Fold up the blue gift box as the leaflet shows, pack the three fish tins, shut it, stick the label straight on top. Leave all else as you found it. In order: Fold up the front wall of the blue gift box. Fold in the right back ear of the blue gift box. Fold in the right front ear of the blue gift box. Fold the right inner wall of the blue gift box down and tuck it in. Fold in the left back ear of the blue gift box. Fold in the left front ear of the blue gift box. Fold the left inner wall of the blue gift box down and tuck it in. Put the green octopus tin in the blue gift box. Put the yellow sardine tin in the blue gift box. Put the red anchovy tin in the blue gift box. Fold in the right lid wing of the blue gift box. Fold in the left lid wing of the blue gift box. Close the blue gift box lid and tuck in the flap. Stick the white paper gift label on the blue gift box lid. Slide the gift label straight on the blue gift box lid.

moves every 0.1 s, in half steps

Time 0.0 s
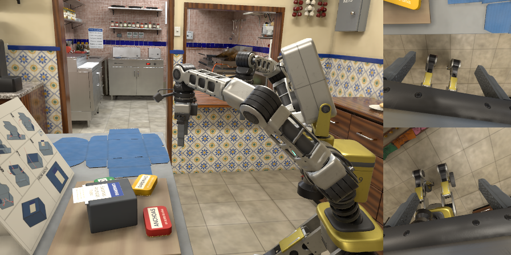C516 R551577556500600500508500600110e598539608 L495585501500600500509500600110e545544451

hold
R500496500 L500496500
R500484500e500484500 L500484500e500484500
R500468500e500468500 L500468500e500468500
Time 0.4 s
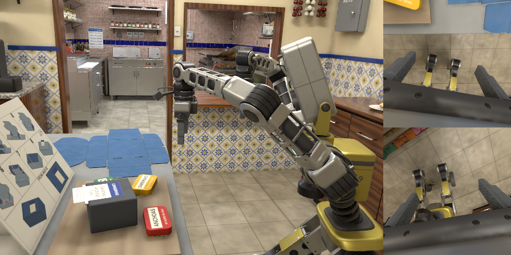C516 R551575556500600500508500600110e598538608 L495584501500600500508500600110e545543452

R500456500e500458500 L500456500e500458500
R500448500e501454498 L500448500e501458504
R500452500e501456498 L500452500e501458502
R500458500e500458500 L500458500e500458500
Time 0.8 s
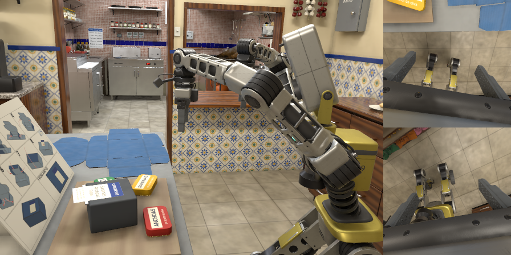C516 R551564556500600500508500600110e598529607 L495573501500600500509500600110e545534452

R500460500e500458500 L500460500e500458500
R500458500e500458500 L500458500e500458500
R500458500e500458500 L500458500e500458500
R500458500e500458500 L500458500e500458500
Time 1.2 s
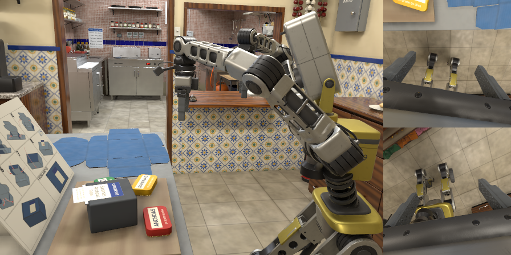C516 R551556556500600500508500600110e598520607 L495565501500600500508500600110e545525452

R500460500e500458500 L500460500e500458500
R500466500e499460502 L500466500e499460498
R500478500e499468504 L500478500e499464496
R500492500 L500492500e499482496
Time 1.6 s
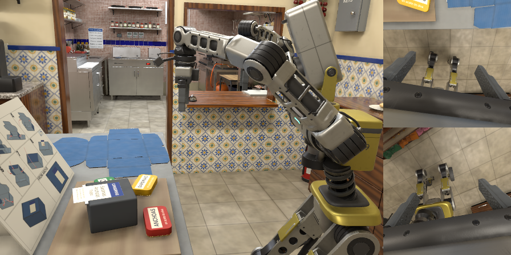C516 R551548556500600500508500600110e598511608 L495557501500600500509500600110e545516452

hold
hold
hold
hold
B499500498
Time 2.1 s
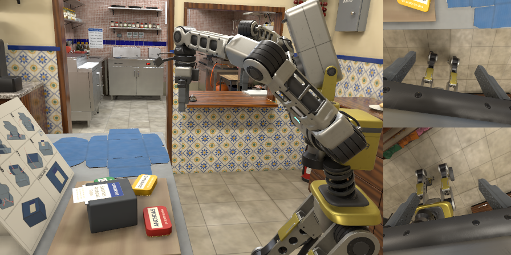C516 R551549556500600500508500600110e598511608 L495557501500600500509500600110e545516451

B496500489
B491500475
L501498502 B485501459
R503498503 B480501445
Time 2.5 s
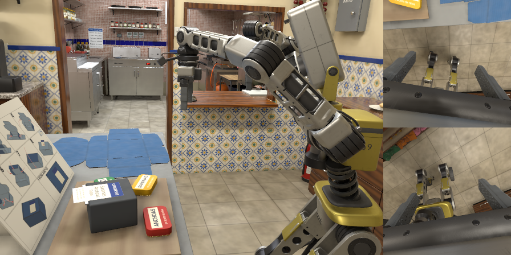C516 R558549560500600500515500599110e609511609 L498557509500600500515500599110e545516456

L503498503 B476501436
B474501431
B474502429
L500500500 B475502432
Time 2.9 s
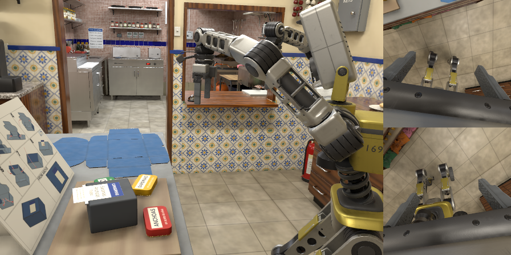C516 R579548568500600500532500595110e641511607 L511557529500600500532500595110e548516470

B478502439
B482501450
B487500464
L497500497 B493500480
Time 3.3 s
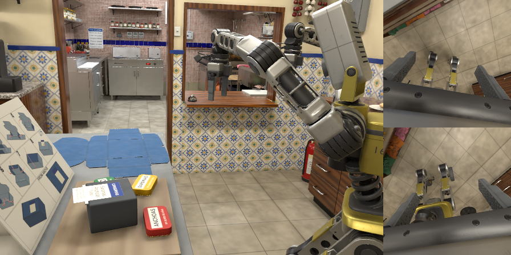C516 R601548572500600500549500587110e665511600 L527557546500600500549500587110e552516480

R498500499 B499500491
R496500499 B505500491
L498502499 B512500482
B518500471
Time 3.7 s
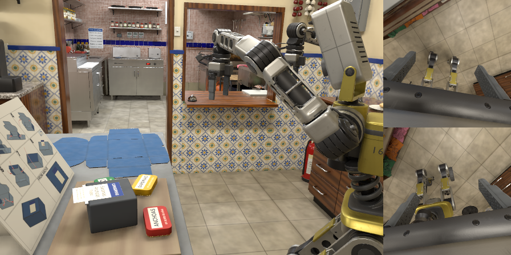C516 R602548573500600500551500586110e667511600 L527557549500600500551500586110e550516483

B524499460
L499500502 B529498450
L501500504 B534498442
B538498435
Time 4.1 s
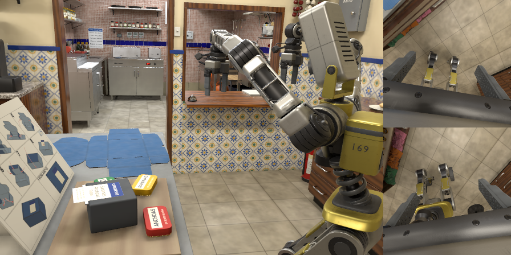C516 R604548585500600500563500577110e672511602 L526557573500600500563500577110e539516503

R500500500 B541498429
R502500501 B544497425
B546496421
B547496419
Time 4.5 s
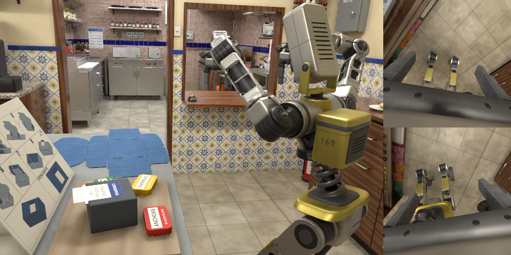C516 R609548602500600500579500561110e679511603 L531557607500600500579500561110e528516536

B547496419
B547497421
B546497423
B543497427
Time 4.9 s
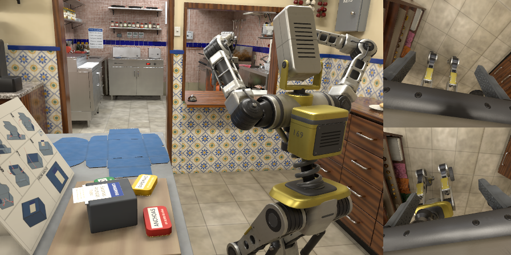C516 R619548618500600500591500541110e688511603 L544557641500600500591500541110e525516573

B539497432
B535498439
B531499447
R498500499 B526499456
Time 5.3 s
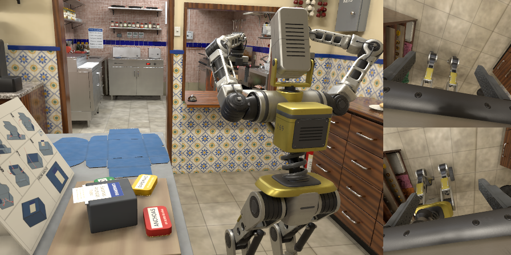C516 R630548629500600500597500523110e694511601 L560557665500600500597500523110e529516602

B520499466
B514500476
L499498498 B508500487
hold
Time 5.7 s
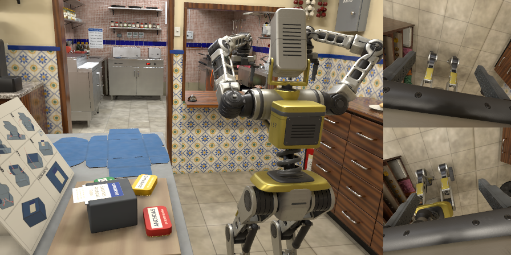C516 R634549633500600500599500516110e696511600 L568557674500600500599500516110e532516614

R498500499
L499500498
L498500499
hold
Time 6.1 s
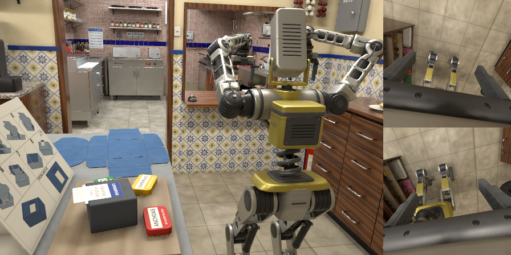C516 R634548633500600500599500516110e696511600 L567557674500600500599500516110e531516613

hold
hold
hold
B501500503
B502500509
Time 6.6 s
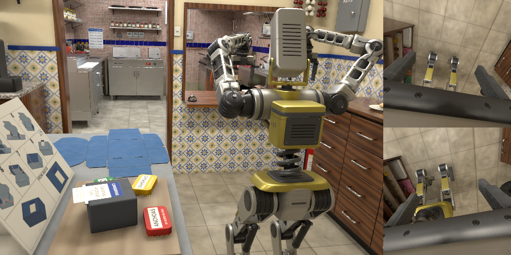C516 R634548633500600500599500516110e696511600 L567557674500600500599500516110e531516613

B503500516
B505500524
L498500499 B507500531
R498500501 B508500537
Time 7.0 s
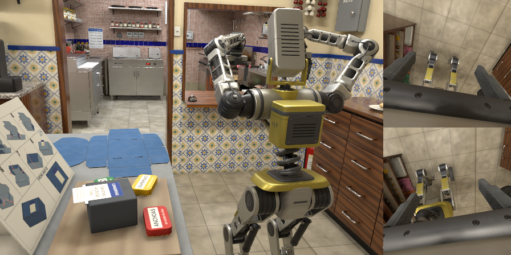C516 R628548637500600500597500523110e692511609 L559557674500600500597500523110e527516611

B510501543
B511501549
L498500499 B512501555
B513500561
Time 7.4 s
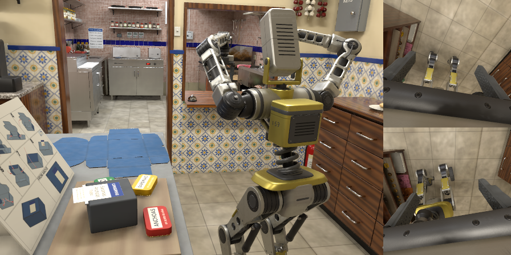C516 R613548646500600500592500538110e682511626 L538557671500600500592500538110e518516604

B514500566
B515501570
L498500499 B516502573
R498500499 B517501577
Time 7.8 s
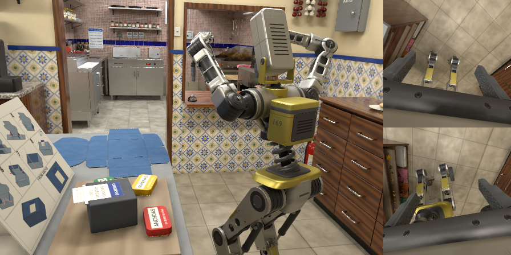C516 R592548654500600500582500557110e664511648 L513557662500600500582500557110e508516593

B518501580
B519501582
B519502584
B518502585
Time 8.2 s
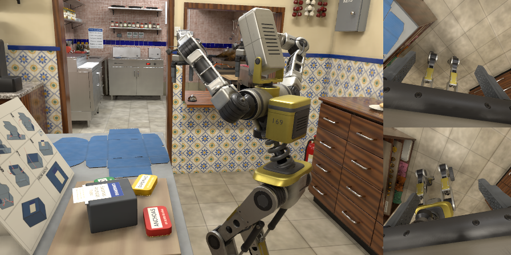C516 R565549657500600500566500575110e638511669 L487557646500600500566500575110e499516578

B518502586
B519501586
B519501585
B518501583
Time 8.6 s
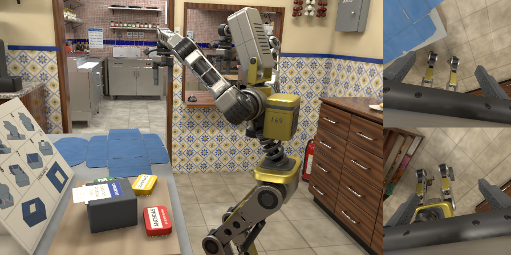C516 R538549653500600500544500590110e605511683 L466557623500600500544500590110e495516560

B518501582
B518501580
B517502576
B516502572
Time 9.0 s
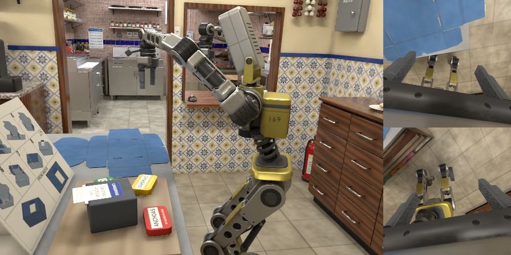C516 R515549643500600500522500597110e572511688 L452557597500600500522500597110e495516542

B515501569
B514500564
B513500559
B512501554
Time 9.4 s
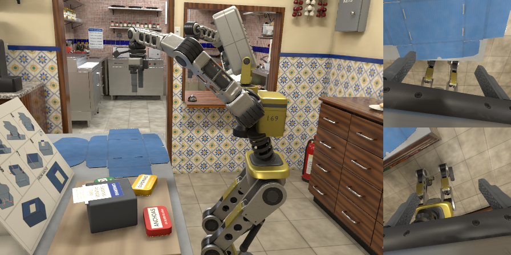C516 R499549632500600500504500600110e546511687 L445557575500600500504500600110e497516529

L500500500 B510501548
B509501541
L501500502 B508500535
R501500502 B506500529
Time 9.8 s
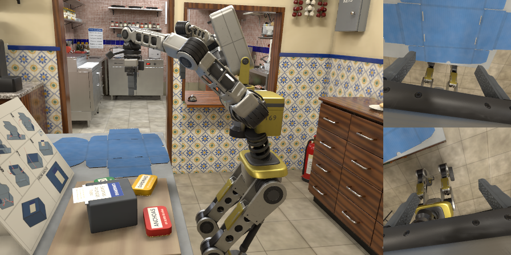C516 R489549623500600500492500600110e528511683 L443557560500600500492500600110e501516520

L499500502 B504500522
B503500514
L499500502 B502500507
hold
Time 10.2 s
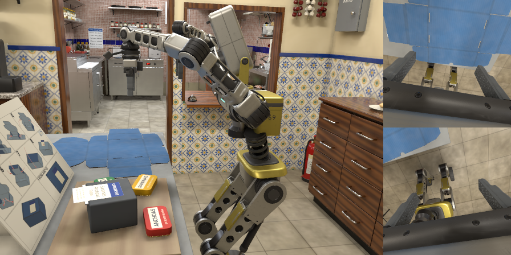C516 R487549621500600500488500599110e522511681 L443557556500600500488500599110e502516517

hold
hold
hold
R498500501498504501500
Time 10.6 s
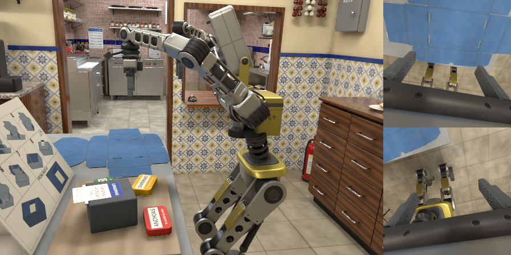C516 R487549621500600500488500599110e522511681 L443557556500600500488500599110e502516517

R493498502495508503500
R489494503493514504500
R484492504488520507500e520502510
R480490505483526508500e527502514
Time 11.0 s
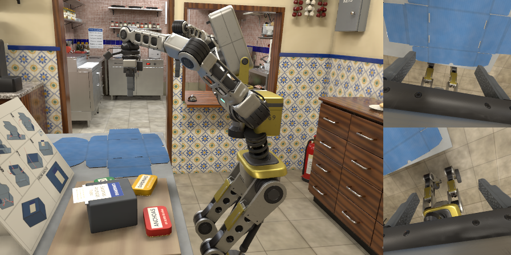C516 R484547621495600493500507600110e524512683 L443557556500600500488500599110e502516517

R477488508481532509500e528506518
R472484511477538510500e529510522
R467482514472542511500e533514523
R462476519468544512500e536518526
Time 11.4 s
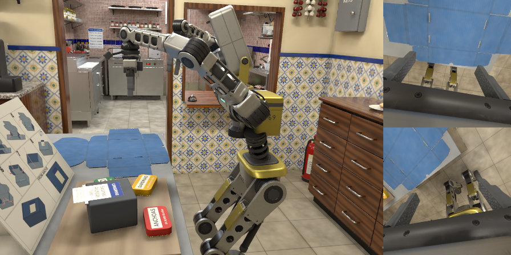C516 R479544623486597480524523594110e531514687 L443557556500600500488500599110e502516517

R459472522463548513500e538522529
R455468527457552513500e539528531
R451464535453554512500e541532532
R450458540447554511500e539538531
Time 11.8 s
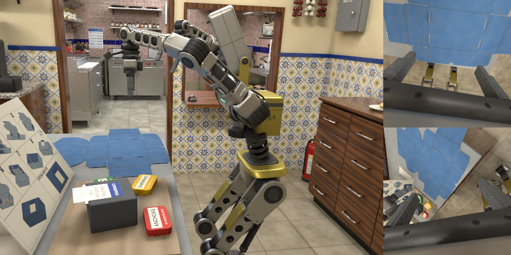C516 R469538629466585460551552568110e539519694 L443557556500600500488500599110e502516517

R448454546442554509500e537542533
R449454553438552508500e533548532
R449452559434550507500e529552531
R448452563429548504500e523556529
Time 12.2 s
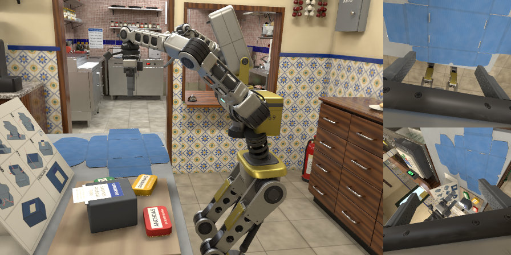C516 R457526642440556443564576506110e546530700 L443557556500600500488500599110e502516517

R449452567423546502500e517558527
R448456569421542502500
R450460570417536501500
R451464568416530498500
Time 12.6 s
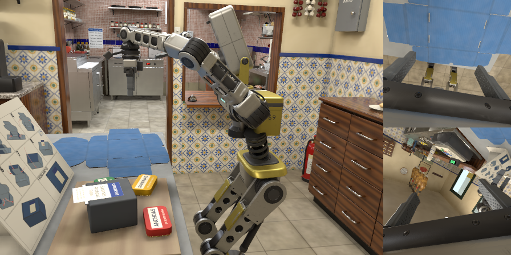C516 R446517657422519440557560445110e549543706 L443557556500600500488500599110e502516517

R449468565414522496500e485560517
R448474563411516493500e476560514
R444482562408512490500e470554511
R442490561407508485500e469542506
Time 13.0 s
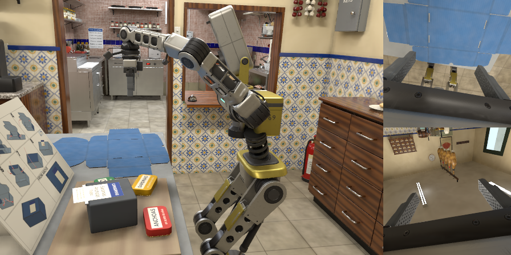C516 R437512669416490447552515416110e544555709 L443557556500600500488500599110e502516517

R436500560405502483500e462538504
R430514562404500479500e456534503
R423526564405498477500e457526499
R421536564405498475500e456520494
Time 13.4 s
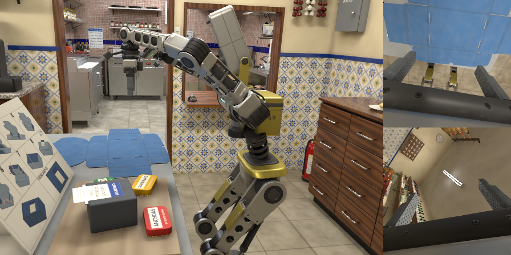C516 R420515684412468465548442434110e535562709 L443557556500600500488500599110e502516517

R420548559410500472500e454516494
R421554554414500473500e455514490
R425558548420502474500e457504491 Le499498498
R430562543426506476500
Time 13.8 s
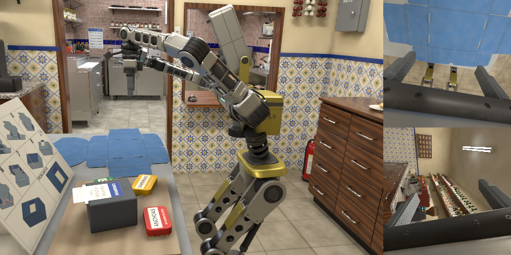C516 R404526695406470485533407481110e525565707 L443557556500600500488500599110e502515517

R435560541430508477500
R441564536436510477500
R450558532443510481500
R457554530449512482500
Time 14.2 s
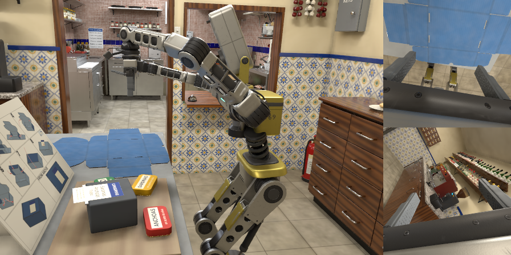C516 R391539703402482503518405525110e517564705 L443557556500600500488500599110e502516517

R463552529455514484500e472484488 Le500502500
R470542525460514485500e476478487
R479534523466514489500e482480489
R482532522470512490500
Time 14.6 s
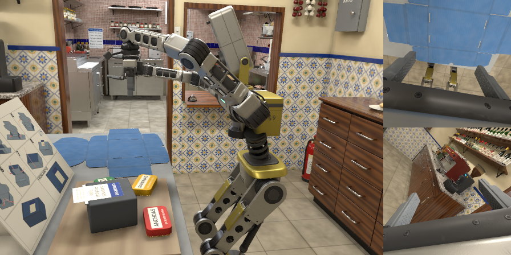C516 R386548708402494516513414549110e512560702 L443557556500600500488500599110e502516517

R486524521473512493500
R489520518479510494500
R494516515483510493500e493484494
R497512512487508494500
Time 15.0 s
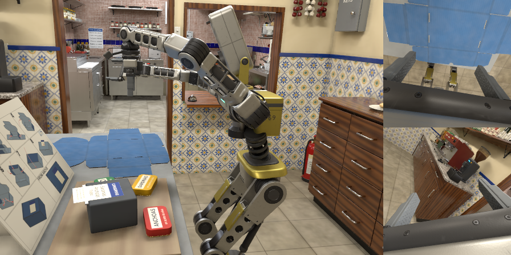C516 R384551712403502524514422561110e509558701 L443557556500600500488500599110e502516517

R498506508492506498500
R498508506496504499500
hold
R500498500
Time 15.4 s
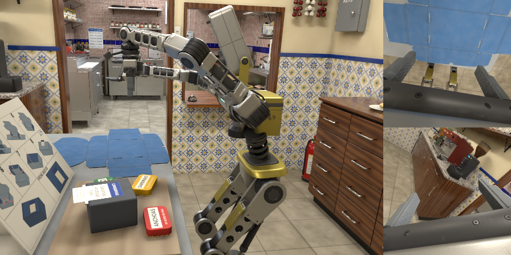C516 R383552713404503526515424563110e508557700 L443557556500600500488500599110e502516517

hold
hold
hold
L500500500502498501500
L496500501504494501500
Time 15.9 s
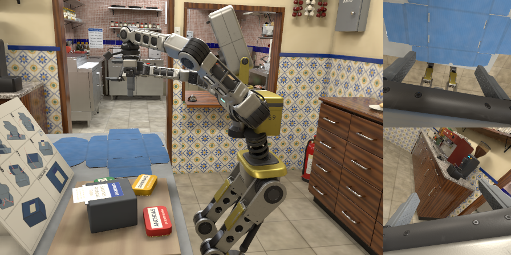C516 R383552713404503526515424563110e508557700 L443557556500600501487499599110e502516517

L491500502508488502500
L487500503512480503500
L485500502517470505500e506496485
L480498505521464506500e510494480
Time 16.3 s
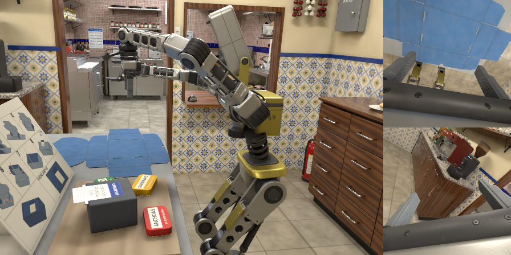C516 R383552713404503526515424563110e508557700 L440557556496599511470489595110e502516515

L474494503525456507500e509496475
L470494502532450504500e508500469
L465490501536442504500e509500465
L461482498541436501500e512500464
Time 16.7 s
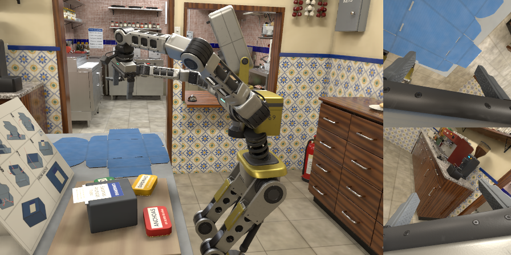C516 R383552713404503526515424563110e508557700 L434556557487595528442470576110e504516509

L458478495548430498500e510500461
L453474490553426494500e515504459
L449468482559424489500e515504459
L445462473564420486500
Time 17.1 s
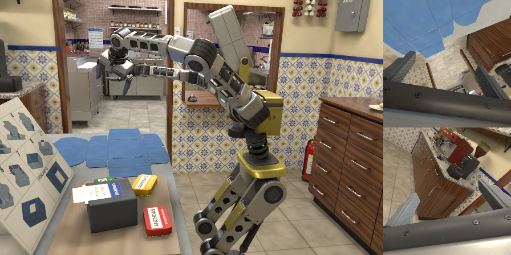C516 R383552713404503526515424563110e508557700 L422549554467578553411455510110e507516500

L444458462569418481500
L443456450576418479500
L444454437581420476500
L446454423583422475500
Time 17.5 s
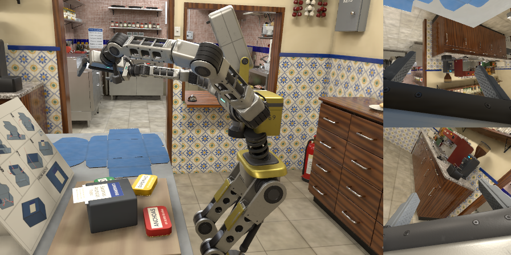C516 R383552713404503526515424563110e508557700 L410540542442552562422486439110e511519490

L449456412588426474500
L454460401590428474500
L459468392592432475500
L467474384593436479500
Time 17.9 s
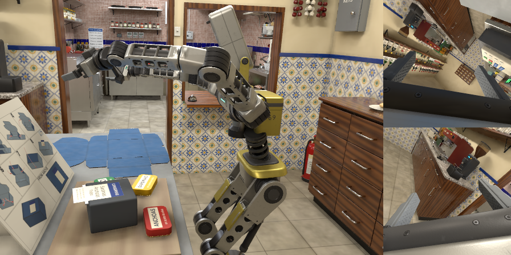C516 R383552713404503526515424563110e508557700 L401532521418526551465548420110e516521481

L472484379592440481500
L481492377589444484500
L489498379584450487500
L496506385577454490500
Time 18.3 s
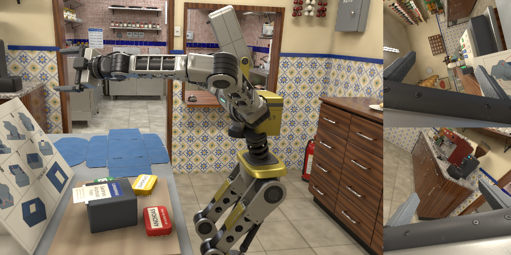C516 R383552713404503526515424563110e508557700 L398530498405511530496588453110e521525474

L502512391572458492500
L507516403565462497500
L509518411556466499500
L509518426548472498500e512510487
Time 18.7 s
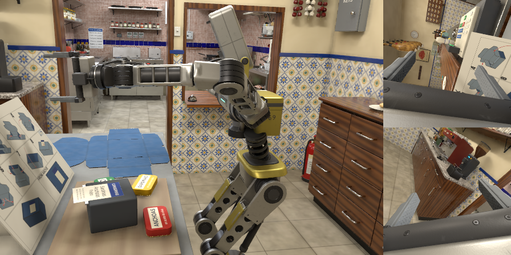C516 R383552713404503526515424563110e508557700 L399534474400506503506600506110e525528469

L510518440539478500500e510504492
L508512455529482501500e508504494
L506510469521488499500
L505506483513494499500
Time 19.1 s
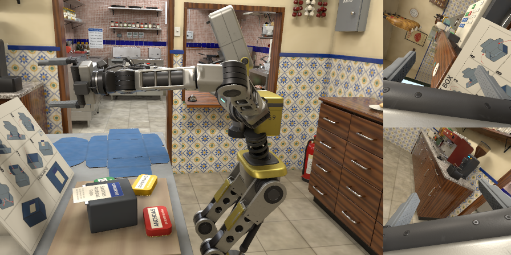C516 R383552713404503526515424563110e508557700 L401537465400506493504596527110e527529467

hold
hold
R500504494499500498460 L500506506502496501460
R505520458492502485460 L504538522515482498460e496518491
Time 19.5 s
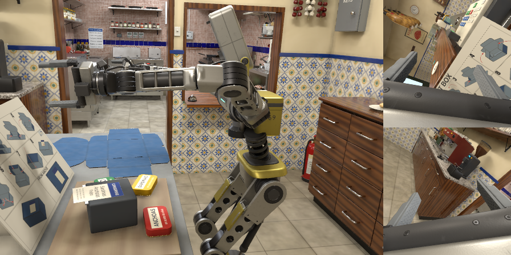C516 R383553712404505527514424564090e508557700 L401538466401506490503595530089e528530467

R513536419483504473460 L512574539530468498460e483540485
R517546399478504465460 L519592546536460495460e472552488
R515548396479504463460 L520592549536456495460e456550501
R515548396479506463465 L520592551537456493465e446534517
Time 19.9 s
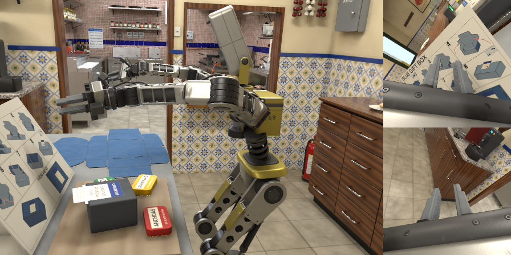C516 R387562690409532527498433574011e506553698 L405557476408515465494584553010e522539465

R516546395478506465500 L522592549537458491500e442516530
R518546395478504465500 L525584546539462488500e449504536
R520544396478504465500 L525572544540466482500
R520544396476506465500e456476455 L527560540544472476500
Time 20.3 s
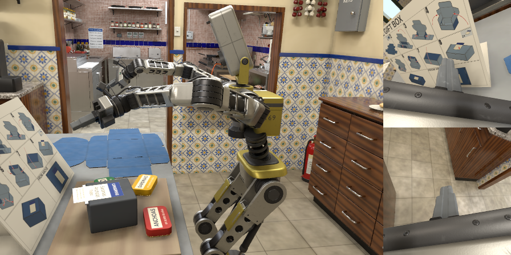C516 R390571671420555523487446583000e498548691 L409572485420534450485570570000e511541472

R518544395476506465500e457476451 L529554537545476473500
R520542396478504465500e454482446 L530548535545480471500
R520542394478504465500e455488443 L530542535546482469500
R520542394478504465500 L530536535548484469500
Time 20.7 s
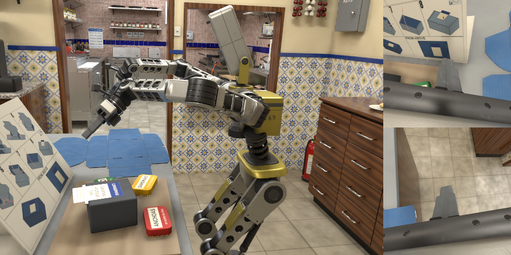C516 R395581645440579514478468592000e488544680 L416584494441569457485543589000e507541475

R521540392478504465500 L530534535548486469500
R521542392478504465500 L532534535546486469500
R520540394478504465500 L531532537546486467500
R522540394478506465500 L531532537546486467500
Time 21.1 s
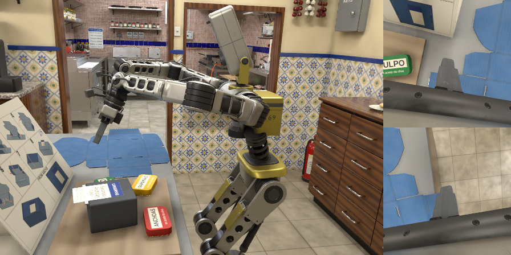C516 R399590622463593501476489596000e479546665 L423591502464591480482514597000e505544476

R521536400480504468500e468512425 L530528535543486470500
R513522435487502480500 L519516522527490483500
L506506508
hold
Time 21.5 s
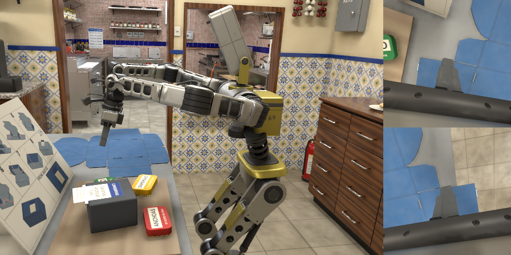C516 R402594611475597494477500597000e474548655 L426594505475597494477500597000e504547476

hold
L500500500
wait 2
R498498499
hold
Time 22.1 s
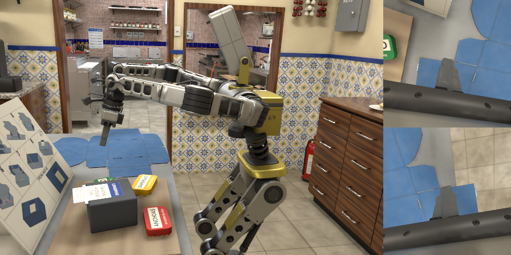C516 R401594611475597494477500597000e474548655 L426594505475597494477500597000e504547476

hold
hold
R498536499 L499536498
R497572497 L499570498e498526493
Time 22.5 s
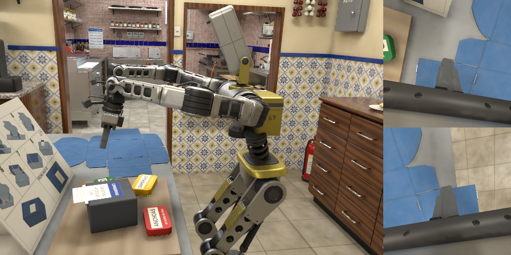C516 R401598611475597494477500597000e474549655 L426599505475597494477500597000e504548476

R494588498 L499588496e498528493
R494578498 L501578498
R498560499 L501560498502498501500
R501544498500498500500 L500544500
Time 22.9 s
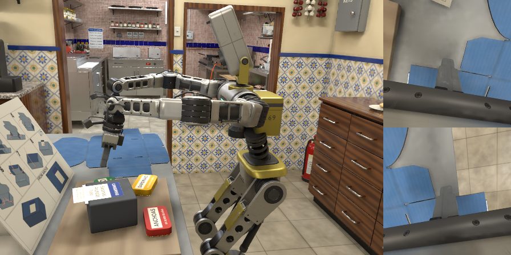C516 R400613610475597494477500597000e473557655 L426614505475597494476500597000e504554474

R500530500 L502530501500500500500
R502524501 L502524501
R502514501 L500514500
R500508500 L500510500
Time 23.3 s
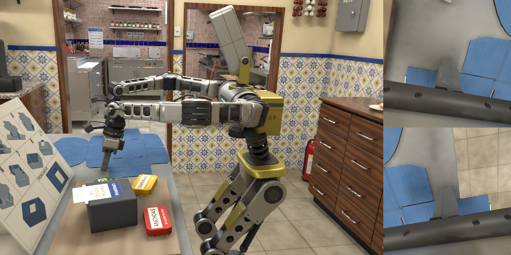C516 R400617610474596494476500597000e473559656 L426616505474596494476500597000e503556474

hold
hold
R517508505 L515508504
R535506509e512488534 L531508508
R546504512 L545506510
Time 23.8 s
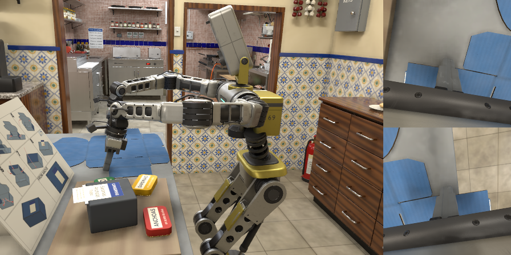C516 R403617611474596494476500597000e474558659 L428616505473596494476500597000e505555473

R549504511501502496500 L549504511
R545502510 L543504509
R541496511 L539498510501502498500
R523478506 L525480507
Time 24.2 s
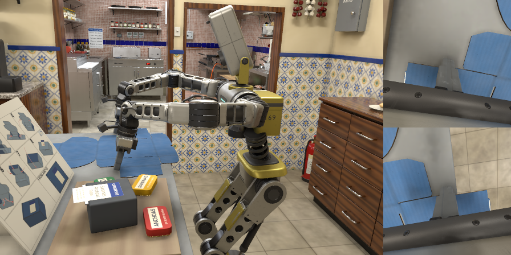C516 R413616614475597494477500597000e477556667 L438616508474596494477500597000e509555469

R504454499 L505456503501500498500e503474503
R508428494500494500500 L500430506
R527416493504486501500e512458507 L507418520501500496500
R557438482508468502500e517460515 L515438554503500490500
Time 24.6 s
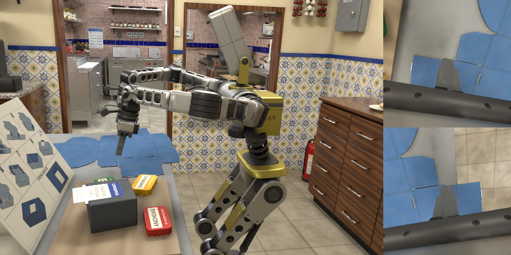C516 R417601612474596494470498595000e479550668 L439601511476597495477500597000e510549470

R579472469512452501500e516478519 L515470585504500486500
R588494466514444502500e514488518 L514490601502500484500
R591494462514444502500 L516494604503500482500
R593494463514444502500 L518494602505500483500
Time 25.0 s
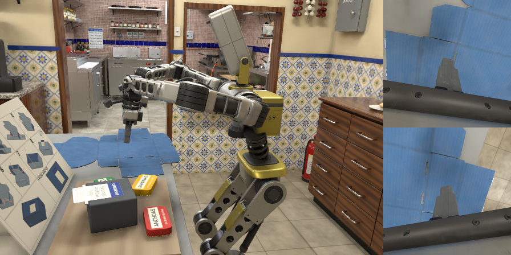C516 R433599605475597494439489578000e482546672 L442599530487599496477500597000e501545481

R591494462514444502500 L516494602505500483500
R588496464514444502500 L516494602504500485500e460490572
R588494464515444500500 L516494595504500485500
R591494462515444500500 L509496558
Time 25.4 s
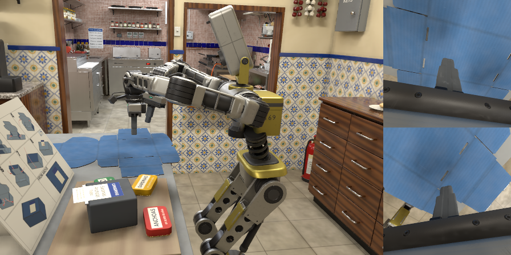C516 R455597597477597494411481540000e482544671 L446597553500600499477500597000e492544496

R591494462514442502500e496478476 L503498521
R591494462514442502500e494476469 L500500500
R590494464514444502500e491476463
R590496464513446499500e489478456
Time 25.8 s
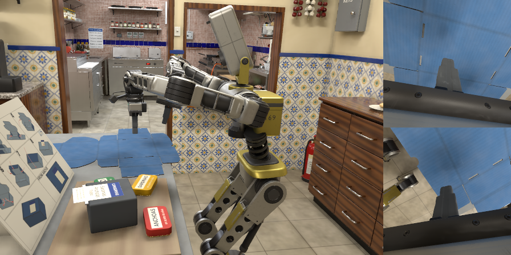C516 R472596590477597495403477503000e481539664 L446597554500600500477500597000e491544498

R584496466513448499500
R551496479508466500500
R519498493
hold
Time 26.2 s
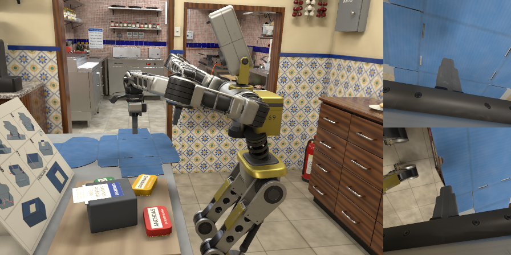C516 R484595585478597495405477477000e479536658 L446597554500600500477500597000e491544497

hold
R508532494 L498538499500500500540
R517564492 L498574499500500500540
R519574493 L498584499501500498540
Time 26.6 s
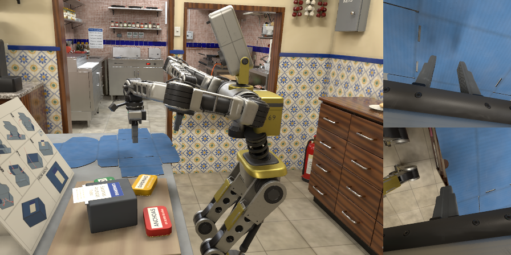C516 R486604584478597495405478477000e477539655 L446607553500600500477500597051e490548497

R514566493 L498566499500500500540
R507554496 L500548500500500500540e496518501
R501542498 L500534500500500500530e498508501
R498524499 L500526500
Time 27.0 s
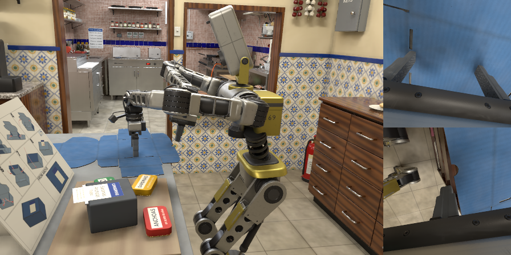C516 R487614583478597495405478478000e474544652 L446616553500600500477500597110e489552497

L500526500
hold
L500526500
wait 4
R496500501
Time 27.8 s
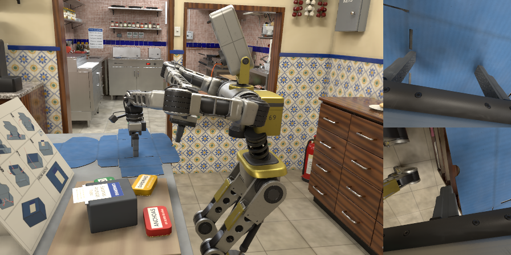C516 R488615583478597495405477477000e474545651 L446616554500600500477500597109e489553497

hold
R496502499
R496502499
hold
R496504499
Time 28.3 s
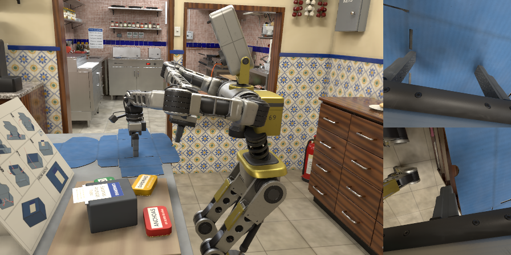C516 R487615583478597495405477478000e474545652 L446616554500600500477500597109e489553497

R490520497
R484536498
R482526497
R482502497e502496501
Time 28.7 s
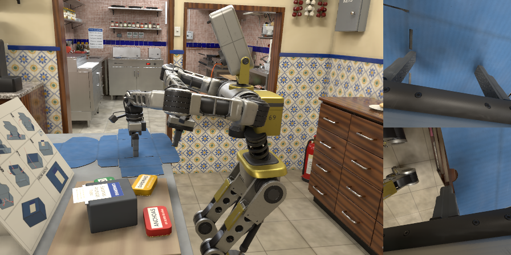C516 R485620582478597495405478477000e473548651 L446616554500600500477500597109e489553497

R486484496e505484503
R490474497
R488466497
R483462495
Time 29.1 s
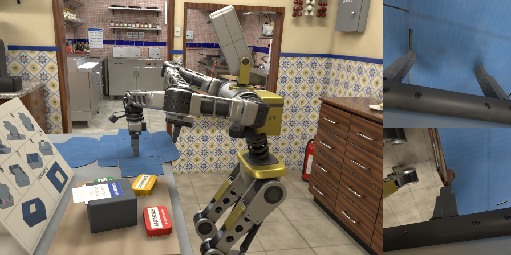C516 R483614582479598495405478477000e474545652 L446616554500600500477500597109e489553497

R477460494499500504500
R471458492497500505500
R465460491493500502500
R460464487487500501500
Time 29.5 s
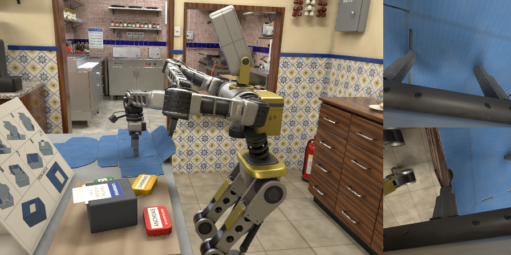C516 R479606581478597493405477478000e476542654 L446616554499600500477500597109e489553497

R454468486484500500500
R452476485479500501500
R451490489480500499500
R452500495480502497500
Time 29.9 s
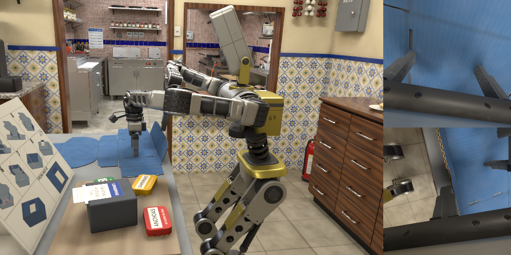C516 R471602579479596479405475481000e478544661 L445616554499600500477500597109e489553497

R453502498482502497500
R457498497482500497500e509516529
R459498497482500497500 L501526498
R459498499485502496500
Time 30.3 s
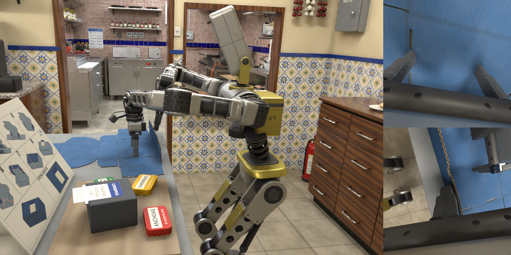C516 R464601578481593468405475484000e479549668 L445616554499600500476500597109e489553497

R459502499488502497500
R461506498490502499500
R465508499494500498500
R467510501497500497500
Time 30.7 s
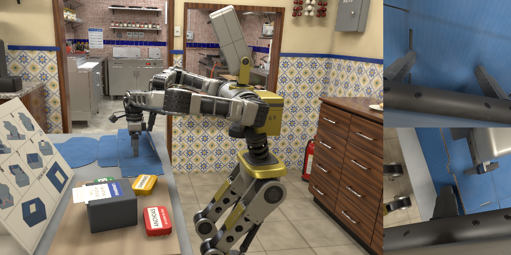C516 R457602578484591461404477485000e479553670 L445616554499600500476500597109e489553497

R477508502
hold
hold
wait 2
R504466522500502500540
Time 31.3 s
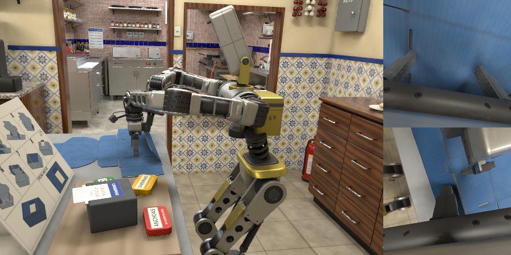C516 R455603578485591461404477486000e479554670 L445616554499600500476500597109e489553497

R511436542501506498540
R493440548502524492540
R469470537506542485536e511474507
R452494526507550481500e499478489
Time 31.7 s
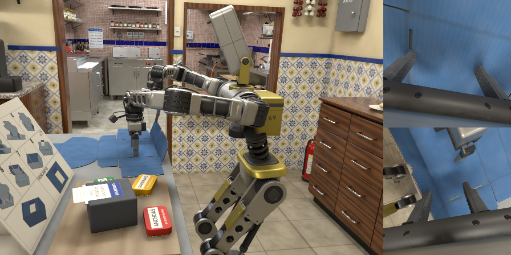C516 R454592587483592465402483502070e483549675 L445616554499600500476500597109e489553497

R445506519507552481500
R444512516507552483500
R444512516507552483500
R444514516505552483500
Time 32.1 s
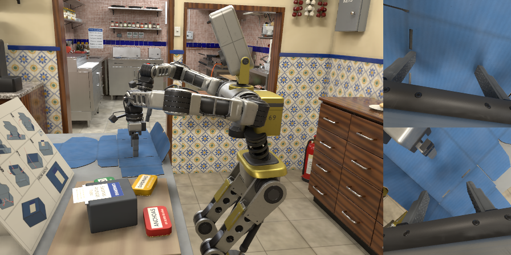C516 R444593590484595474406493534070e480547669 L445616554499600500476500597109e489553497

R444514516505552483500
R444512516507552483500
R444512514507552483500e484492459
R447512513507552483500
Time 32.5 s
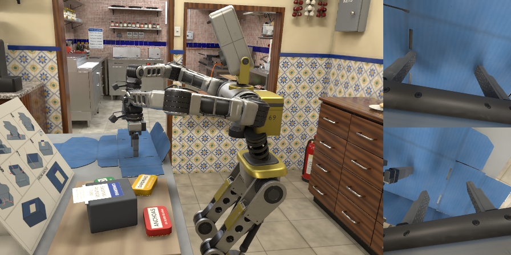C516 R431596594489598485429503571070e477546662 L445616554499600500476500597109e489553497

R446512515507552483500
R444514514505550483500
R443518514505550483500
R440536507506544485500
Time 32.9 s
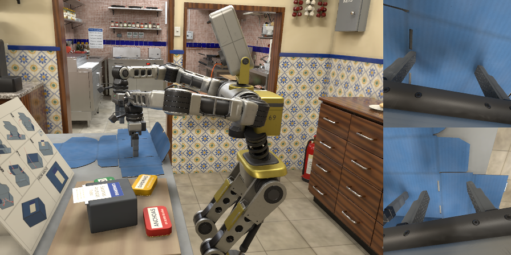C516 R420598597498600491461508592070e473548651 L445616554499600500476500597109e489553497

R435556501505534489500
R445568498503518495500
R460568495
R476558496499500502500
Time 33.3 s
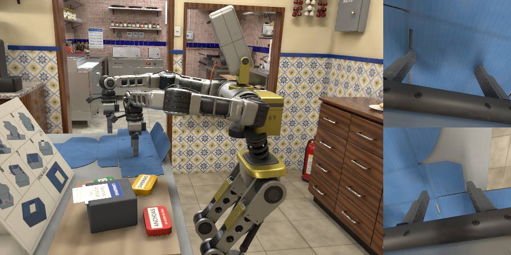C516 R410611597502600494477507597070e470557637 L445616554499600500476500597109e489553497

R490542497
R496522501
hold
hold
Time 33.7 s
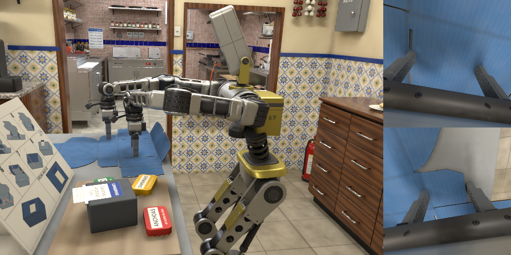C516 R409616597502600493477507597070e470560637 L445616554499600500476500597109e489553497

hold
hold
hold
R499504498
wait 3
R498504491
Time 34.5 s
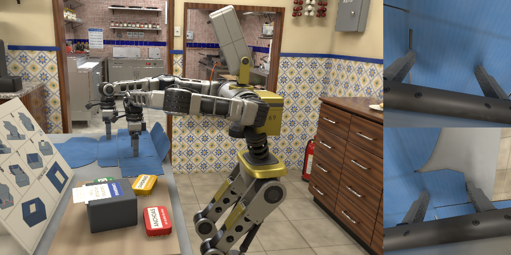C516 R409616596501600493477507597070e470560637 L445616554499600500476500597109e489553497

R498504483500498500500
hold
R498502485
R499496487
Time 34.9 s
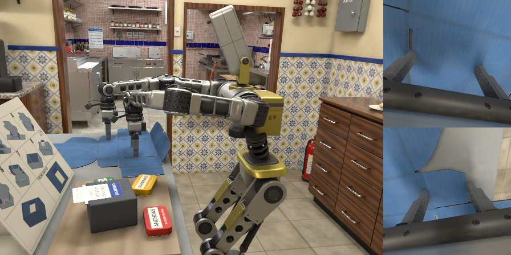C516 R409617596501600494477506597071e470560635 L445616554499600500476500597109e489553497

R500488485e500486492
R500482485
R500478485
R502476484
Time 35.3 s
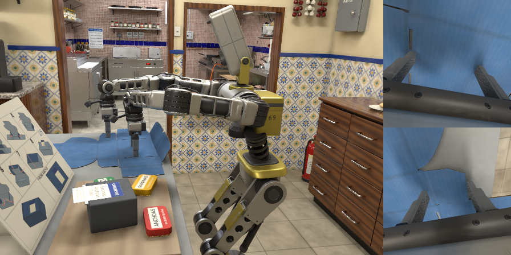C516 R408613595501600495477506597071e470557634 L445616554499600500476500597109e489553497

R503474480
R502472476
R503470472
R504474470
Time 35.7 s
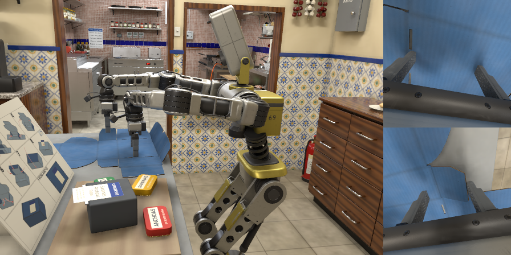C516 R409607593501600494477506597071e470554632 L445616554499600500476500597109e489553497

R504478468492500498500
R505486464485500496500
R506492460477498494500
R509498453473498493500
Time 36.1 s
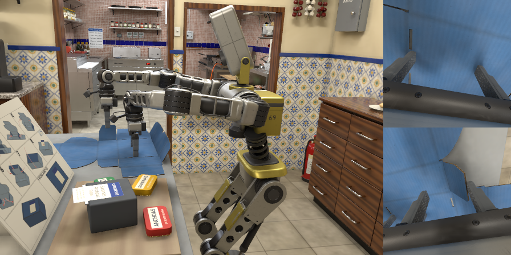C516 R410601588502599487477513596071e471553630 L445616554499600500476500597109e489553497

R511502443473498491500
R513512437475498491500
R512522439479498492500
R511536445483498493500
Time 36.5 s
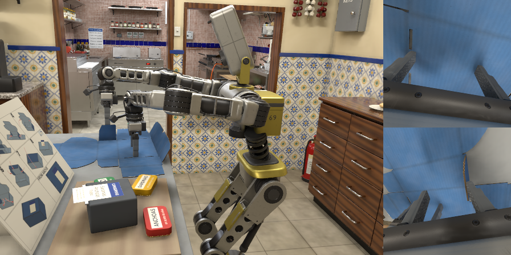C516 R413597577506596473477528593069e471553628 L445616554499600500476500597109e489553497

R509546451487498494500
R505556460491500495500
R505536460
R506534471e499510489
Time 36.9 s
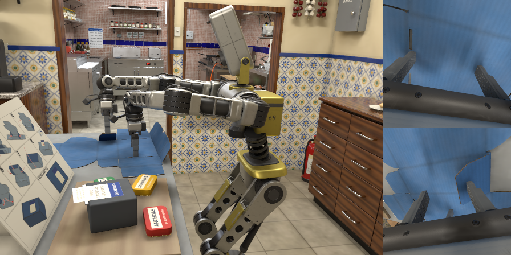C516 R415605568508594467478534591070e470559625 L445616554499600500476500597109e489553497

R503534480
R499526489
R498518493
R497510497
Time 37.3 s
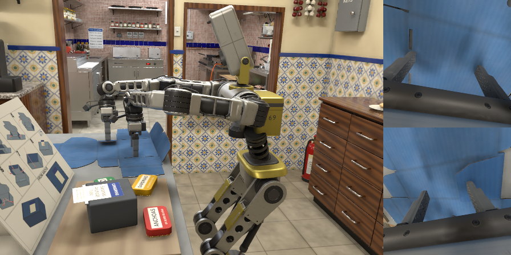C516 R416610565508594467478534591070e470560624 L445616554499600500476500597109e489553497

hold
hold
hold
hold
R479486503507506520460
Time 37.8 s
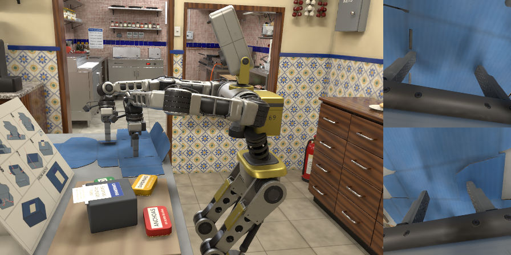C516 R416610565508594467478534591070e470561624 L445616554499600500476500597109e489553497

R460470510512510540460
R449458521516510548460
R441460536519508546470
R434466553522506541500
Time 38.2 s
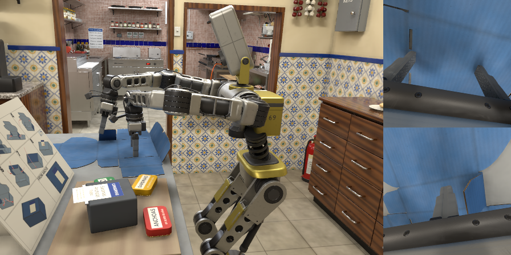C516 R406602570476595478476516596000e471552632 L445616554499600500476500597109e489553497

R434484567524504535500e505472520
R452526564517502523500
R474560549
R488552528502500501500
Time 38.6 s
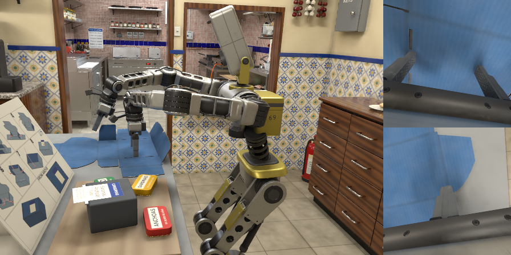C516 R397606582459591490476500597000e471551637 L445616554499600500476500597109e489553497

R495522509
hold
R498504499500500500500
hold
R501502498
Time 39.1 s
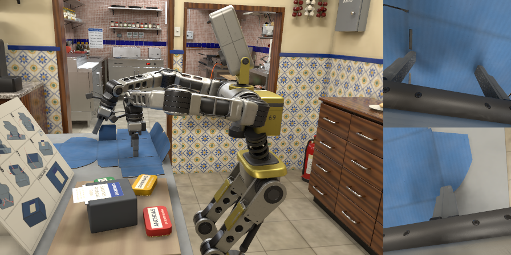C516 R396608584459591490476500597000e471552638 L445616554499600500476500597109e489553497

R509500498 L501530498497500497500
R518496501 L501536498495500497500
R521488506501498496500 L501536498493500496500
R523484506502498492500
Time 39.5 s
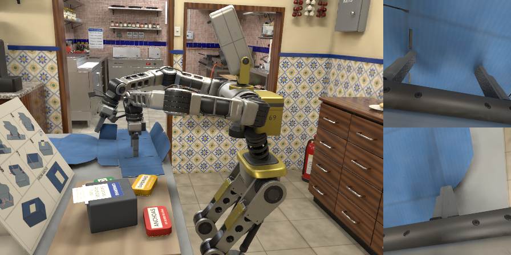C516 R399606583458590490476500597000e471550641 L445616554500600500476500597109e489553497

R525482507503500490500
R527478507503500488500
R532478511503500488500e507476512
R539480510503500488500e510474517
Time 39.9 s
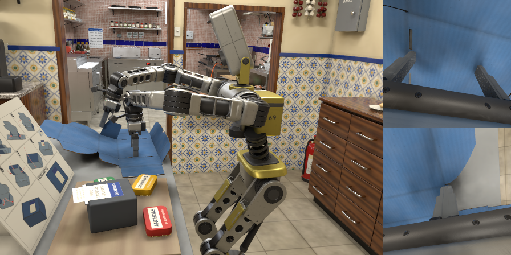C516 R405600585464593491475500597000e472546644 L445616554500600500476500597109e489553497

R544488512504500486500e509480519
R546496512504500486500
R548504513503500488500
R548512513503500490500
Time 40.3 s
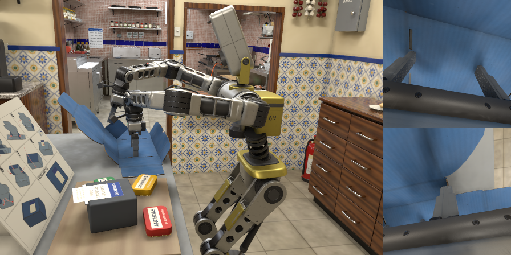C516 R414596587468595492475500597000e475542649 L445616554500600500476500597109e489553497

R546520512
R542528513
R534534511
R527536509
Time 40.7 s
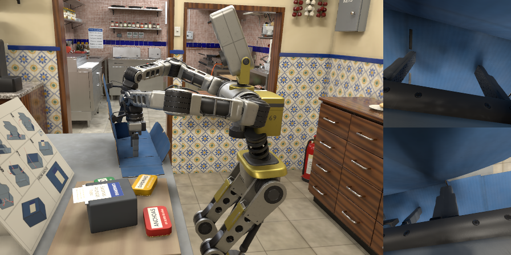C516 R422596589470595493475499597000e476541655 L445616554499600500476500597109e489553497

R515526506
hold
hold
L501492496498500499460
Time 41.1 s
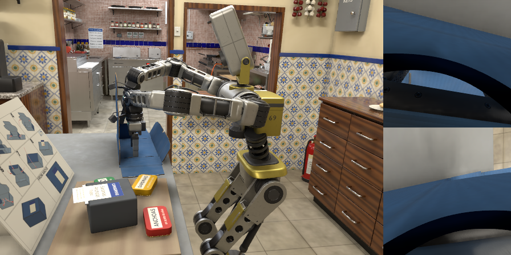C516 R424597590469595492475500597000e477541656 L445616554500600500476500597109e489553497

L503450490502506501460
L507414473511518505471e531462452
L518408457518532509500e546464429
R498522499 L521414446520538510500
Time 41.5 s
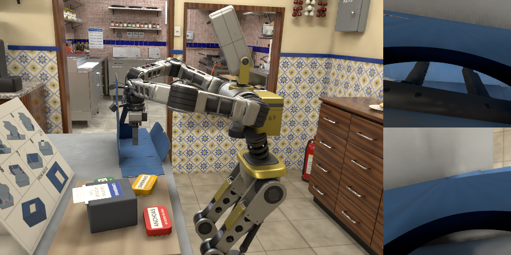C516 R425598590470595493475500597000e477541656 L448602548496600508488492599060e495547488

L521418444522540512500
R498522501 L516422446521544514500
L510424449520546518500
L502430453519546522500
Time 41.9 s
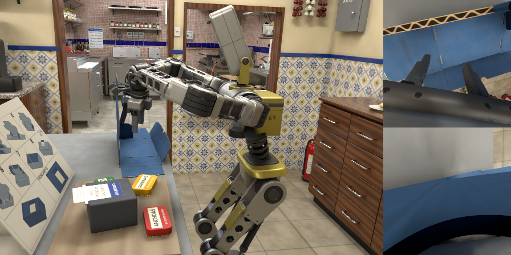C516 R425598590471595493475500597000e477541656 L452585537491596525522477595060e507547473

L497436458520546526500
L494442461519546528500
L491442464517544527500e531504475
L490442466517544527500
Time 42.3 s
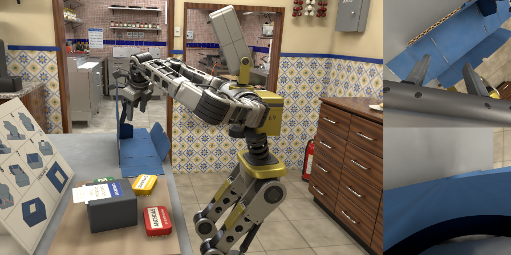C516 R425598590471595493475500597000e477541656 L452573529484590541552472581060e515549466

L490442466519544530500
L490446466519544530500
L485446469516544531500
L471454484516542533500
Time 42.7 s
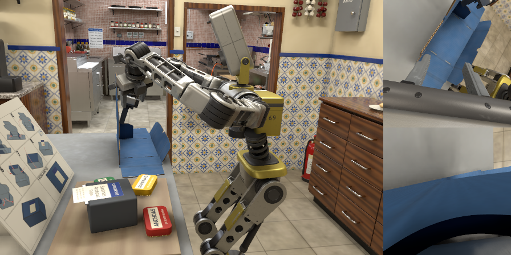C516 R425598590470595493475500597000e477541656 L450558521482578560583480552060e517551464

L454464500515540535500
L440484521513534535500
L438502539512526532500
L451524551507516520500e472512521
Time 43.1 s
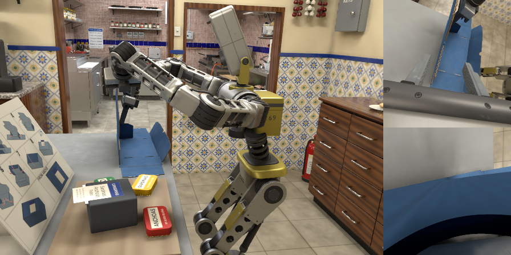C516 R425598590470595493475500597000e477541656 L441553523481567572596496529060e510554469

L470538552
L480544553
L482548551
L484548554
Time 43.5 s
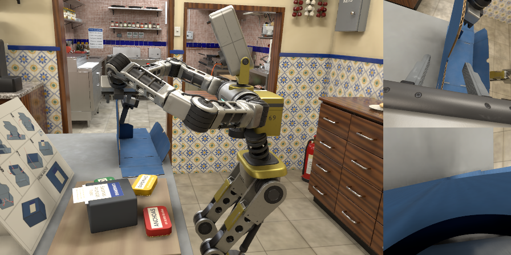C516 R425598590470595493475500597000e477541656 L435561534480564574597501525060e506557472

L485546548
L490528530
L495512511
R499522502
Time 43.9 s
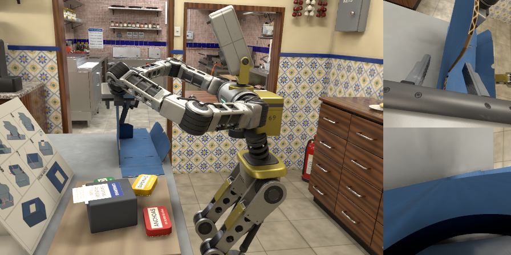C516 R425598590470595493475500597000e477541656 L432568543480564574597501525060e504559474

hold
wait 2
L496502499
L494502498
hold
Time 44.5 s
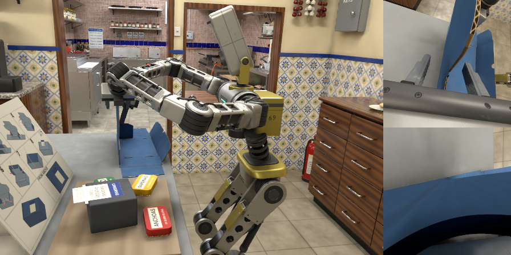C516 R425598590470595493475500597000e477541656 L432568542480564574597501525060e503559474

hold
hold
L498502499500500500495
hold
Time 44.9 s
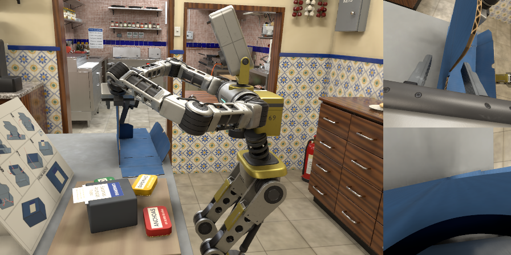C516 R425598590470595493475500597000e477541656 L432568542480564574597501525055e503559474

L496502499500500500495
hold
L498502501500500500495
hold
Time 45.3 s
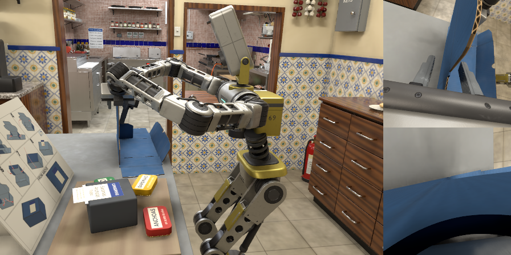C516 R425598590470595493475500597000e477541656 L432568542480564574597502525045e503559474

L498502499500500500495
hold
L498502499500500500495
hold
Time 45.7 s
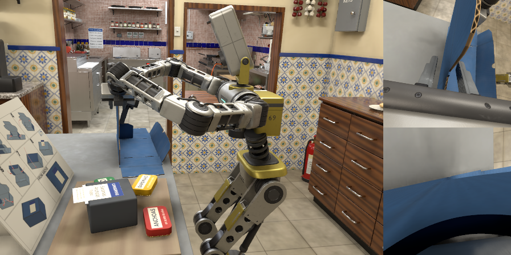C516 R425598590470595493475500597000e477541656 L432568542480564574597502525035e504559473

L496502501500500500495
hold
L498502501501500498495
L498502499
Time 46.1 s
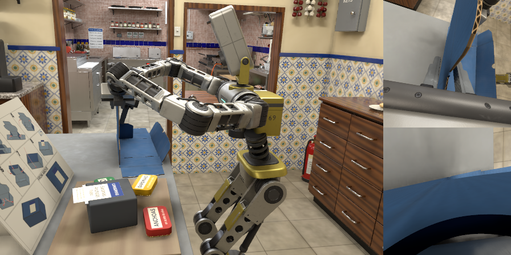C516 R425598590470595493475500597000e477541656 L432568542480564574597501525025e503559474

L498502499500500500495
hold
L498502499500500500495
hold
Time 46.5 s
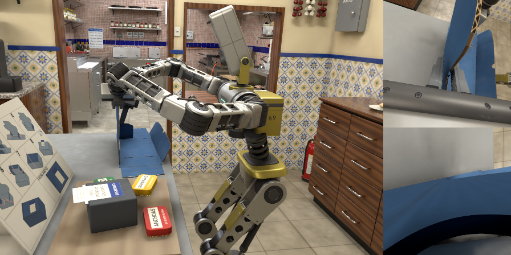C516 R425598590470595493475500597000e477541656 L432568542480564574597502525015e504560473

L498502501500500500495
hold
L496502499500500500497
hold
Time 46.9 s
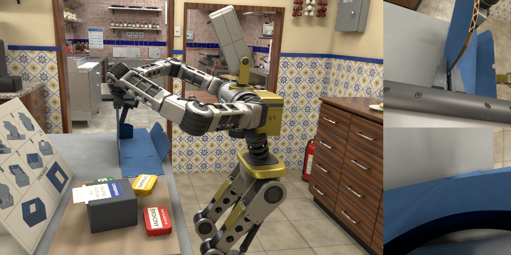C516 R425598590470595493475500597000e477541656 L432568542480564574597502525004e504560473

L498502499501500498497
hold
L496502501
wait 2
L496502501499500502505
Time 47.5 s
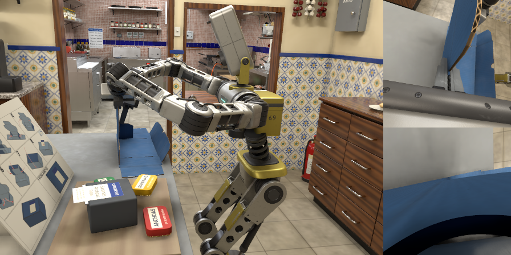C516 R425598590470595493475500597000e477541656 L432568542481564574597501524002e503560474

hold
hold
L496502501500498500500
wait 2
R509486521499504496524e510486517
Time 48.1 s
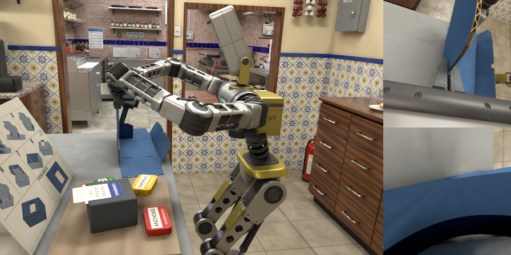C516 R425598590470595493475500597000e477541656 L432568542481564574597501524002e503560474

R522452541499510496500e524470535 L494502498
R538444550495526495500e530468543 L496504499
R555456544494542490500 L498504499501500498500
R558474538493550488500 L496504499
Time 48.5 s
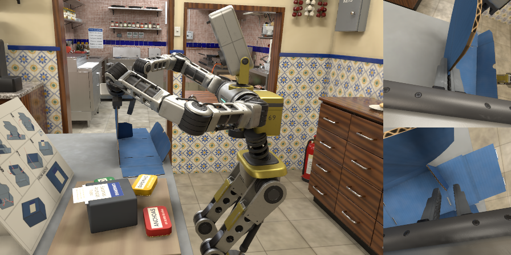C516 R433588599474596495493503600024e483535664 L431568542480564574597501525002e503559474

R557484534490552489500 L496504499501502496500
R558488532490554489500 L498504499
R558488532492554490500 L498504499
R558488532493554488500e530484529
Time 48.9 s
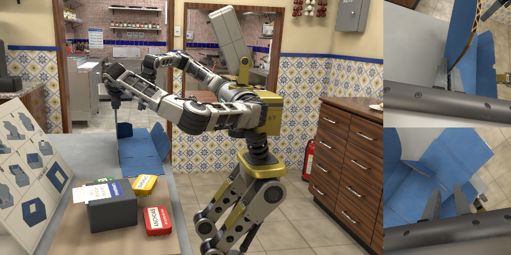C516 R445585606479598498532509594024e488533672 L430568542482564575597499524002e502559475

R558488532493552488500
R556488530493552488500
R557492528492554490500
R558500524493554488500
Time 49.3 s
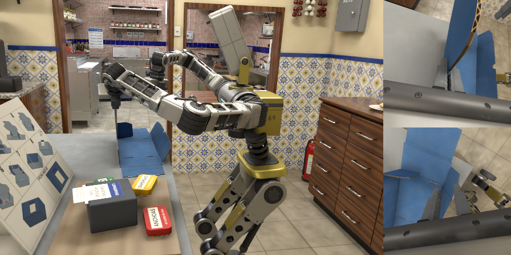C516 R459583613488599499570510571024e495531679 L430568542482564575597499524002e502559475

R557510519495554486500
R555526513497554487500
R552542506500550485500e508500508
R541566501501540488500e497506503
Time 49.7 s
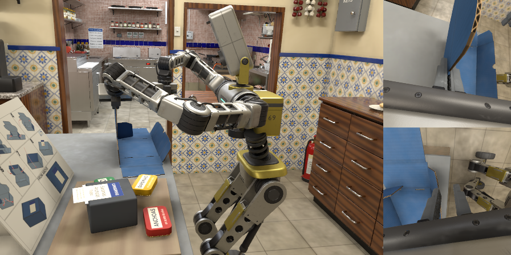C516 R470589615497600500592503540024e498531683 L430568542482564575597499524002e502559475

R529588500500528492500e487518501
R515600500499514496500
R504596501
R500560500500500500500
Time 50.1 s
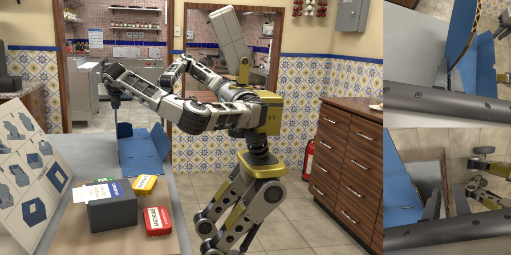C516 R473609615500600500595500531024e494537683 L430568542482564575597499524002e502559475

R500522500
L501504498
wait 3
R500498500
R500496500
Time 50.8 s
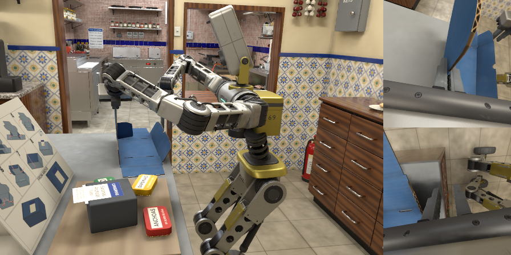C516 R473610615500600500595500531024e493538683 L430568542482564575597499524002e502559475

hold
hold
hold
R500502500500500500540
R500502500500500500540
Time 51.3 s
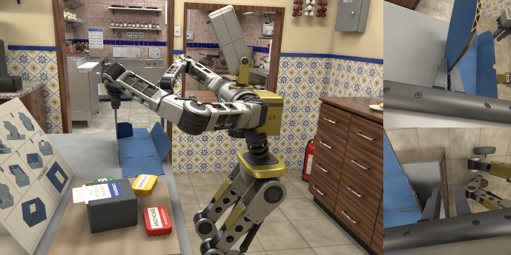C516 R473610615500600500595500531024e493538683 L430568542482564575597499524002e502559475

R500500500500500500540
R500500500500500500523
hold
hold
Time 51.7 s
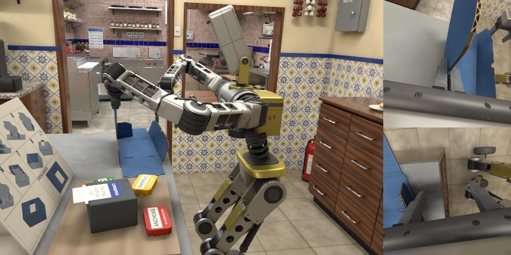C516 R473610615500600500595500531080e494538683 L430568542482564575597500524002e502559475

R494500498
R482500499
R473500499
R474502497
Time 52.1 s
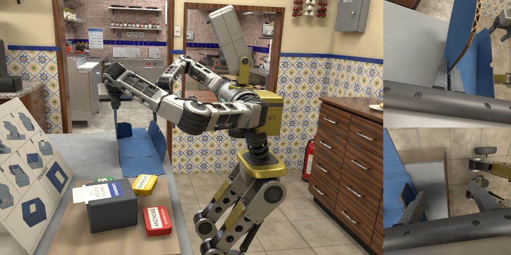C516 R470610615500600500595500531080e493538682 L430568542481564575597500525002e502559475

R476500496
R475498493499500502500
R473496493499500504500
R472496488498500506500
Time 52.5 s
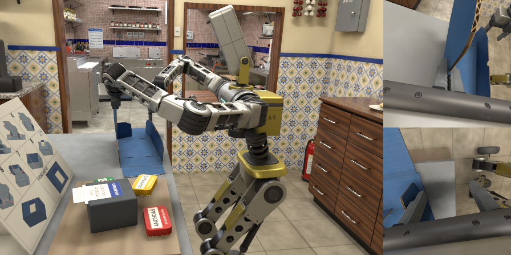C516 R465609614499600500595501531080e491538680 L430568542481564575597500525002e502559475

R469496483498500506500
R467494475498500508500e488488476
R469494467498500508500
R473494460498500508500
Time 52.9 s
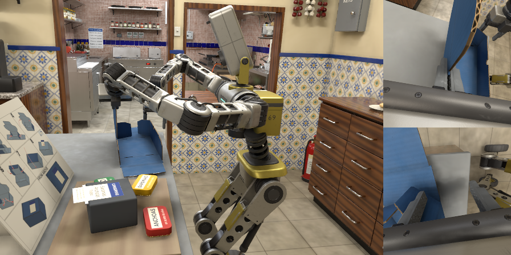C516 R459609610494600499595506531080e488537675 L430568542481564575597500525002e503559475

R481496454498500508500
R491498450497500510500
R501502449
R509502453
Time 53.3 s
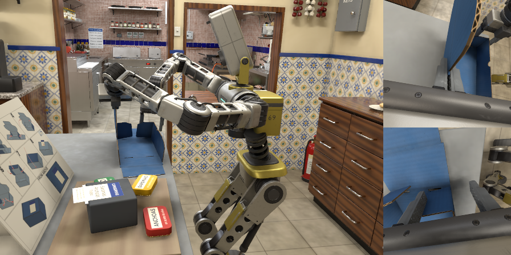C516 R456608601489599497594512531080e484535667 L430568542481564575597500524002e502559475

R512504447
R511510437e480492443
R508512446
R503506474
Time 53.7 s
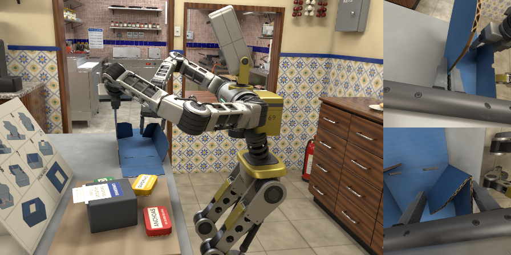C516 R458609588489599497594512531080e480534656 L430568542482564575597500524002e502559475

hold
R500500500
hold
hold
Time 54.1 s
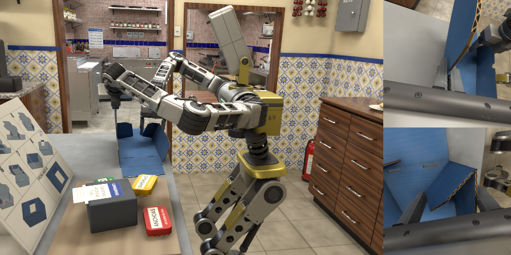C516 R459609587488599497594512531080e480534656 L430568542482564575597499524002e502559475

R500500500500500500460
R500500500500500500460
R500500500500500500460
R499502502500500500490
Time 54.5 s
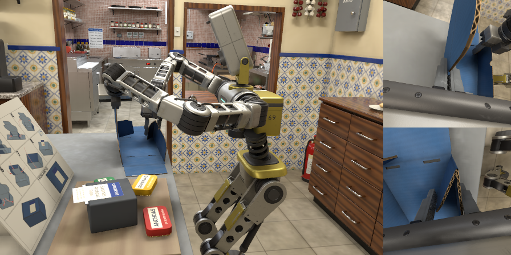C516 R459609587488599497594512531040e480534656 L430568542482563575597499524002e502560475

R499500502500500500490
R500500500500500500490
R498500499500500500485
hold
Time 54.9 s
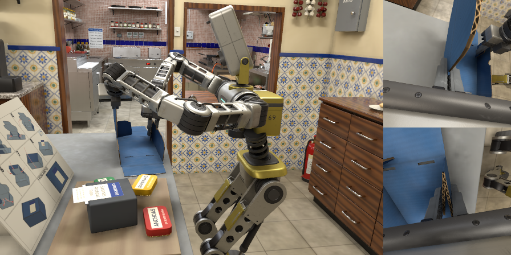C516 R459610587488599497594512531017e480534656 L430568542481564575597500525002e502560475

hold
hold
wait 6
R498500499500500500540
R498500499500500500540
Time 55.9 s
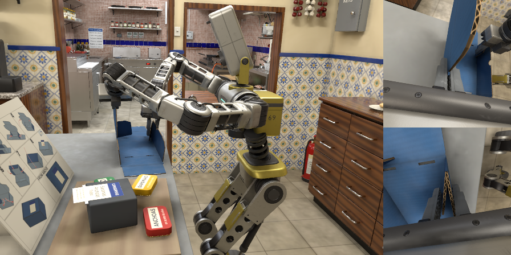C516 R459610587488599497594512531022e480534656 L430568542481564575597500525002e502560475

R501500498500500500540
R501500498500500500540
R500500500500500500540
R500500500500500500521
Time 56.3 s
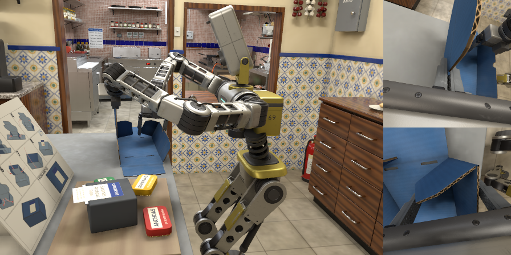C516 R459610587488599497594512531099e480534656 L430568542482564575597499524002e502559475

hold
hold
R500482500
R500442500
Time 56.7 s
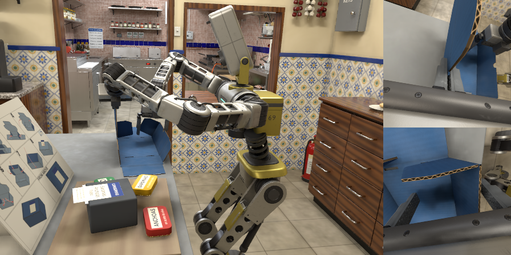C516 R459608587488599497594512531110e480533656 L430568542482564575597499524002e502559475

R495414511498500499500
R490414530491500495500
R482436553484502490500
R476466574479502486500e533524587
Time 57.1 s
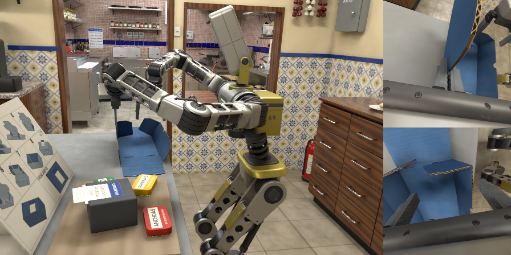C516 R457592593492599491595511529110e485531666 L430568542482564575597499524002e502560475

R471488585476502483500e535540592
R470496589474504483500e537550586
R470498589474504483500e538550574 L501504498
R472500590475502485500e535546561 L502504494502500501500
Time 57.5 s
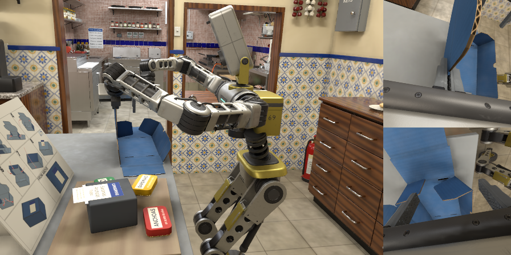C516 R450590612503596472597505526110e493541684 L430568542482564575597499524002e502559475

R472510588479502486500e531542548 L503504488506500502500
R473524586484502490500e527538538 L504502486506500500500
R475540584489502493500e525536531 L502504486506500500500
R476552581e519532524 L501506488506500500500
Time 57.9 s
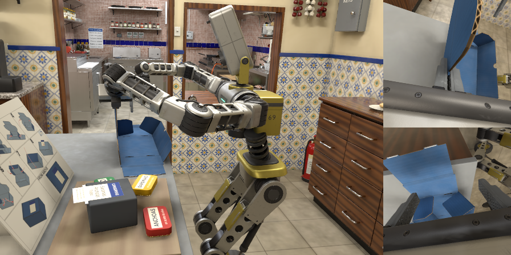C516 R445594631510591459597500524110e499549693 L431567540481561577597499524002e504560473

R481562571e512526516 L501506488506500502500
R486566554
R491568533
R495566509
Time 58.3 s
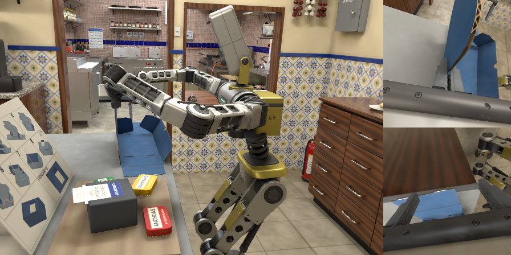C516 R442608643510591459597500524110e502555696 L431567539481559578597500524002e504561472

R499552496
R500526492
hold
hold
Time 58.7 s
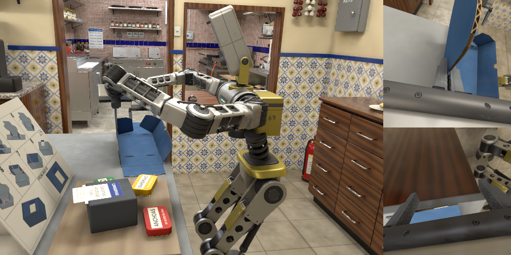C516 R442615642510591459597500524110e501557695 L431567539481559578597500524002e504561472

hold
R504498486
R507496475
R507478475
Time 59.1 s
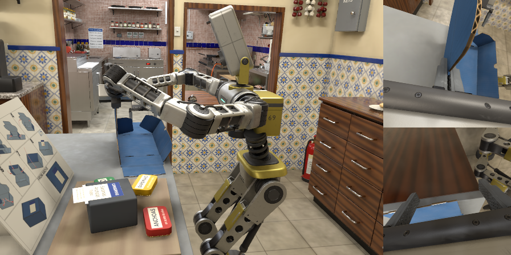C516 R443614639510591459597500524110e501557695 L431567539481559578597500524002e504561472

R507456483
R509444484499500502500 L499508502500500500500
R512440478 L498508508496500499500
R517440469499502504500e506476500 L497510512494500498500
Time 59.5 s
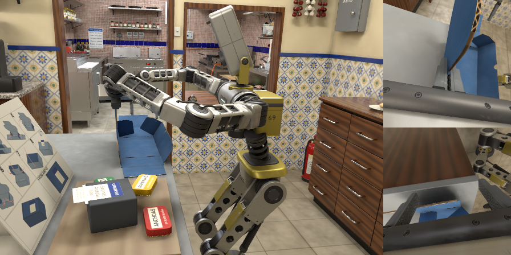C516 R445602635509591459597501523110e501554695 L431568540481561577597499524002e504561473

R518440463498502506500 L495508509494500498500
R523442454496502507500 L497504510496500499500
R527450447492504508500 L497506510494498498500
R533470432489506510500 L498504508
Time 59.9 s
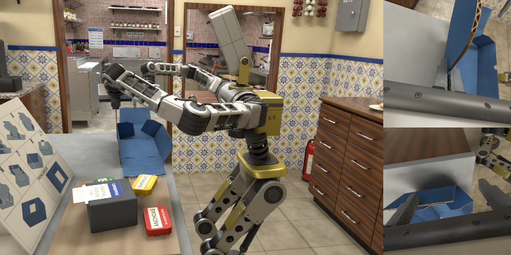C516 R450591624502589455598508520110e503550696 L431568542483564575597499524002e502560475

R538492421489508510500
R540506420488510507500
R538516427486516505500e502496501
R533532438486520505500
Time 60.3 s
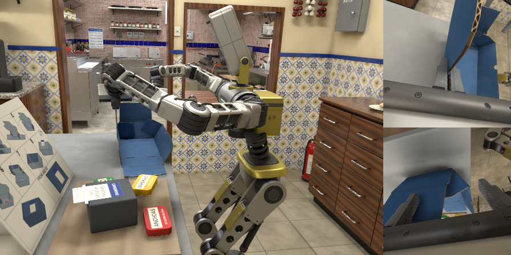C516 R458593608492585448599514509110e504549696 L431568542482564575597499524002e502560475

R530544444490520506500
R521544454493520504500
R505532460495520505500
R464516465498516506500
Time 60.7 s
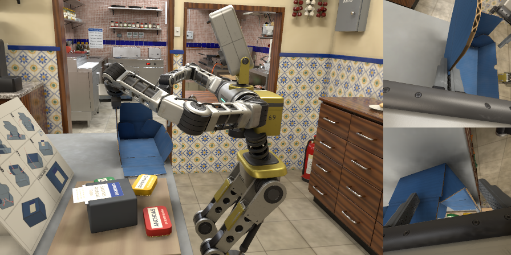C516 R461600599481582446598519494110e502549695 L431568542482564575597499524002e502560475

R425510470502508507500
R423492479508502515500e461476459
R443480487513498522500e477470469 L499504502
R463468490515494529500e490468477
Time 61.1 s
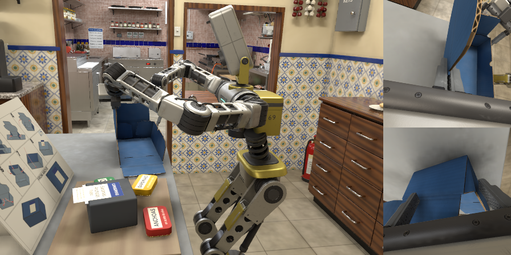C516 R447598595470583452595531494110e494545687 L430568541481564574597500525002e503559475

R477466494517492529500
R490472491520490526500
R498482485522490518500
R502490476523490506500
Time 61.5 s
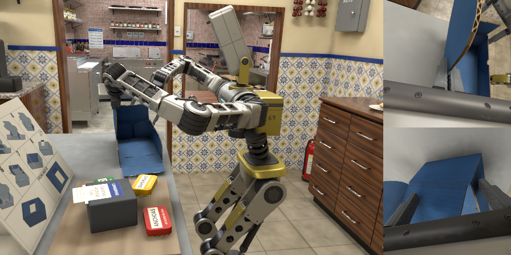C516 R445593592460584462589545506110e492539681 L430568541481564574597500525002e503560475

R504498470522492496500
R504510468522494489500
R504522470523496483500
R501530473524496481500
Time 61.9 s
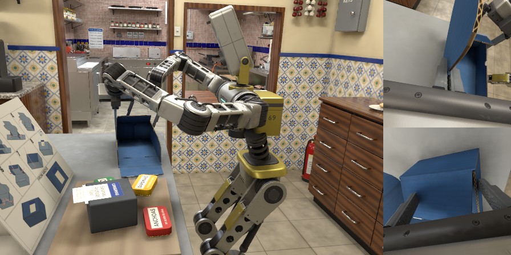C516 R446595587467591474592537515110e486534669 L430568541481564574597500524002e502560475

R501534480524496481500
R502534486523496483500
R501534490521496483500
R499538498519498484500
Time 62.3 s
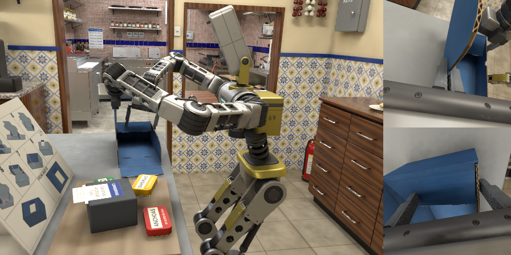C516 R446602583481598490595521523110e480534657 L430568541481564574597500525002e502560475

R500538508519496484500e486510467
R510530523516476488500e494508492
R524518533511454489500e501510521
R528510543511440490500e505512536
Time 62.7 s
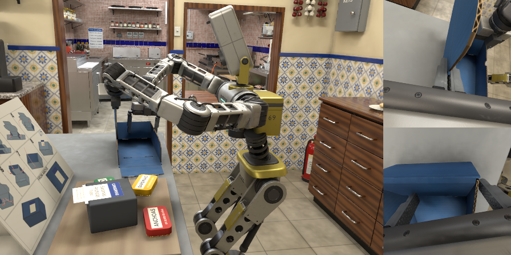C516 R449607587489599497588511545110e478536654 L430568542481564574597500524002e502559475

R519504546510434492500e506514539
R503502542508428494500e507514535
R490502537507426498500
R478504529507426506500
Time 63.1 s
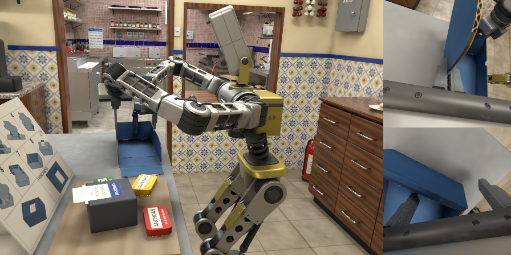C516 R449607596492600498553506585110e480539662 L430568542481564574597500524002e502560475

R467504522507426512500
R459504516506426516500
R450502509507428519500e500506506
R450500501511430522500e499502502
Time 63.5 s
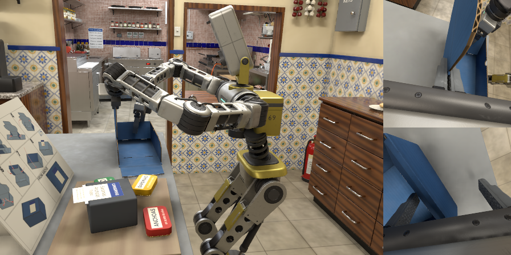C516 R442607598483599495507506600110e480542666 L430568542481564574597500525002e502560475

R455500492511436522500e496502493
R479522480507460512500
R501542473504484501500
R508534479
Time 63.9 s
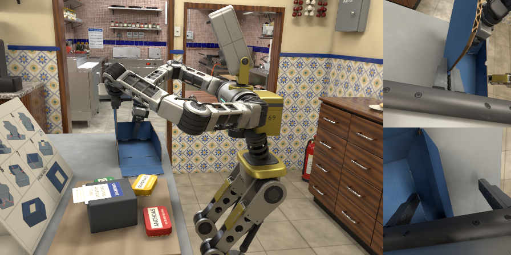C516 R437612594477597494475500597110e478544663 L430568542481564574597500525002e502559475

hold
R500502500
hold
R500500500500502500460
R502502501501502498460
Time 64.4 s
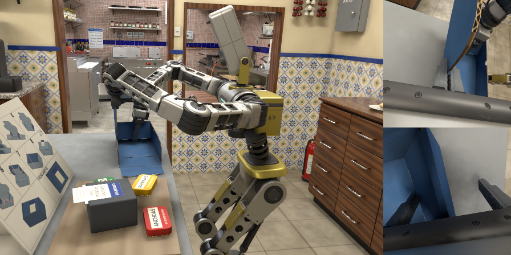C516 R437613594477597494475500597110e478545662 L430568542481564574597500525002e502559475

R502502501501500498460
R502502501501500498460
R504500499501500498460
R504502501503500497472
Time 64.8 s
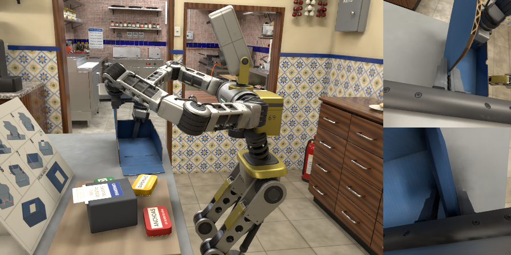C516 R438613593478597494476501597031e477545662 L430568542481563575597499525002e502560475

R504504501503500497500
hold
hold
hold
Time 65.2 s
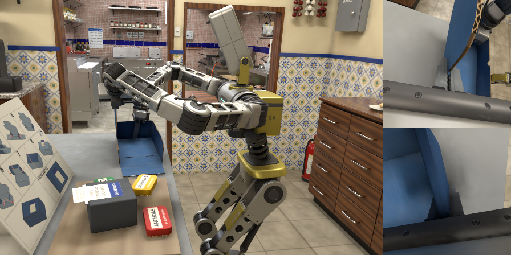C516 R438614594480598495476500597009e477545661 L430568542482564574597499524002e502559475

R499500496500500500497
R495506495498500506500
R493514494497500510500
R495512497496500507500
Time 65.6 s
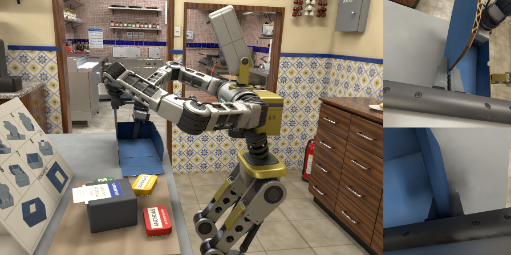C516 R438615593477597495476500597009e477545662 L430568542481565574597500525002e502559475

R497510497499500504507
R497510497499500504500
hold
hold
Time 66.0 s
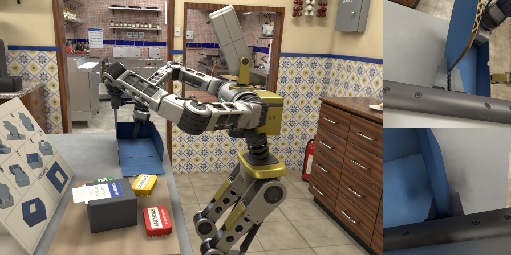C516 R438615593475597494475500597010e477545662 L430568542481565574597500525002e502559475

hold
hold
R487508503506500516513
R477504508511500530500
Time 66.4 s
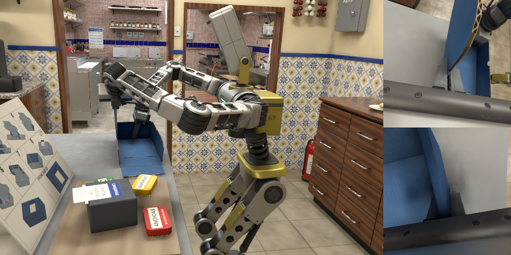C516 R436615594469595496475496597023e477545662 L430568542481565574597500525002e502559475

R476506506512498534500
R483510502511498530500e498488485
R490522499506498518500e496496484
R494532500
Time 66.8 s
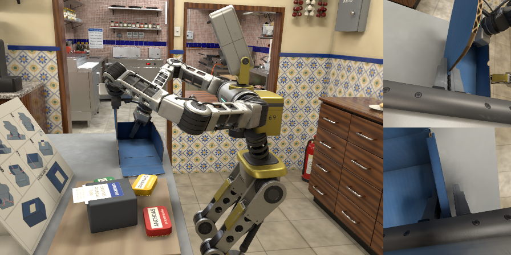C516 R434613594454589499475488596023e478542660 L431568542481565574597500525002e502559475

R498538501
R497540503
R497540503
hold
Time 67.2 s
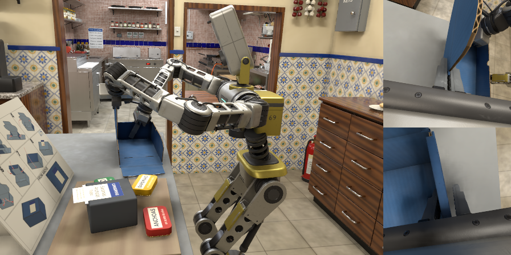C516 R434613594455589499475488596022e478542660 L431568542481565574597500525002e502559475

hold
R495536503
R495524503
R496512501500502506500
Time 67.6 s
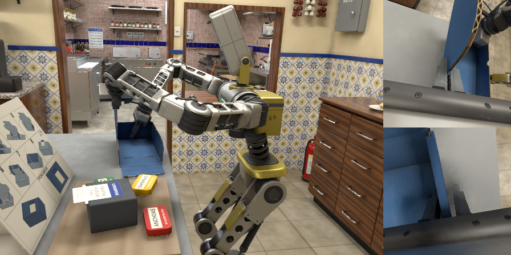C516 R434613594456590500475488596023e478542660 L431568542481565574597500525002e502559475

R498508493489502503500
R499504487475502500500
R499506489479502501500
hold
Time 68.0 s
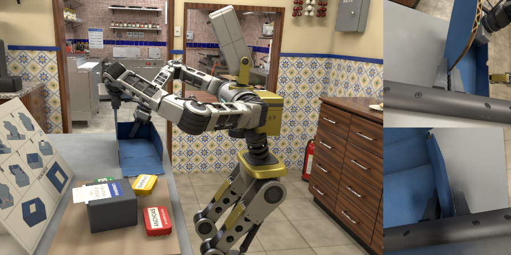C516 R434613592456589489475500597022e479544664 L431568542481565574597499525002e502559475

hold
hold
R498498501500500500486 L498504499502502501527
R498490501 L499500496
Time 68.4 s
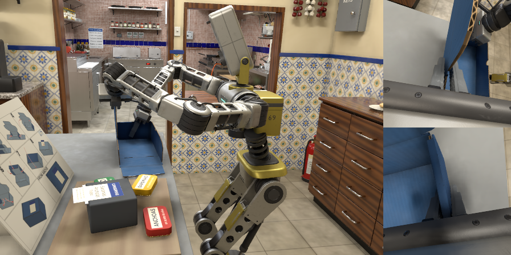C516 R434612592457590489475500597009e479544664 L430569542482565574597499524026e502559475

R498490499 L504482476e508488492
L512458456
L515448444500500500500
R500500500499500502497 L514450442
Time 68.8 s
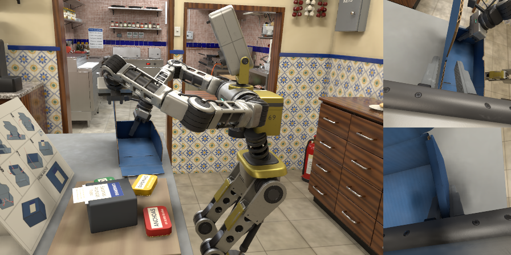C516 R434611592456589489475500597009e479543665 L433560532482564574597499524029e505556473

R500500500500500500506 L514450442
L514454446
L509472467
L503492488
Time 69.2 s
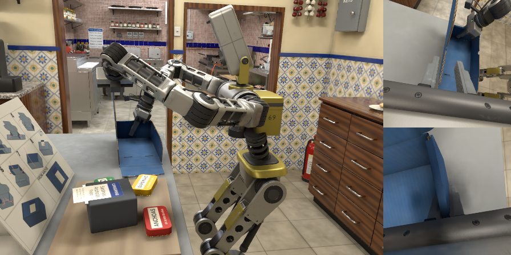C516 R434611592456589490475499597009e479543664 L435553523482564575597499524029e507553472

L500500500
hold
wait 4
R502502501 L502500501
hold
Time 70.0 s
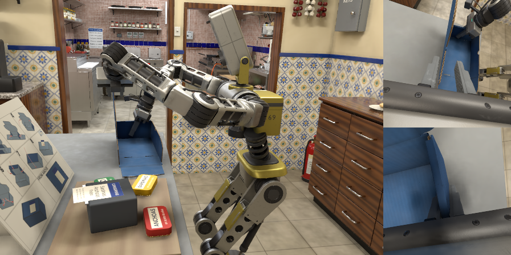C516 R434611592456589490475499597009e479543664 L435553523482564574597499524029e507553472

hold
hold
L493524463496500499470
L484550427492500498500e508508494
L482568414490498499500
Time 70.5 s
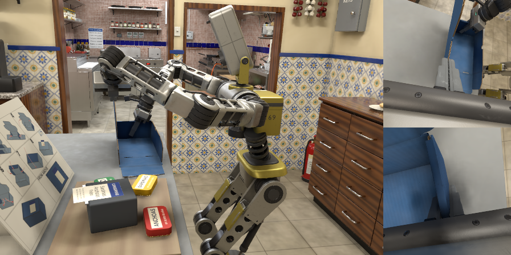C516 R434612592456589490475499597009e479544665 L434558516483566573597499524000e507554471

L484572427490500499500
L489586456492500498500
L494600482
L497604503e517546482
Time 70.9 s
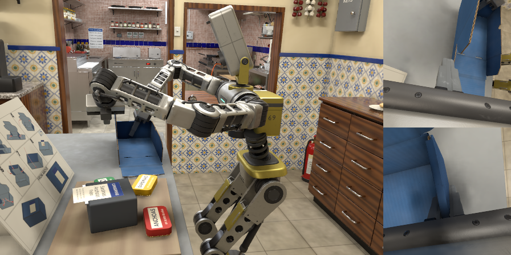C516 R434612592456589490475499597009e479544665 L431576506483570569597499524000e509560469

L499602518498500501500e517540484
L499598533
L497596541
L495592548
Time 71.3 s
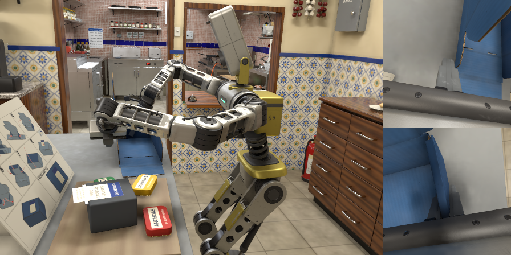C516 R434612592456589490475499597009e479544665 L431597511483571568597500524000e511569466

L499584551
L519552538501496496500
L540516521502492492500e533498476
L550498513498480485500e544484468
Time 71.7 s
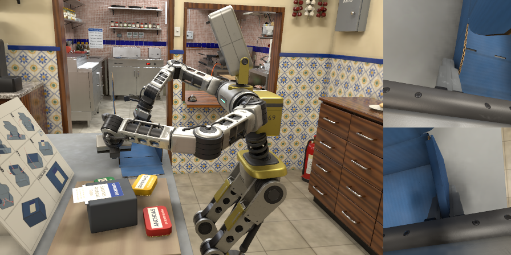C516 R434612592456589490475499597010e479544665 L434609520483571568596497527000e514574465

L549498519494466478500
L544500528489450470500
L538500537484440469500
L528498543479436472500
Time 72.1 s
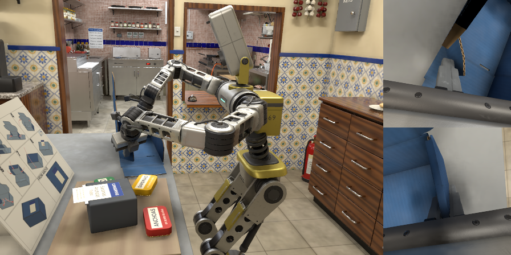C516 R434612592456589489475499597010e479544665 L444609525476580555580484558000e520569460

L519500546478432473500
L509500550481428478500
L501500552482426481500e441460544
L488500551487428486500
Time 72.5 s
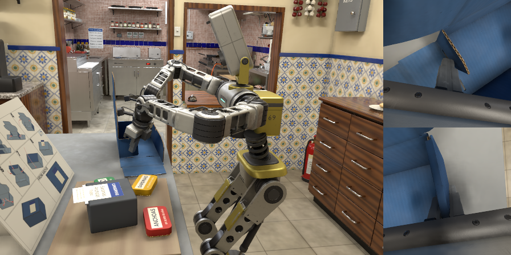C516 R434612592457589489475499597010e479544665 L446609534469590531544485589000e511562466

L477500548490432491500
L468500541493442496500
L465500532494454500500
L468500520497470503500
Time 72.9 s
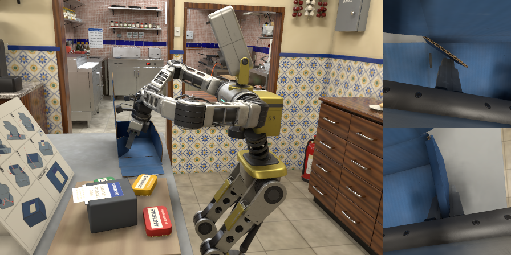C516 R434611592456589490476499597010e479544665 L440609544464593506496492600000e498557480

L474500512497484503500
L484500506
L493500502499498502500
hold
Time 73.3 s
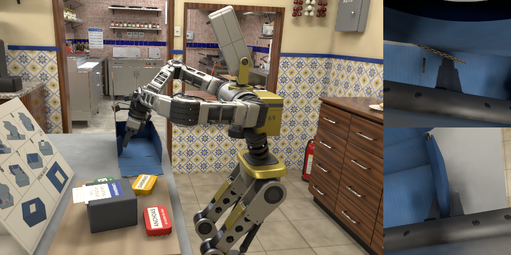C516 R434611592456589490476499597010e479544664 L436609546462593502488493599000e496557484

hold
L500500500
hold
L502500501
L533496499501500498500
L576492493501498496500
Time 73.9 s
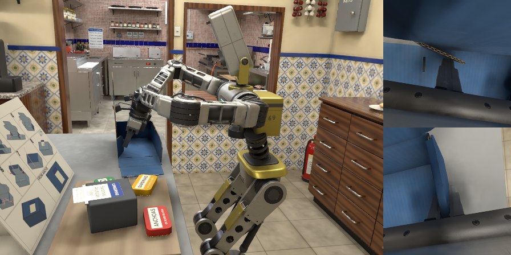C516 R434612592456589490476499597009e479544665 L439608546463593502488493599000e496557483

L588492466499492489500e534488459
L576494433495486480500e542486453
L566498414495484474500e549490449
L567500410497486474500
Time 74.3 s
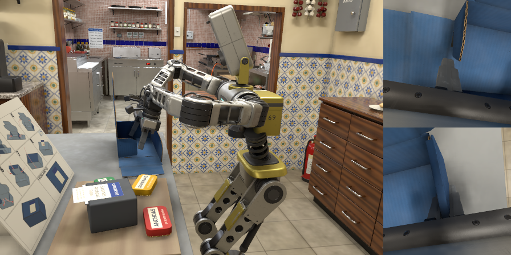C516 R434612592456589490475499597009e479544665 L456607534474597497480497598000e505555473

L574500418499492479500
L583502431500496484500
L593504461501498490500
L597504495
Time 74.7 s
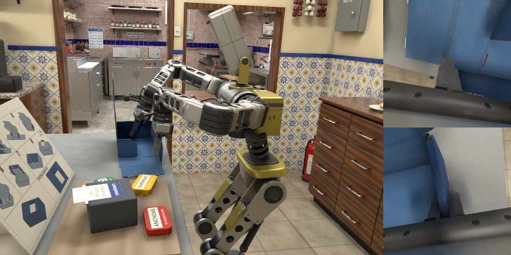C516 R434612592456589490475499597009e479544665 L473607520485599497475500597000e520557461

L564504538
L520506574499500498500e443484536
L480506559
L457502515
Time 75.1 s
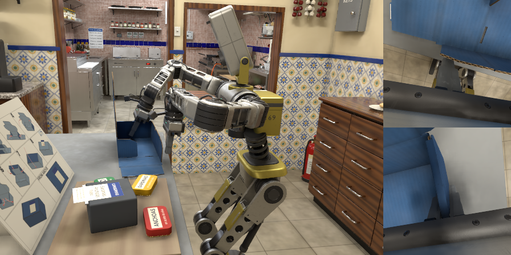C516 R434612592456589490476499597009e479544665 L481608530486599496476500597000e513555466

R501498498 L449500488
L447500488
L444500501
L443500514
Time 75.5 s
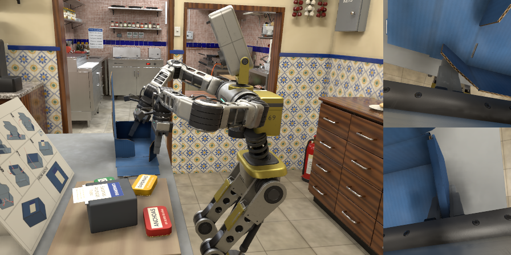C516 R434612593456589491477499597010e479543664 L468608529487599496475500597000e510556468

L447502527
L452500541
L464500548e462488542
L478500550e466490541
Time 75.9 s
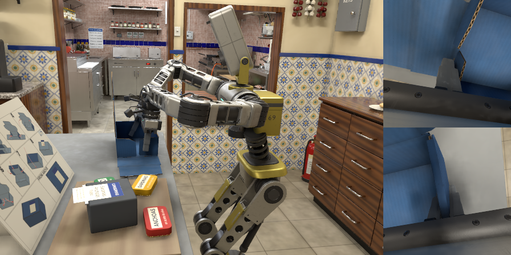C516 R434612592456589490476499597010e479544664 L458609537487599496475501597000e502555477

L490498551
L501500552
L510500546
L517500538
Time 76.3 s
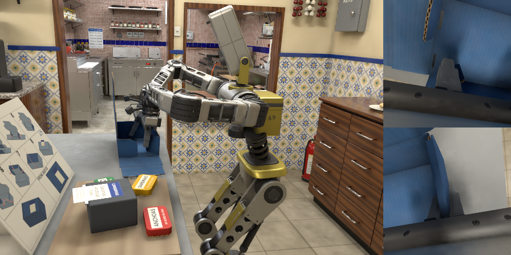C516 R434612592456589489475499597010e479544665 L458609546487599496475501597000e496554484

L517500527
L518500519
L511500511
hold
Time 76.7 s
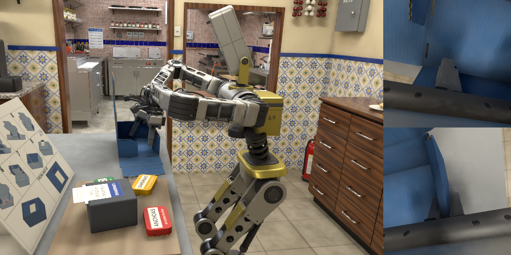C516 R434612592456589489475499597010e479544665 L461609552487599496475500597000e494554487

hold
L460486485502500499500
L430468469505500497500
L446444453512500495500
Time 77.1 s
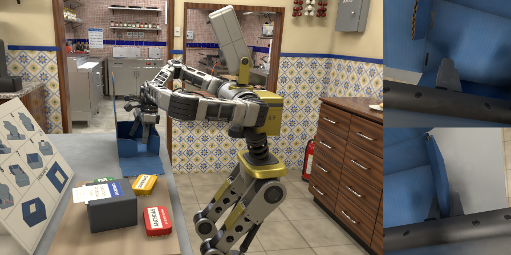C516 R434611592456589489475499597010e479544665 L454605549488599498475499597000e494554487

L484428442520502493500e538482450
L511436426528502495500
L521458414533502499500
L523482405537502502500
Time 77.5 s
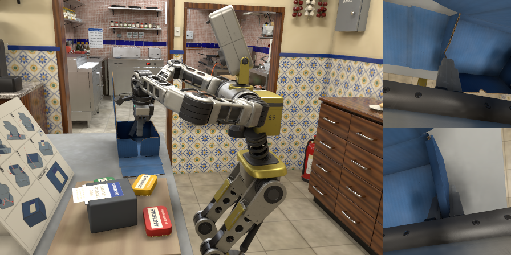C516 R434611592456589489475499597010e479544665 L454593534491598517476481595000e506553472

L524494403538502504500
L526504401536500504500
L526508401532500504500
L524520403522500504500
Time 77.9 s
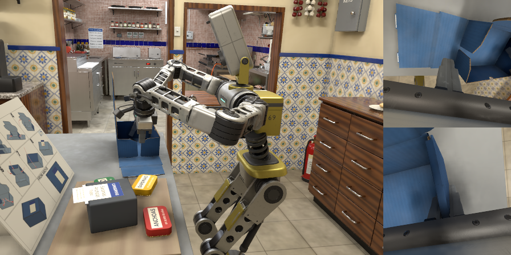C516 R434612592456589489475499597010e479544665 L459593513488590543478456587000e527562457

R500500500498500501500 L523534405514502502500
R500500500494500500500 L521548413
R499498502492500498500 L520556427
R499498502490500497500 L510564463e525508492
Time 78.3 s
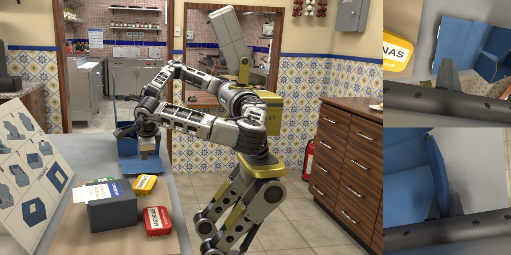C516 R434612592456589487475502597010e480544666 L463601496488586549479450584000e540566452

R499498502488500497500 L501562496e509506498
R499500502488500497500 L498538508
R499498502490500497500 L499514504
hold
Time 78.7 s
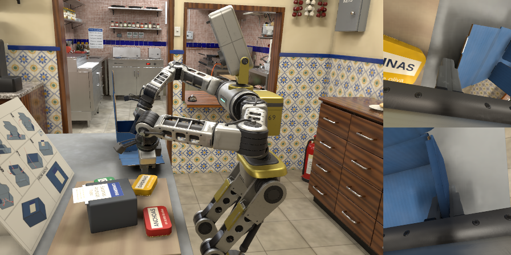C516 R434611593458589480476510596010e481546670 L464611494488587548479450584000e541567452

hold
R500500500498500499500
hold
hold
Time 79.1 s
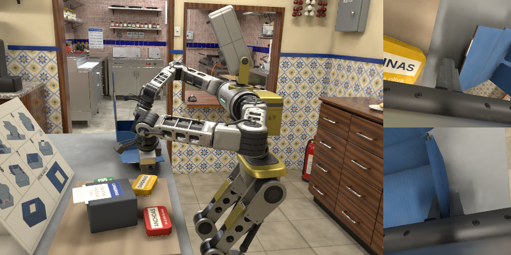C516 R434611593459589479476511596010e481546670 L464611494488587548479450584000e541567452

hold
L496500514
L493496525
L493476527
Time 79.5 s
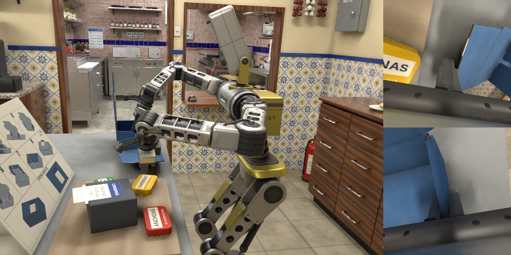C516 R434611593459589479476511596010e481546670 L463611497488587548479450584000e540567452

L494452523
R501498496502500501500 L494438529
R502498494506500502500 L492432539
R502498492507500504500 L488432546498500499500
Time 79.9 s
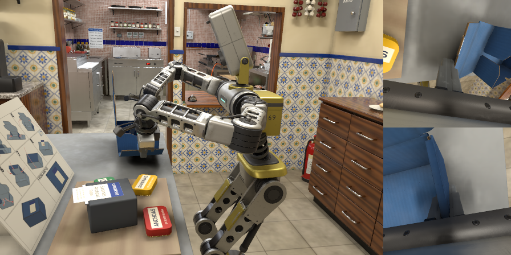C516 R434612593458589483476507597010e480546669 L462599502488587548479451584000e535565454

R502498494507500504500 L486438552494500498500
R501498496508500502500e495486480 L486444558490500497500e446468523
R501498496508498502500 L485450564486500496500e443462528
L484462568483500495500
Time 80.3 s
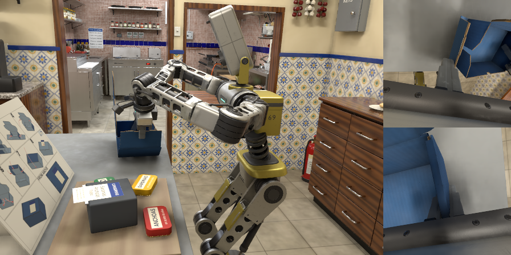C516 R434611592456589488476501597010e479543665 L459586514490590542478457588000e525559458

L481476570479500494500
L482492566479500494500
L484504560479500494500
L486510554478500496500
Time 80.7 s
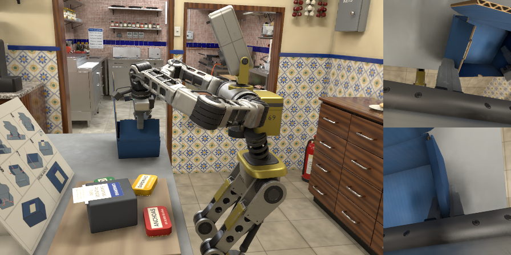C516 R434611592456589489475499597010e479543665 L456583527493596529477470593000e510553468

L488512544478500496500
L495508528486500496500
hold
L500500500
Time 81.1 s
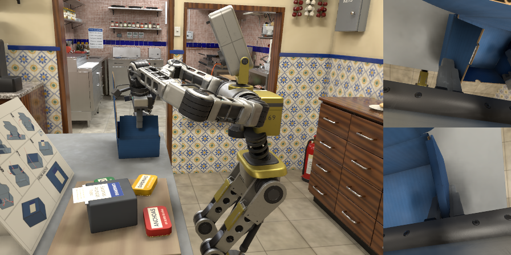C516 R434611592456589489475500597010e479543665 L454585535496599516476483596000e504550475

hold
L500500500500500500540
L502502492494500498540
L504504486488500497540
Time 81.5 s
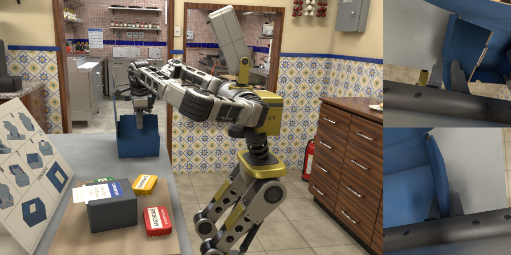C516 R434611592456589489475500597010e479543665 L454585534496599515476485596030e504550475

R500500500 L503506488486500496540
L503510490488500497540
L501514496488500497540
L499522504490500499530
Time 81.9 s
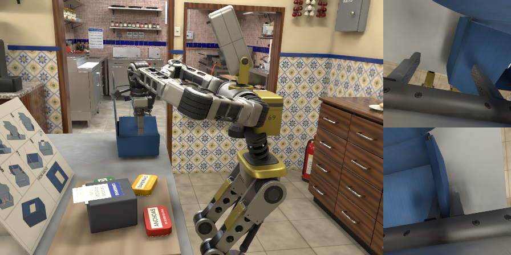C516 R434611593456589488475501597010e479543665 L454587531499600507475493597093e503549477

L493536517491502502500
L490550522490500506500e486506515
R501498496500500500500 L486560521491500512500
L485564517493500517500
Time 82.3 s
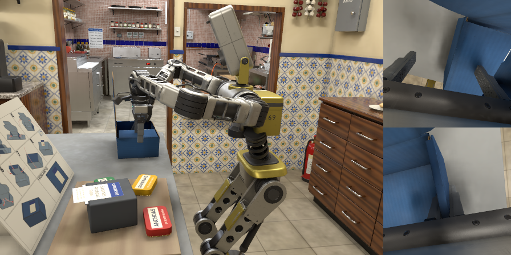C516 R434612593456589489476499597010e479543665 L452596535494600499475500597109e500550480

R501498498 L487566511495500519500
L492562508494500521500
L498540506495500519500
L505520503496500514500
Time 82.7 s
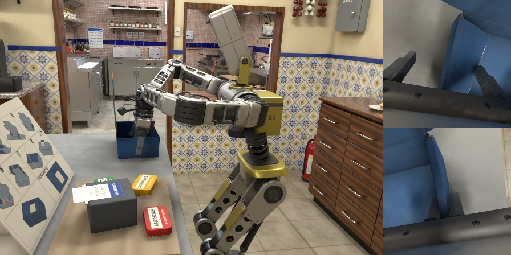C516 R434612592456589489476499597010e479543664 L450608537480598495476500597109e500555479

L504522499498500508500
L503534497
L501528496
hold
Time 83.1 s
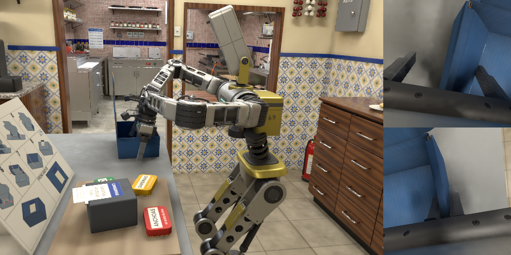C516 R434611592456589489475500597010e479543665 L451613537476597495476499597109e500558477

hold
hold
L502500501499500498460
L501502502499500498460
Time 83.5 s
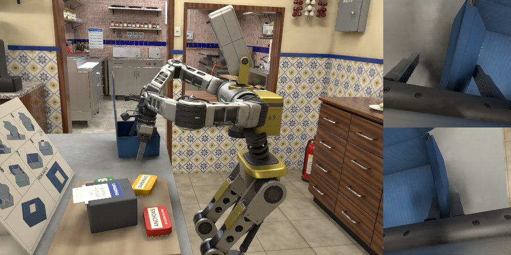C516 R434611592456589488475501597010e479543665 L451614537477597494476500597083e500558478

L503502503501500498460
L504500501501500496460
L504500501501500496460
L504504493499498496476
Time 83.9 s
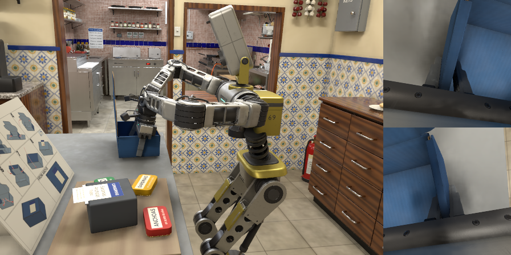C516 R434612592456589488475500597010e479543665 L452614538479598495475500597012e500558478

L505502497499500498500
hold
hold
L499500502
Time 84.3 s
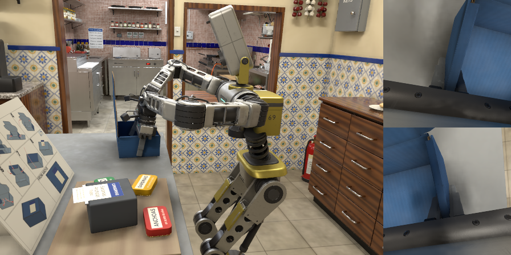C516 R434611592456589488475500597010e479543665 L452614538480598495475500597009e500558478

L496508499498502506500
L494516498497500510500e503496497
L496512499498500508500e503498497
hold
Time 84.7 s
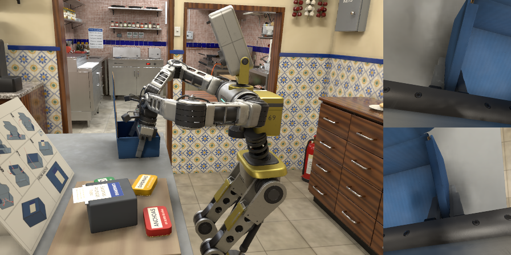C516 R434612593456589489475500597010e479543665 L451615538476597494475499597009e500557478

hold
hold
L494506490484502512513
L487504480473502522500
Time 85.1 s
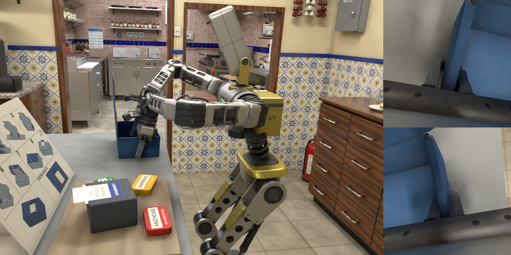C516 R434611593456589489475499597010e479543665 L450615536471595489476504597022e500557478

L484506483472502526500
L486512490477502523500
L493522494484502514500
L497532495
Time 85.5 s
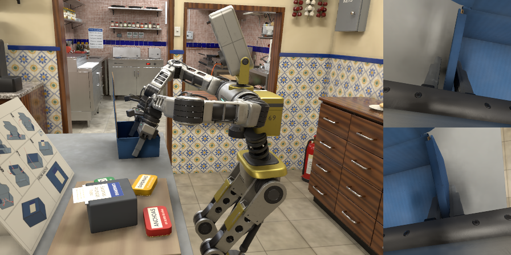C516 R434612593456589489476500597010e479543665 L448613535460589480477512597023e498555480

L500536494
L502538494
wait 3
L500536494
L500526494
L499514496495496505500
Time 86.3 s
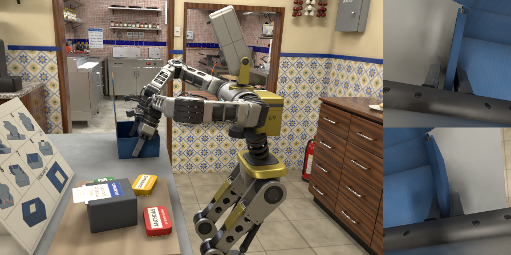C516 R434612593456589490476499597010e479543665 L448613535460590480477511597022e498556480

L497510503508496508500
L495506509522498512500
L496506507516498510500
hold
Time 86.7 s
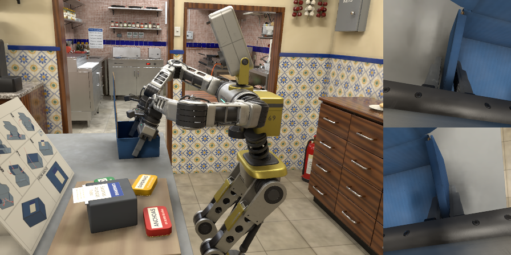C516 R434611593456589490475499597010e479543664 L448613537458590489476501597022e501557477

hold
hold
R501500498498500499531 L501510498499500502540
L501510498499500502540
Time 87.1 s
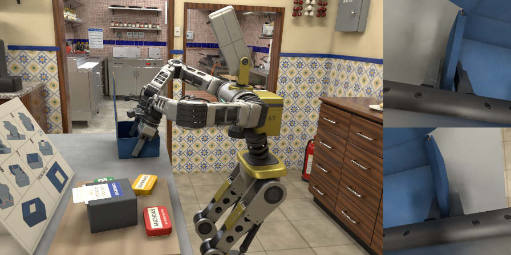C516 R434611592456589489475499597021e479543664 L448613537457590490476499597039e501557477

L501510498498500501540
L501510498498500501522
hold
hold
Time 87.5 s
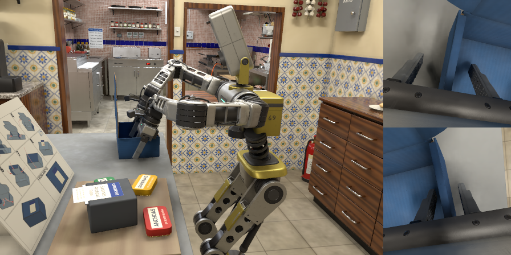C516 R434611592456589489475500597041e479543665 L448613537457590489476500597084e501557477

R500478500 L501480498e502484501
R500438500 L501430498e509458498
R500406500 L499384498e512442501
R502398501 L501370498e514442504
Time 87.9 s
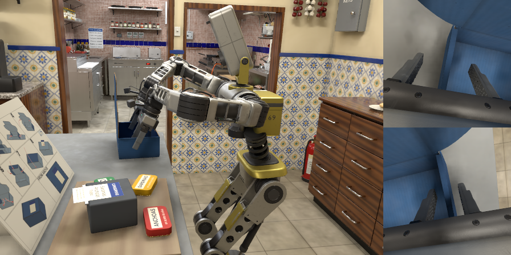C516 R434600592456589489475500597041e482538666 L448600537456589489476500597084e502550477

R500400506 L509384482500508500500
R501404521502496499500 L523410452499522498500
R507422543505490495500 L540446422497534495500
R512452572508484492500e534494551 L551486404498544493500
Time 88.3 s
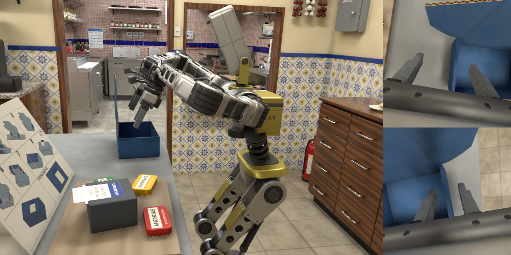C516 R435580597458590489472499596041e487532669 L452580527457590495490501600084e512545469

R513478592511482490500e539506562 L555514395496550493500
R514494601511480489500e540518567 L556524391496552493500
R516500602511478489500 L546522388496554493500
R514500603511478489500 L529520385496556491500
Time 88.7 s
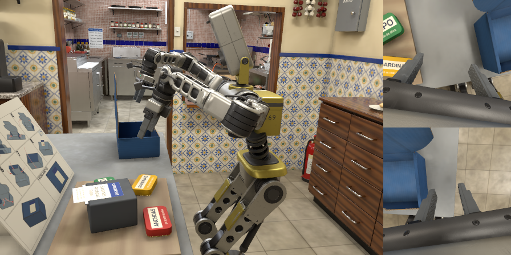C516 R438577615465593490460495591041e495536683 L463583507461592507523503597084e536555454

R514500603511478489500 L498516385494558490500
R514500603513478489500 L463508391494558492500
R512502580510484492500 L441504397496556493500
R504502538505492497500 L432502405496552493500e435486520
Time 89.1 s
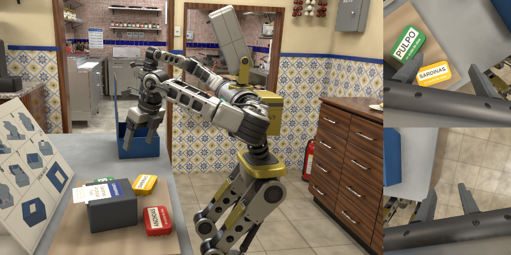C516 R441577638475596493444491583041e503542693 L458585481474594520565502576084e538558453

Re506496502 L435502412495548495500e426480528
L442500424495540497500
L449500435495534497500
R500500500 L457500445495530497500
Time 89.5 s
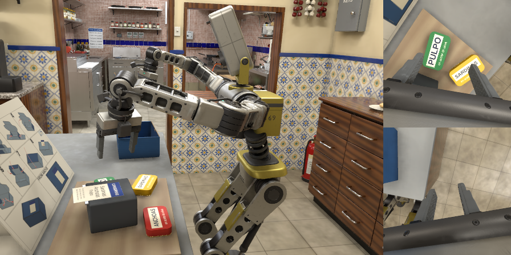C516 R441577639475596493443491582041e504541693 L446586464484595525585500553084e523555460

L473502468497520497500
L489502489
hold
hold
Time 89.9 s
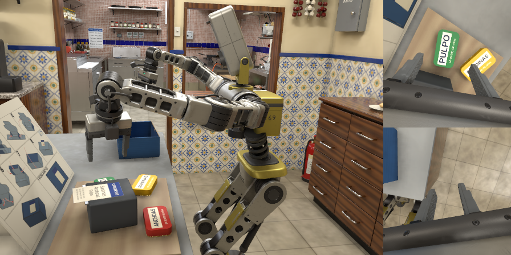C516 R441577639475597493444491582041e504541693 L443586459487596525589500546084e517553464

hold
hold
L499498502
hold
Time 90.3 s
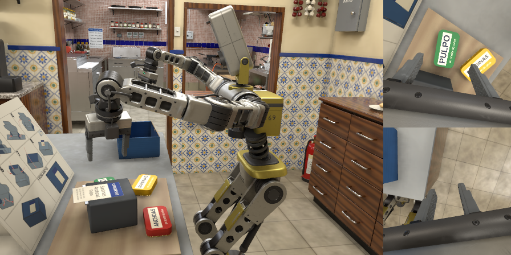C516 R441577639475597493444491582041e504541693 L443586460487596525589500546084e517553464

L499498502
hold
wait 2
L497536505500498500500
L493570511
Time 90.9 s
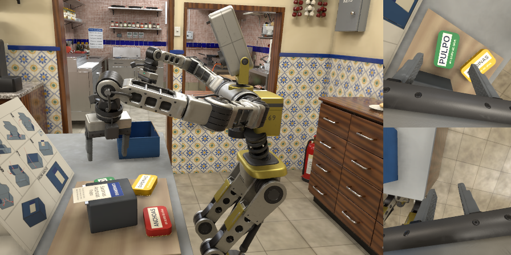C516 R441577639475596493444491582041e504541693 L442588460487596525589500546084e517554463

L493582512500496500500
L494576513
L494570513e508522494
L493562511
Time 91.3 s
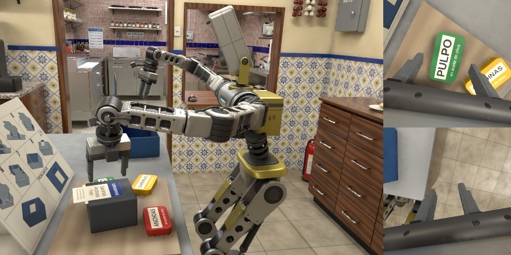C516 R441577639475597493444491582041e504541693 L441605463487596524588500548084e519561461

L496548507
L499534504
L500518500
hold
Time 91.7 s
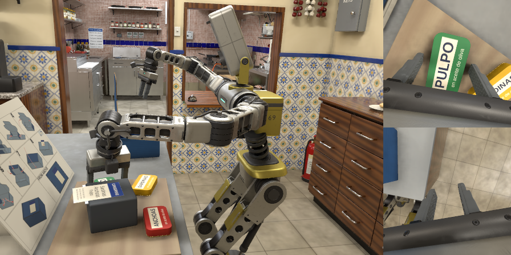C516 R441577639475597493444491582041e504541693 L440612464487596524588500548084e519564461

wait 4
L501500498
hold
hold
hold
L500500500500500500469
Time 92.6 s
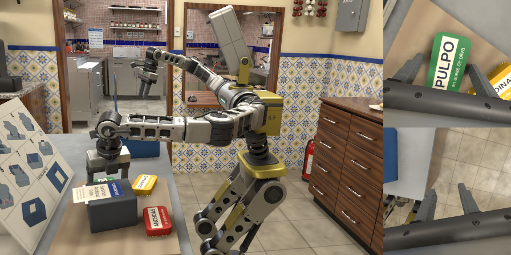C516 R441577639475597493444491582041e504541693 L440612464487596524588500548084e519564461

hold
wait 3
L500500500500500500493
hold
hold
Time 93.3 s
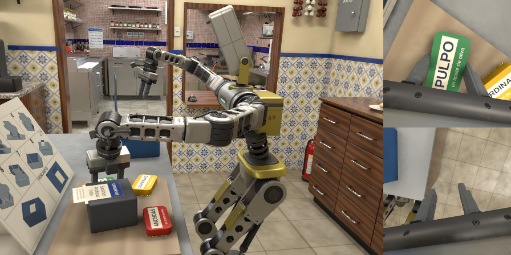C516 R441577639475597493444491582041e504541693 L440612464487596524588500548059e519564461

L500478500
L500440500
L499408502
L499400502
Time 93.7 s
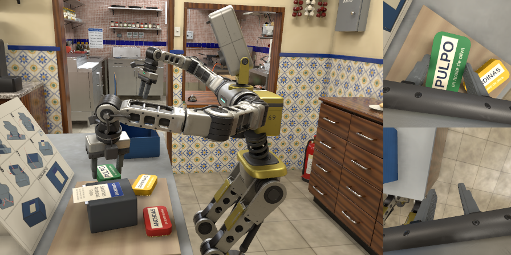C516 R441577639475597493444491582041e504541693 L440599464487596524588500548059e518560462

L508402508500494500500e498458506
L522406525500486500500e518462494
L540426544500474500500e545478479
L556462561500464500500e563498467
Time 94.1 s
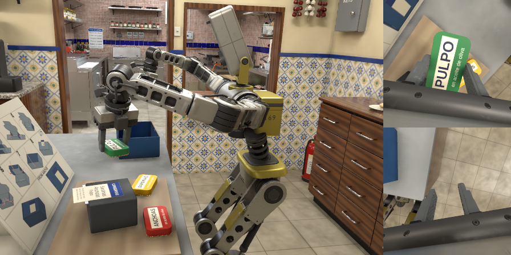C516 R441577639475597493444491582041e504541693 L446582470483596522580501560059e522553460

L568488572501456498500e573508466
L577498583502450499500
L579500592502448499500
L568502601502448499500
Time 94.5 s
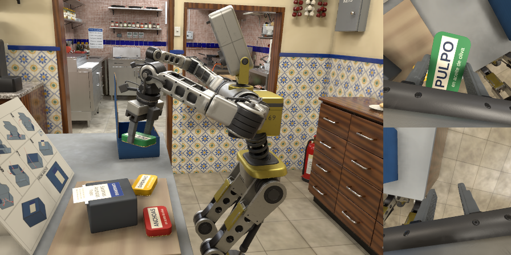C516 R441577639475597493444491582041e504541693 L462581488477596514554501584059e536555454

L547504610502450499500
L512508617501456498500
L482510621500464500500e424464536
L463510623502468501500
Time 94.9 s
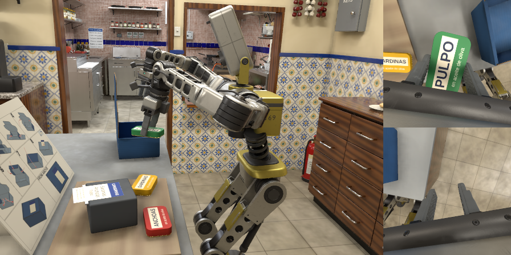C516 R441577639475597493444491582041e504541693 L464582510474596507528501596059e528551458

L460508620502470501500
L458510619502472501500
L456512617502472501500
L456510617502472501500e416472596
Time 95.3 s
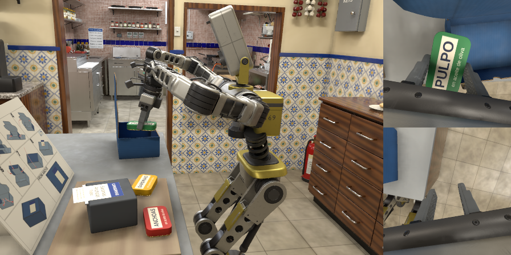C516 R441577639475597493444491582041e504541693 L454585538473596501505500600059e508544473

L458510619500472500500e424472606
L458508619500472500500e433478612
L458508619502470501500
L456508617501470502500
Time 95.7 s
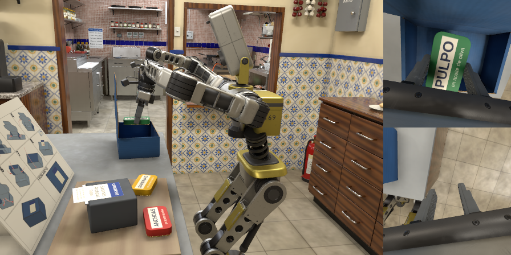C516 R441577639475597493444491582041e504541693 L445587563474596495483500599059e493540498

L461508606499474502500
L477506564
L492502521502496501500
hold
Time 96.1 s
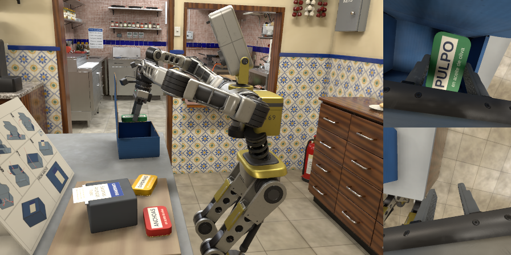C516 R441577639475597493444491582041e504541693 L441588575473596493474500597059e488540514

hold
L500532500
L500564500e493524496
L498578499
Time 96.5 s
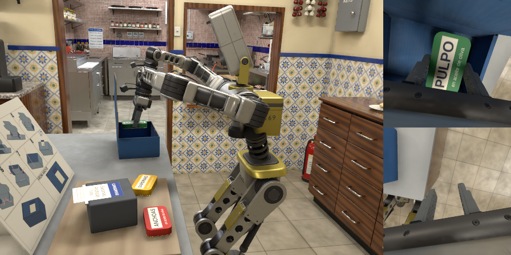C516 R441577639475597493444491582041e504541693 L441595575474596493474500597059e487543514

L498576499
L500572500
L500566500
L500550500
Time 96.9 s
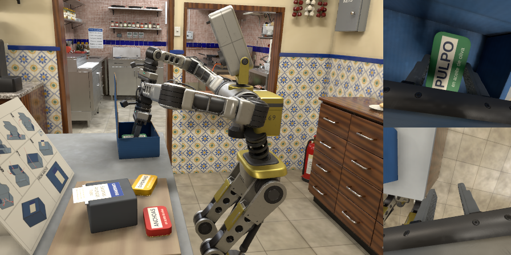C516 R441577639475597493444491582041e504541693 L441612575474596493474500597059e485551513

L502532501
L502514499
L500504500
hold
L500500500
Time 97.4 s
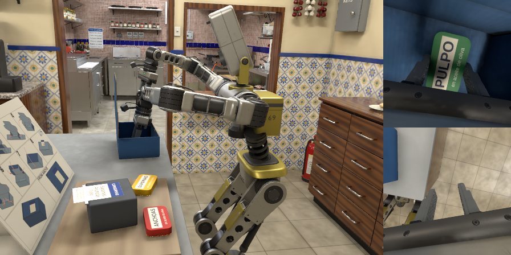C516 R441577639475597493444491582041e504541693 L441615575473596493474500597059e485553513

L500500500500500500515
hold
hold
hold
L500492500
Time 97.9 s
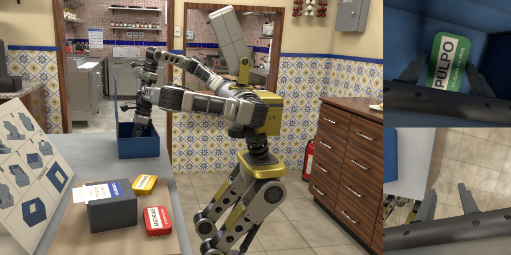C516 R441577639475597493444491582041e504541693 L441615575473596493474500597074e485553513

L500446500e506468500
L500398500e512444501
L501372498e515436504
L502374494500498500500e517442505
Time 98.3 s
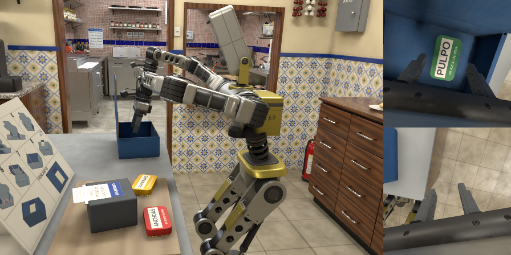C516 R441577639475596493444491582041e504541693 L441597575473596493474500597074e487544513

L508390469501488498500e521452485
L515414436501478498500e526460457
L522452402503470497500e530476425
L529488384503462497500e534496405
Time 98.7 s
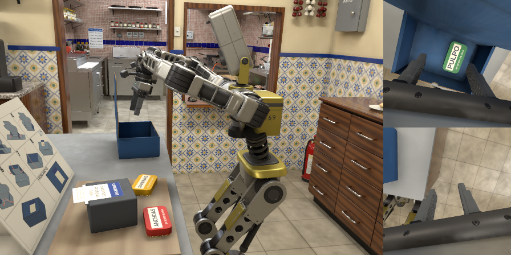C516 R441577639475597493444491582041e504541693 L444578562475596491461499592074e492535505

L532508374503458497500e540508399
L532512374503458497500e547510403
L532512374503458495500e551514408
L532510374503458495500e556518414
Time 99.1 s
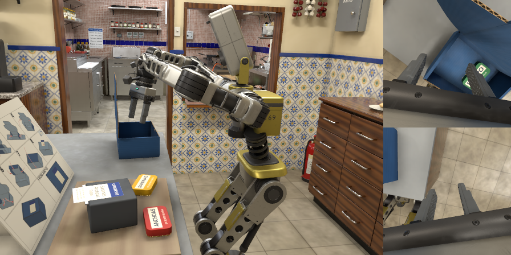C516 R441577639475597493444491582041e504541693 L451580535481597487435498576074e502537484

L534512374503460495500e563520420
L534512374503460497500
L533510376503458497500
L531510376503458497500
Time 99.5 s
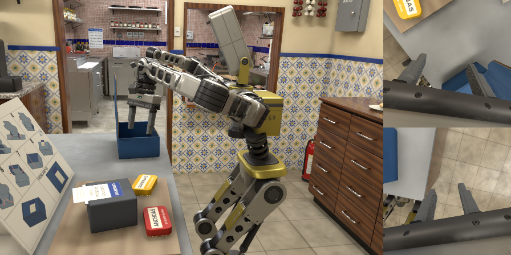C516 R441577639475597493444491582041e504541693 L458582508488598485415498552074e516543468

L531510376503460495500
L532510374503460495500e565522457
L534510374503458497500e563518465
L531508386503462497500
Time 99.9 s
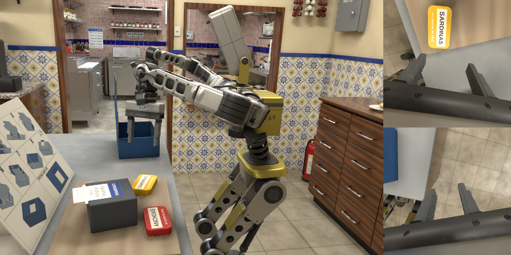C516 R441577639475596493444491582041e504541693 L465585482496599486403499524074e530548458

L519506429501476498500
L505502474
hold
hold
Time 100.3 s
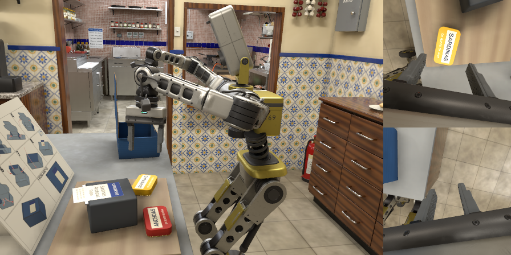C516 R441577639475597493444491582041e504541693 L467585472498599486401500513074e534550456

hold
hold
L499534498500498500510
L498570493500496500500
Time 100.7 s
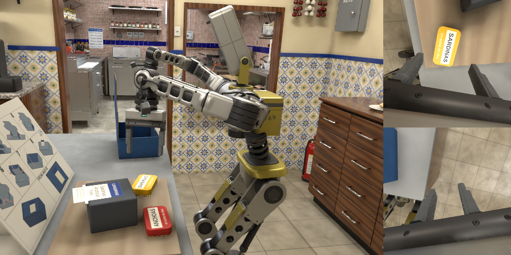C516 R441577639475596493444491582041e504541693 L467590472498599486401500513084e534551456

L499584489
L500578492500498500500
L500572492
L500564494
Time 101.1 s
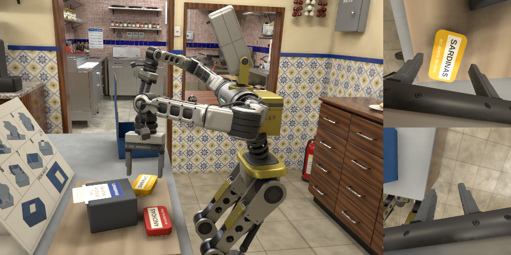C516 R441577639475597493444491582041e504541693 L467607470498599486401500511084e536557454

L499550496
L501534498
L500516500
L500504500
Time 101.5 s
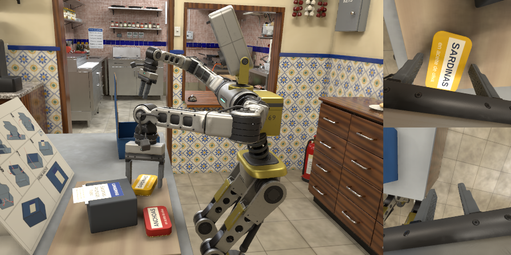C516 R441577639475597493444491582041e504541693 L467613470498599486401500511084e536559454

hold
hold
L500500500500500500469
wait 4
L500500500500500500492
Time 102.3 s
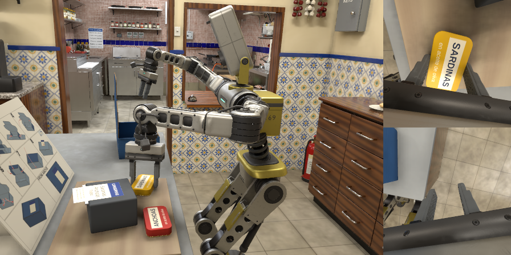C516 R441577639475597493444491582041e504541693 L467613470498599486401500511059e536559454

L500478500
L500440500e497478503
L500410500e497468505
L500402500
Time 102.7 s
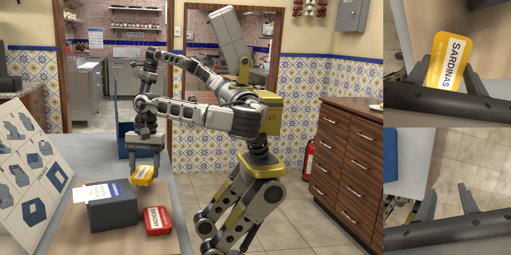C516 R441577639475597493444491582041e504541693 L467602470498599486401500511059e536555454

L496404514500504500500
L491408535500514500500
L483432564500526500500
L477468595500538500500
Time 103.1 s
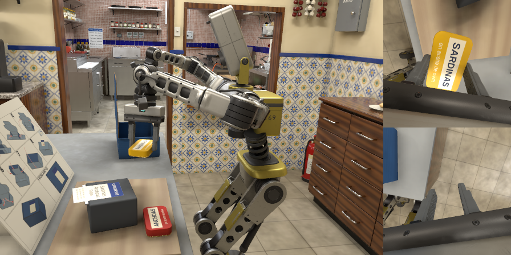C516 R441577639475597493444491582041e504541693 L465584477497599486402500521059e531549457

L471496616500548500500e446474531
L471508625500550500500e440476538
L471508625500550500500e437480543
L471510625501550498500e433488548
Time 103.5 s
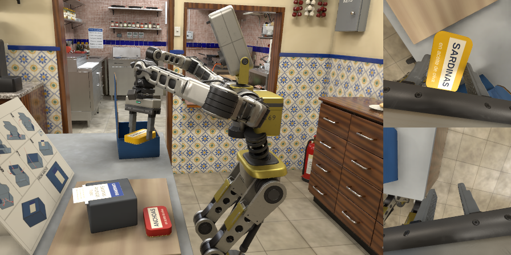C516 R441577639475597493444491582041e504541693 L459584502492599488416500554059e518544465

L469510624502550501500e434488555
L469510622502550501500e436488562
L471510623500550500500e436490570
L471510625500550500500e439496575
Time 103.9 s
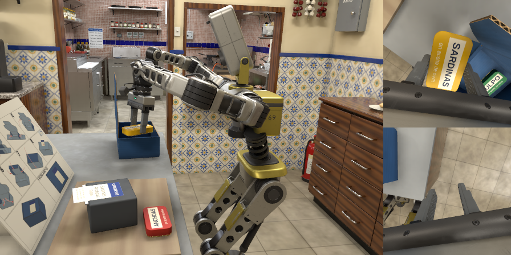C516 R441577639475597493444491582041e504541693 L453586529489599491442501581059e504542479

L471508625502550501500e441498581
L471508623502548501500e446502585
L479506596501538502500e463500567
L490504547e482502535
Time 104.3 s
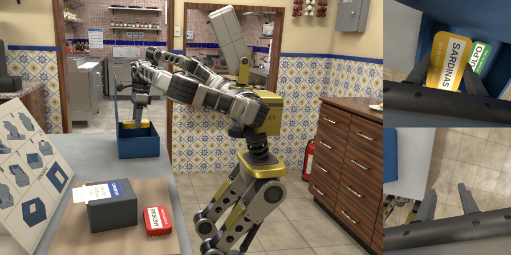C516 R441577639475597493444491582041e504541693 L447588552487599496470500595059e493542496

L497500510500504500500
hold
L501498498500500500500
L501516498
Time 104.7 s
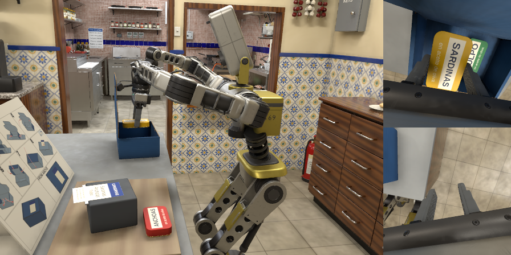C516 R441577639475597493444491582041e504541693 L447588555487599496474500597059e492542497

L499546498
L499572498
L500578500
L502576501e496530493
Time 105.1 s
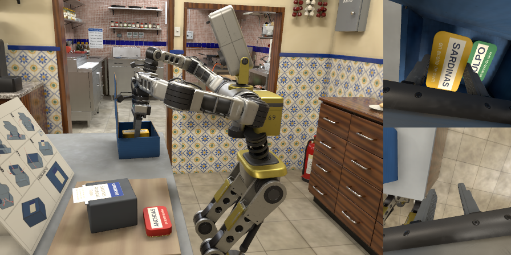C516 R441577639475597493444491582041e504541693 L447601555487599496474500597059e491548495

L502570501
L501558498
L500542500
L500524500
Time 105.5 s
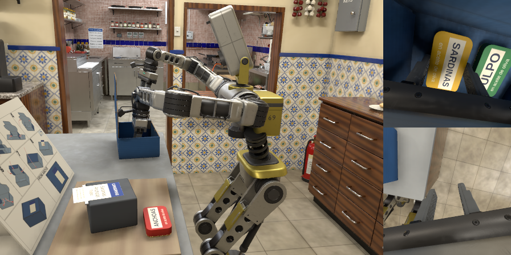C516 R441577639475597493444491582041e504541693 L447614555487599496474500597059e490554495

hold
hold
hold
L500502500500500500515
hold
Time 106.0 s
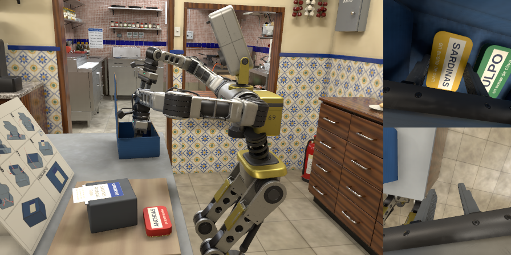C516 R441577639475597493444491582041e504541693 L447615555486599496474500597070e490554495

hold
hold
L500470500
L500418500
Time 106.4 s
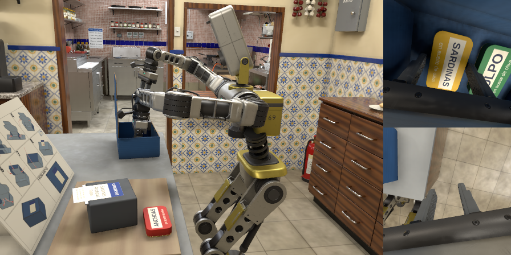C516 R441577639475597493444491582041e504541693 L447613555487599496474500597074e490554495

L500378500e511440507
L501370498e514436510
L507380483498504501500e522444496
L521400454495512505500e534456468
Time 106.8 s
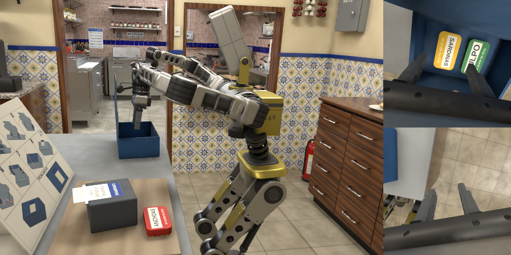C516 R441577639475597493444491582041e504541693 L447587554486599496475500597074e493541495

L535436422491520510500e549472434
L546478398488526515500
L549506385485528517500
L550514381486530515500
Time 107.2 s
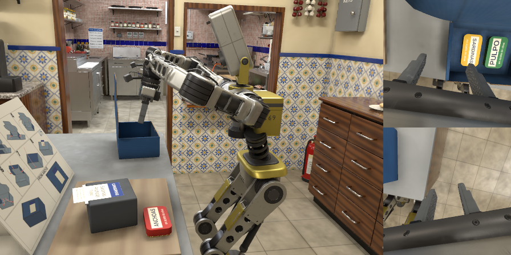C516 R441577639475597493444491582041e504541693 L456580534475596491492507599074e506540477

L552516382486530515500
L552516382486530515500e613540410
L548514382488532513500e625546422
L542512381490534508500
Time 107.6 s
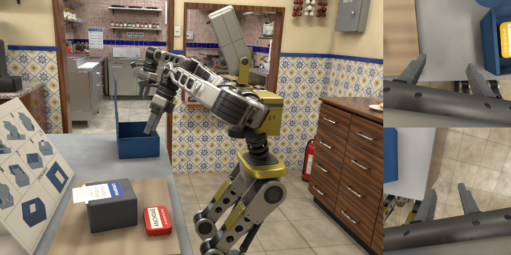C516 R441577639475597493444491582041e504541693 L467583508462592490514516598074e530549458

L535510379492538500500
L525508376494542492500
L519504375497546487500
L518502372498548485500
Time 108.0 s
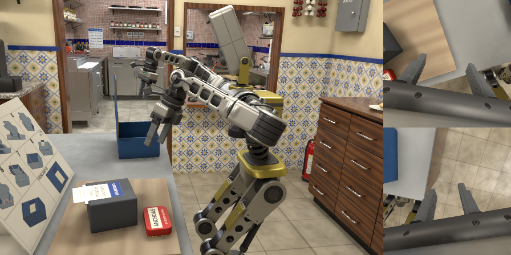C516 R441577639475597493444491582041e504541693 L473584482463593498543519588074e552559451

L520502373498548485500
L519502375498546485500
L517504374496546484500
L518502372496548484500
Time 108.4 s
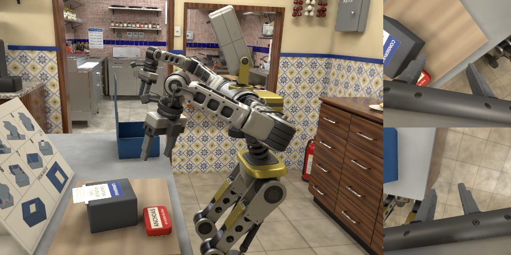C516 R441577639475596493444491582041e504541693 L477585455475596509572513568074e556562450

L517502374495548486500
L519502377497546487500e453478504
L515502388497542487500e442468507
L512500408497534489500
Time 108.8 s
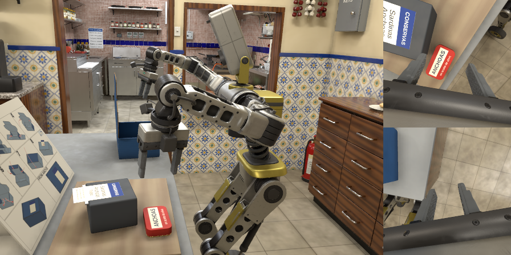C516 R441577639475596493444491582041e504541693 L481585429488598515591505541074e547557451

L508500423494528490500
L506500431496526493500
L504498453495518495500
L501498480497508497500
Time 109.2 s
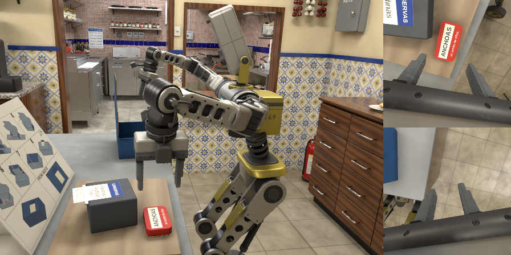C516 R441577639475597493444491582041e504541693 L483586415496599515597500524074e535553455

hold
hold
hold
hold
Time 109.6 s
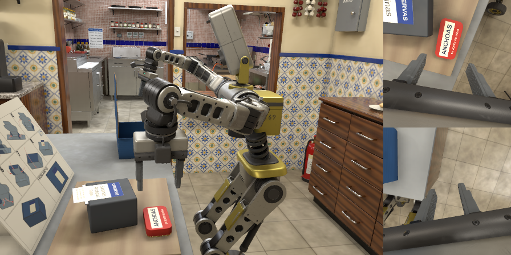C516 R441577639475597493444491582041e504541693 L483585414496599514597500523074e534552455

L499534504500500500506
L498570506
L499584504
L497578505
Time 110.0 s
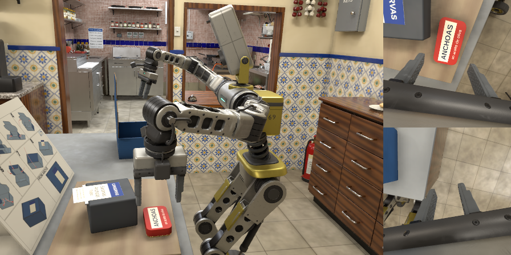C516 R441577639475597493444491582041e504541693 L483597415497599514597500523080e539558453

L498570508
L498564508
L499550504
L499534502
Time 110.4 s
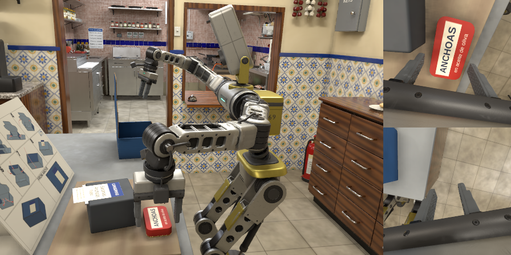C516 R441577639475597493444491582041e504541693 L482611416497599514597500523080e542563452

L500516500
hold
hold
hold
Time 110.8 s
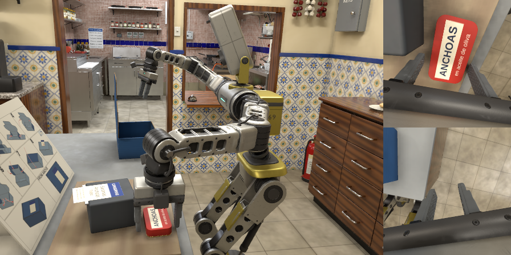C516 R441577639475597493444491582041e504541693 L482613416496599514597500523080e542563452

L500500500500500500473
hold
hold
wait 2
L500500500500500500492
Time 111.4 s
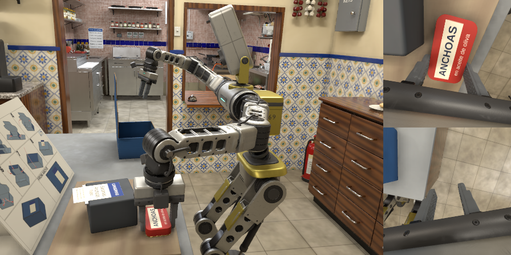C516 R441577639475597493444491582041e504541693 L482613416496599514597500523059e542563452

L506476502
L511436505
L511414528500490500500
L503420565500476500500
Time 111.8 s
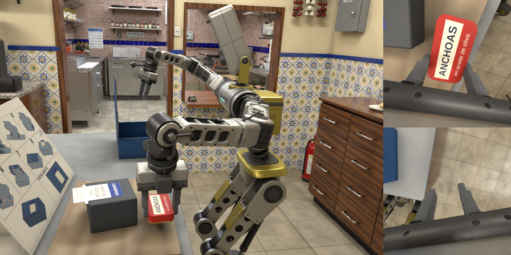C516 R441577639475597493444491582041e504541693 L484602419496599514597500526059e545561452

L493442597500464500500
L484464620501456498500
L480476629502450499500
L479482633502448501500
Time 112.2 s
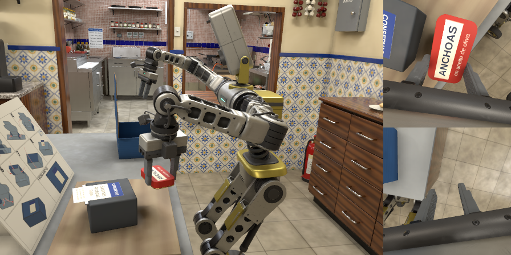C516 R441577639475597493444491582041e504541693 L481593442493599510584501554059e552562451

Re501500498 L480482636502448501500e500492500
L478482637502448501500
L478480635504450501500
L478482635504450499500
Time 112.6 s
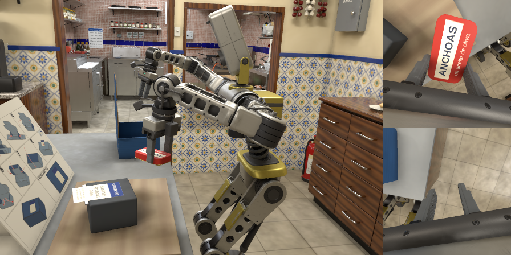C516 R441577639475597493444491582041e504541693 L478589467489599507562501579059e549559451

L478484635502448499500
L478484635502450501500e428464520
L475486634502454501500e420458528
L469490632502458501500e409456540
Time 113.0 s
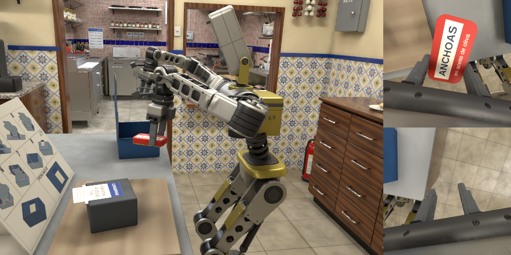C516 R441577639475597493444491582041e504541693 L473586495487599503529501596059e535553455

L464498633502464501500e401458552
L459504630502470501500
L457506629502472501500
L455508629502474501500
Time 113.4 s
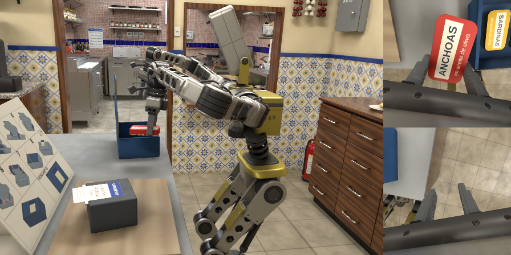C516 R441577639475597493444491582041e504541693 L465586526487599500502501600059e513545469

L455508629502474501500e413472599
L455508629502474501500
L453506628501474502500
L453508628499474502500
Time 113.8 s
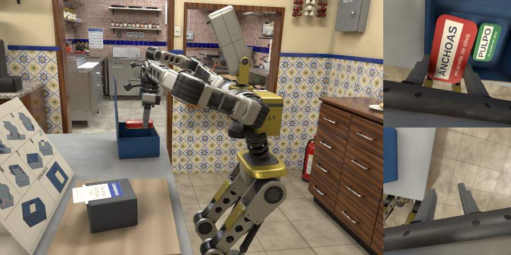C516 R441577639475597493444491582041e504541693 L455587554487599497483500599059e496540491

L465506600500480500500
L483502549502490501500
hold
hold
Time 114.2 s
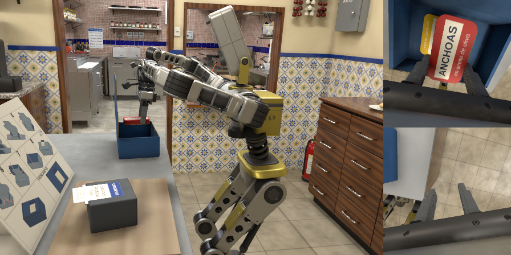C516 R441577639475597493444491582041e504541693 L451588567487599496474500597059e490540505

L498500499
L499520502e498502499
L500554500e495516497
L501578498
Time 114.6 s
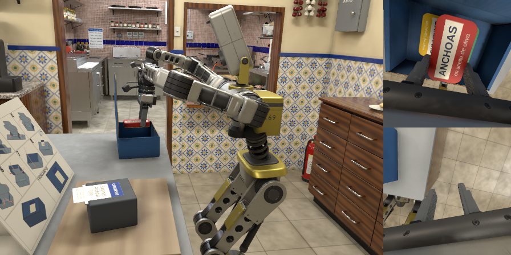C516 R441577639475596493444491582041e504541693 L451593567487599496474500597059e490541504

L499586498
L498572499
L500550500
L500528500
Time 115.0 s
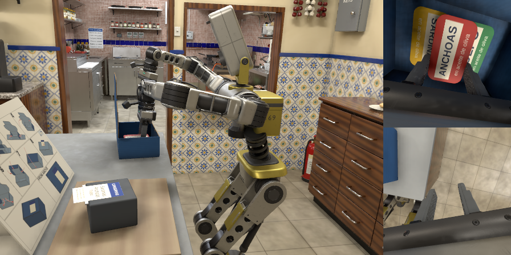C516 R441577639475597493444491582041e504541693 L451608567487599497474500597059e488549503

hold
L502502501
hold
hold
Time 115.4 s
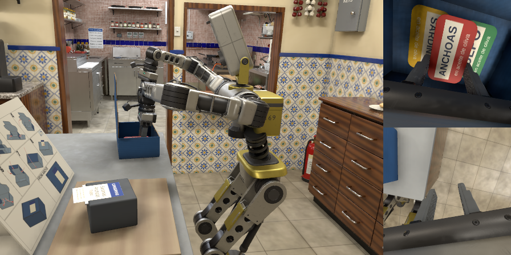C516 R441577639475597493444491582041e504541693 L451610567486599496474500597059e488549503

R494488484491520479504 L500502500500500500515
R490476468482542458500 L500494500
R486470459479550449500 L498458499
R486470459479550449500 L498418499e510460503
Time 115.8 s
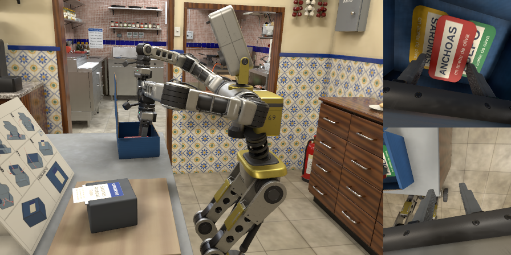C516 R439573634497599487465511593045e496537684 L451607567486599496474500597074e488548503

R486468459478550451500 L501398498e516446500
R484468459480552451500 L501402488499500502500
R482468458480552451500 L503424459497500510500
R482466458478550451500 L505448429495500517500
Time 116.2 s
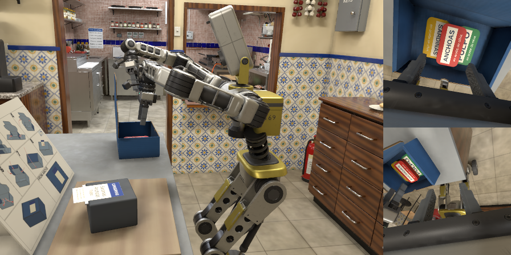C516 R436566625524591467510531594045e486536671 L451587563483599496474500597074e492538501

R481464456478550451500 L504478408494500521500
R478462457478550451500 L505502404494500521500
R476462456480552451500 L503528412495500519500e543514425
R476462456480552451500e476526467 L499548427494500515500
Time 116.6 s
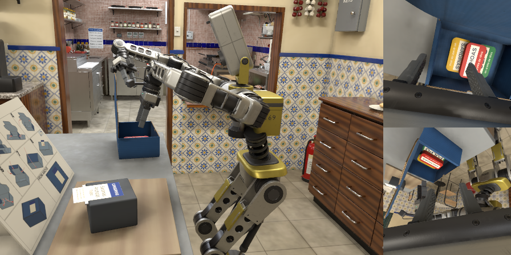C516 R432559617537575445550534580045e479539660 L452585546470595492474500597074e501539483

R476462456478550451500e479536480 L497566456495500509500
R472464457479550449500e488540493 L493578480
R470464459479552449500e491538512 L491584494499500502500
R469464454480550451500e498540522 L492580498
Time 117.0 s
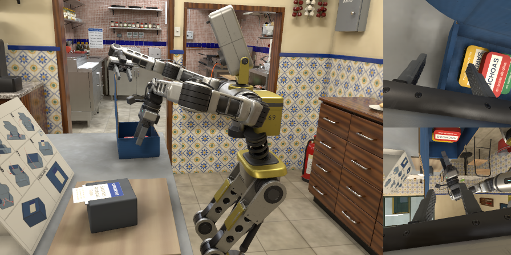C516 R426550606534548419588515545045e476547658 L450602537464593490474500597074e503546478

R466470435485538463500e492534492 L496550499
R466482416490524477500e484522460
R483500410495512488500e485520463
R500510421e491524479
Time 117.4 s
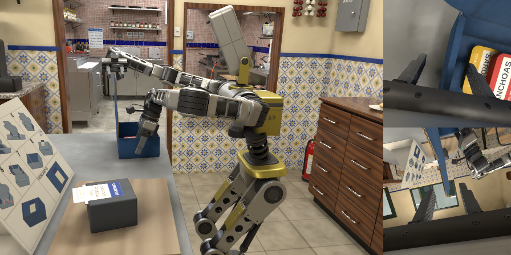C516 R420546590524534409597500526045e473552653 L450609537464593490474500597074e502549478

R513516429e494522492
R515516436 L500500500
R511512459
hold
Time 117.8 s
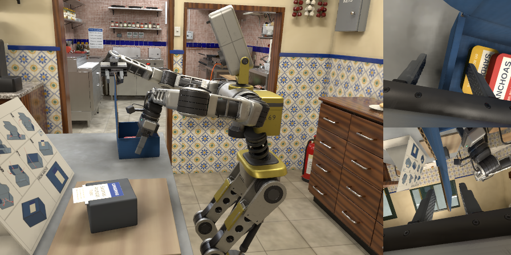C516 R423549577524534409597500526045e472556652 L450609537464593490474500597074e502548478

R500500500
hold
R500500500500500500460 L500500500500500500460
R500500500500500500460 L500500500500500500460
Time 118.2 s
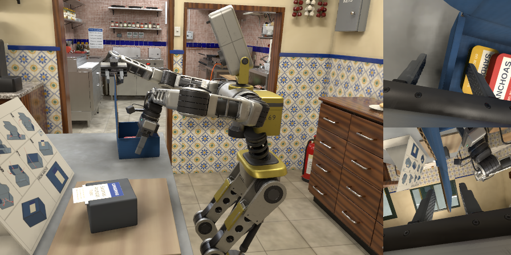C516 R423549577524534409597500526045e472556652 L450609537464593490474500597074e502548478

R500500500500500500460 L500500500500500500460
R500500500500500500485 L500500500500500500470
hold
hold
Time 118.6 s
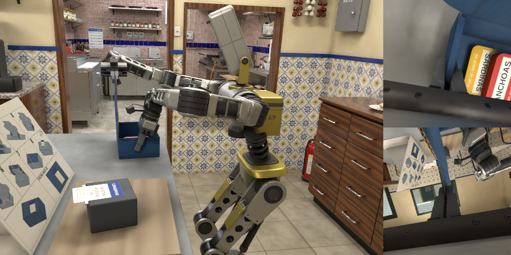C516 R422549577524534409597500525002e472556652 L450609537464593491475500597009e502549478

hold
L500500500500500500497
L500500500500500500506
R504500501498500508500
R506500502495498517500
R510502503492498529500
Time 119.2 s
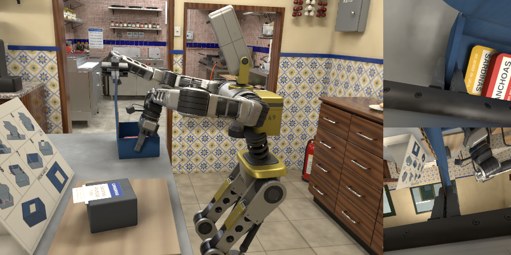C516 R423549577522534409597506525002e472557654 L450609537464593491475500597009e502549478

R514502504489500541500
R517506507487500550500
R517508507484500558500
R517512507483500564500e522536556
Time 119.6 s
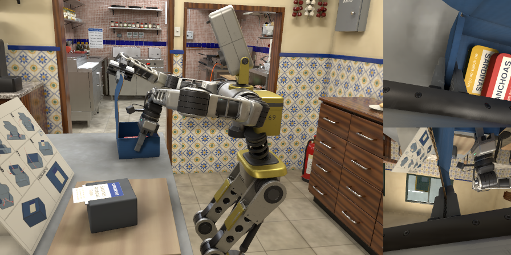C516 R426550578512532406591535524002e476564665 L450609537464593491474500597009e502549478

R517514507482500566500
R515516506483500564500
R511518505483500564500
R509520505482498566500
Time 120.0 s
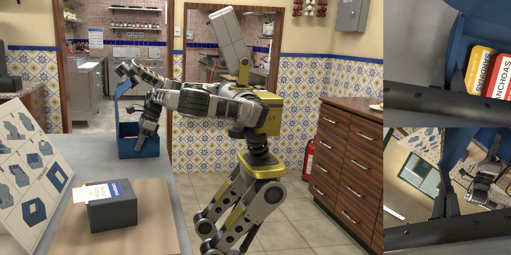C516 R430552579499523403565574517002e481573675 L450609537463593491474500597009e502549478

R509522505482498566500
R507522504483500564500
R503522503483500564500
R499522502483500562500e518558494
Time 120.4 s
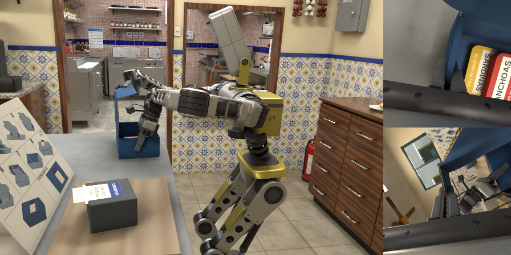C516 R432557579492508401523597506002e485586677 L450609537463593491474500597009e502549478

R498522501484500560500e516556488
R498520499484500558500e513556481
R496520499485500556500
R494516500487500548500
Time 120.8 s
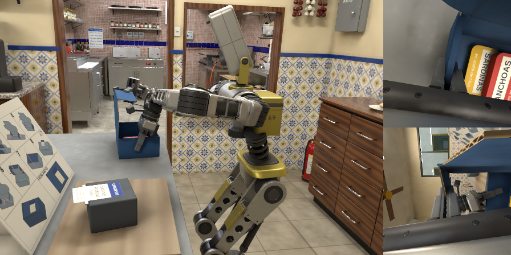C516 R432562579492491401475597493002e488598673 L450609537464593490474500597009e502549478

R494512500490500539500
R496506501494502523500
hold
hold
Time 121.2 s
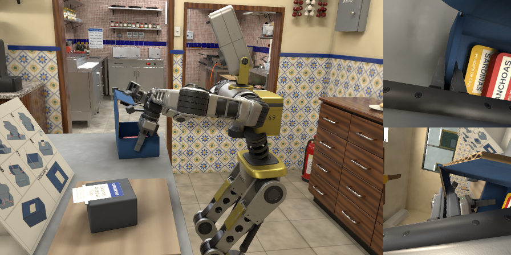C516 R431564579495485401458590489002e489603669 L450609537464593490474500597009e502549478

hold
R499496502502500494540
R500494506503500488540
R503488526503500490540
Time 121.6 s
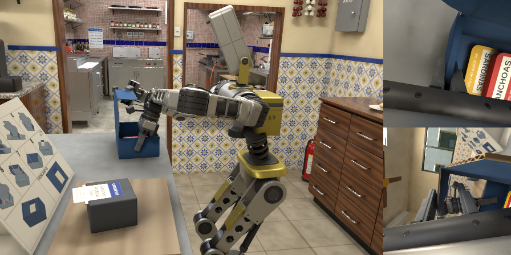C516 R431563580494487401463592490043e489601670 L450609537464593490474500597009e502549478

R503484544502498501532
R500480546505488526500
R497476534511476551500
R497476528514468564500e452448464
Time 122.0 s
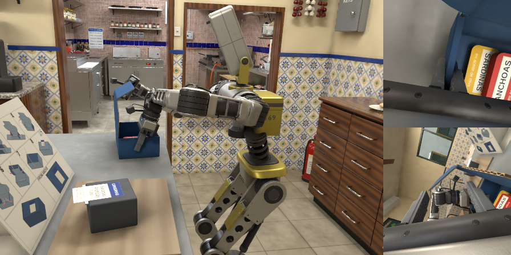C516 R431558589508493401443582490070e486597671 L450609537464593490474500597009e502549478

R495478528513468566500e452436464
R486480527516472564500
R476484527520476565500
R460488525524484566500
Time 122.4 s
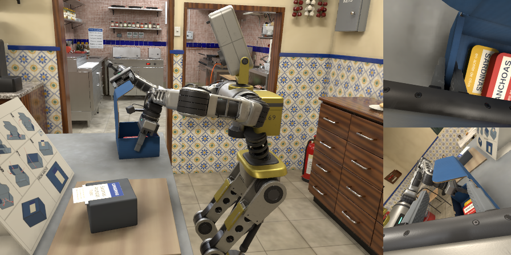C516 R427554595526514404414548484070e476582662 L450609537464593490474500597009e502549478

R443494520528494567500
R424500515530506566500
R408506511532516565500
R402522509531520562500
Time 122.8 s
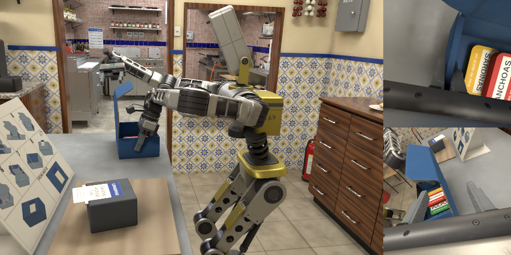C516 R411554598507544410400505494070e472562654 L450609537464593490474500597009e502549478

R407542506529520555500
R434570501519516538500
R467592493511510522500e504562530
R489604489
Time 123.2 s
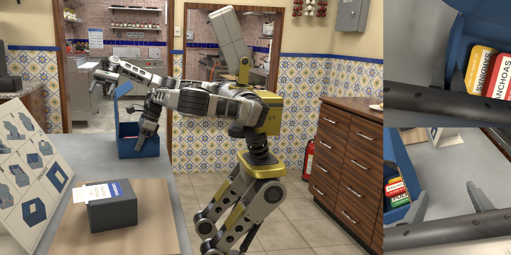C516 R400567598489554417402482502070e472565654 L450609537464593490474500597009e502549478

R501596488
R515562500501494496500
R527524514502486492500
R537502516503484488500
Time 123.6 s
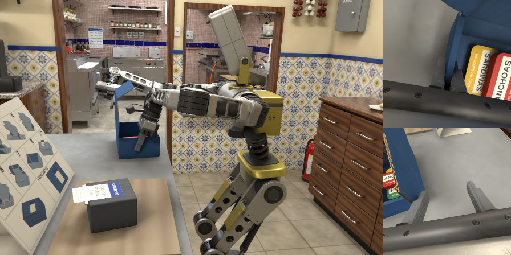C516 R403581599495555417401484496070e473574657 L450609537464593490474500597009e502549478

R541500511504482486500
R543500501504480486500
R546500492504480486500
R548500482504480486500
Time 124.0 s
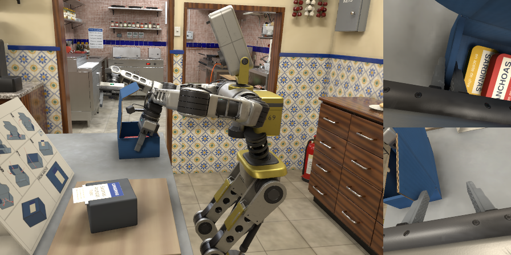C516 R412581599512557419402494482070e473573657 L450609537464593491476500597009e502549478

R549500472504482486500
R545500462503488490500
R539496456499494496500
R528494456
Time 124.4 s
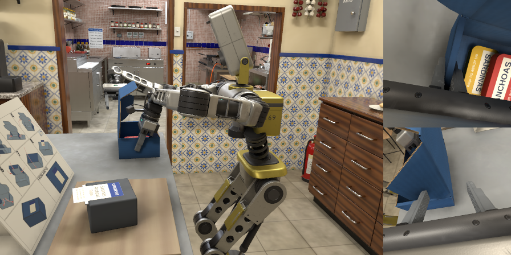C516 R421581591521558421403500474070e473575656 L450609537464593491475500597009e502549478

R520494456e497506495
R512494456e495498488
R503496457
R495496464 L499500502
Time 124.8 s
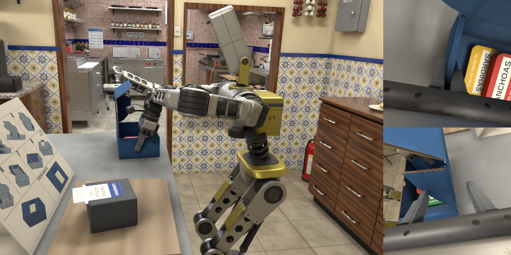C516 R423579582521557421403500474070e472576653 L450609537464593490474500597009e502549478

R493498473
R493500486
hold
hold
hold
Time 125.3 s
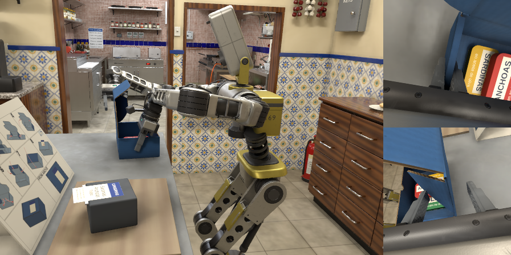C516 R422579580521557421403500474070e472575650 L450609537464593490474500597009e502549478

R502500494500500500460
R505500491500500500460
R505502489500500500460
R505502491500500500477
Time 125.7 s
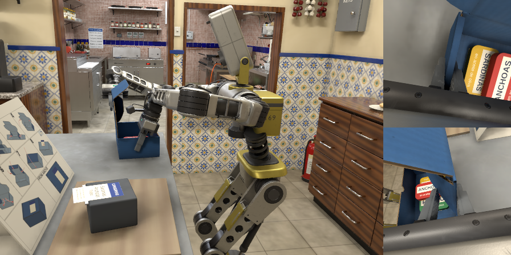C516 R423579579521557421403500474031e472575650 L450609537464593490474500597009e502549478

R502500492
hold
R502500494
R502500494500502500497
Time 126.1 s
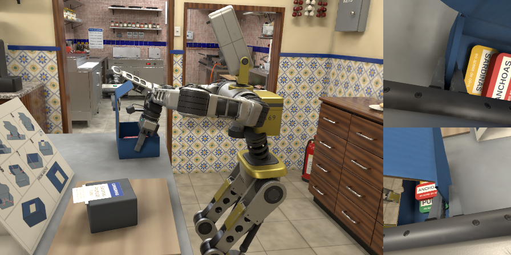C516 R423579578521557421404500474008e471575650 L450609537464593490474500597009e502549478

hold
hold
L499500502500500500540
L499500502500500500540
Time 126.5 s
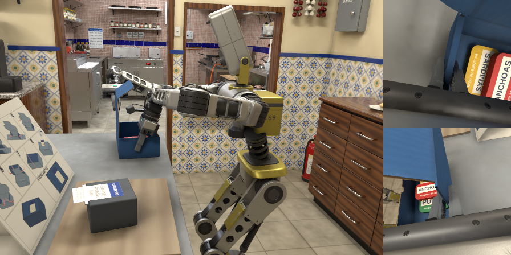C516 R423579578522557421404500474007e471575650 L450609537464593490475500597027e502549478

L500500500500500500540
R500500500 L501500498500500500521
hold
hold
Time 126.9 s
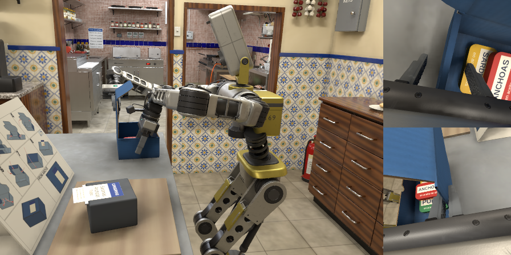C516 R423579577521557421403500474007e471576650 L450609537464593490475500597070e502549478

L500492500
L505456497
L510416492
L511398482503508503500
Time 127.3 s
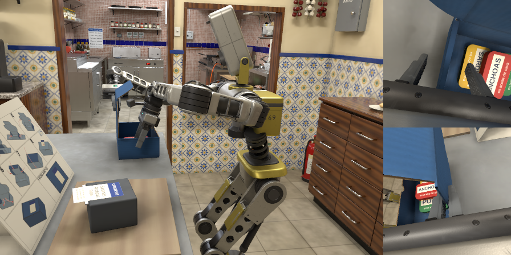C516 R423579577521557421403500474007e471576650 L451602537464593490475500597070e504545477

L510402472505518505500e549470463
L506424454508532510500
L501446440510544515500
L499466434514550518500
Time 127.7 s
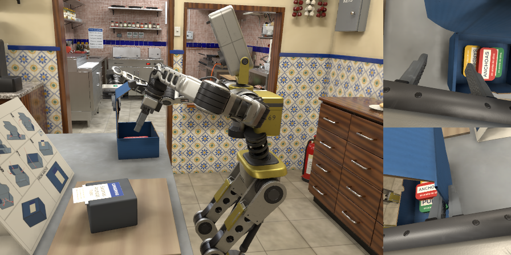C516 R423579578521557421403500474007e472576650 L452583527456590504496493600070e517544466

L499474435514552518500
L499478435512554518500
L496480437511554520500
L491480442511552522500
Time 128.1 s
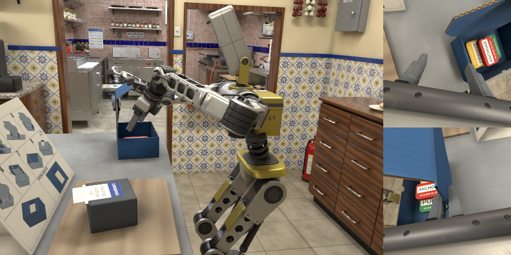C516 R423579578521557421403500474007e472576650 L452578514452582531536486592070e534554455

L481482447508550525500
L465486460504548530500
L448490471501546535500
L434496482498542539500e473506507
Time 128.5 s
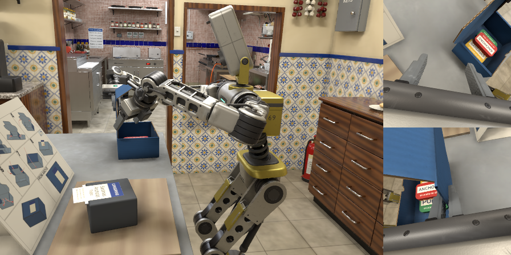C516 R423579578521557421403500474007e472576650 L445574505451569552568493573070e537559453

L425500492497538541500
L418506511497534541500
L417516532497528534500
L429528558498518522500
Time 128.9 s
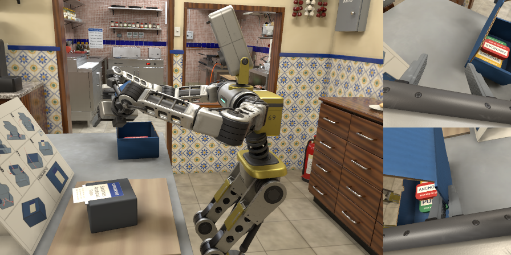C516 R423579577521557421403500474007e472576650 L428576506448556565583515554070e526562457

L448532571
L487524550501508498500
L522512518502514492500
L540504506503516490500e507494496
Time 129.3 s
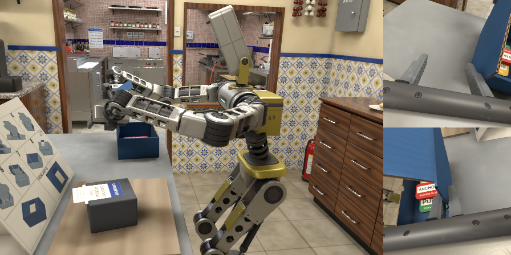C516 R423579577521557421403500474007e471576650 L424581516453555569587516547070e519564461

L543502511503518488500
L539500523504520486500
L537500531504520486500
L533498540504520486500
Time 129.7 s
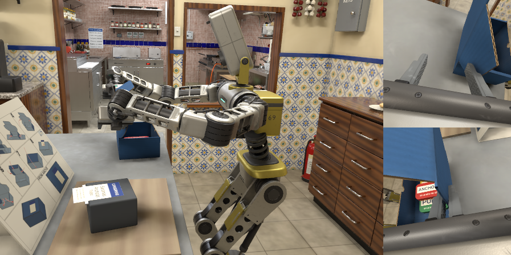C516 R424579577522557421404500473007e471576650 L432581520468557576593507535070e519563461

L529498547504518486500
L522496549503512490500
L515494552
L505492551501502498500
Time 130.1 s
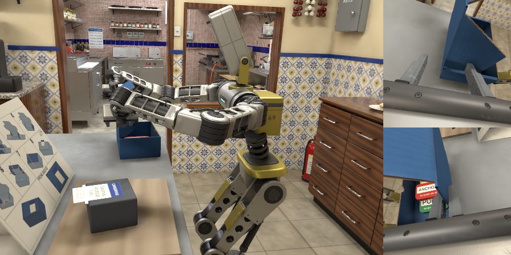C516 R423579578522557421404500473007e471575649 L437581530478558579596500526070e515563463

L495492550
L486494544e479490517
L482496537e476490519
L478496527e476496519
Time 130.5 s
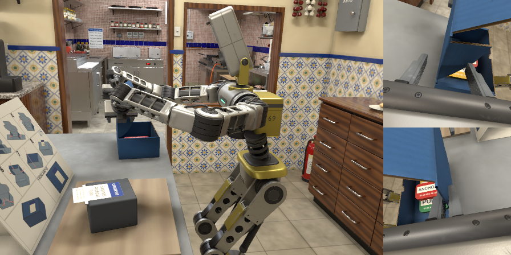C516 R423579578521557421403500474007e471576650 L435580539479558579597500526070e511562467

L480498521e476496519
R501500498500500500500 L487502511
hold
hold
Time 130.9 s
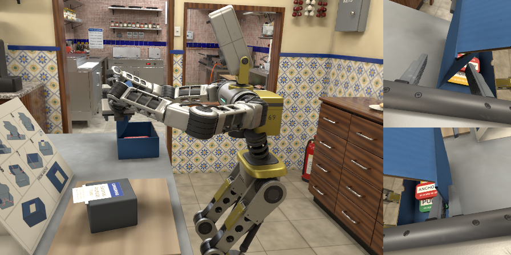C516 R423579578521557421403500474007e471575650 L432579542479558579597500526070e508561469

hold
L499500504500500500460
L500500508500500500460
L499500512500500500460
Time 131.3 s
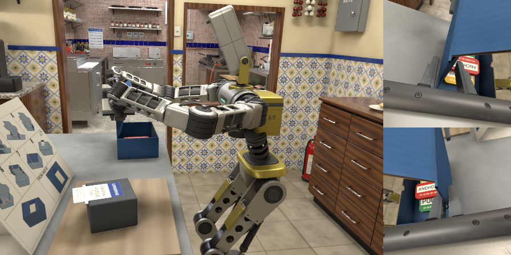C516 R423579578521557421403500474007e471575650 L432579543479558579597500526025e508561469

R500500500 L499500510500500500478
L500498508
hold
hold
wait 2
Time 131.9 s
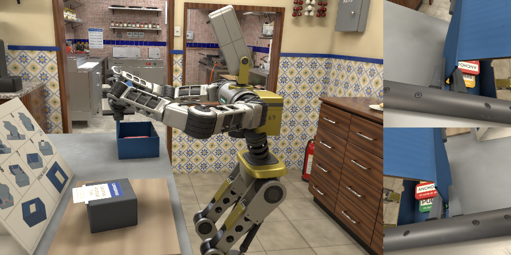C516 R423579578522557421404500473007e471575650 L432579544480558579597499525009e507561470

R501500498500502500540 L501498504501498502540
R501500498500502500540 L501498504501498502540
R498500499500502500528 L499500502500500500540
R498500499 L498502499500500500511
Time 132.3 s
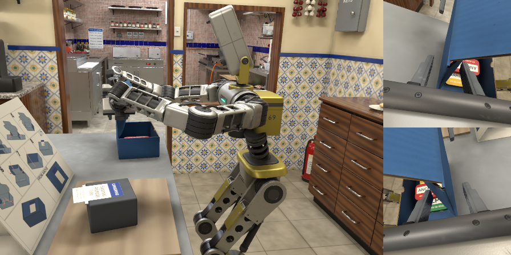C516 R423579578521557421403500474056e472575650 L432579545479557579597500525053e507561470

hold
L500500500
R495488517 L505486483
R488466551500502500500 L511464451498502499500
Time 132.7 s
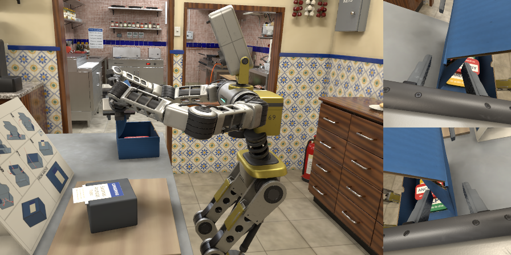C516 R423579578521557421403500474056e472575650 L432579545479557579597500526056e508561469

R483442572501504502500 L509456426499504498500
R483428570503506505500 L497472418499506496500e505484497
R485420548506512510500 L477508430498508493500
R487410519508518515500 L456546455494510492500
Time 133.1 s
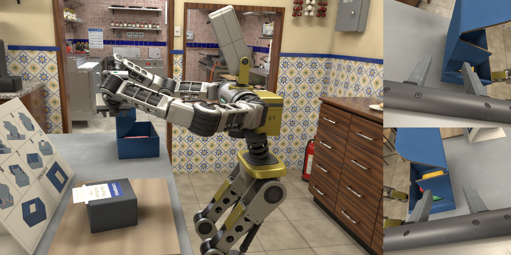C516 R419564592515560421402497480056e472566654 L431573528484559579598498522056e508559469

R493408488510520517500e502438501 L446574479492512490500
R500418461513518520500 L446586494492510490500
R510440439514514518500 L455586513494508492500
R518466418513510512500 L469584537497506495500
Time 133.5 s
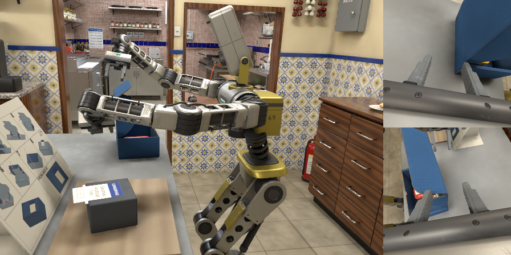C516 R419547585496567426402485491056e472554652 L421589526494563578599492514056e496563483

R523486407514504508500 L483582557
R524494403513502506500 L493576566498500499500
R527496406515502506500 L504562561e499526502
R530502411519502507500 L514544549e507514489
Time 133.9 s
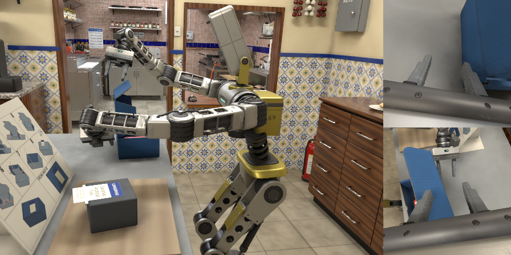C516 R424545565491574434402481492056e471549640 L419605539496564577599491513056e493571488

R534508420527502509500 L515524529
R538518429535502509500 L510508511
R530518450529500508500
R514510477515500504500 L500500500
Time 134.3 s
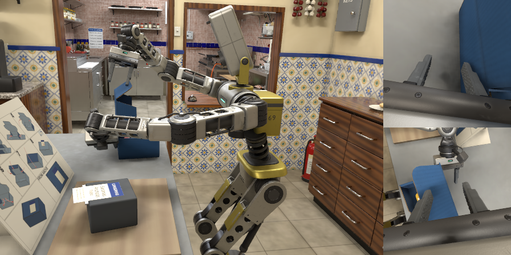C516 R432548550485586451403477488056e474542625 L421608542496564577599491513056e494572486

hold
hold
hold
R510514501501496496500 L502500499500498500500
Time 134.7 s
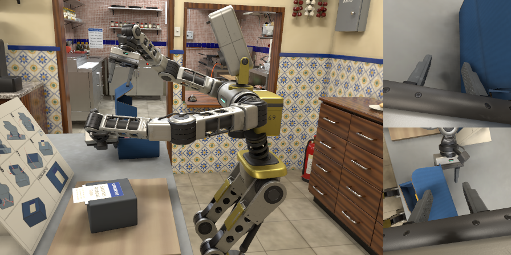C516 R432548550485587453404476488056e474541624 L421608542496564577599491513056e494572486

R520528501502492492500e493514512 L505500497500496500500
R518536501502490486500
R513538499503490482500
R504540499505490481500
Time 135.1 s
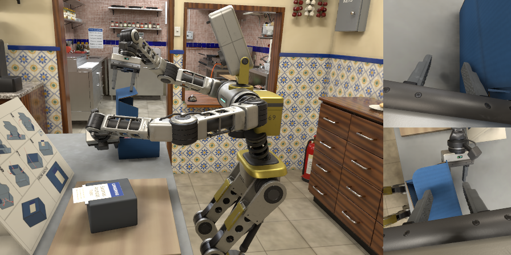C516 R435554550496589454403486482056e473545625 L421608542494564577598491515055e495572484

R501540498507490483500
R497534497506494487500
R499528498503496490500
R512522503
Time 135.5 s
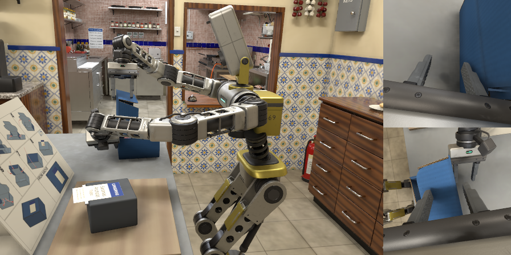C516 R435561550508590457403497476056e473547620 L422608542494564577598491515055e495572484

R529522508499500504500
R538524512497504510500
R544528514496508514500
R542532513495510517500e491534566
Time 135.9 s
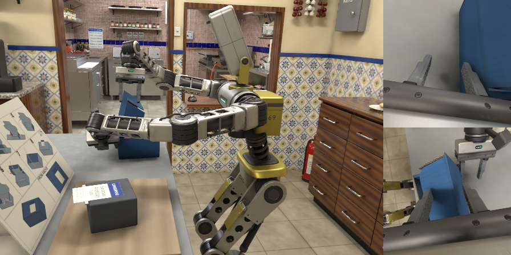C516 R442565551504590456403493478056e470554631 L422608542494564577598491515056e495572484

R540536513495508517500
R538538514497508518500
R534542513497510518500
R528544512495510517500
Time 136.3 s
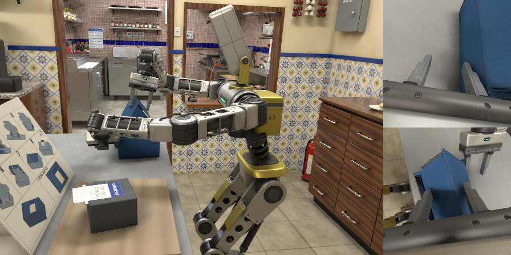C516 R450572554489588453403479485057e470560642 L422608542494564577598491515056e495571484

R525546509496508515500
R521546508496508514500
R517546507496508514500
R512542507496508514500
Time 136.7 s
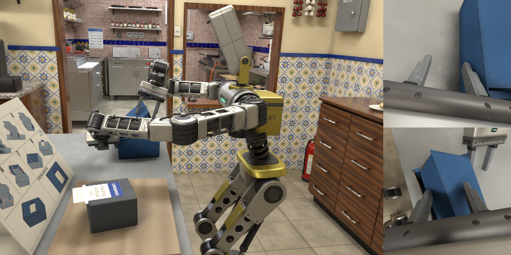C516 R456582556474583451406466492057e471566648 L422608542494564577598491515056e495571484

R509536505497508512500
R505532503497506510500
R503528505498504506500
R503520505502498492500
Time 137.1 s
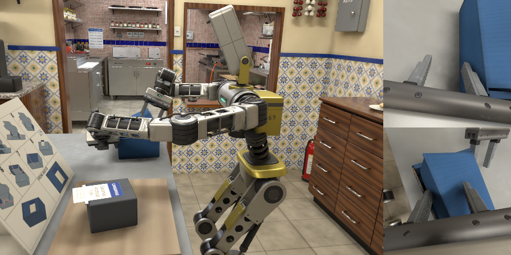C516 R458588557466580450409459496057e471570651 L422608542494564577598491515055e495571484

R502512507508490477500
R504510507509484467500
R506512508510482463500
R509518506510482461500
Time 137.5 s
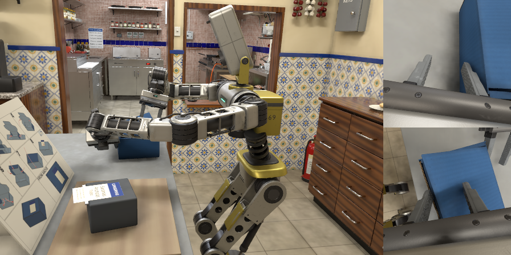C516 R459589558485586452404476487056e471571650 L422608542494564577598491515056e495571484

R509520506510482461500
R507524506509482465500
R503524503508486471500
R501520502505492483500
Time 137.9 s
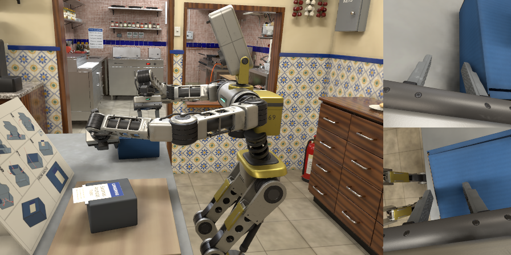C516 R460594559517590459404505472056e471573645 L421608542494564577598491515056e495571484

R500514500
hold
hold
hold
hold
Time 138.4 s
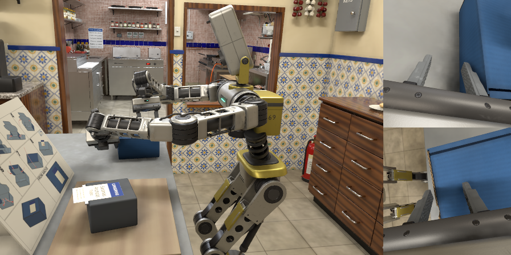C516 R460595559519589460405507471056e471574645 L422608542494564577598491515056e495571484

R509466505e498476501 L488458497500500500480
R517430513502504501500e498458508 L477414492501500498500
R511424542503520505500e503456536 L476392489502494494500
R504450571504534507500 L483400485502486486500
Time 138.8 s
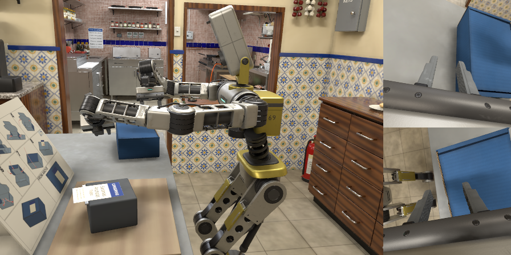C516 R463585563516590460403506477056e470567648 L418594541494563577598489516036e492564488

R494474592506544508500 L494422476503470466500
R492486599506548510500 L506440469506456448500
R492492601508548510500 L514464462506448439500e519474474
R491492603508548510500 L517474461506446438500e523476467
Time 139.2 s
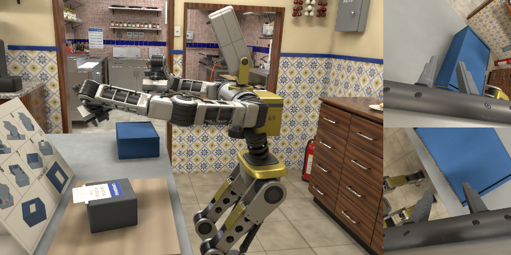C516 R461580587493593463401498515056e476565667 L419580533493563577576453546036e493558487

R491492603508548510500 L520476464506444438500
R491494603508550510500 L522478464508446438500
R491492603508550510500 L522476464508446438500
R491492605506548510500 L522478464508446438500
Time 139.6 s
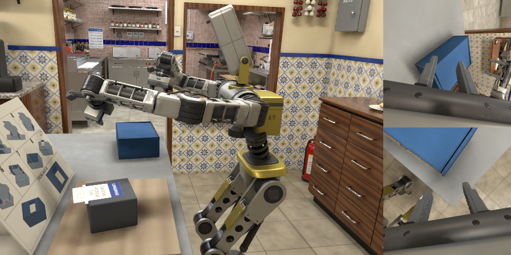C516 R459579609473593474414489550056e487562683 L423575525490563577524426563036e499554480

R492492606508548510500 L524478465508446438500
R494492606508548508500 L526478465508446438500
R492492606508548508500 L528478466508444438500
R494492600506546510500 L527478468510444439500
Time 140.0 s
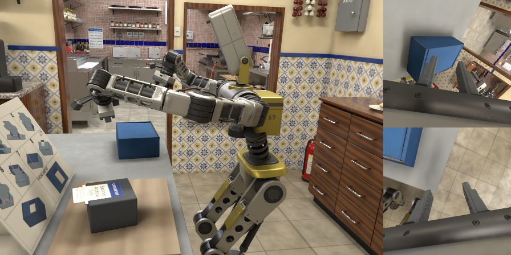C516 R458577632460591490438481576056e500562695 L429570518487563576465425556036e505551473

R497494564504530507500 L527478468510446439500
L529480468510446439500
L529480468510444440500
L531482469512444441500e534498474
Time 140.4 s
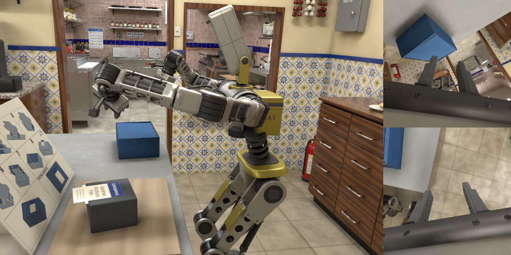C516 R458577637458590495445479581056e505562698 L435566511484564575418449526036e513549467

L532482471512444439500e537496477
L532484471512444439500
L532482471514444442500
L534484472514444442500
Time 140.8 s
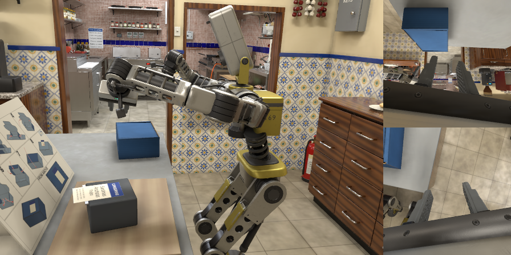C516 R458577637458590495445479581056e504562698 L442562505481564574402489485036e521547462

L534484474514444442500
L535486476514444442500
L536486474514442442500
L533488476514446446500
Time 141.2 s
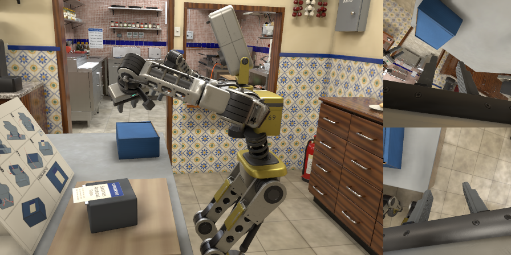C516 R458577637458590495445479581056e504562698 L449559500478565572417526451036e529546459

L521492485509466465500
L507498496504488486500
hold
hold
hold
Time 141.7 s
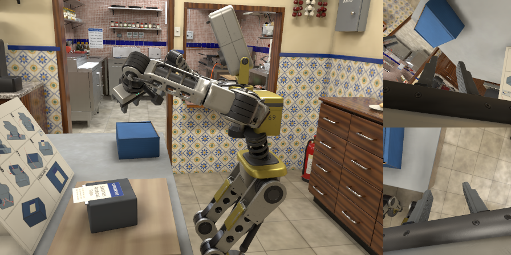C516 R458577637458590495445479581056e504562698 L452558499477566572430541441036e532546457

B500500498
B499500493
L500500500 B498500486
B497500480
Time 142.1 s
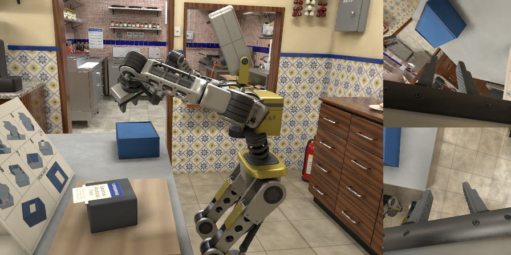C516 R459577639458590496446479582056e507562699 L450558501479566572429541442036e530546458

R499500502 L499500502 B496500474
B495500469
R501500502 B494500464
B494500459
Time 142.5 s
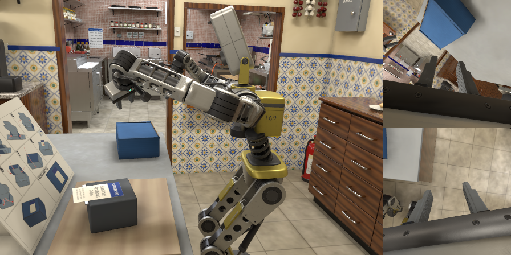C516 R468577650457590500455479587056e520562704 L445558514487566574423541450036e521546462

B493501454
B492501449
L500500500 B492500444
B491500440
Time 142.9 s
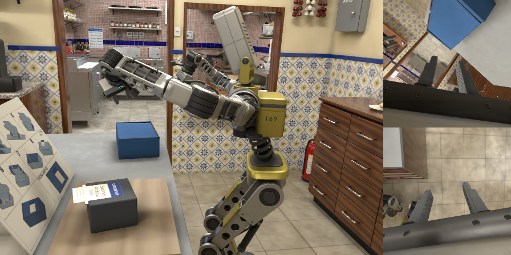C516 R484576664458590507470479593056e542562710 L439558533498566575416541463036e507546470

B490501436
L500500500 B490501432
B490501428
L499500502 B489501425
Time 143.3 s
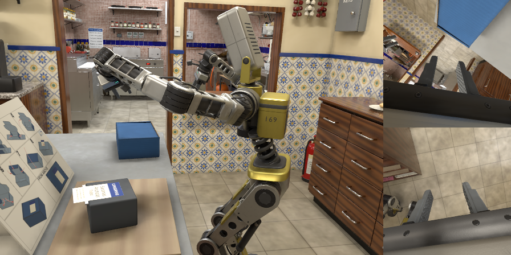C516 R507577679460590515489479597056e572562711 L436558560514566574411541481036e490546483

R502500501 B488501423
B488500420
B488500418
L499500502 B487501416
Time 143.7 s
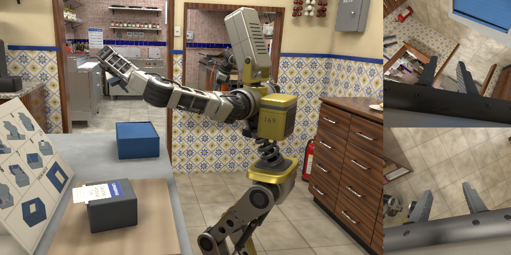C516 R537577690465590524513479597056e608562705 L440558591531566569409541503036e474546504

R500500500 B487501415
B487501414
B487501413
B487501412
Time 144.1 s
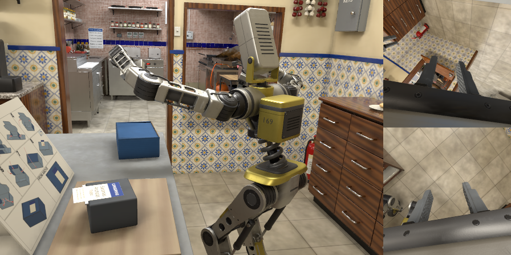C516 R571577693472590533537479590056e644562690 L452558622548566558412541526036e462546529

B487501413
B487501414
B487501415
B487501416
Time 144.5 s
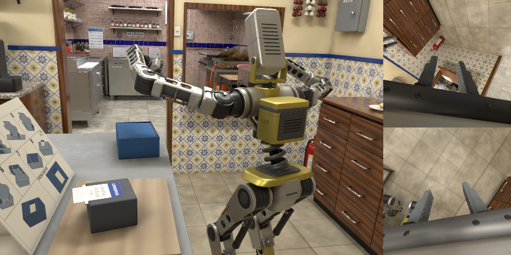C516 R605577687482590538559479578056e675562665 L472558649561566544422541548036e458546557

B487501417
B488501419
B489501422
B489501425
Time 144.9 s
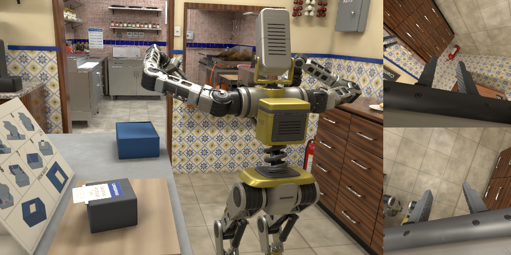C516 R634577674491590542576479562056e697562636 L495558669570566528436541565036e460546583

B489501428
B489501431
B490501435
L498500499 B491500439
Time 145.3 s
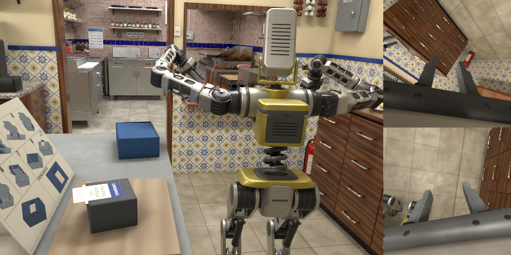C516 R655577658500590543587479545056e709562607 L519558681574566514450541576036e467546604

B492500443
R499500502 B492500447
B493501452
L498500499 B494500458
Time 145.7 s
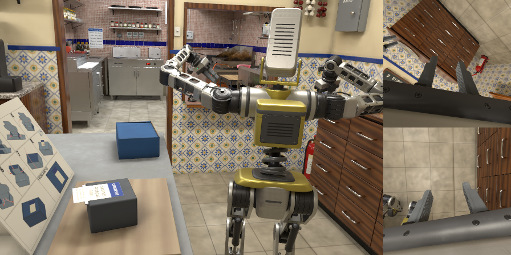C516 R669577643506590542593479531056e715562584 L538558687575566502462541583036e475546619

B494500463
B495500468
B496500473
R498500501 B497500479
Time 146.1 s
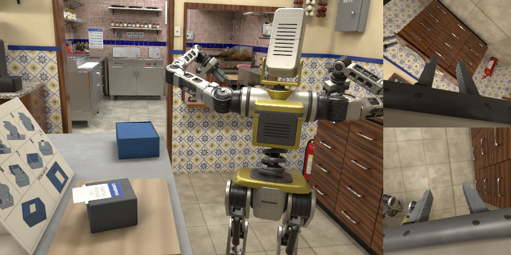C516 R676576633510590541595479523056e717562569 L549558689575566495470541586036e481546628

B498500485
L496500499 B499500491
hold
hold
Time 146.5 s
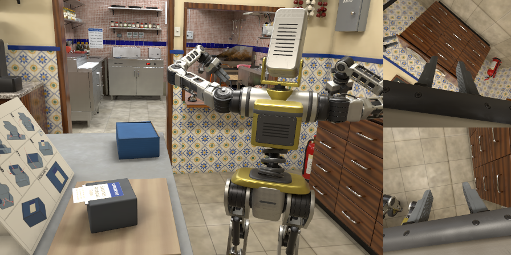C516 R678577631511590541596479520056e717562564 L552558689575566494472541587036e483546630

hold
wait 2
B498500503
B495500509
B491500516
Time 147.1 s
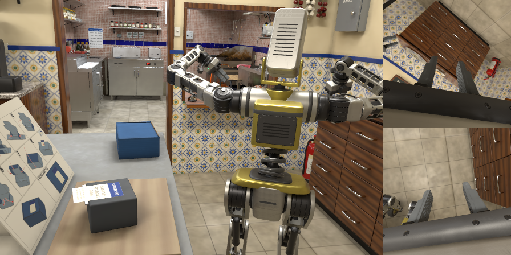C516 R677577631511591541595479522056e716562565 L550558688575566495471541587036e482546628

B487500523
L498500499 B483500530
R498500499 B480499536
B476499542
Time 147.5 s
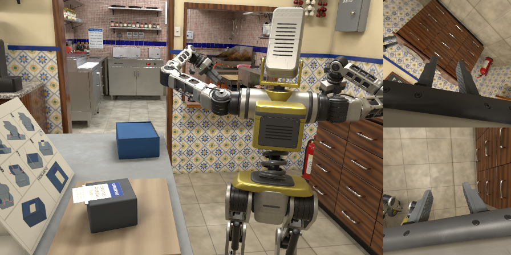C516 R668577632507591542593479530056e713562570 L537558678575566501464541584036e475546612

B473499547
L499500498 B470499553
R500498500 B467498558
B464498563
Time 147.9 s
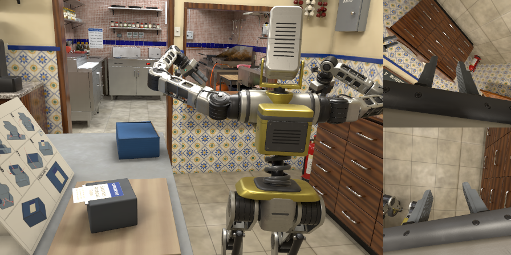C516 R653577631501591542587479544056e707562577 L516559656574566513451541577036e465546582

R500500500 L501498498 B462497568
R498500499 B460497572
B458497575
B456497578
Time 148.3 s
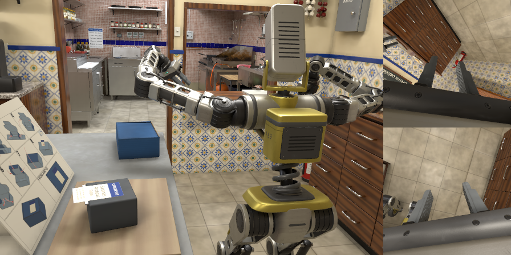C516 R632577627492591542576479561056e697562585 L493558622570566528436541565036e459546539

B454497581
B453496583
B452496584
L500500500 B452496585
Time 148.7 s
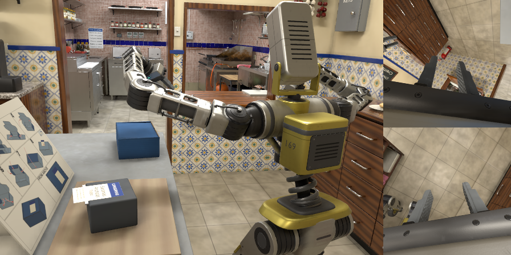C516 R610577616482591538559479578056e683562591 L477558577561566544422541547036e464546488

B452496586
B452496586
B452496586
B452497585
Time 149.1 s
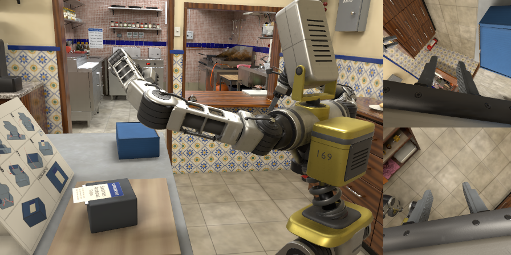C516 R591577599473591532537479590056e668562594 L472558528548566558412541526036e482547438

B453497583
B455497580
B456496578
B458497575
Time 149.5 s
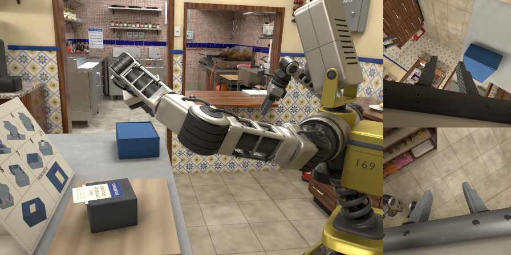C516 R577577580466591525514479597056e653562593 L479558482532566568409541504036e510547397

B460497571
B462498567
B465498563
B468498558
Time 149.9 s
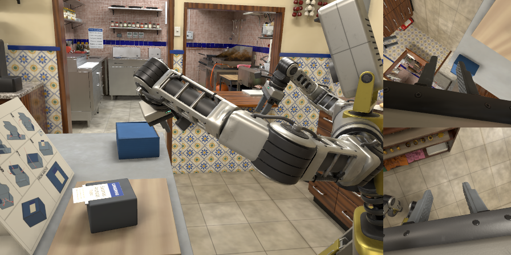C516 R570577561461591518495479598056e641562589 L493558445518566573410541486036e541547369

L499500502 B470498553
B473499547
B477500541
R499500502 B480500535
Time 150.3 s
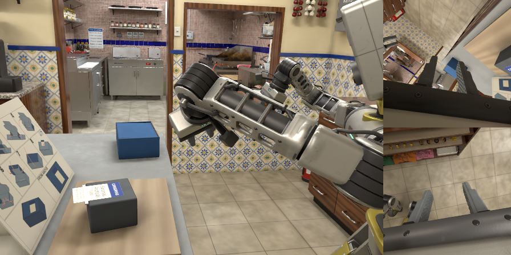C516 R567576547459590512481479596056e633562585 L508558421507566575413540473036e566546352

B484499529
R501500502 L499500502 B487499523
L499500504 B491500516
B495500509
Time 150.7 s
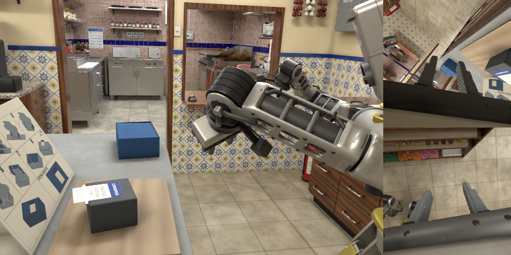C516 R566576540458590509474479594056e630562583 L516558411502566575415540466036e579546346

R500500500
hold
hold
L500500500
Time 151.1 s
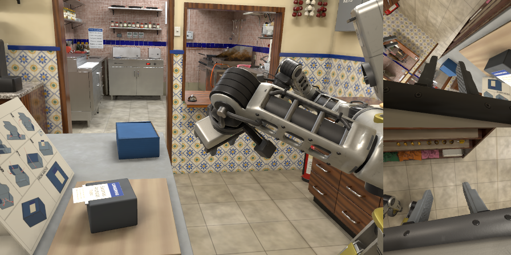C516 R566577540458590508473479594056e629562583 L516558410501566575415541466036e580546346

hold
hold
B503500500
B513500500
B528500499
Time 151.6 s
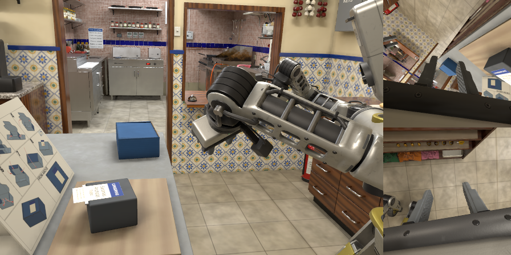C516 R563576540458590509473479594056e627562583 L514558411501566575415540466036e578546346

B542500499
B552500499
B556500499
B554500499
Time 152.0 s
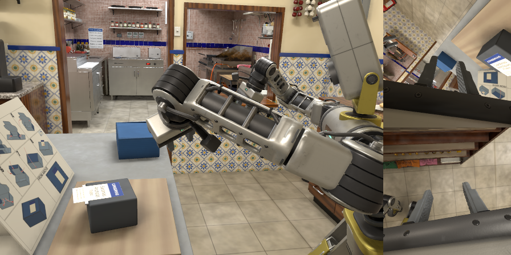C516 R544576545458590509474479594056e608562588 L494558415501566575415541466036e557546350

B546500499
B532500500
B516500500
hold
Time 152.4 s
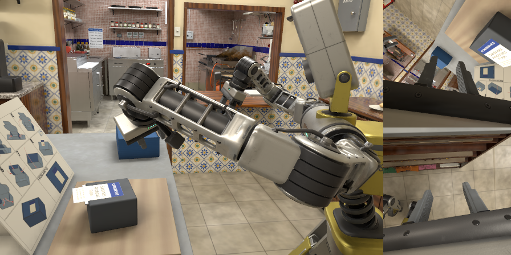C516 R529577548459591509474479594056e593562591 L479558418502566575415541467036e543546354

hold
B500500500
B503500500
B505500500
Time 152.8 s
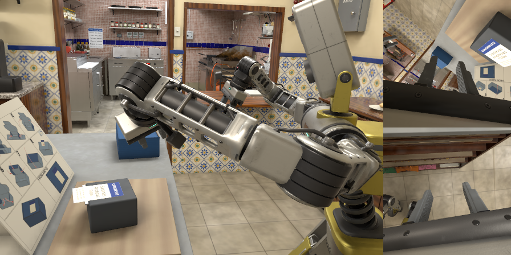C516 R529577548458590509474479594056e593562591 L479558418502566575415541466036e542546354

B506500500
B507500500
B508500500
B508500500
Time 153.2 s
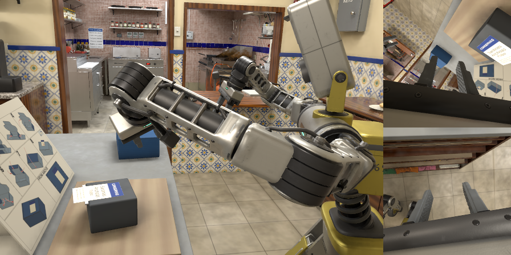C516 R526576548458590509474479594056e591562591 L476558419502566575415541466036e540546354

B509500500
B509500500
B510500499
B510500499
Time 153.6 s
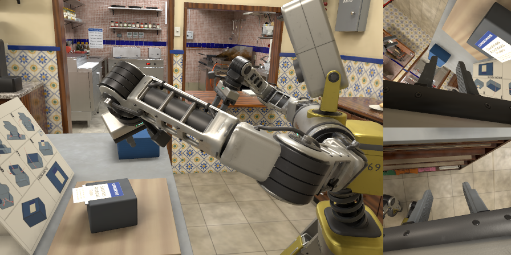C516 R523576549458590509474479594056e587562592 L472558420502566575415541467036e536546355

B510500500
B511500500
B511500500
B511500500
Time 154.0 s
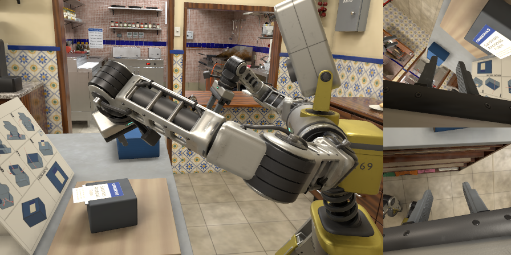C516 R518577550458591509474479594056e582562593 L468558421502566575415541467036e531546356

B511500500
B511500500
B510500500
B509500500
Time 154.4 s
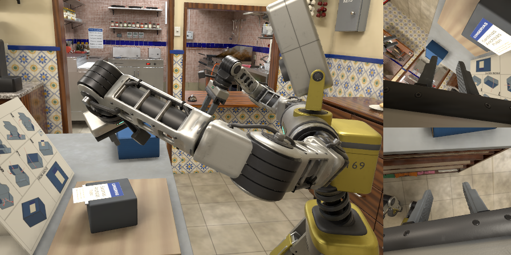C516 R514577551458591509474479594056e578562594 L463558422502566575415541467036e527546357

B509500500
B509500500
B509500499
B508500499
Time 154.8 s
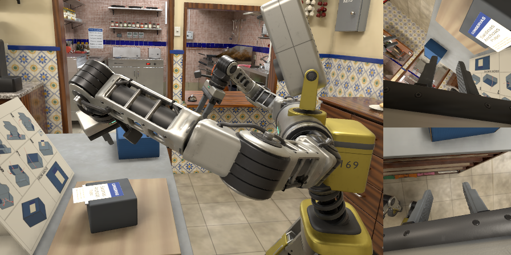C516 R510577552458590509474479594056e574562595 L460558423502566575415541467036e523546358

B507500500
B505500500
B504500500
B504500500
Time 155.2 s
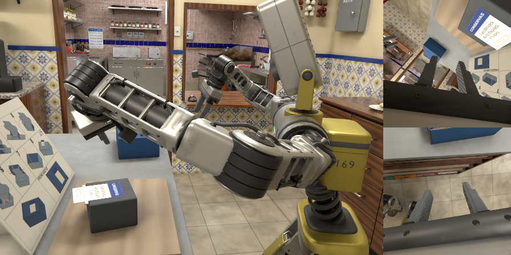C516 R508577553458590509474479594056e572562595 L458558423502566575415541467036e520546358

hold
B502500500
hold
hold
B501500500
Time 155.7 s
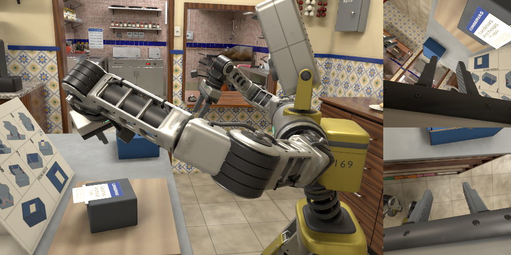C516 R507577553458590509474479594056e571562596 L457558424502566575415541467036e520546359

hold
B502500500
B503500500
B504500500
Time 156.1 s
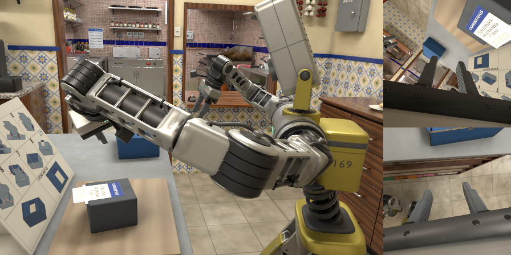C516 R506576553458590509474479594056e570562596 L456558424502566575415541467036e519546359

B504500500
B504500500
B504500500
B504500500
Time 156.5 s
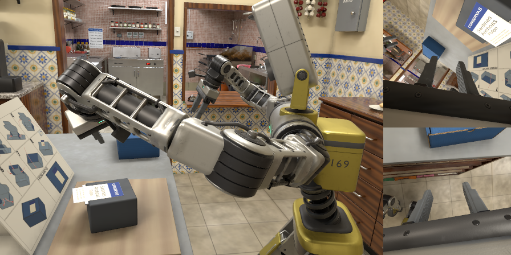C516 R505576553458590509474479594056e569562596 L454558424502566575415541467036e517546359

B505500500
B505500500
B505500500
B505500500
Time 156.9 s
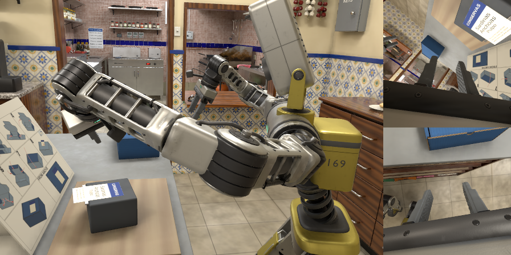C516 R503577554458590509474479594056e566562597 L452558425502566575415541467036e515546360

B506500500
B506500500
B505500499
B505500499
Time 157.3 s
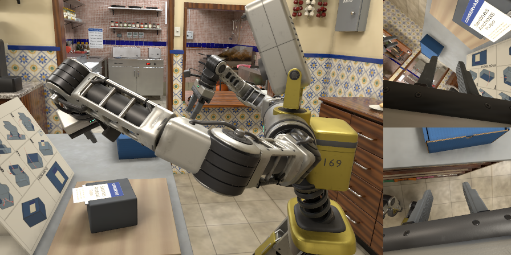C516 R500577554458591509474479594056e564562597 L450558425502566575415541467036e513546360

B505500500
B504500500
B504500500
B504500500
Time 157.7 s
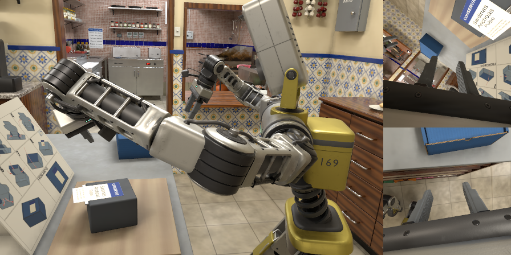C516 R499576555458590509474479594056e563562598 L448558426502566575415541467036e511546361

hold
B502500500
B502500500
hold
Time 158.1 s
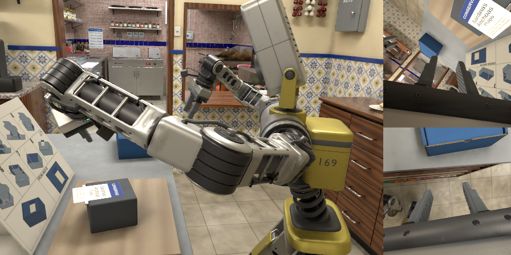C516 R498576555458590509474479594056e561562598 L447558426502566575415541467036e510546361

B501500500
hold
hold
L496506499501500498500
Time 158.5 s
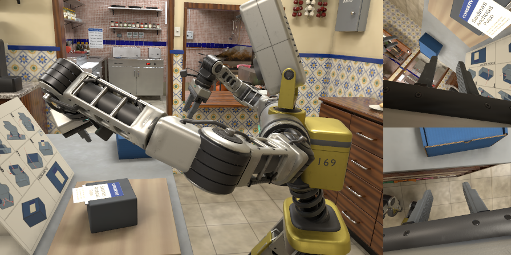C516 R497577555458590509474479594056e561562598 L447558426502566575415541467036e509546361

L475532491504500493500
L453562483507500483500
L440578478508498479500
L442578478508498479500
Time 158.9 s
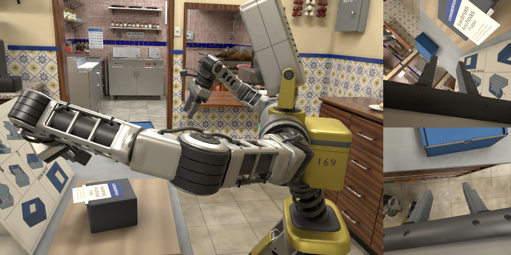C516 R497577555458590509474479594056e561562598 L437571422509561578421552469036e503550366

L449578480508500479500e444544553
L459582485508500479500e446558556
L483580495507498483500e470556527
L509568505503498490500e505542489
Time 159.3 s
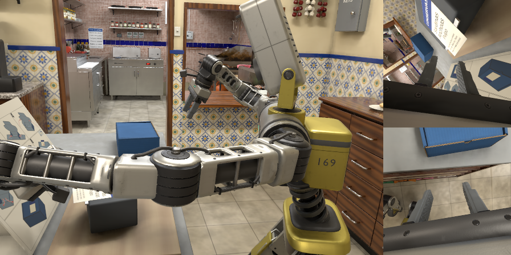C516 R497577555458591509474479594056e561562598 L431588420517555582429564472036e493560375

L521548506e518526472
L519532505500500500500e517514476
L509518505
hold
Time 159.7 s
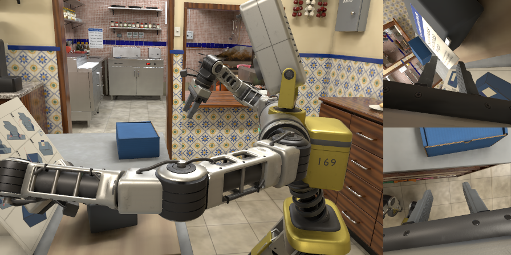C516 R497576555458590509474479594056e561562598 L434594421517555582429564472036e496564371

L500500500
hold
L500500500500500500464
hold
hold
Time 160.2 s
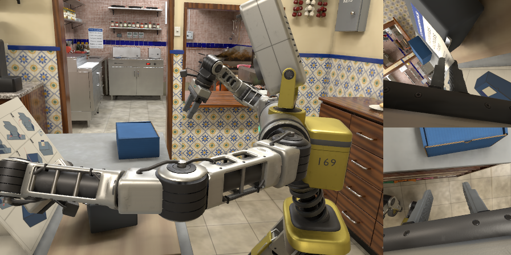C516 R497577555458590509474479594056e561562598 L434594421517555582429565472010e496564371

hold
L498520499
L496522499
hold
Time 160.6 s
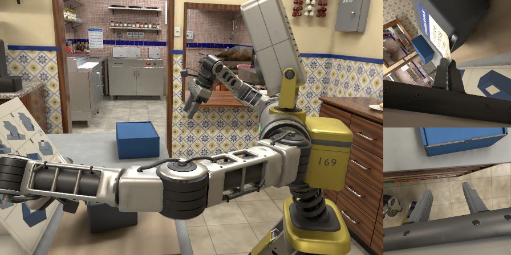C516 R498577555458590509474479594056e561562598 L434591421518553583430566473003e496564371

L496520499
L498516499
L506500502494500507500
L513482506491500512500
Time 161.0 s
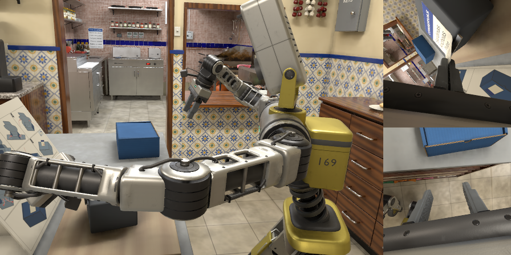C516 R497577555458590509474479594056e561562598 L435589422517554582429564472000e497563370

L515468506490500516500
L520450510494500515500
L523440508494500515500
L523436508493500517500
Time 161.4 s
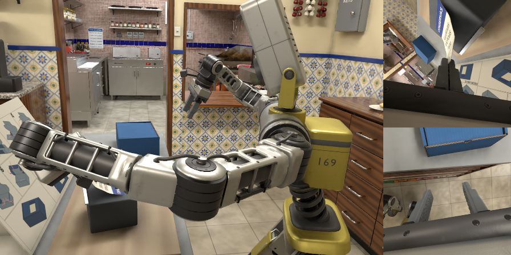C516 R497576555458590509474479594056e561562598 L439579424510560579422554469000e502560364

L523432508493502517500
L524428511493502517500e515468490
L527422515490508520500
L528424520487516524500
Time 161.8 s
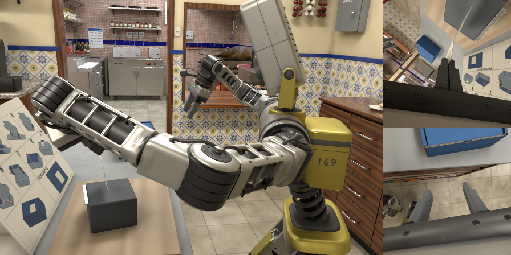C516 R497576555458590509474479594056e561562598 L444565426505565576415543468000e506553362

L522450525483528526500
L515480529478540529500
L510496532475546531500
L507500529475548531500
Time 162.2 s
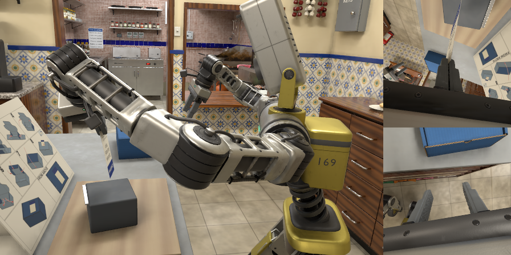C516 R497577555458590509474479594056e561562598 L448559432508579561402517492000e502548368

L507500527475548531500
L507502527475548531500
L505502526475550531500e484474535
L503500526474550528500e485470540
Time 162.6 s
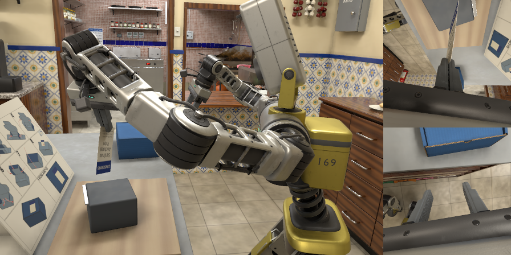C516 R497577555458590509474479594056e561562598 L449559438508590542404496527000e497543376

L504498524474550526500e485472540
L504500522475550524500
L504500518473550522500
L504498518474552520500
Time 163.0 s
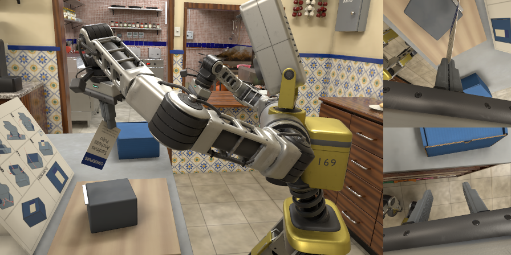C516 R497576555458590509474479594056e561562598 L450559442503598521422489562000e494538384

L501498519472552519500e496470536
L502498517472552519500e503462534
L502498517473552517500e510458532
L500500516471552515500e512458532
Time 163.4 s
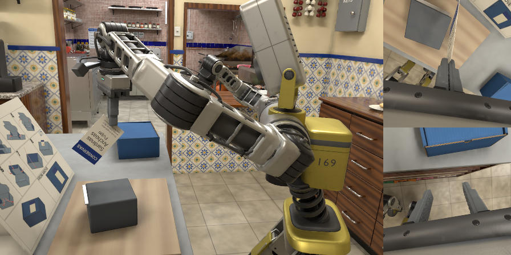C516 R497577555458590509474479594056e561562598 L450558446494600501453496588000e494530391

L500500515469552515500e510462534
L500500515468552512500e508470533
L500502516468552510500e510470534
L498504516466550510500e510474534
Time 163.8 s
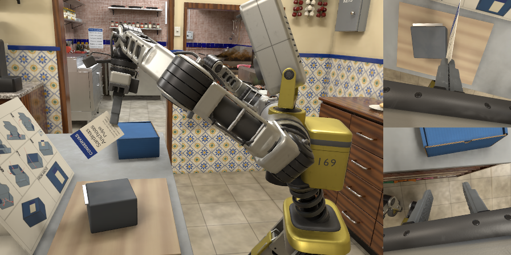C516 R497576555458590509474479594056e561562598 L450558449482597482489516598000e497523398

L498504516466550510500e508478531
L500504516464550509500e512474532
L499502518463550507500e512474534
L499502518461548506500e508482533
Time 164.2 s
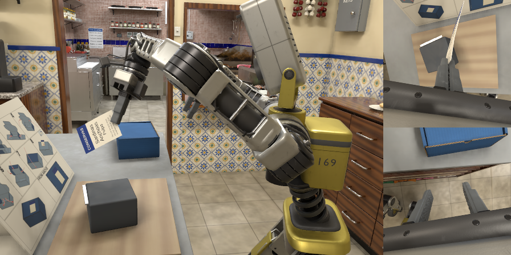C516 R497576555458590509474479594056e561562598 L450559452468589468519539590000e499518406

L499504518459546506500e506490533
L501502521460546504500e505492535
L502498523458544503500e505490535
L502496523456542503500e507488537
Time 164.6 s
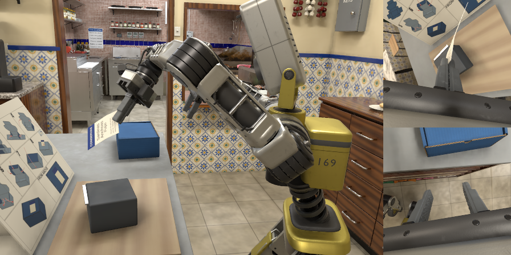C516 R497576555458590509474479594056e561562598 L450559458450574455546567559000e500515413

L504496524454542502500e518480542
L503496526454540502500e527474547
L505494528451538504500e524480544
L505494528451538504500e516488540
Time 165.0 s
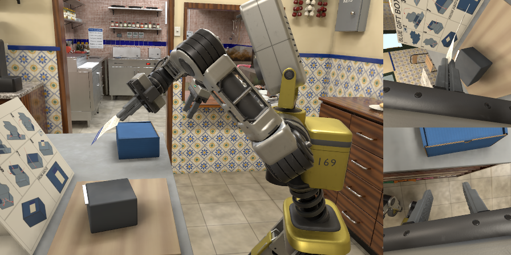C516 R497576555458590509474479594056e561562598 L451558463434555449556581516000e504511422

L505494528452538502500e516492533
L503494526456536501500e515492529
L504496518473522501500
L502498507489508501500
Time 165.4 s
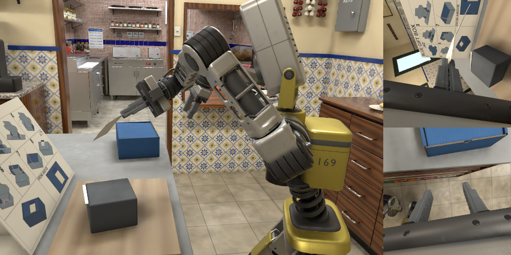C516 R497576555458590509474479594056e561562598 L452557468423541451555582483000e507510428

hold
hold
B497500499
B489500496
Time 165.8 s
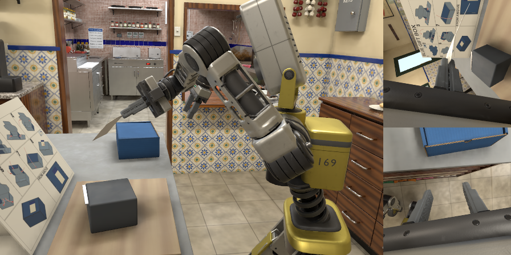C516 R498577555459591509474479594056e562562598 L452557468423541451555582483000e508509428

B477500491
B464500485
B453501481
B445501478
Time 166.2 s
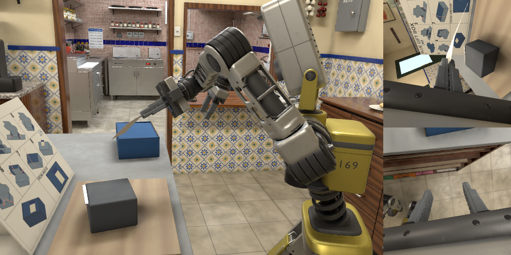C516 R514577555459591510478479595056e580562595 L466557470422541454554582481000e519510428

L502500501 B439502476
B436502474
R502500501 B435502474
B436501475
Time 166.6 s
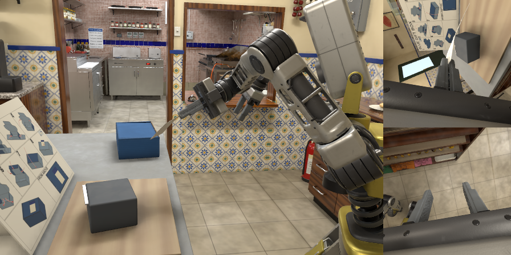C516 R552577553460590514486479597056e616562588 L496557472418541460552582476000e543510426

R500500500 B440501476
B447501478
B456501482
L496502499 B466501486
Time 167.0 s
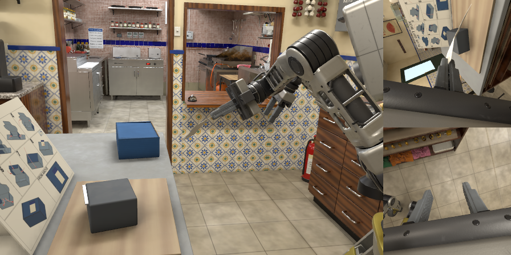C516 R578576549460590516492479597056e646562580 L518557471416541466551582473000e563510423

B477500491
B489500495
R496502501 B499500497
B506500493
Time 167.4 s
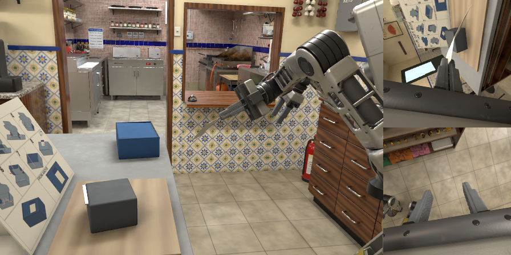C516 R583576548461590517493479597056e655562577 L521557472415541467550582472000e568510422

B509500487
B512500480
R502500501 B515499473
L499500502 B519499467
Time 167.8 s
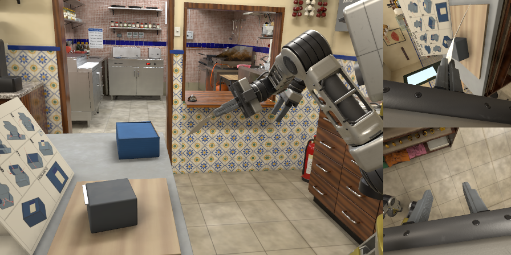C516 R585576555462590520500479598056e657562579 L518557482413541473548582469000e562510428

B522499462
B525499456
R500500500 B529499450
R501500502 B532499445
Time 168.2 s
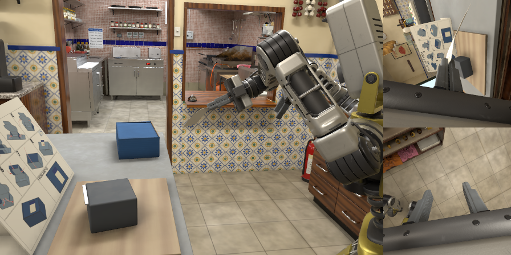C516 R589576565465590524511479597056e665562581 L514557501410541483544582464000e551510444

B535498441
L499500502 B537497437
L501500502 B540497432
B542497428
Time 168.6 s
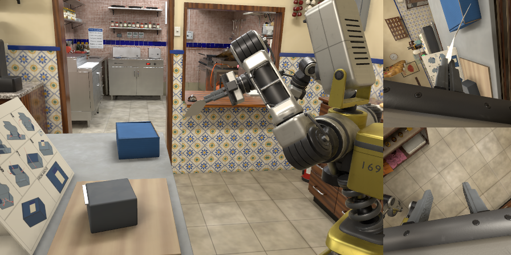C516 R600576584471590531532479592056e676562583 L513557538409541502536582455000e538510470

B544497425
B545497422
L502500501500502500500 B547497419
B548496417
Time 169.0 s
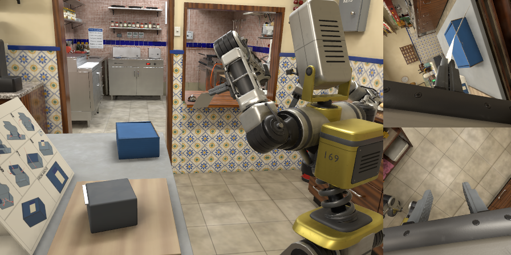C516 R616576601479590537553479582056e689562582 L521557576412541524524582448000e530510504

B550496416
B550496415
R502500501 L499500502 B550496414
B550496413
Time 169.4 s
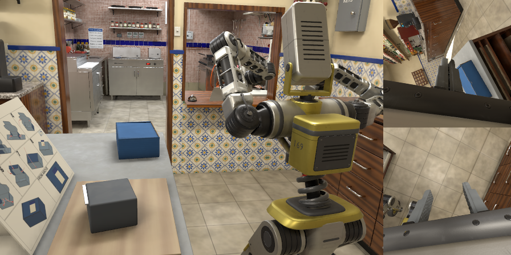C516 R638576614489590541572479566056e704562578 L540557615421541546510582443000e529510542

B551496413
B550496414
B549496416
B548497418
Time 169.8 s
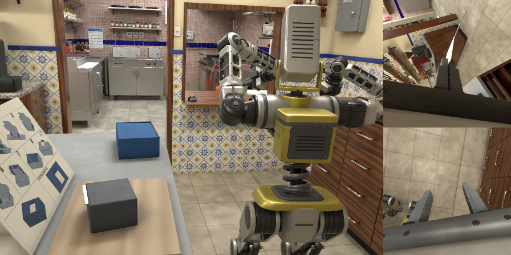C516 R662576622499590543586479546056e717562569 L567557647435541564495582443000e539510580

B547497419
B546497422
B544497425
B542497428
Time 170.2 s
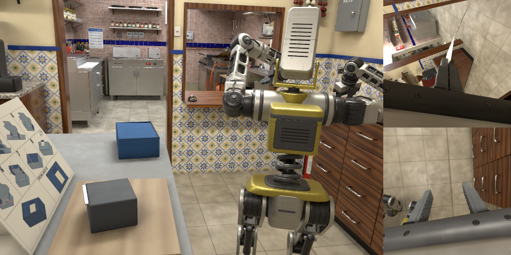C516 R685576623509590542594479525056e726562560 L598557670452541577482582445000e556510611

B540497432
B538498436
B535498441
R498500499 L498500499 B532498445
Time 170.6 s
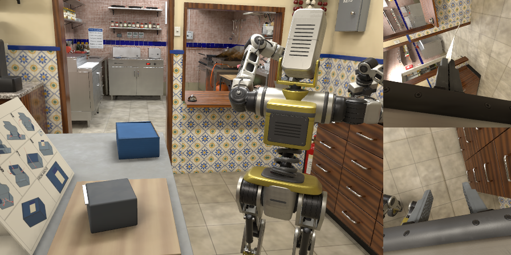C516 R704576620517590539597479507056e732562550 L627557682467541585472582450000e575510634

B529499450
B526499456
B522499462
R499500502 B519499468
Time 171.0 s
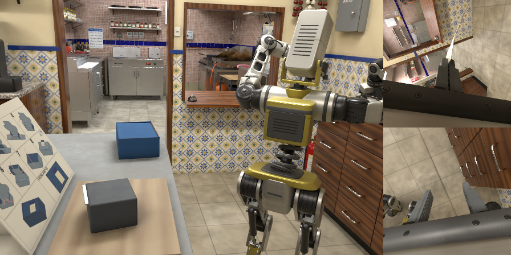C516 R714576617521590537598479496056e735562543 L645557687477541588467582453000e591510647

B515500473
L498500499 B512500479
B508500486
L496498499500498500500 B505500492
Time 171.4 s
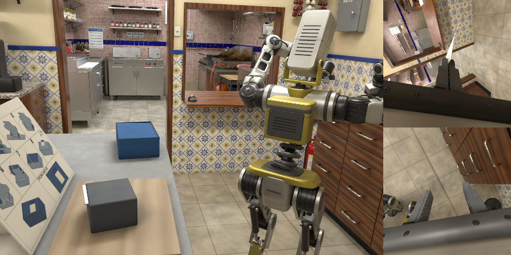C516 R721577614524591535597479489056e736562539 L657557689483541590464582456000e599510652

hold
hold
hold
hold
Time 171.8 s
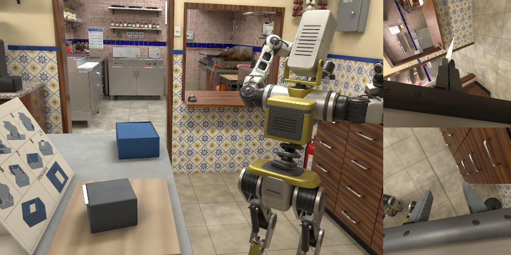C516 R721576614524590535597479489056e736562539 L656557689483541589464582455000e599510653

hold
B500500501
B501500504
B502500508
B504500512
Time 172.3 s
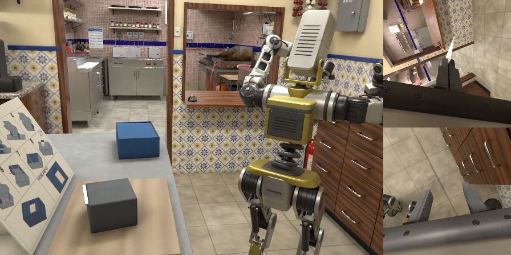C516 R720576616523590536597479490056e737562541 L655557690482541589464582455000e599510653

B505500517
B507500521
R499500502 B508500526
L498500501 B509500530
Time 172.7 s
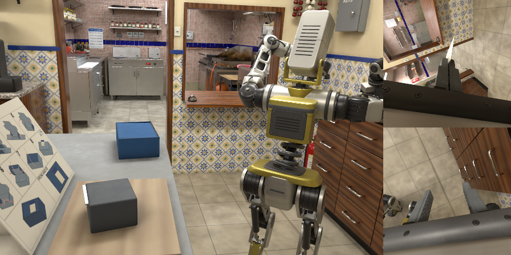C516 R719576625521590537598479496056e740562551 L650557695476541588467582453000e595510654

B510501535
B511501539
B512500542
B513500546
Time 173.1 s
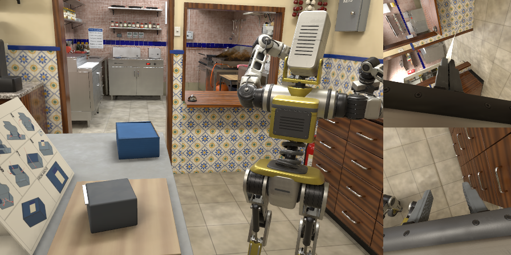C516 R714576641517591539597479507056e744562570 L637557703467541585473582449000e588510656

R500500500 B515501550
B516501554
B517501558
B518501561
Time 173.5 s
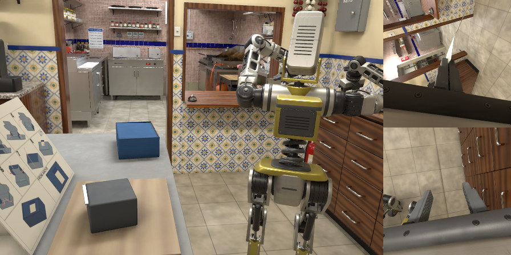C516 R705577663510591541595479522056e746562597 L619557711453541578481582446000e578510657

B519501564
B520501567
B520501570
L498500499 B521502573
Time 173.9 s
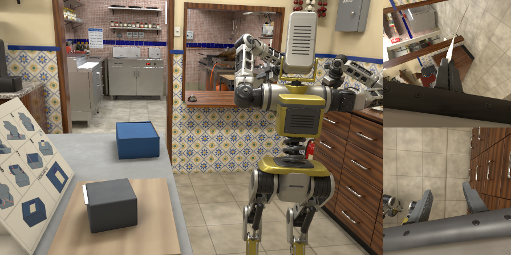C516 R689577687502591542589479541056e742562631 L596557718439541568492582443000e566510657

L498500499500498500500 B522502575
R498500501 B523502577
B523501579
B523501582
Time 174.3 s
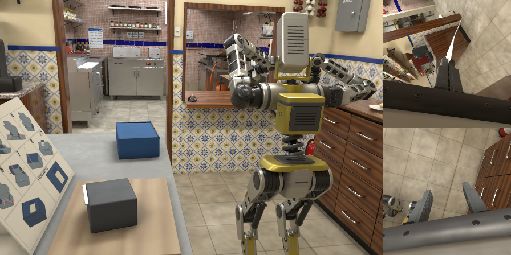C516 R665577711492591542577479560056e729562668 L567557719425541551506582443000e552510653

B524502584
B525502585
B525502585
B525502586
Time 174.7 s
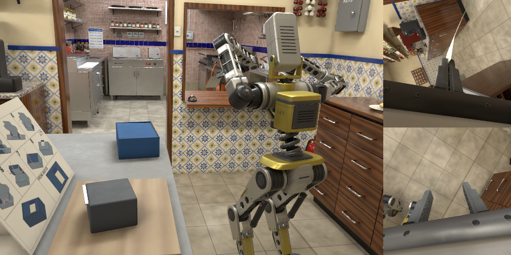C516 R633577730482591538560479577056e705562705 L536557713414541531520582446000e538510645

B526502588
B526502589
B526502589
B526502588
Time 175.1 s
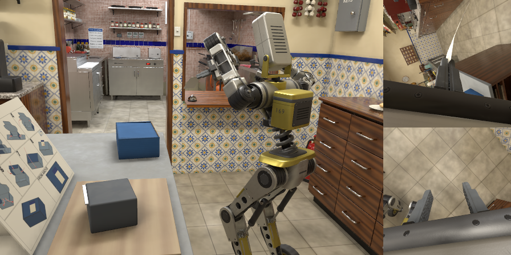C516 R595577740473591532537479590056e672562735 L506557699409541507534582453000e526510634

B526502588
B526502588
B525502588
B525502587
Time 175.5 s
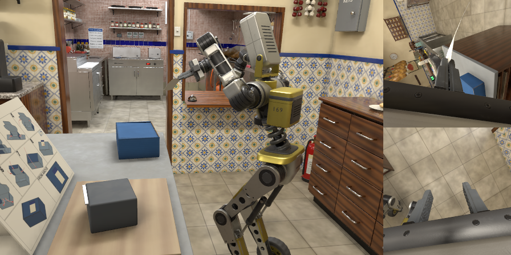C516 R557577741465591524512479597056e632562755 L481557677411541483545582464000e517510620

B525502586
B525502584
B524502583
B524502581
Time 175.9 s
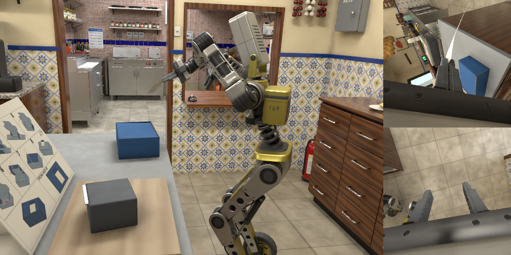C516 R521577731460591515488479597056e590562765 L464557651418541461552582476000e513510604

B523502579
B522502577
B522502575
B521501572
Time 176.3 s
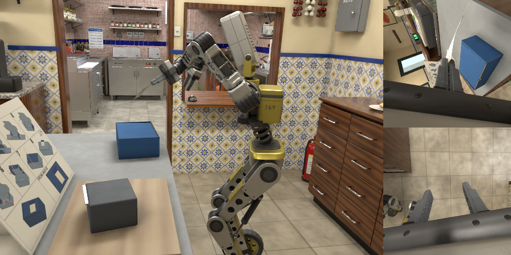C516 R494577717458591506468479592056e550562763 L455557627427541445556582487000e512510589

B520501569
B519501567
B519501564
B518501560
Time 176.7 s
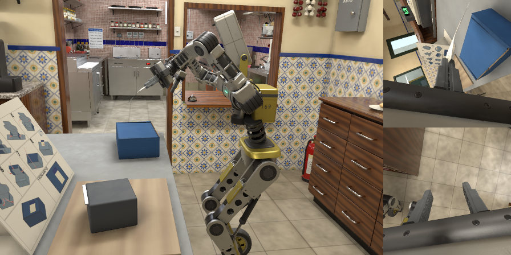C516 R468576695458591497448479583056e517562755 L451557598442541430558582500000e514510577

B517501557
B515501553
R502500501 B514501550
L499500502 B513500546
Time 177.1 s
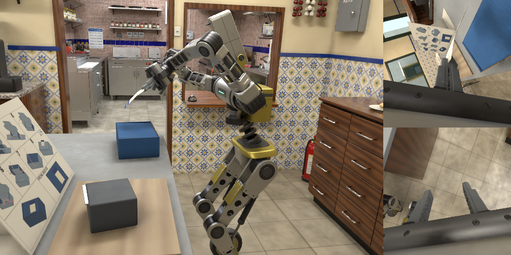C516 R453577677459591490435479573056e492562743 L452557578454541422557582509000e518510568

B513500542
R499500502 B511500537
B510500533
B509500530
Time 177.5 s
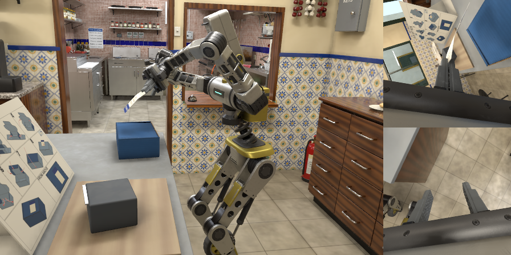C516 R445577664460591486428479566056e475562733 L453557566462541417556582515000e521510561

B508500526
B506501521
B504501516
R501498502 L499498502500502500500 B503500511
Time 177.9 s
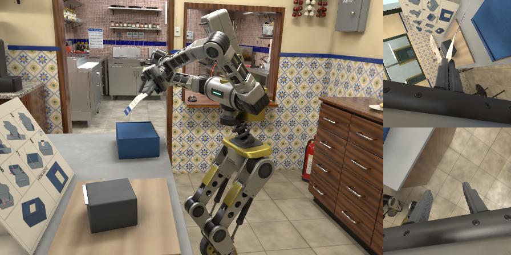C516 R441577655461591483423479561056e467562726 L456557557468541415554582519000e524510558

B502499507
R499500502 L499500502
hold
hold
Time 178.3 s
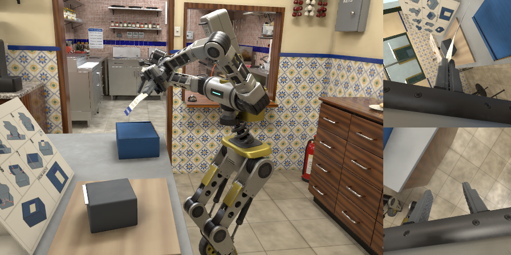C516 R440576653461590482422479559056e465562725 L456557555469541414554582520000e524510557

hold
hold
L488524522500506500500
L474548543500512500500
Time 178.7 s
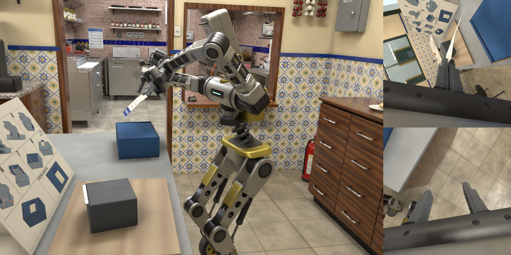C516 R440576653461590482422479559056e465562725 L455560558466541415555582518000e523510558

L470558552500512500500
L474556545499510502500
L485554527500508500500
L493552511500504500500e480518511
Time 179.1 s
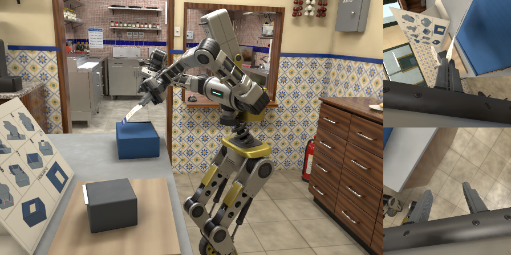C516 R440576653461590482422479559056e465562725 L450571566461541418555582514000e515516563

L499542502
L502532501
L508526502501500504500
L516526502498500506500
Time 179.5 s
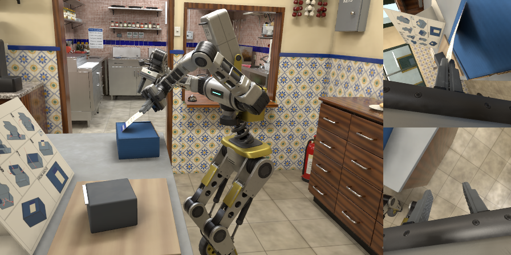C516 R440576653461590482422479559056e465562725 L451579566460540418554583514000e513519564

L520528503498500508500
L517530505497500510500
L515532506497500510500
L514532504498500508500
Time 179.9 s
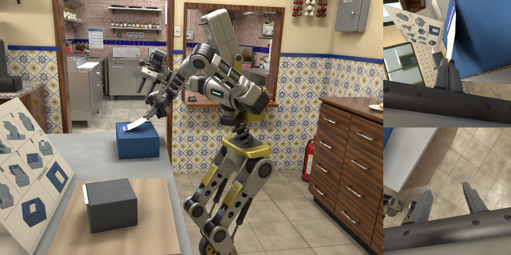C516 R440576653461590482422479559056e465562725 L455586567457536417548587513000e511521566

L512534503498500508500
L510534503497500510500
L506522502
hold
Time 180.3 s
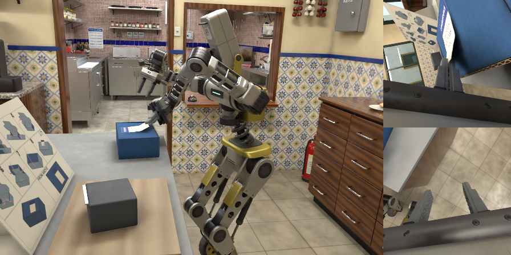C516 R440576653461590482422479559056e465562725 L457591568455532417544589511000e508525568

L500500500
hold
hold
hold
L500500500500500500511
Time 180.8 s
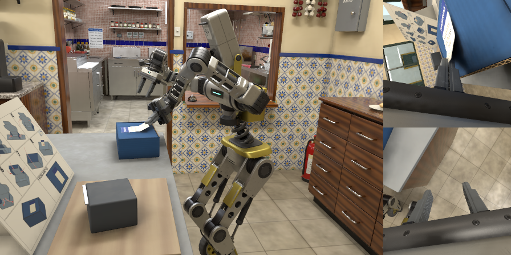C516 R440576653461590482422479559056e465562725 L457591568456533417544589511000e508525568

hold
hold
hold
L506496502
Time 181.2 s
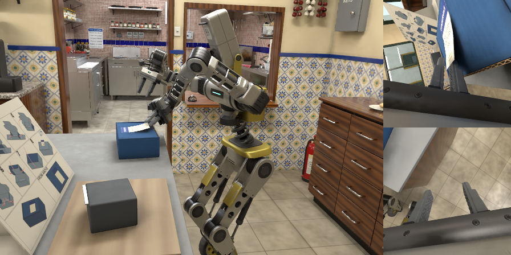C516 R440576653461590482422479559056e465562725 L457591568456533417544589511011e508525568

L515488504e509484505
L525480507
L527476507
L514478502506502487500
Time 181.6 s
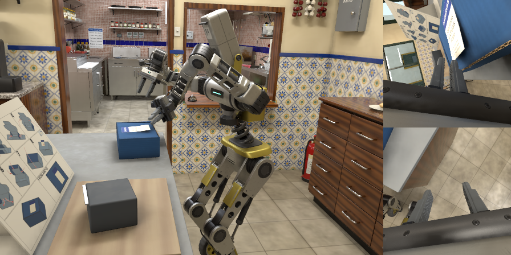C516 R440576653461590482422479559056e465562725 L461588569455533417544589511011e510521568

L493478496517506461500
L479480494526508443500
L473484493527510439500
L467492491529510439500
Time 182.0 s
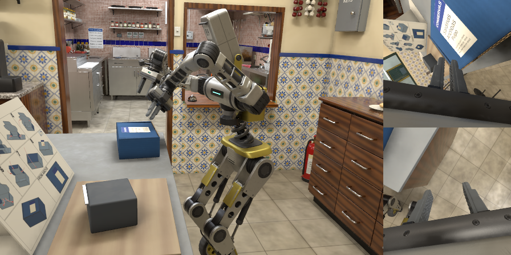C516 R440576653461590482422479559056e465562725 L458584568468559426573566521011e514519557

L463502490531510438500
L459510489531508440500
L456516488530508444500
L461516492525506455500e462548525
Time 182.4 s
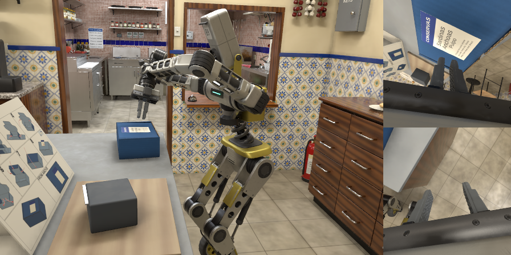C516 R440576653461590482422479559056e465562725 L451585566492580441592528526011e509528554

L479510494513504475500
hold
hold
hold
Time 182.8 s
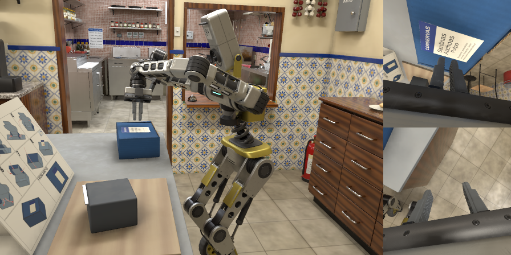C516 R440576653461590482422479559056e465562725 L447586565505586449596510526011e506532557

L496524499502502494500
L492546498504502486500
L494550498
L498536499501500496500
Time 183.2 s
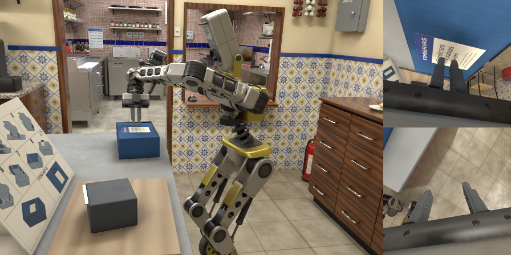C516 R440577653462591482422479559056e465562725 L446594565510586450597504525011e503537558

L500518500
hold
L500506500
hold
L500506500500500500540
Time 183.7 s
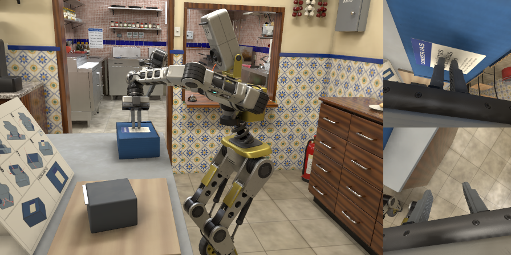C516 R440576653461590482422479559056e465562725 L446595565510586450597504525011e503538558

L500506500500500500540
L500506500500500500540
L502508501501500498540
L500508500501500498540
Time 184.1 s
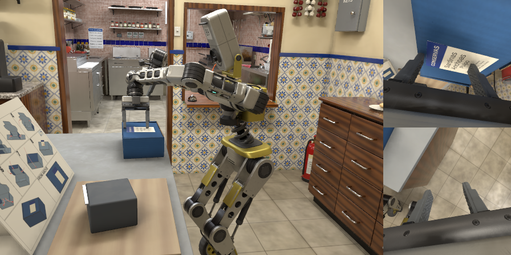C516 R440576653461590482422479559056e465562725 L446595565511586450597503525091e503538558

L500508500500500500515
hold
hold
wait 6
L500494500
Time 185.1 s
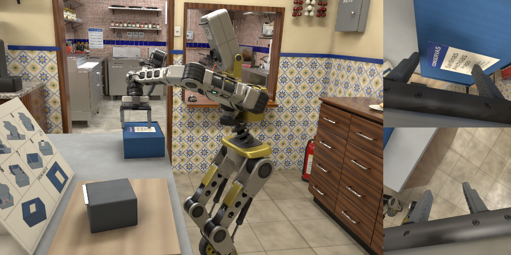C516 R440576653461590482422479559056e465562725 L446595565511586450597503525096e502539558

L504482501
L520482503499504502500
L533492509499508502500e521470477
L525498507
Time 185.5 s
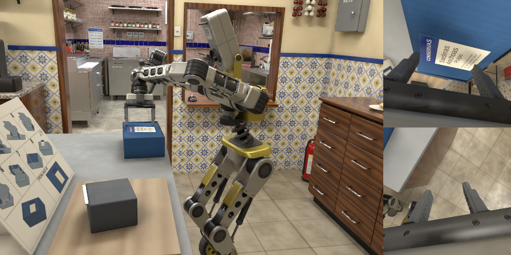C516 R440576653461590482422479559056e465562725 L449593566508586449597504522096e505535556

hold
L502500501
hold
hold
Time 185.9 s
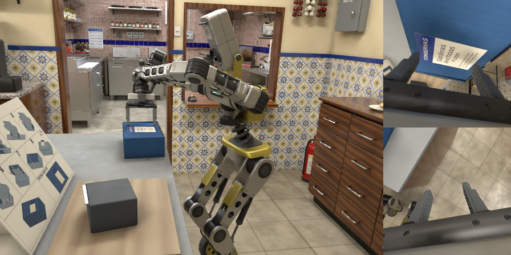C516 R440576653461590482422479559056e465562725 L451593566508586449598504522096e506534555

L500500500501500498488
hold
hold
hold
L500502500
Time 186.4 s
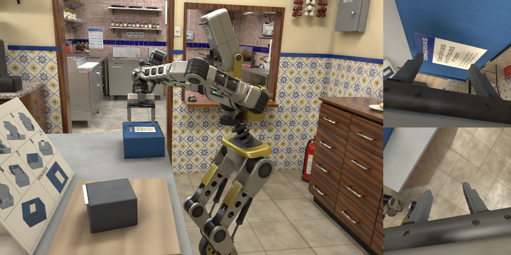C516 R440576653461590482422479559056e465562725 L451593566509586449598503522084e506534555

L498514501
L498524501
L500520500
hold
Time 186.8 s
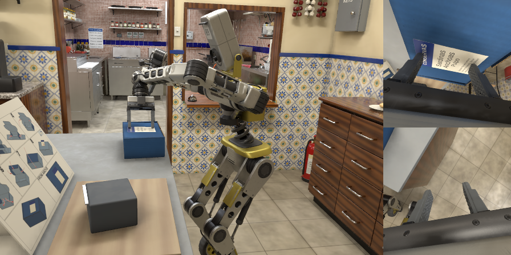C516 R440576653461590482422479559056e465562725 L451595566508586449598503522084e505535555

hold
hold
L502462501
L508420502
L529404516501500502500e530444504
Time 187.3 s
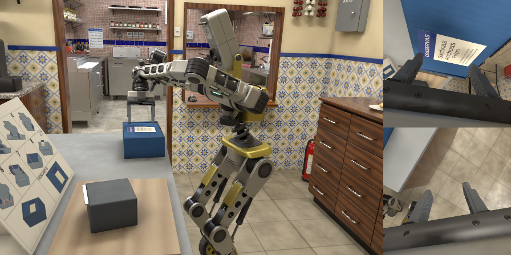C516 R440577653462591482422479559056e465562725 L451587567509586449598503522084e506532555

L554420531e543428509
L574438542e550422515
L582452549e552430516
L588458550e550440513
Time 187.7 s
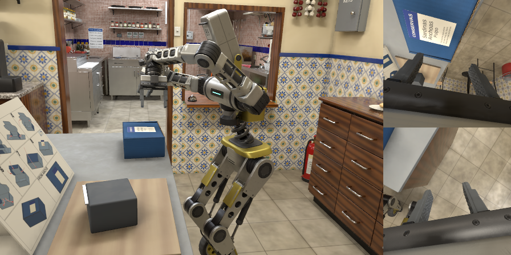C516 R440576653461590482422479559056e465562725 L465573575507586449598504521084e517517557

L583462547e553444520
L552476530e536462520
hold
L500502500
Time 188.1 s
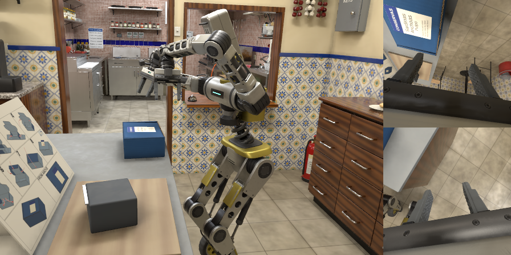C516 R440576653461590482422479559056e465562725 L477568581507586449598504521084e524509560

hold
hold
hold
hold
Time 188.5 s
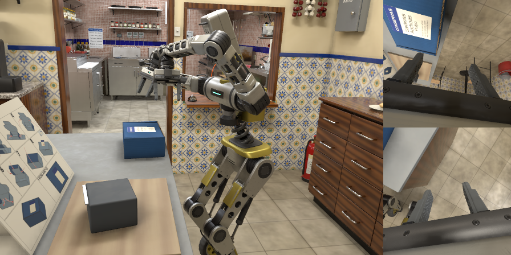C516 R440576653461590482422479559056e465562725 L477568581508586450598504521084e524509560

hold
hold
hold
hold
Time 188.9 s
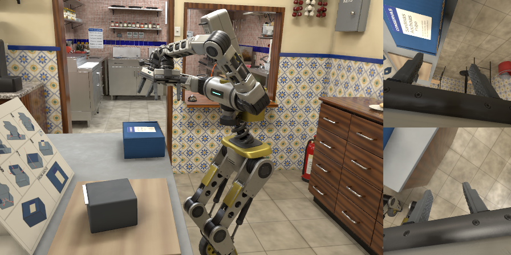C516 R440576653461590482422479559056e465562725 L477568581508586450598503521084e524509560

done
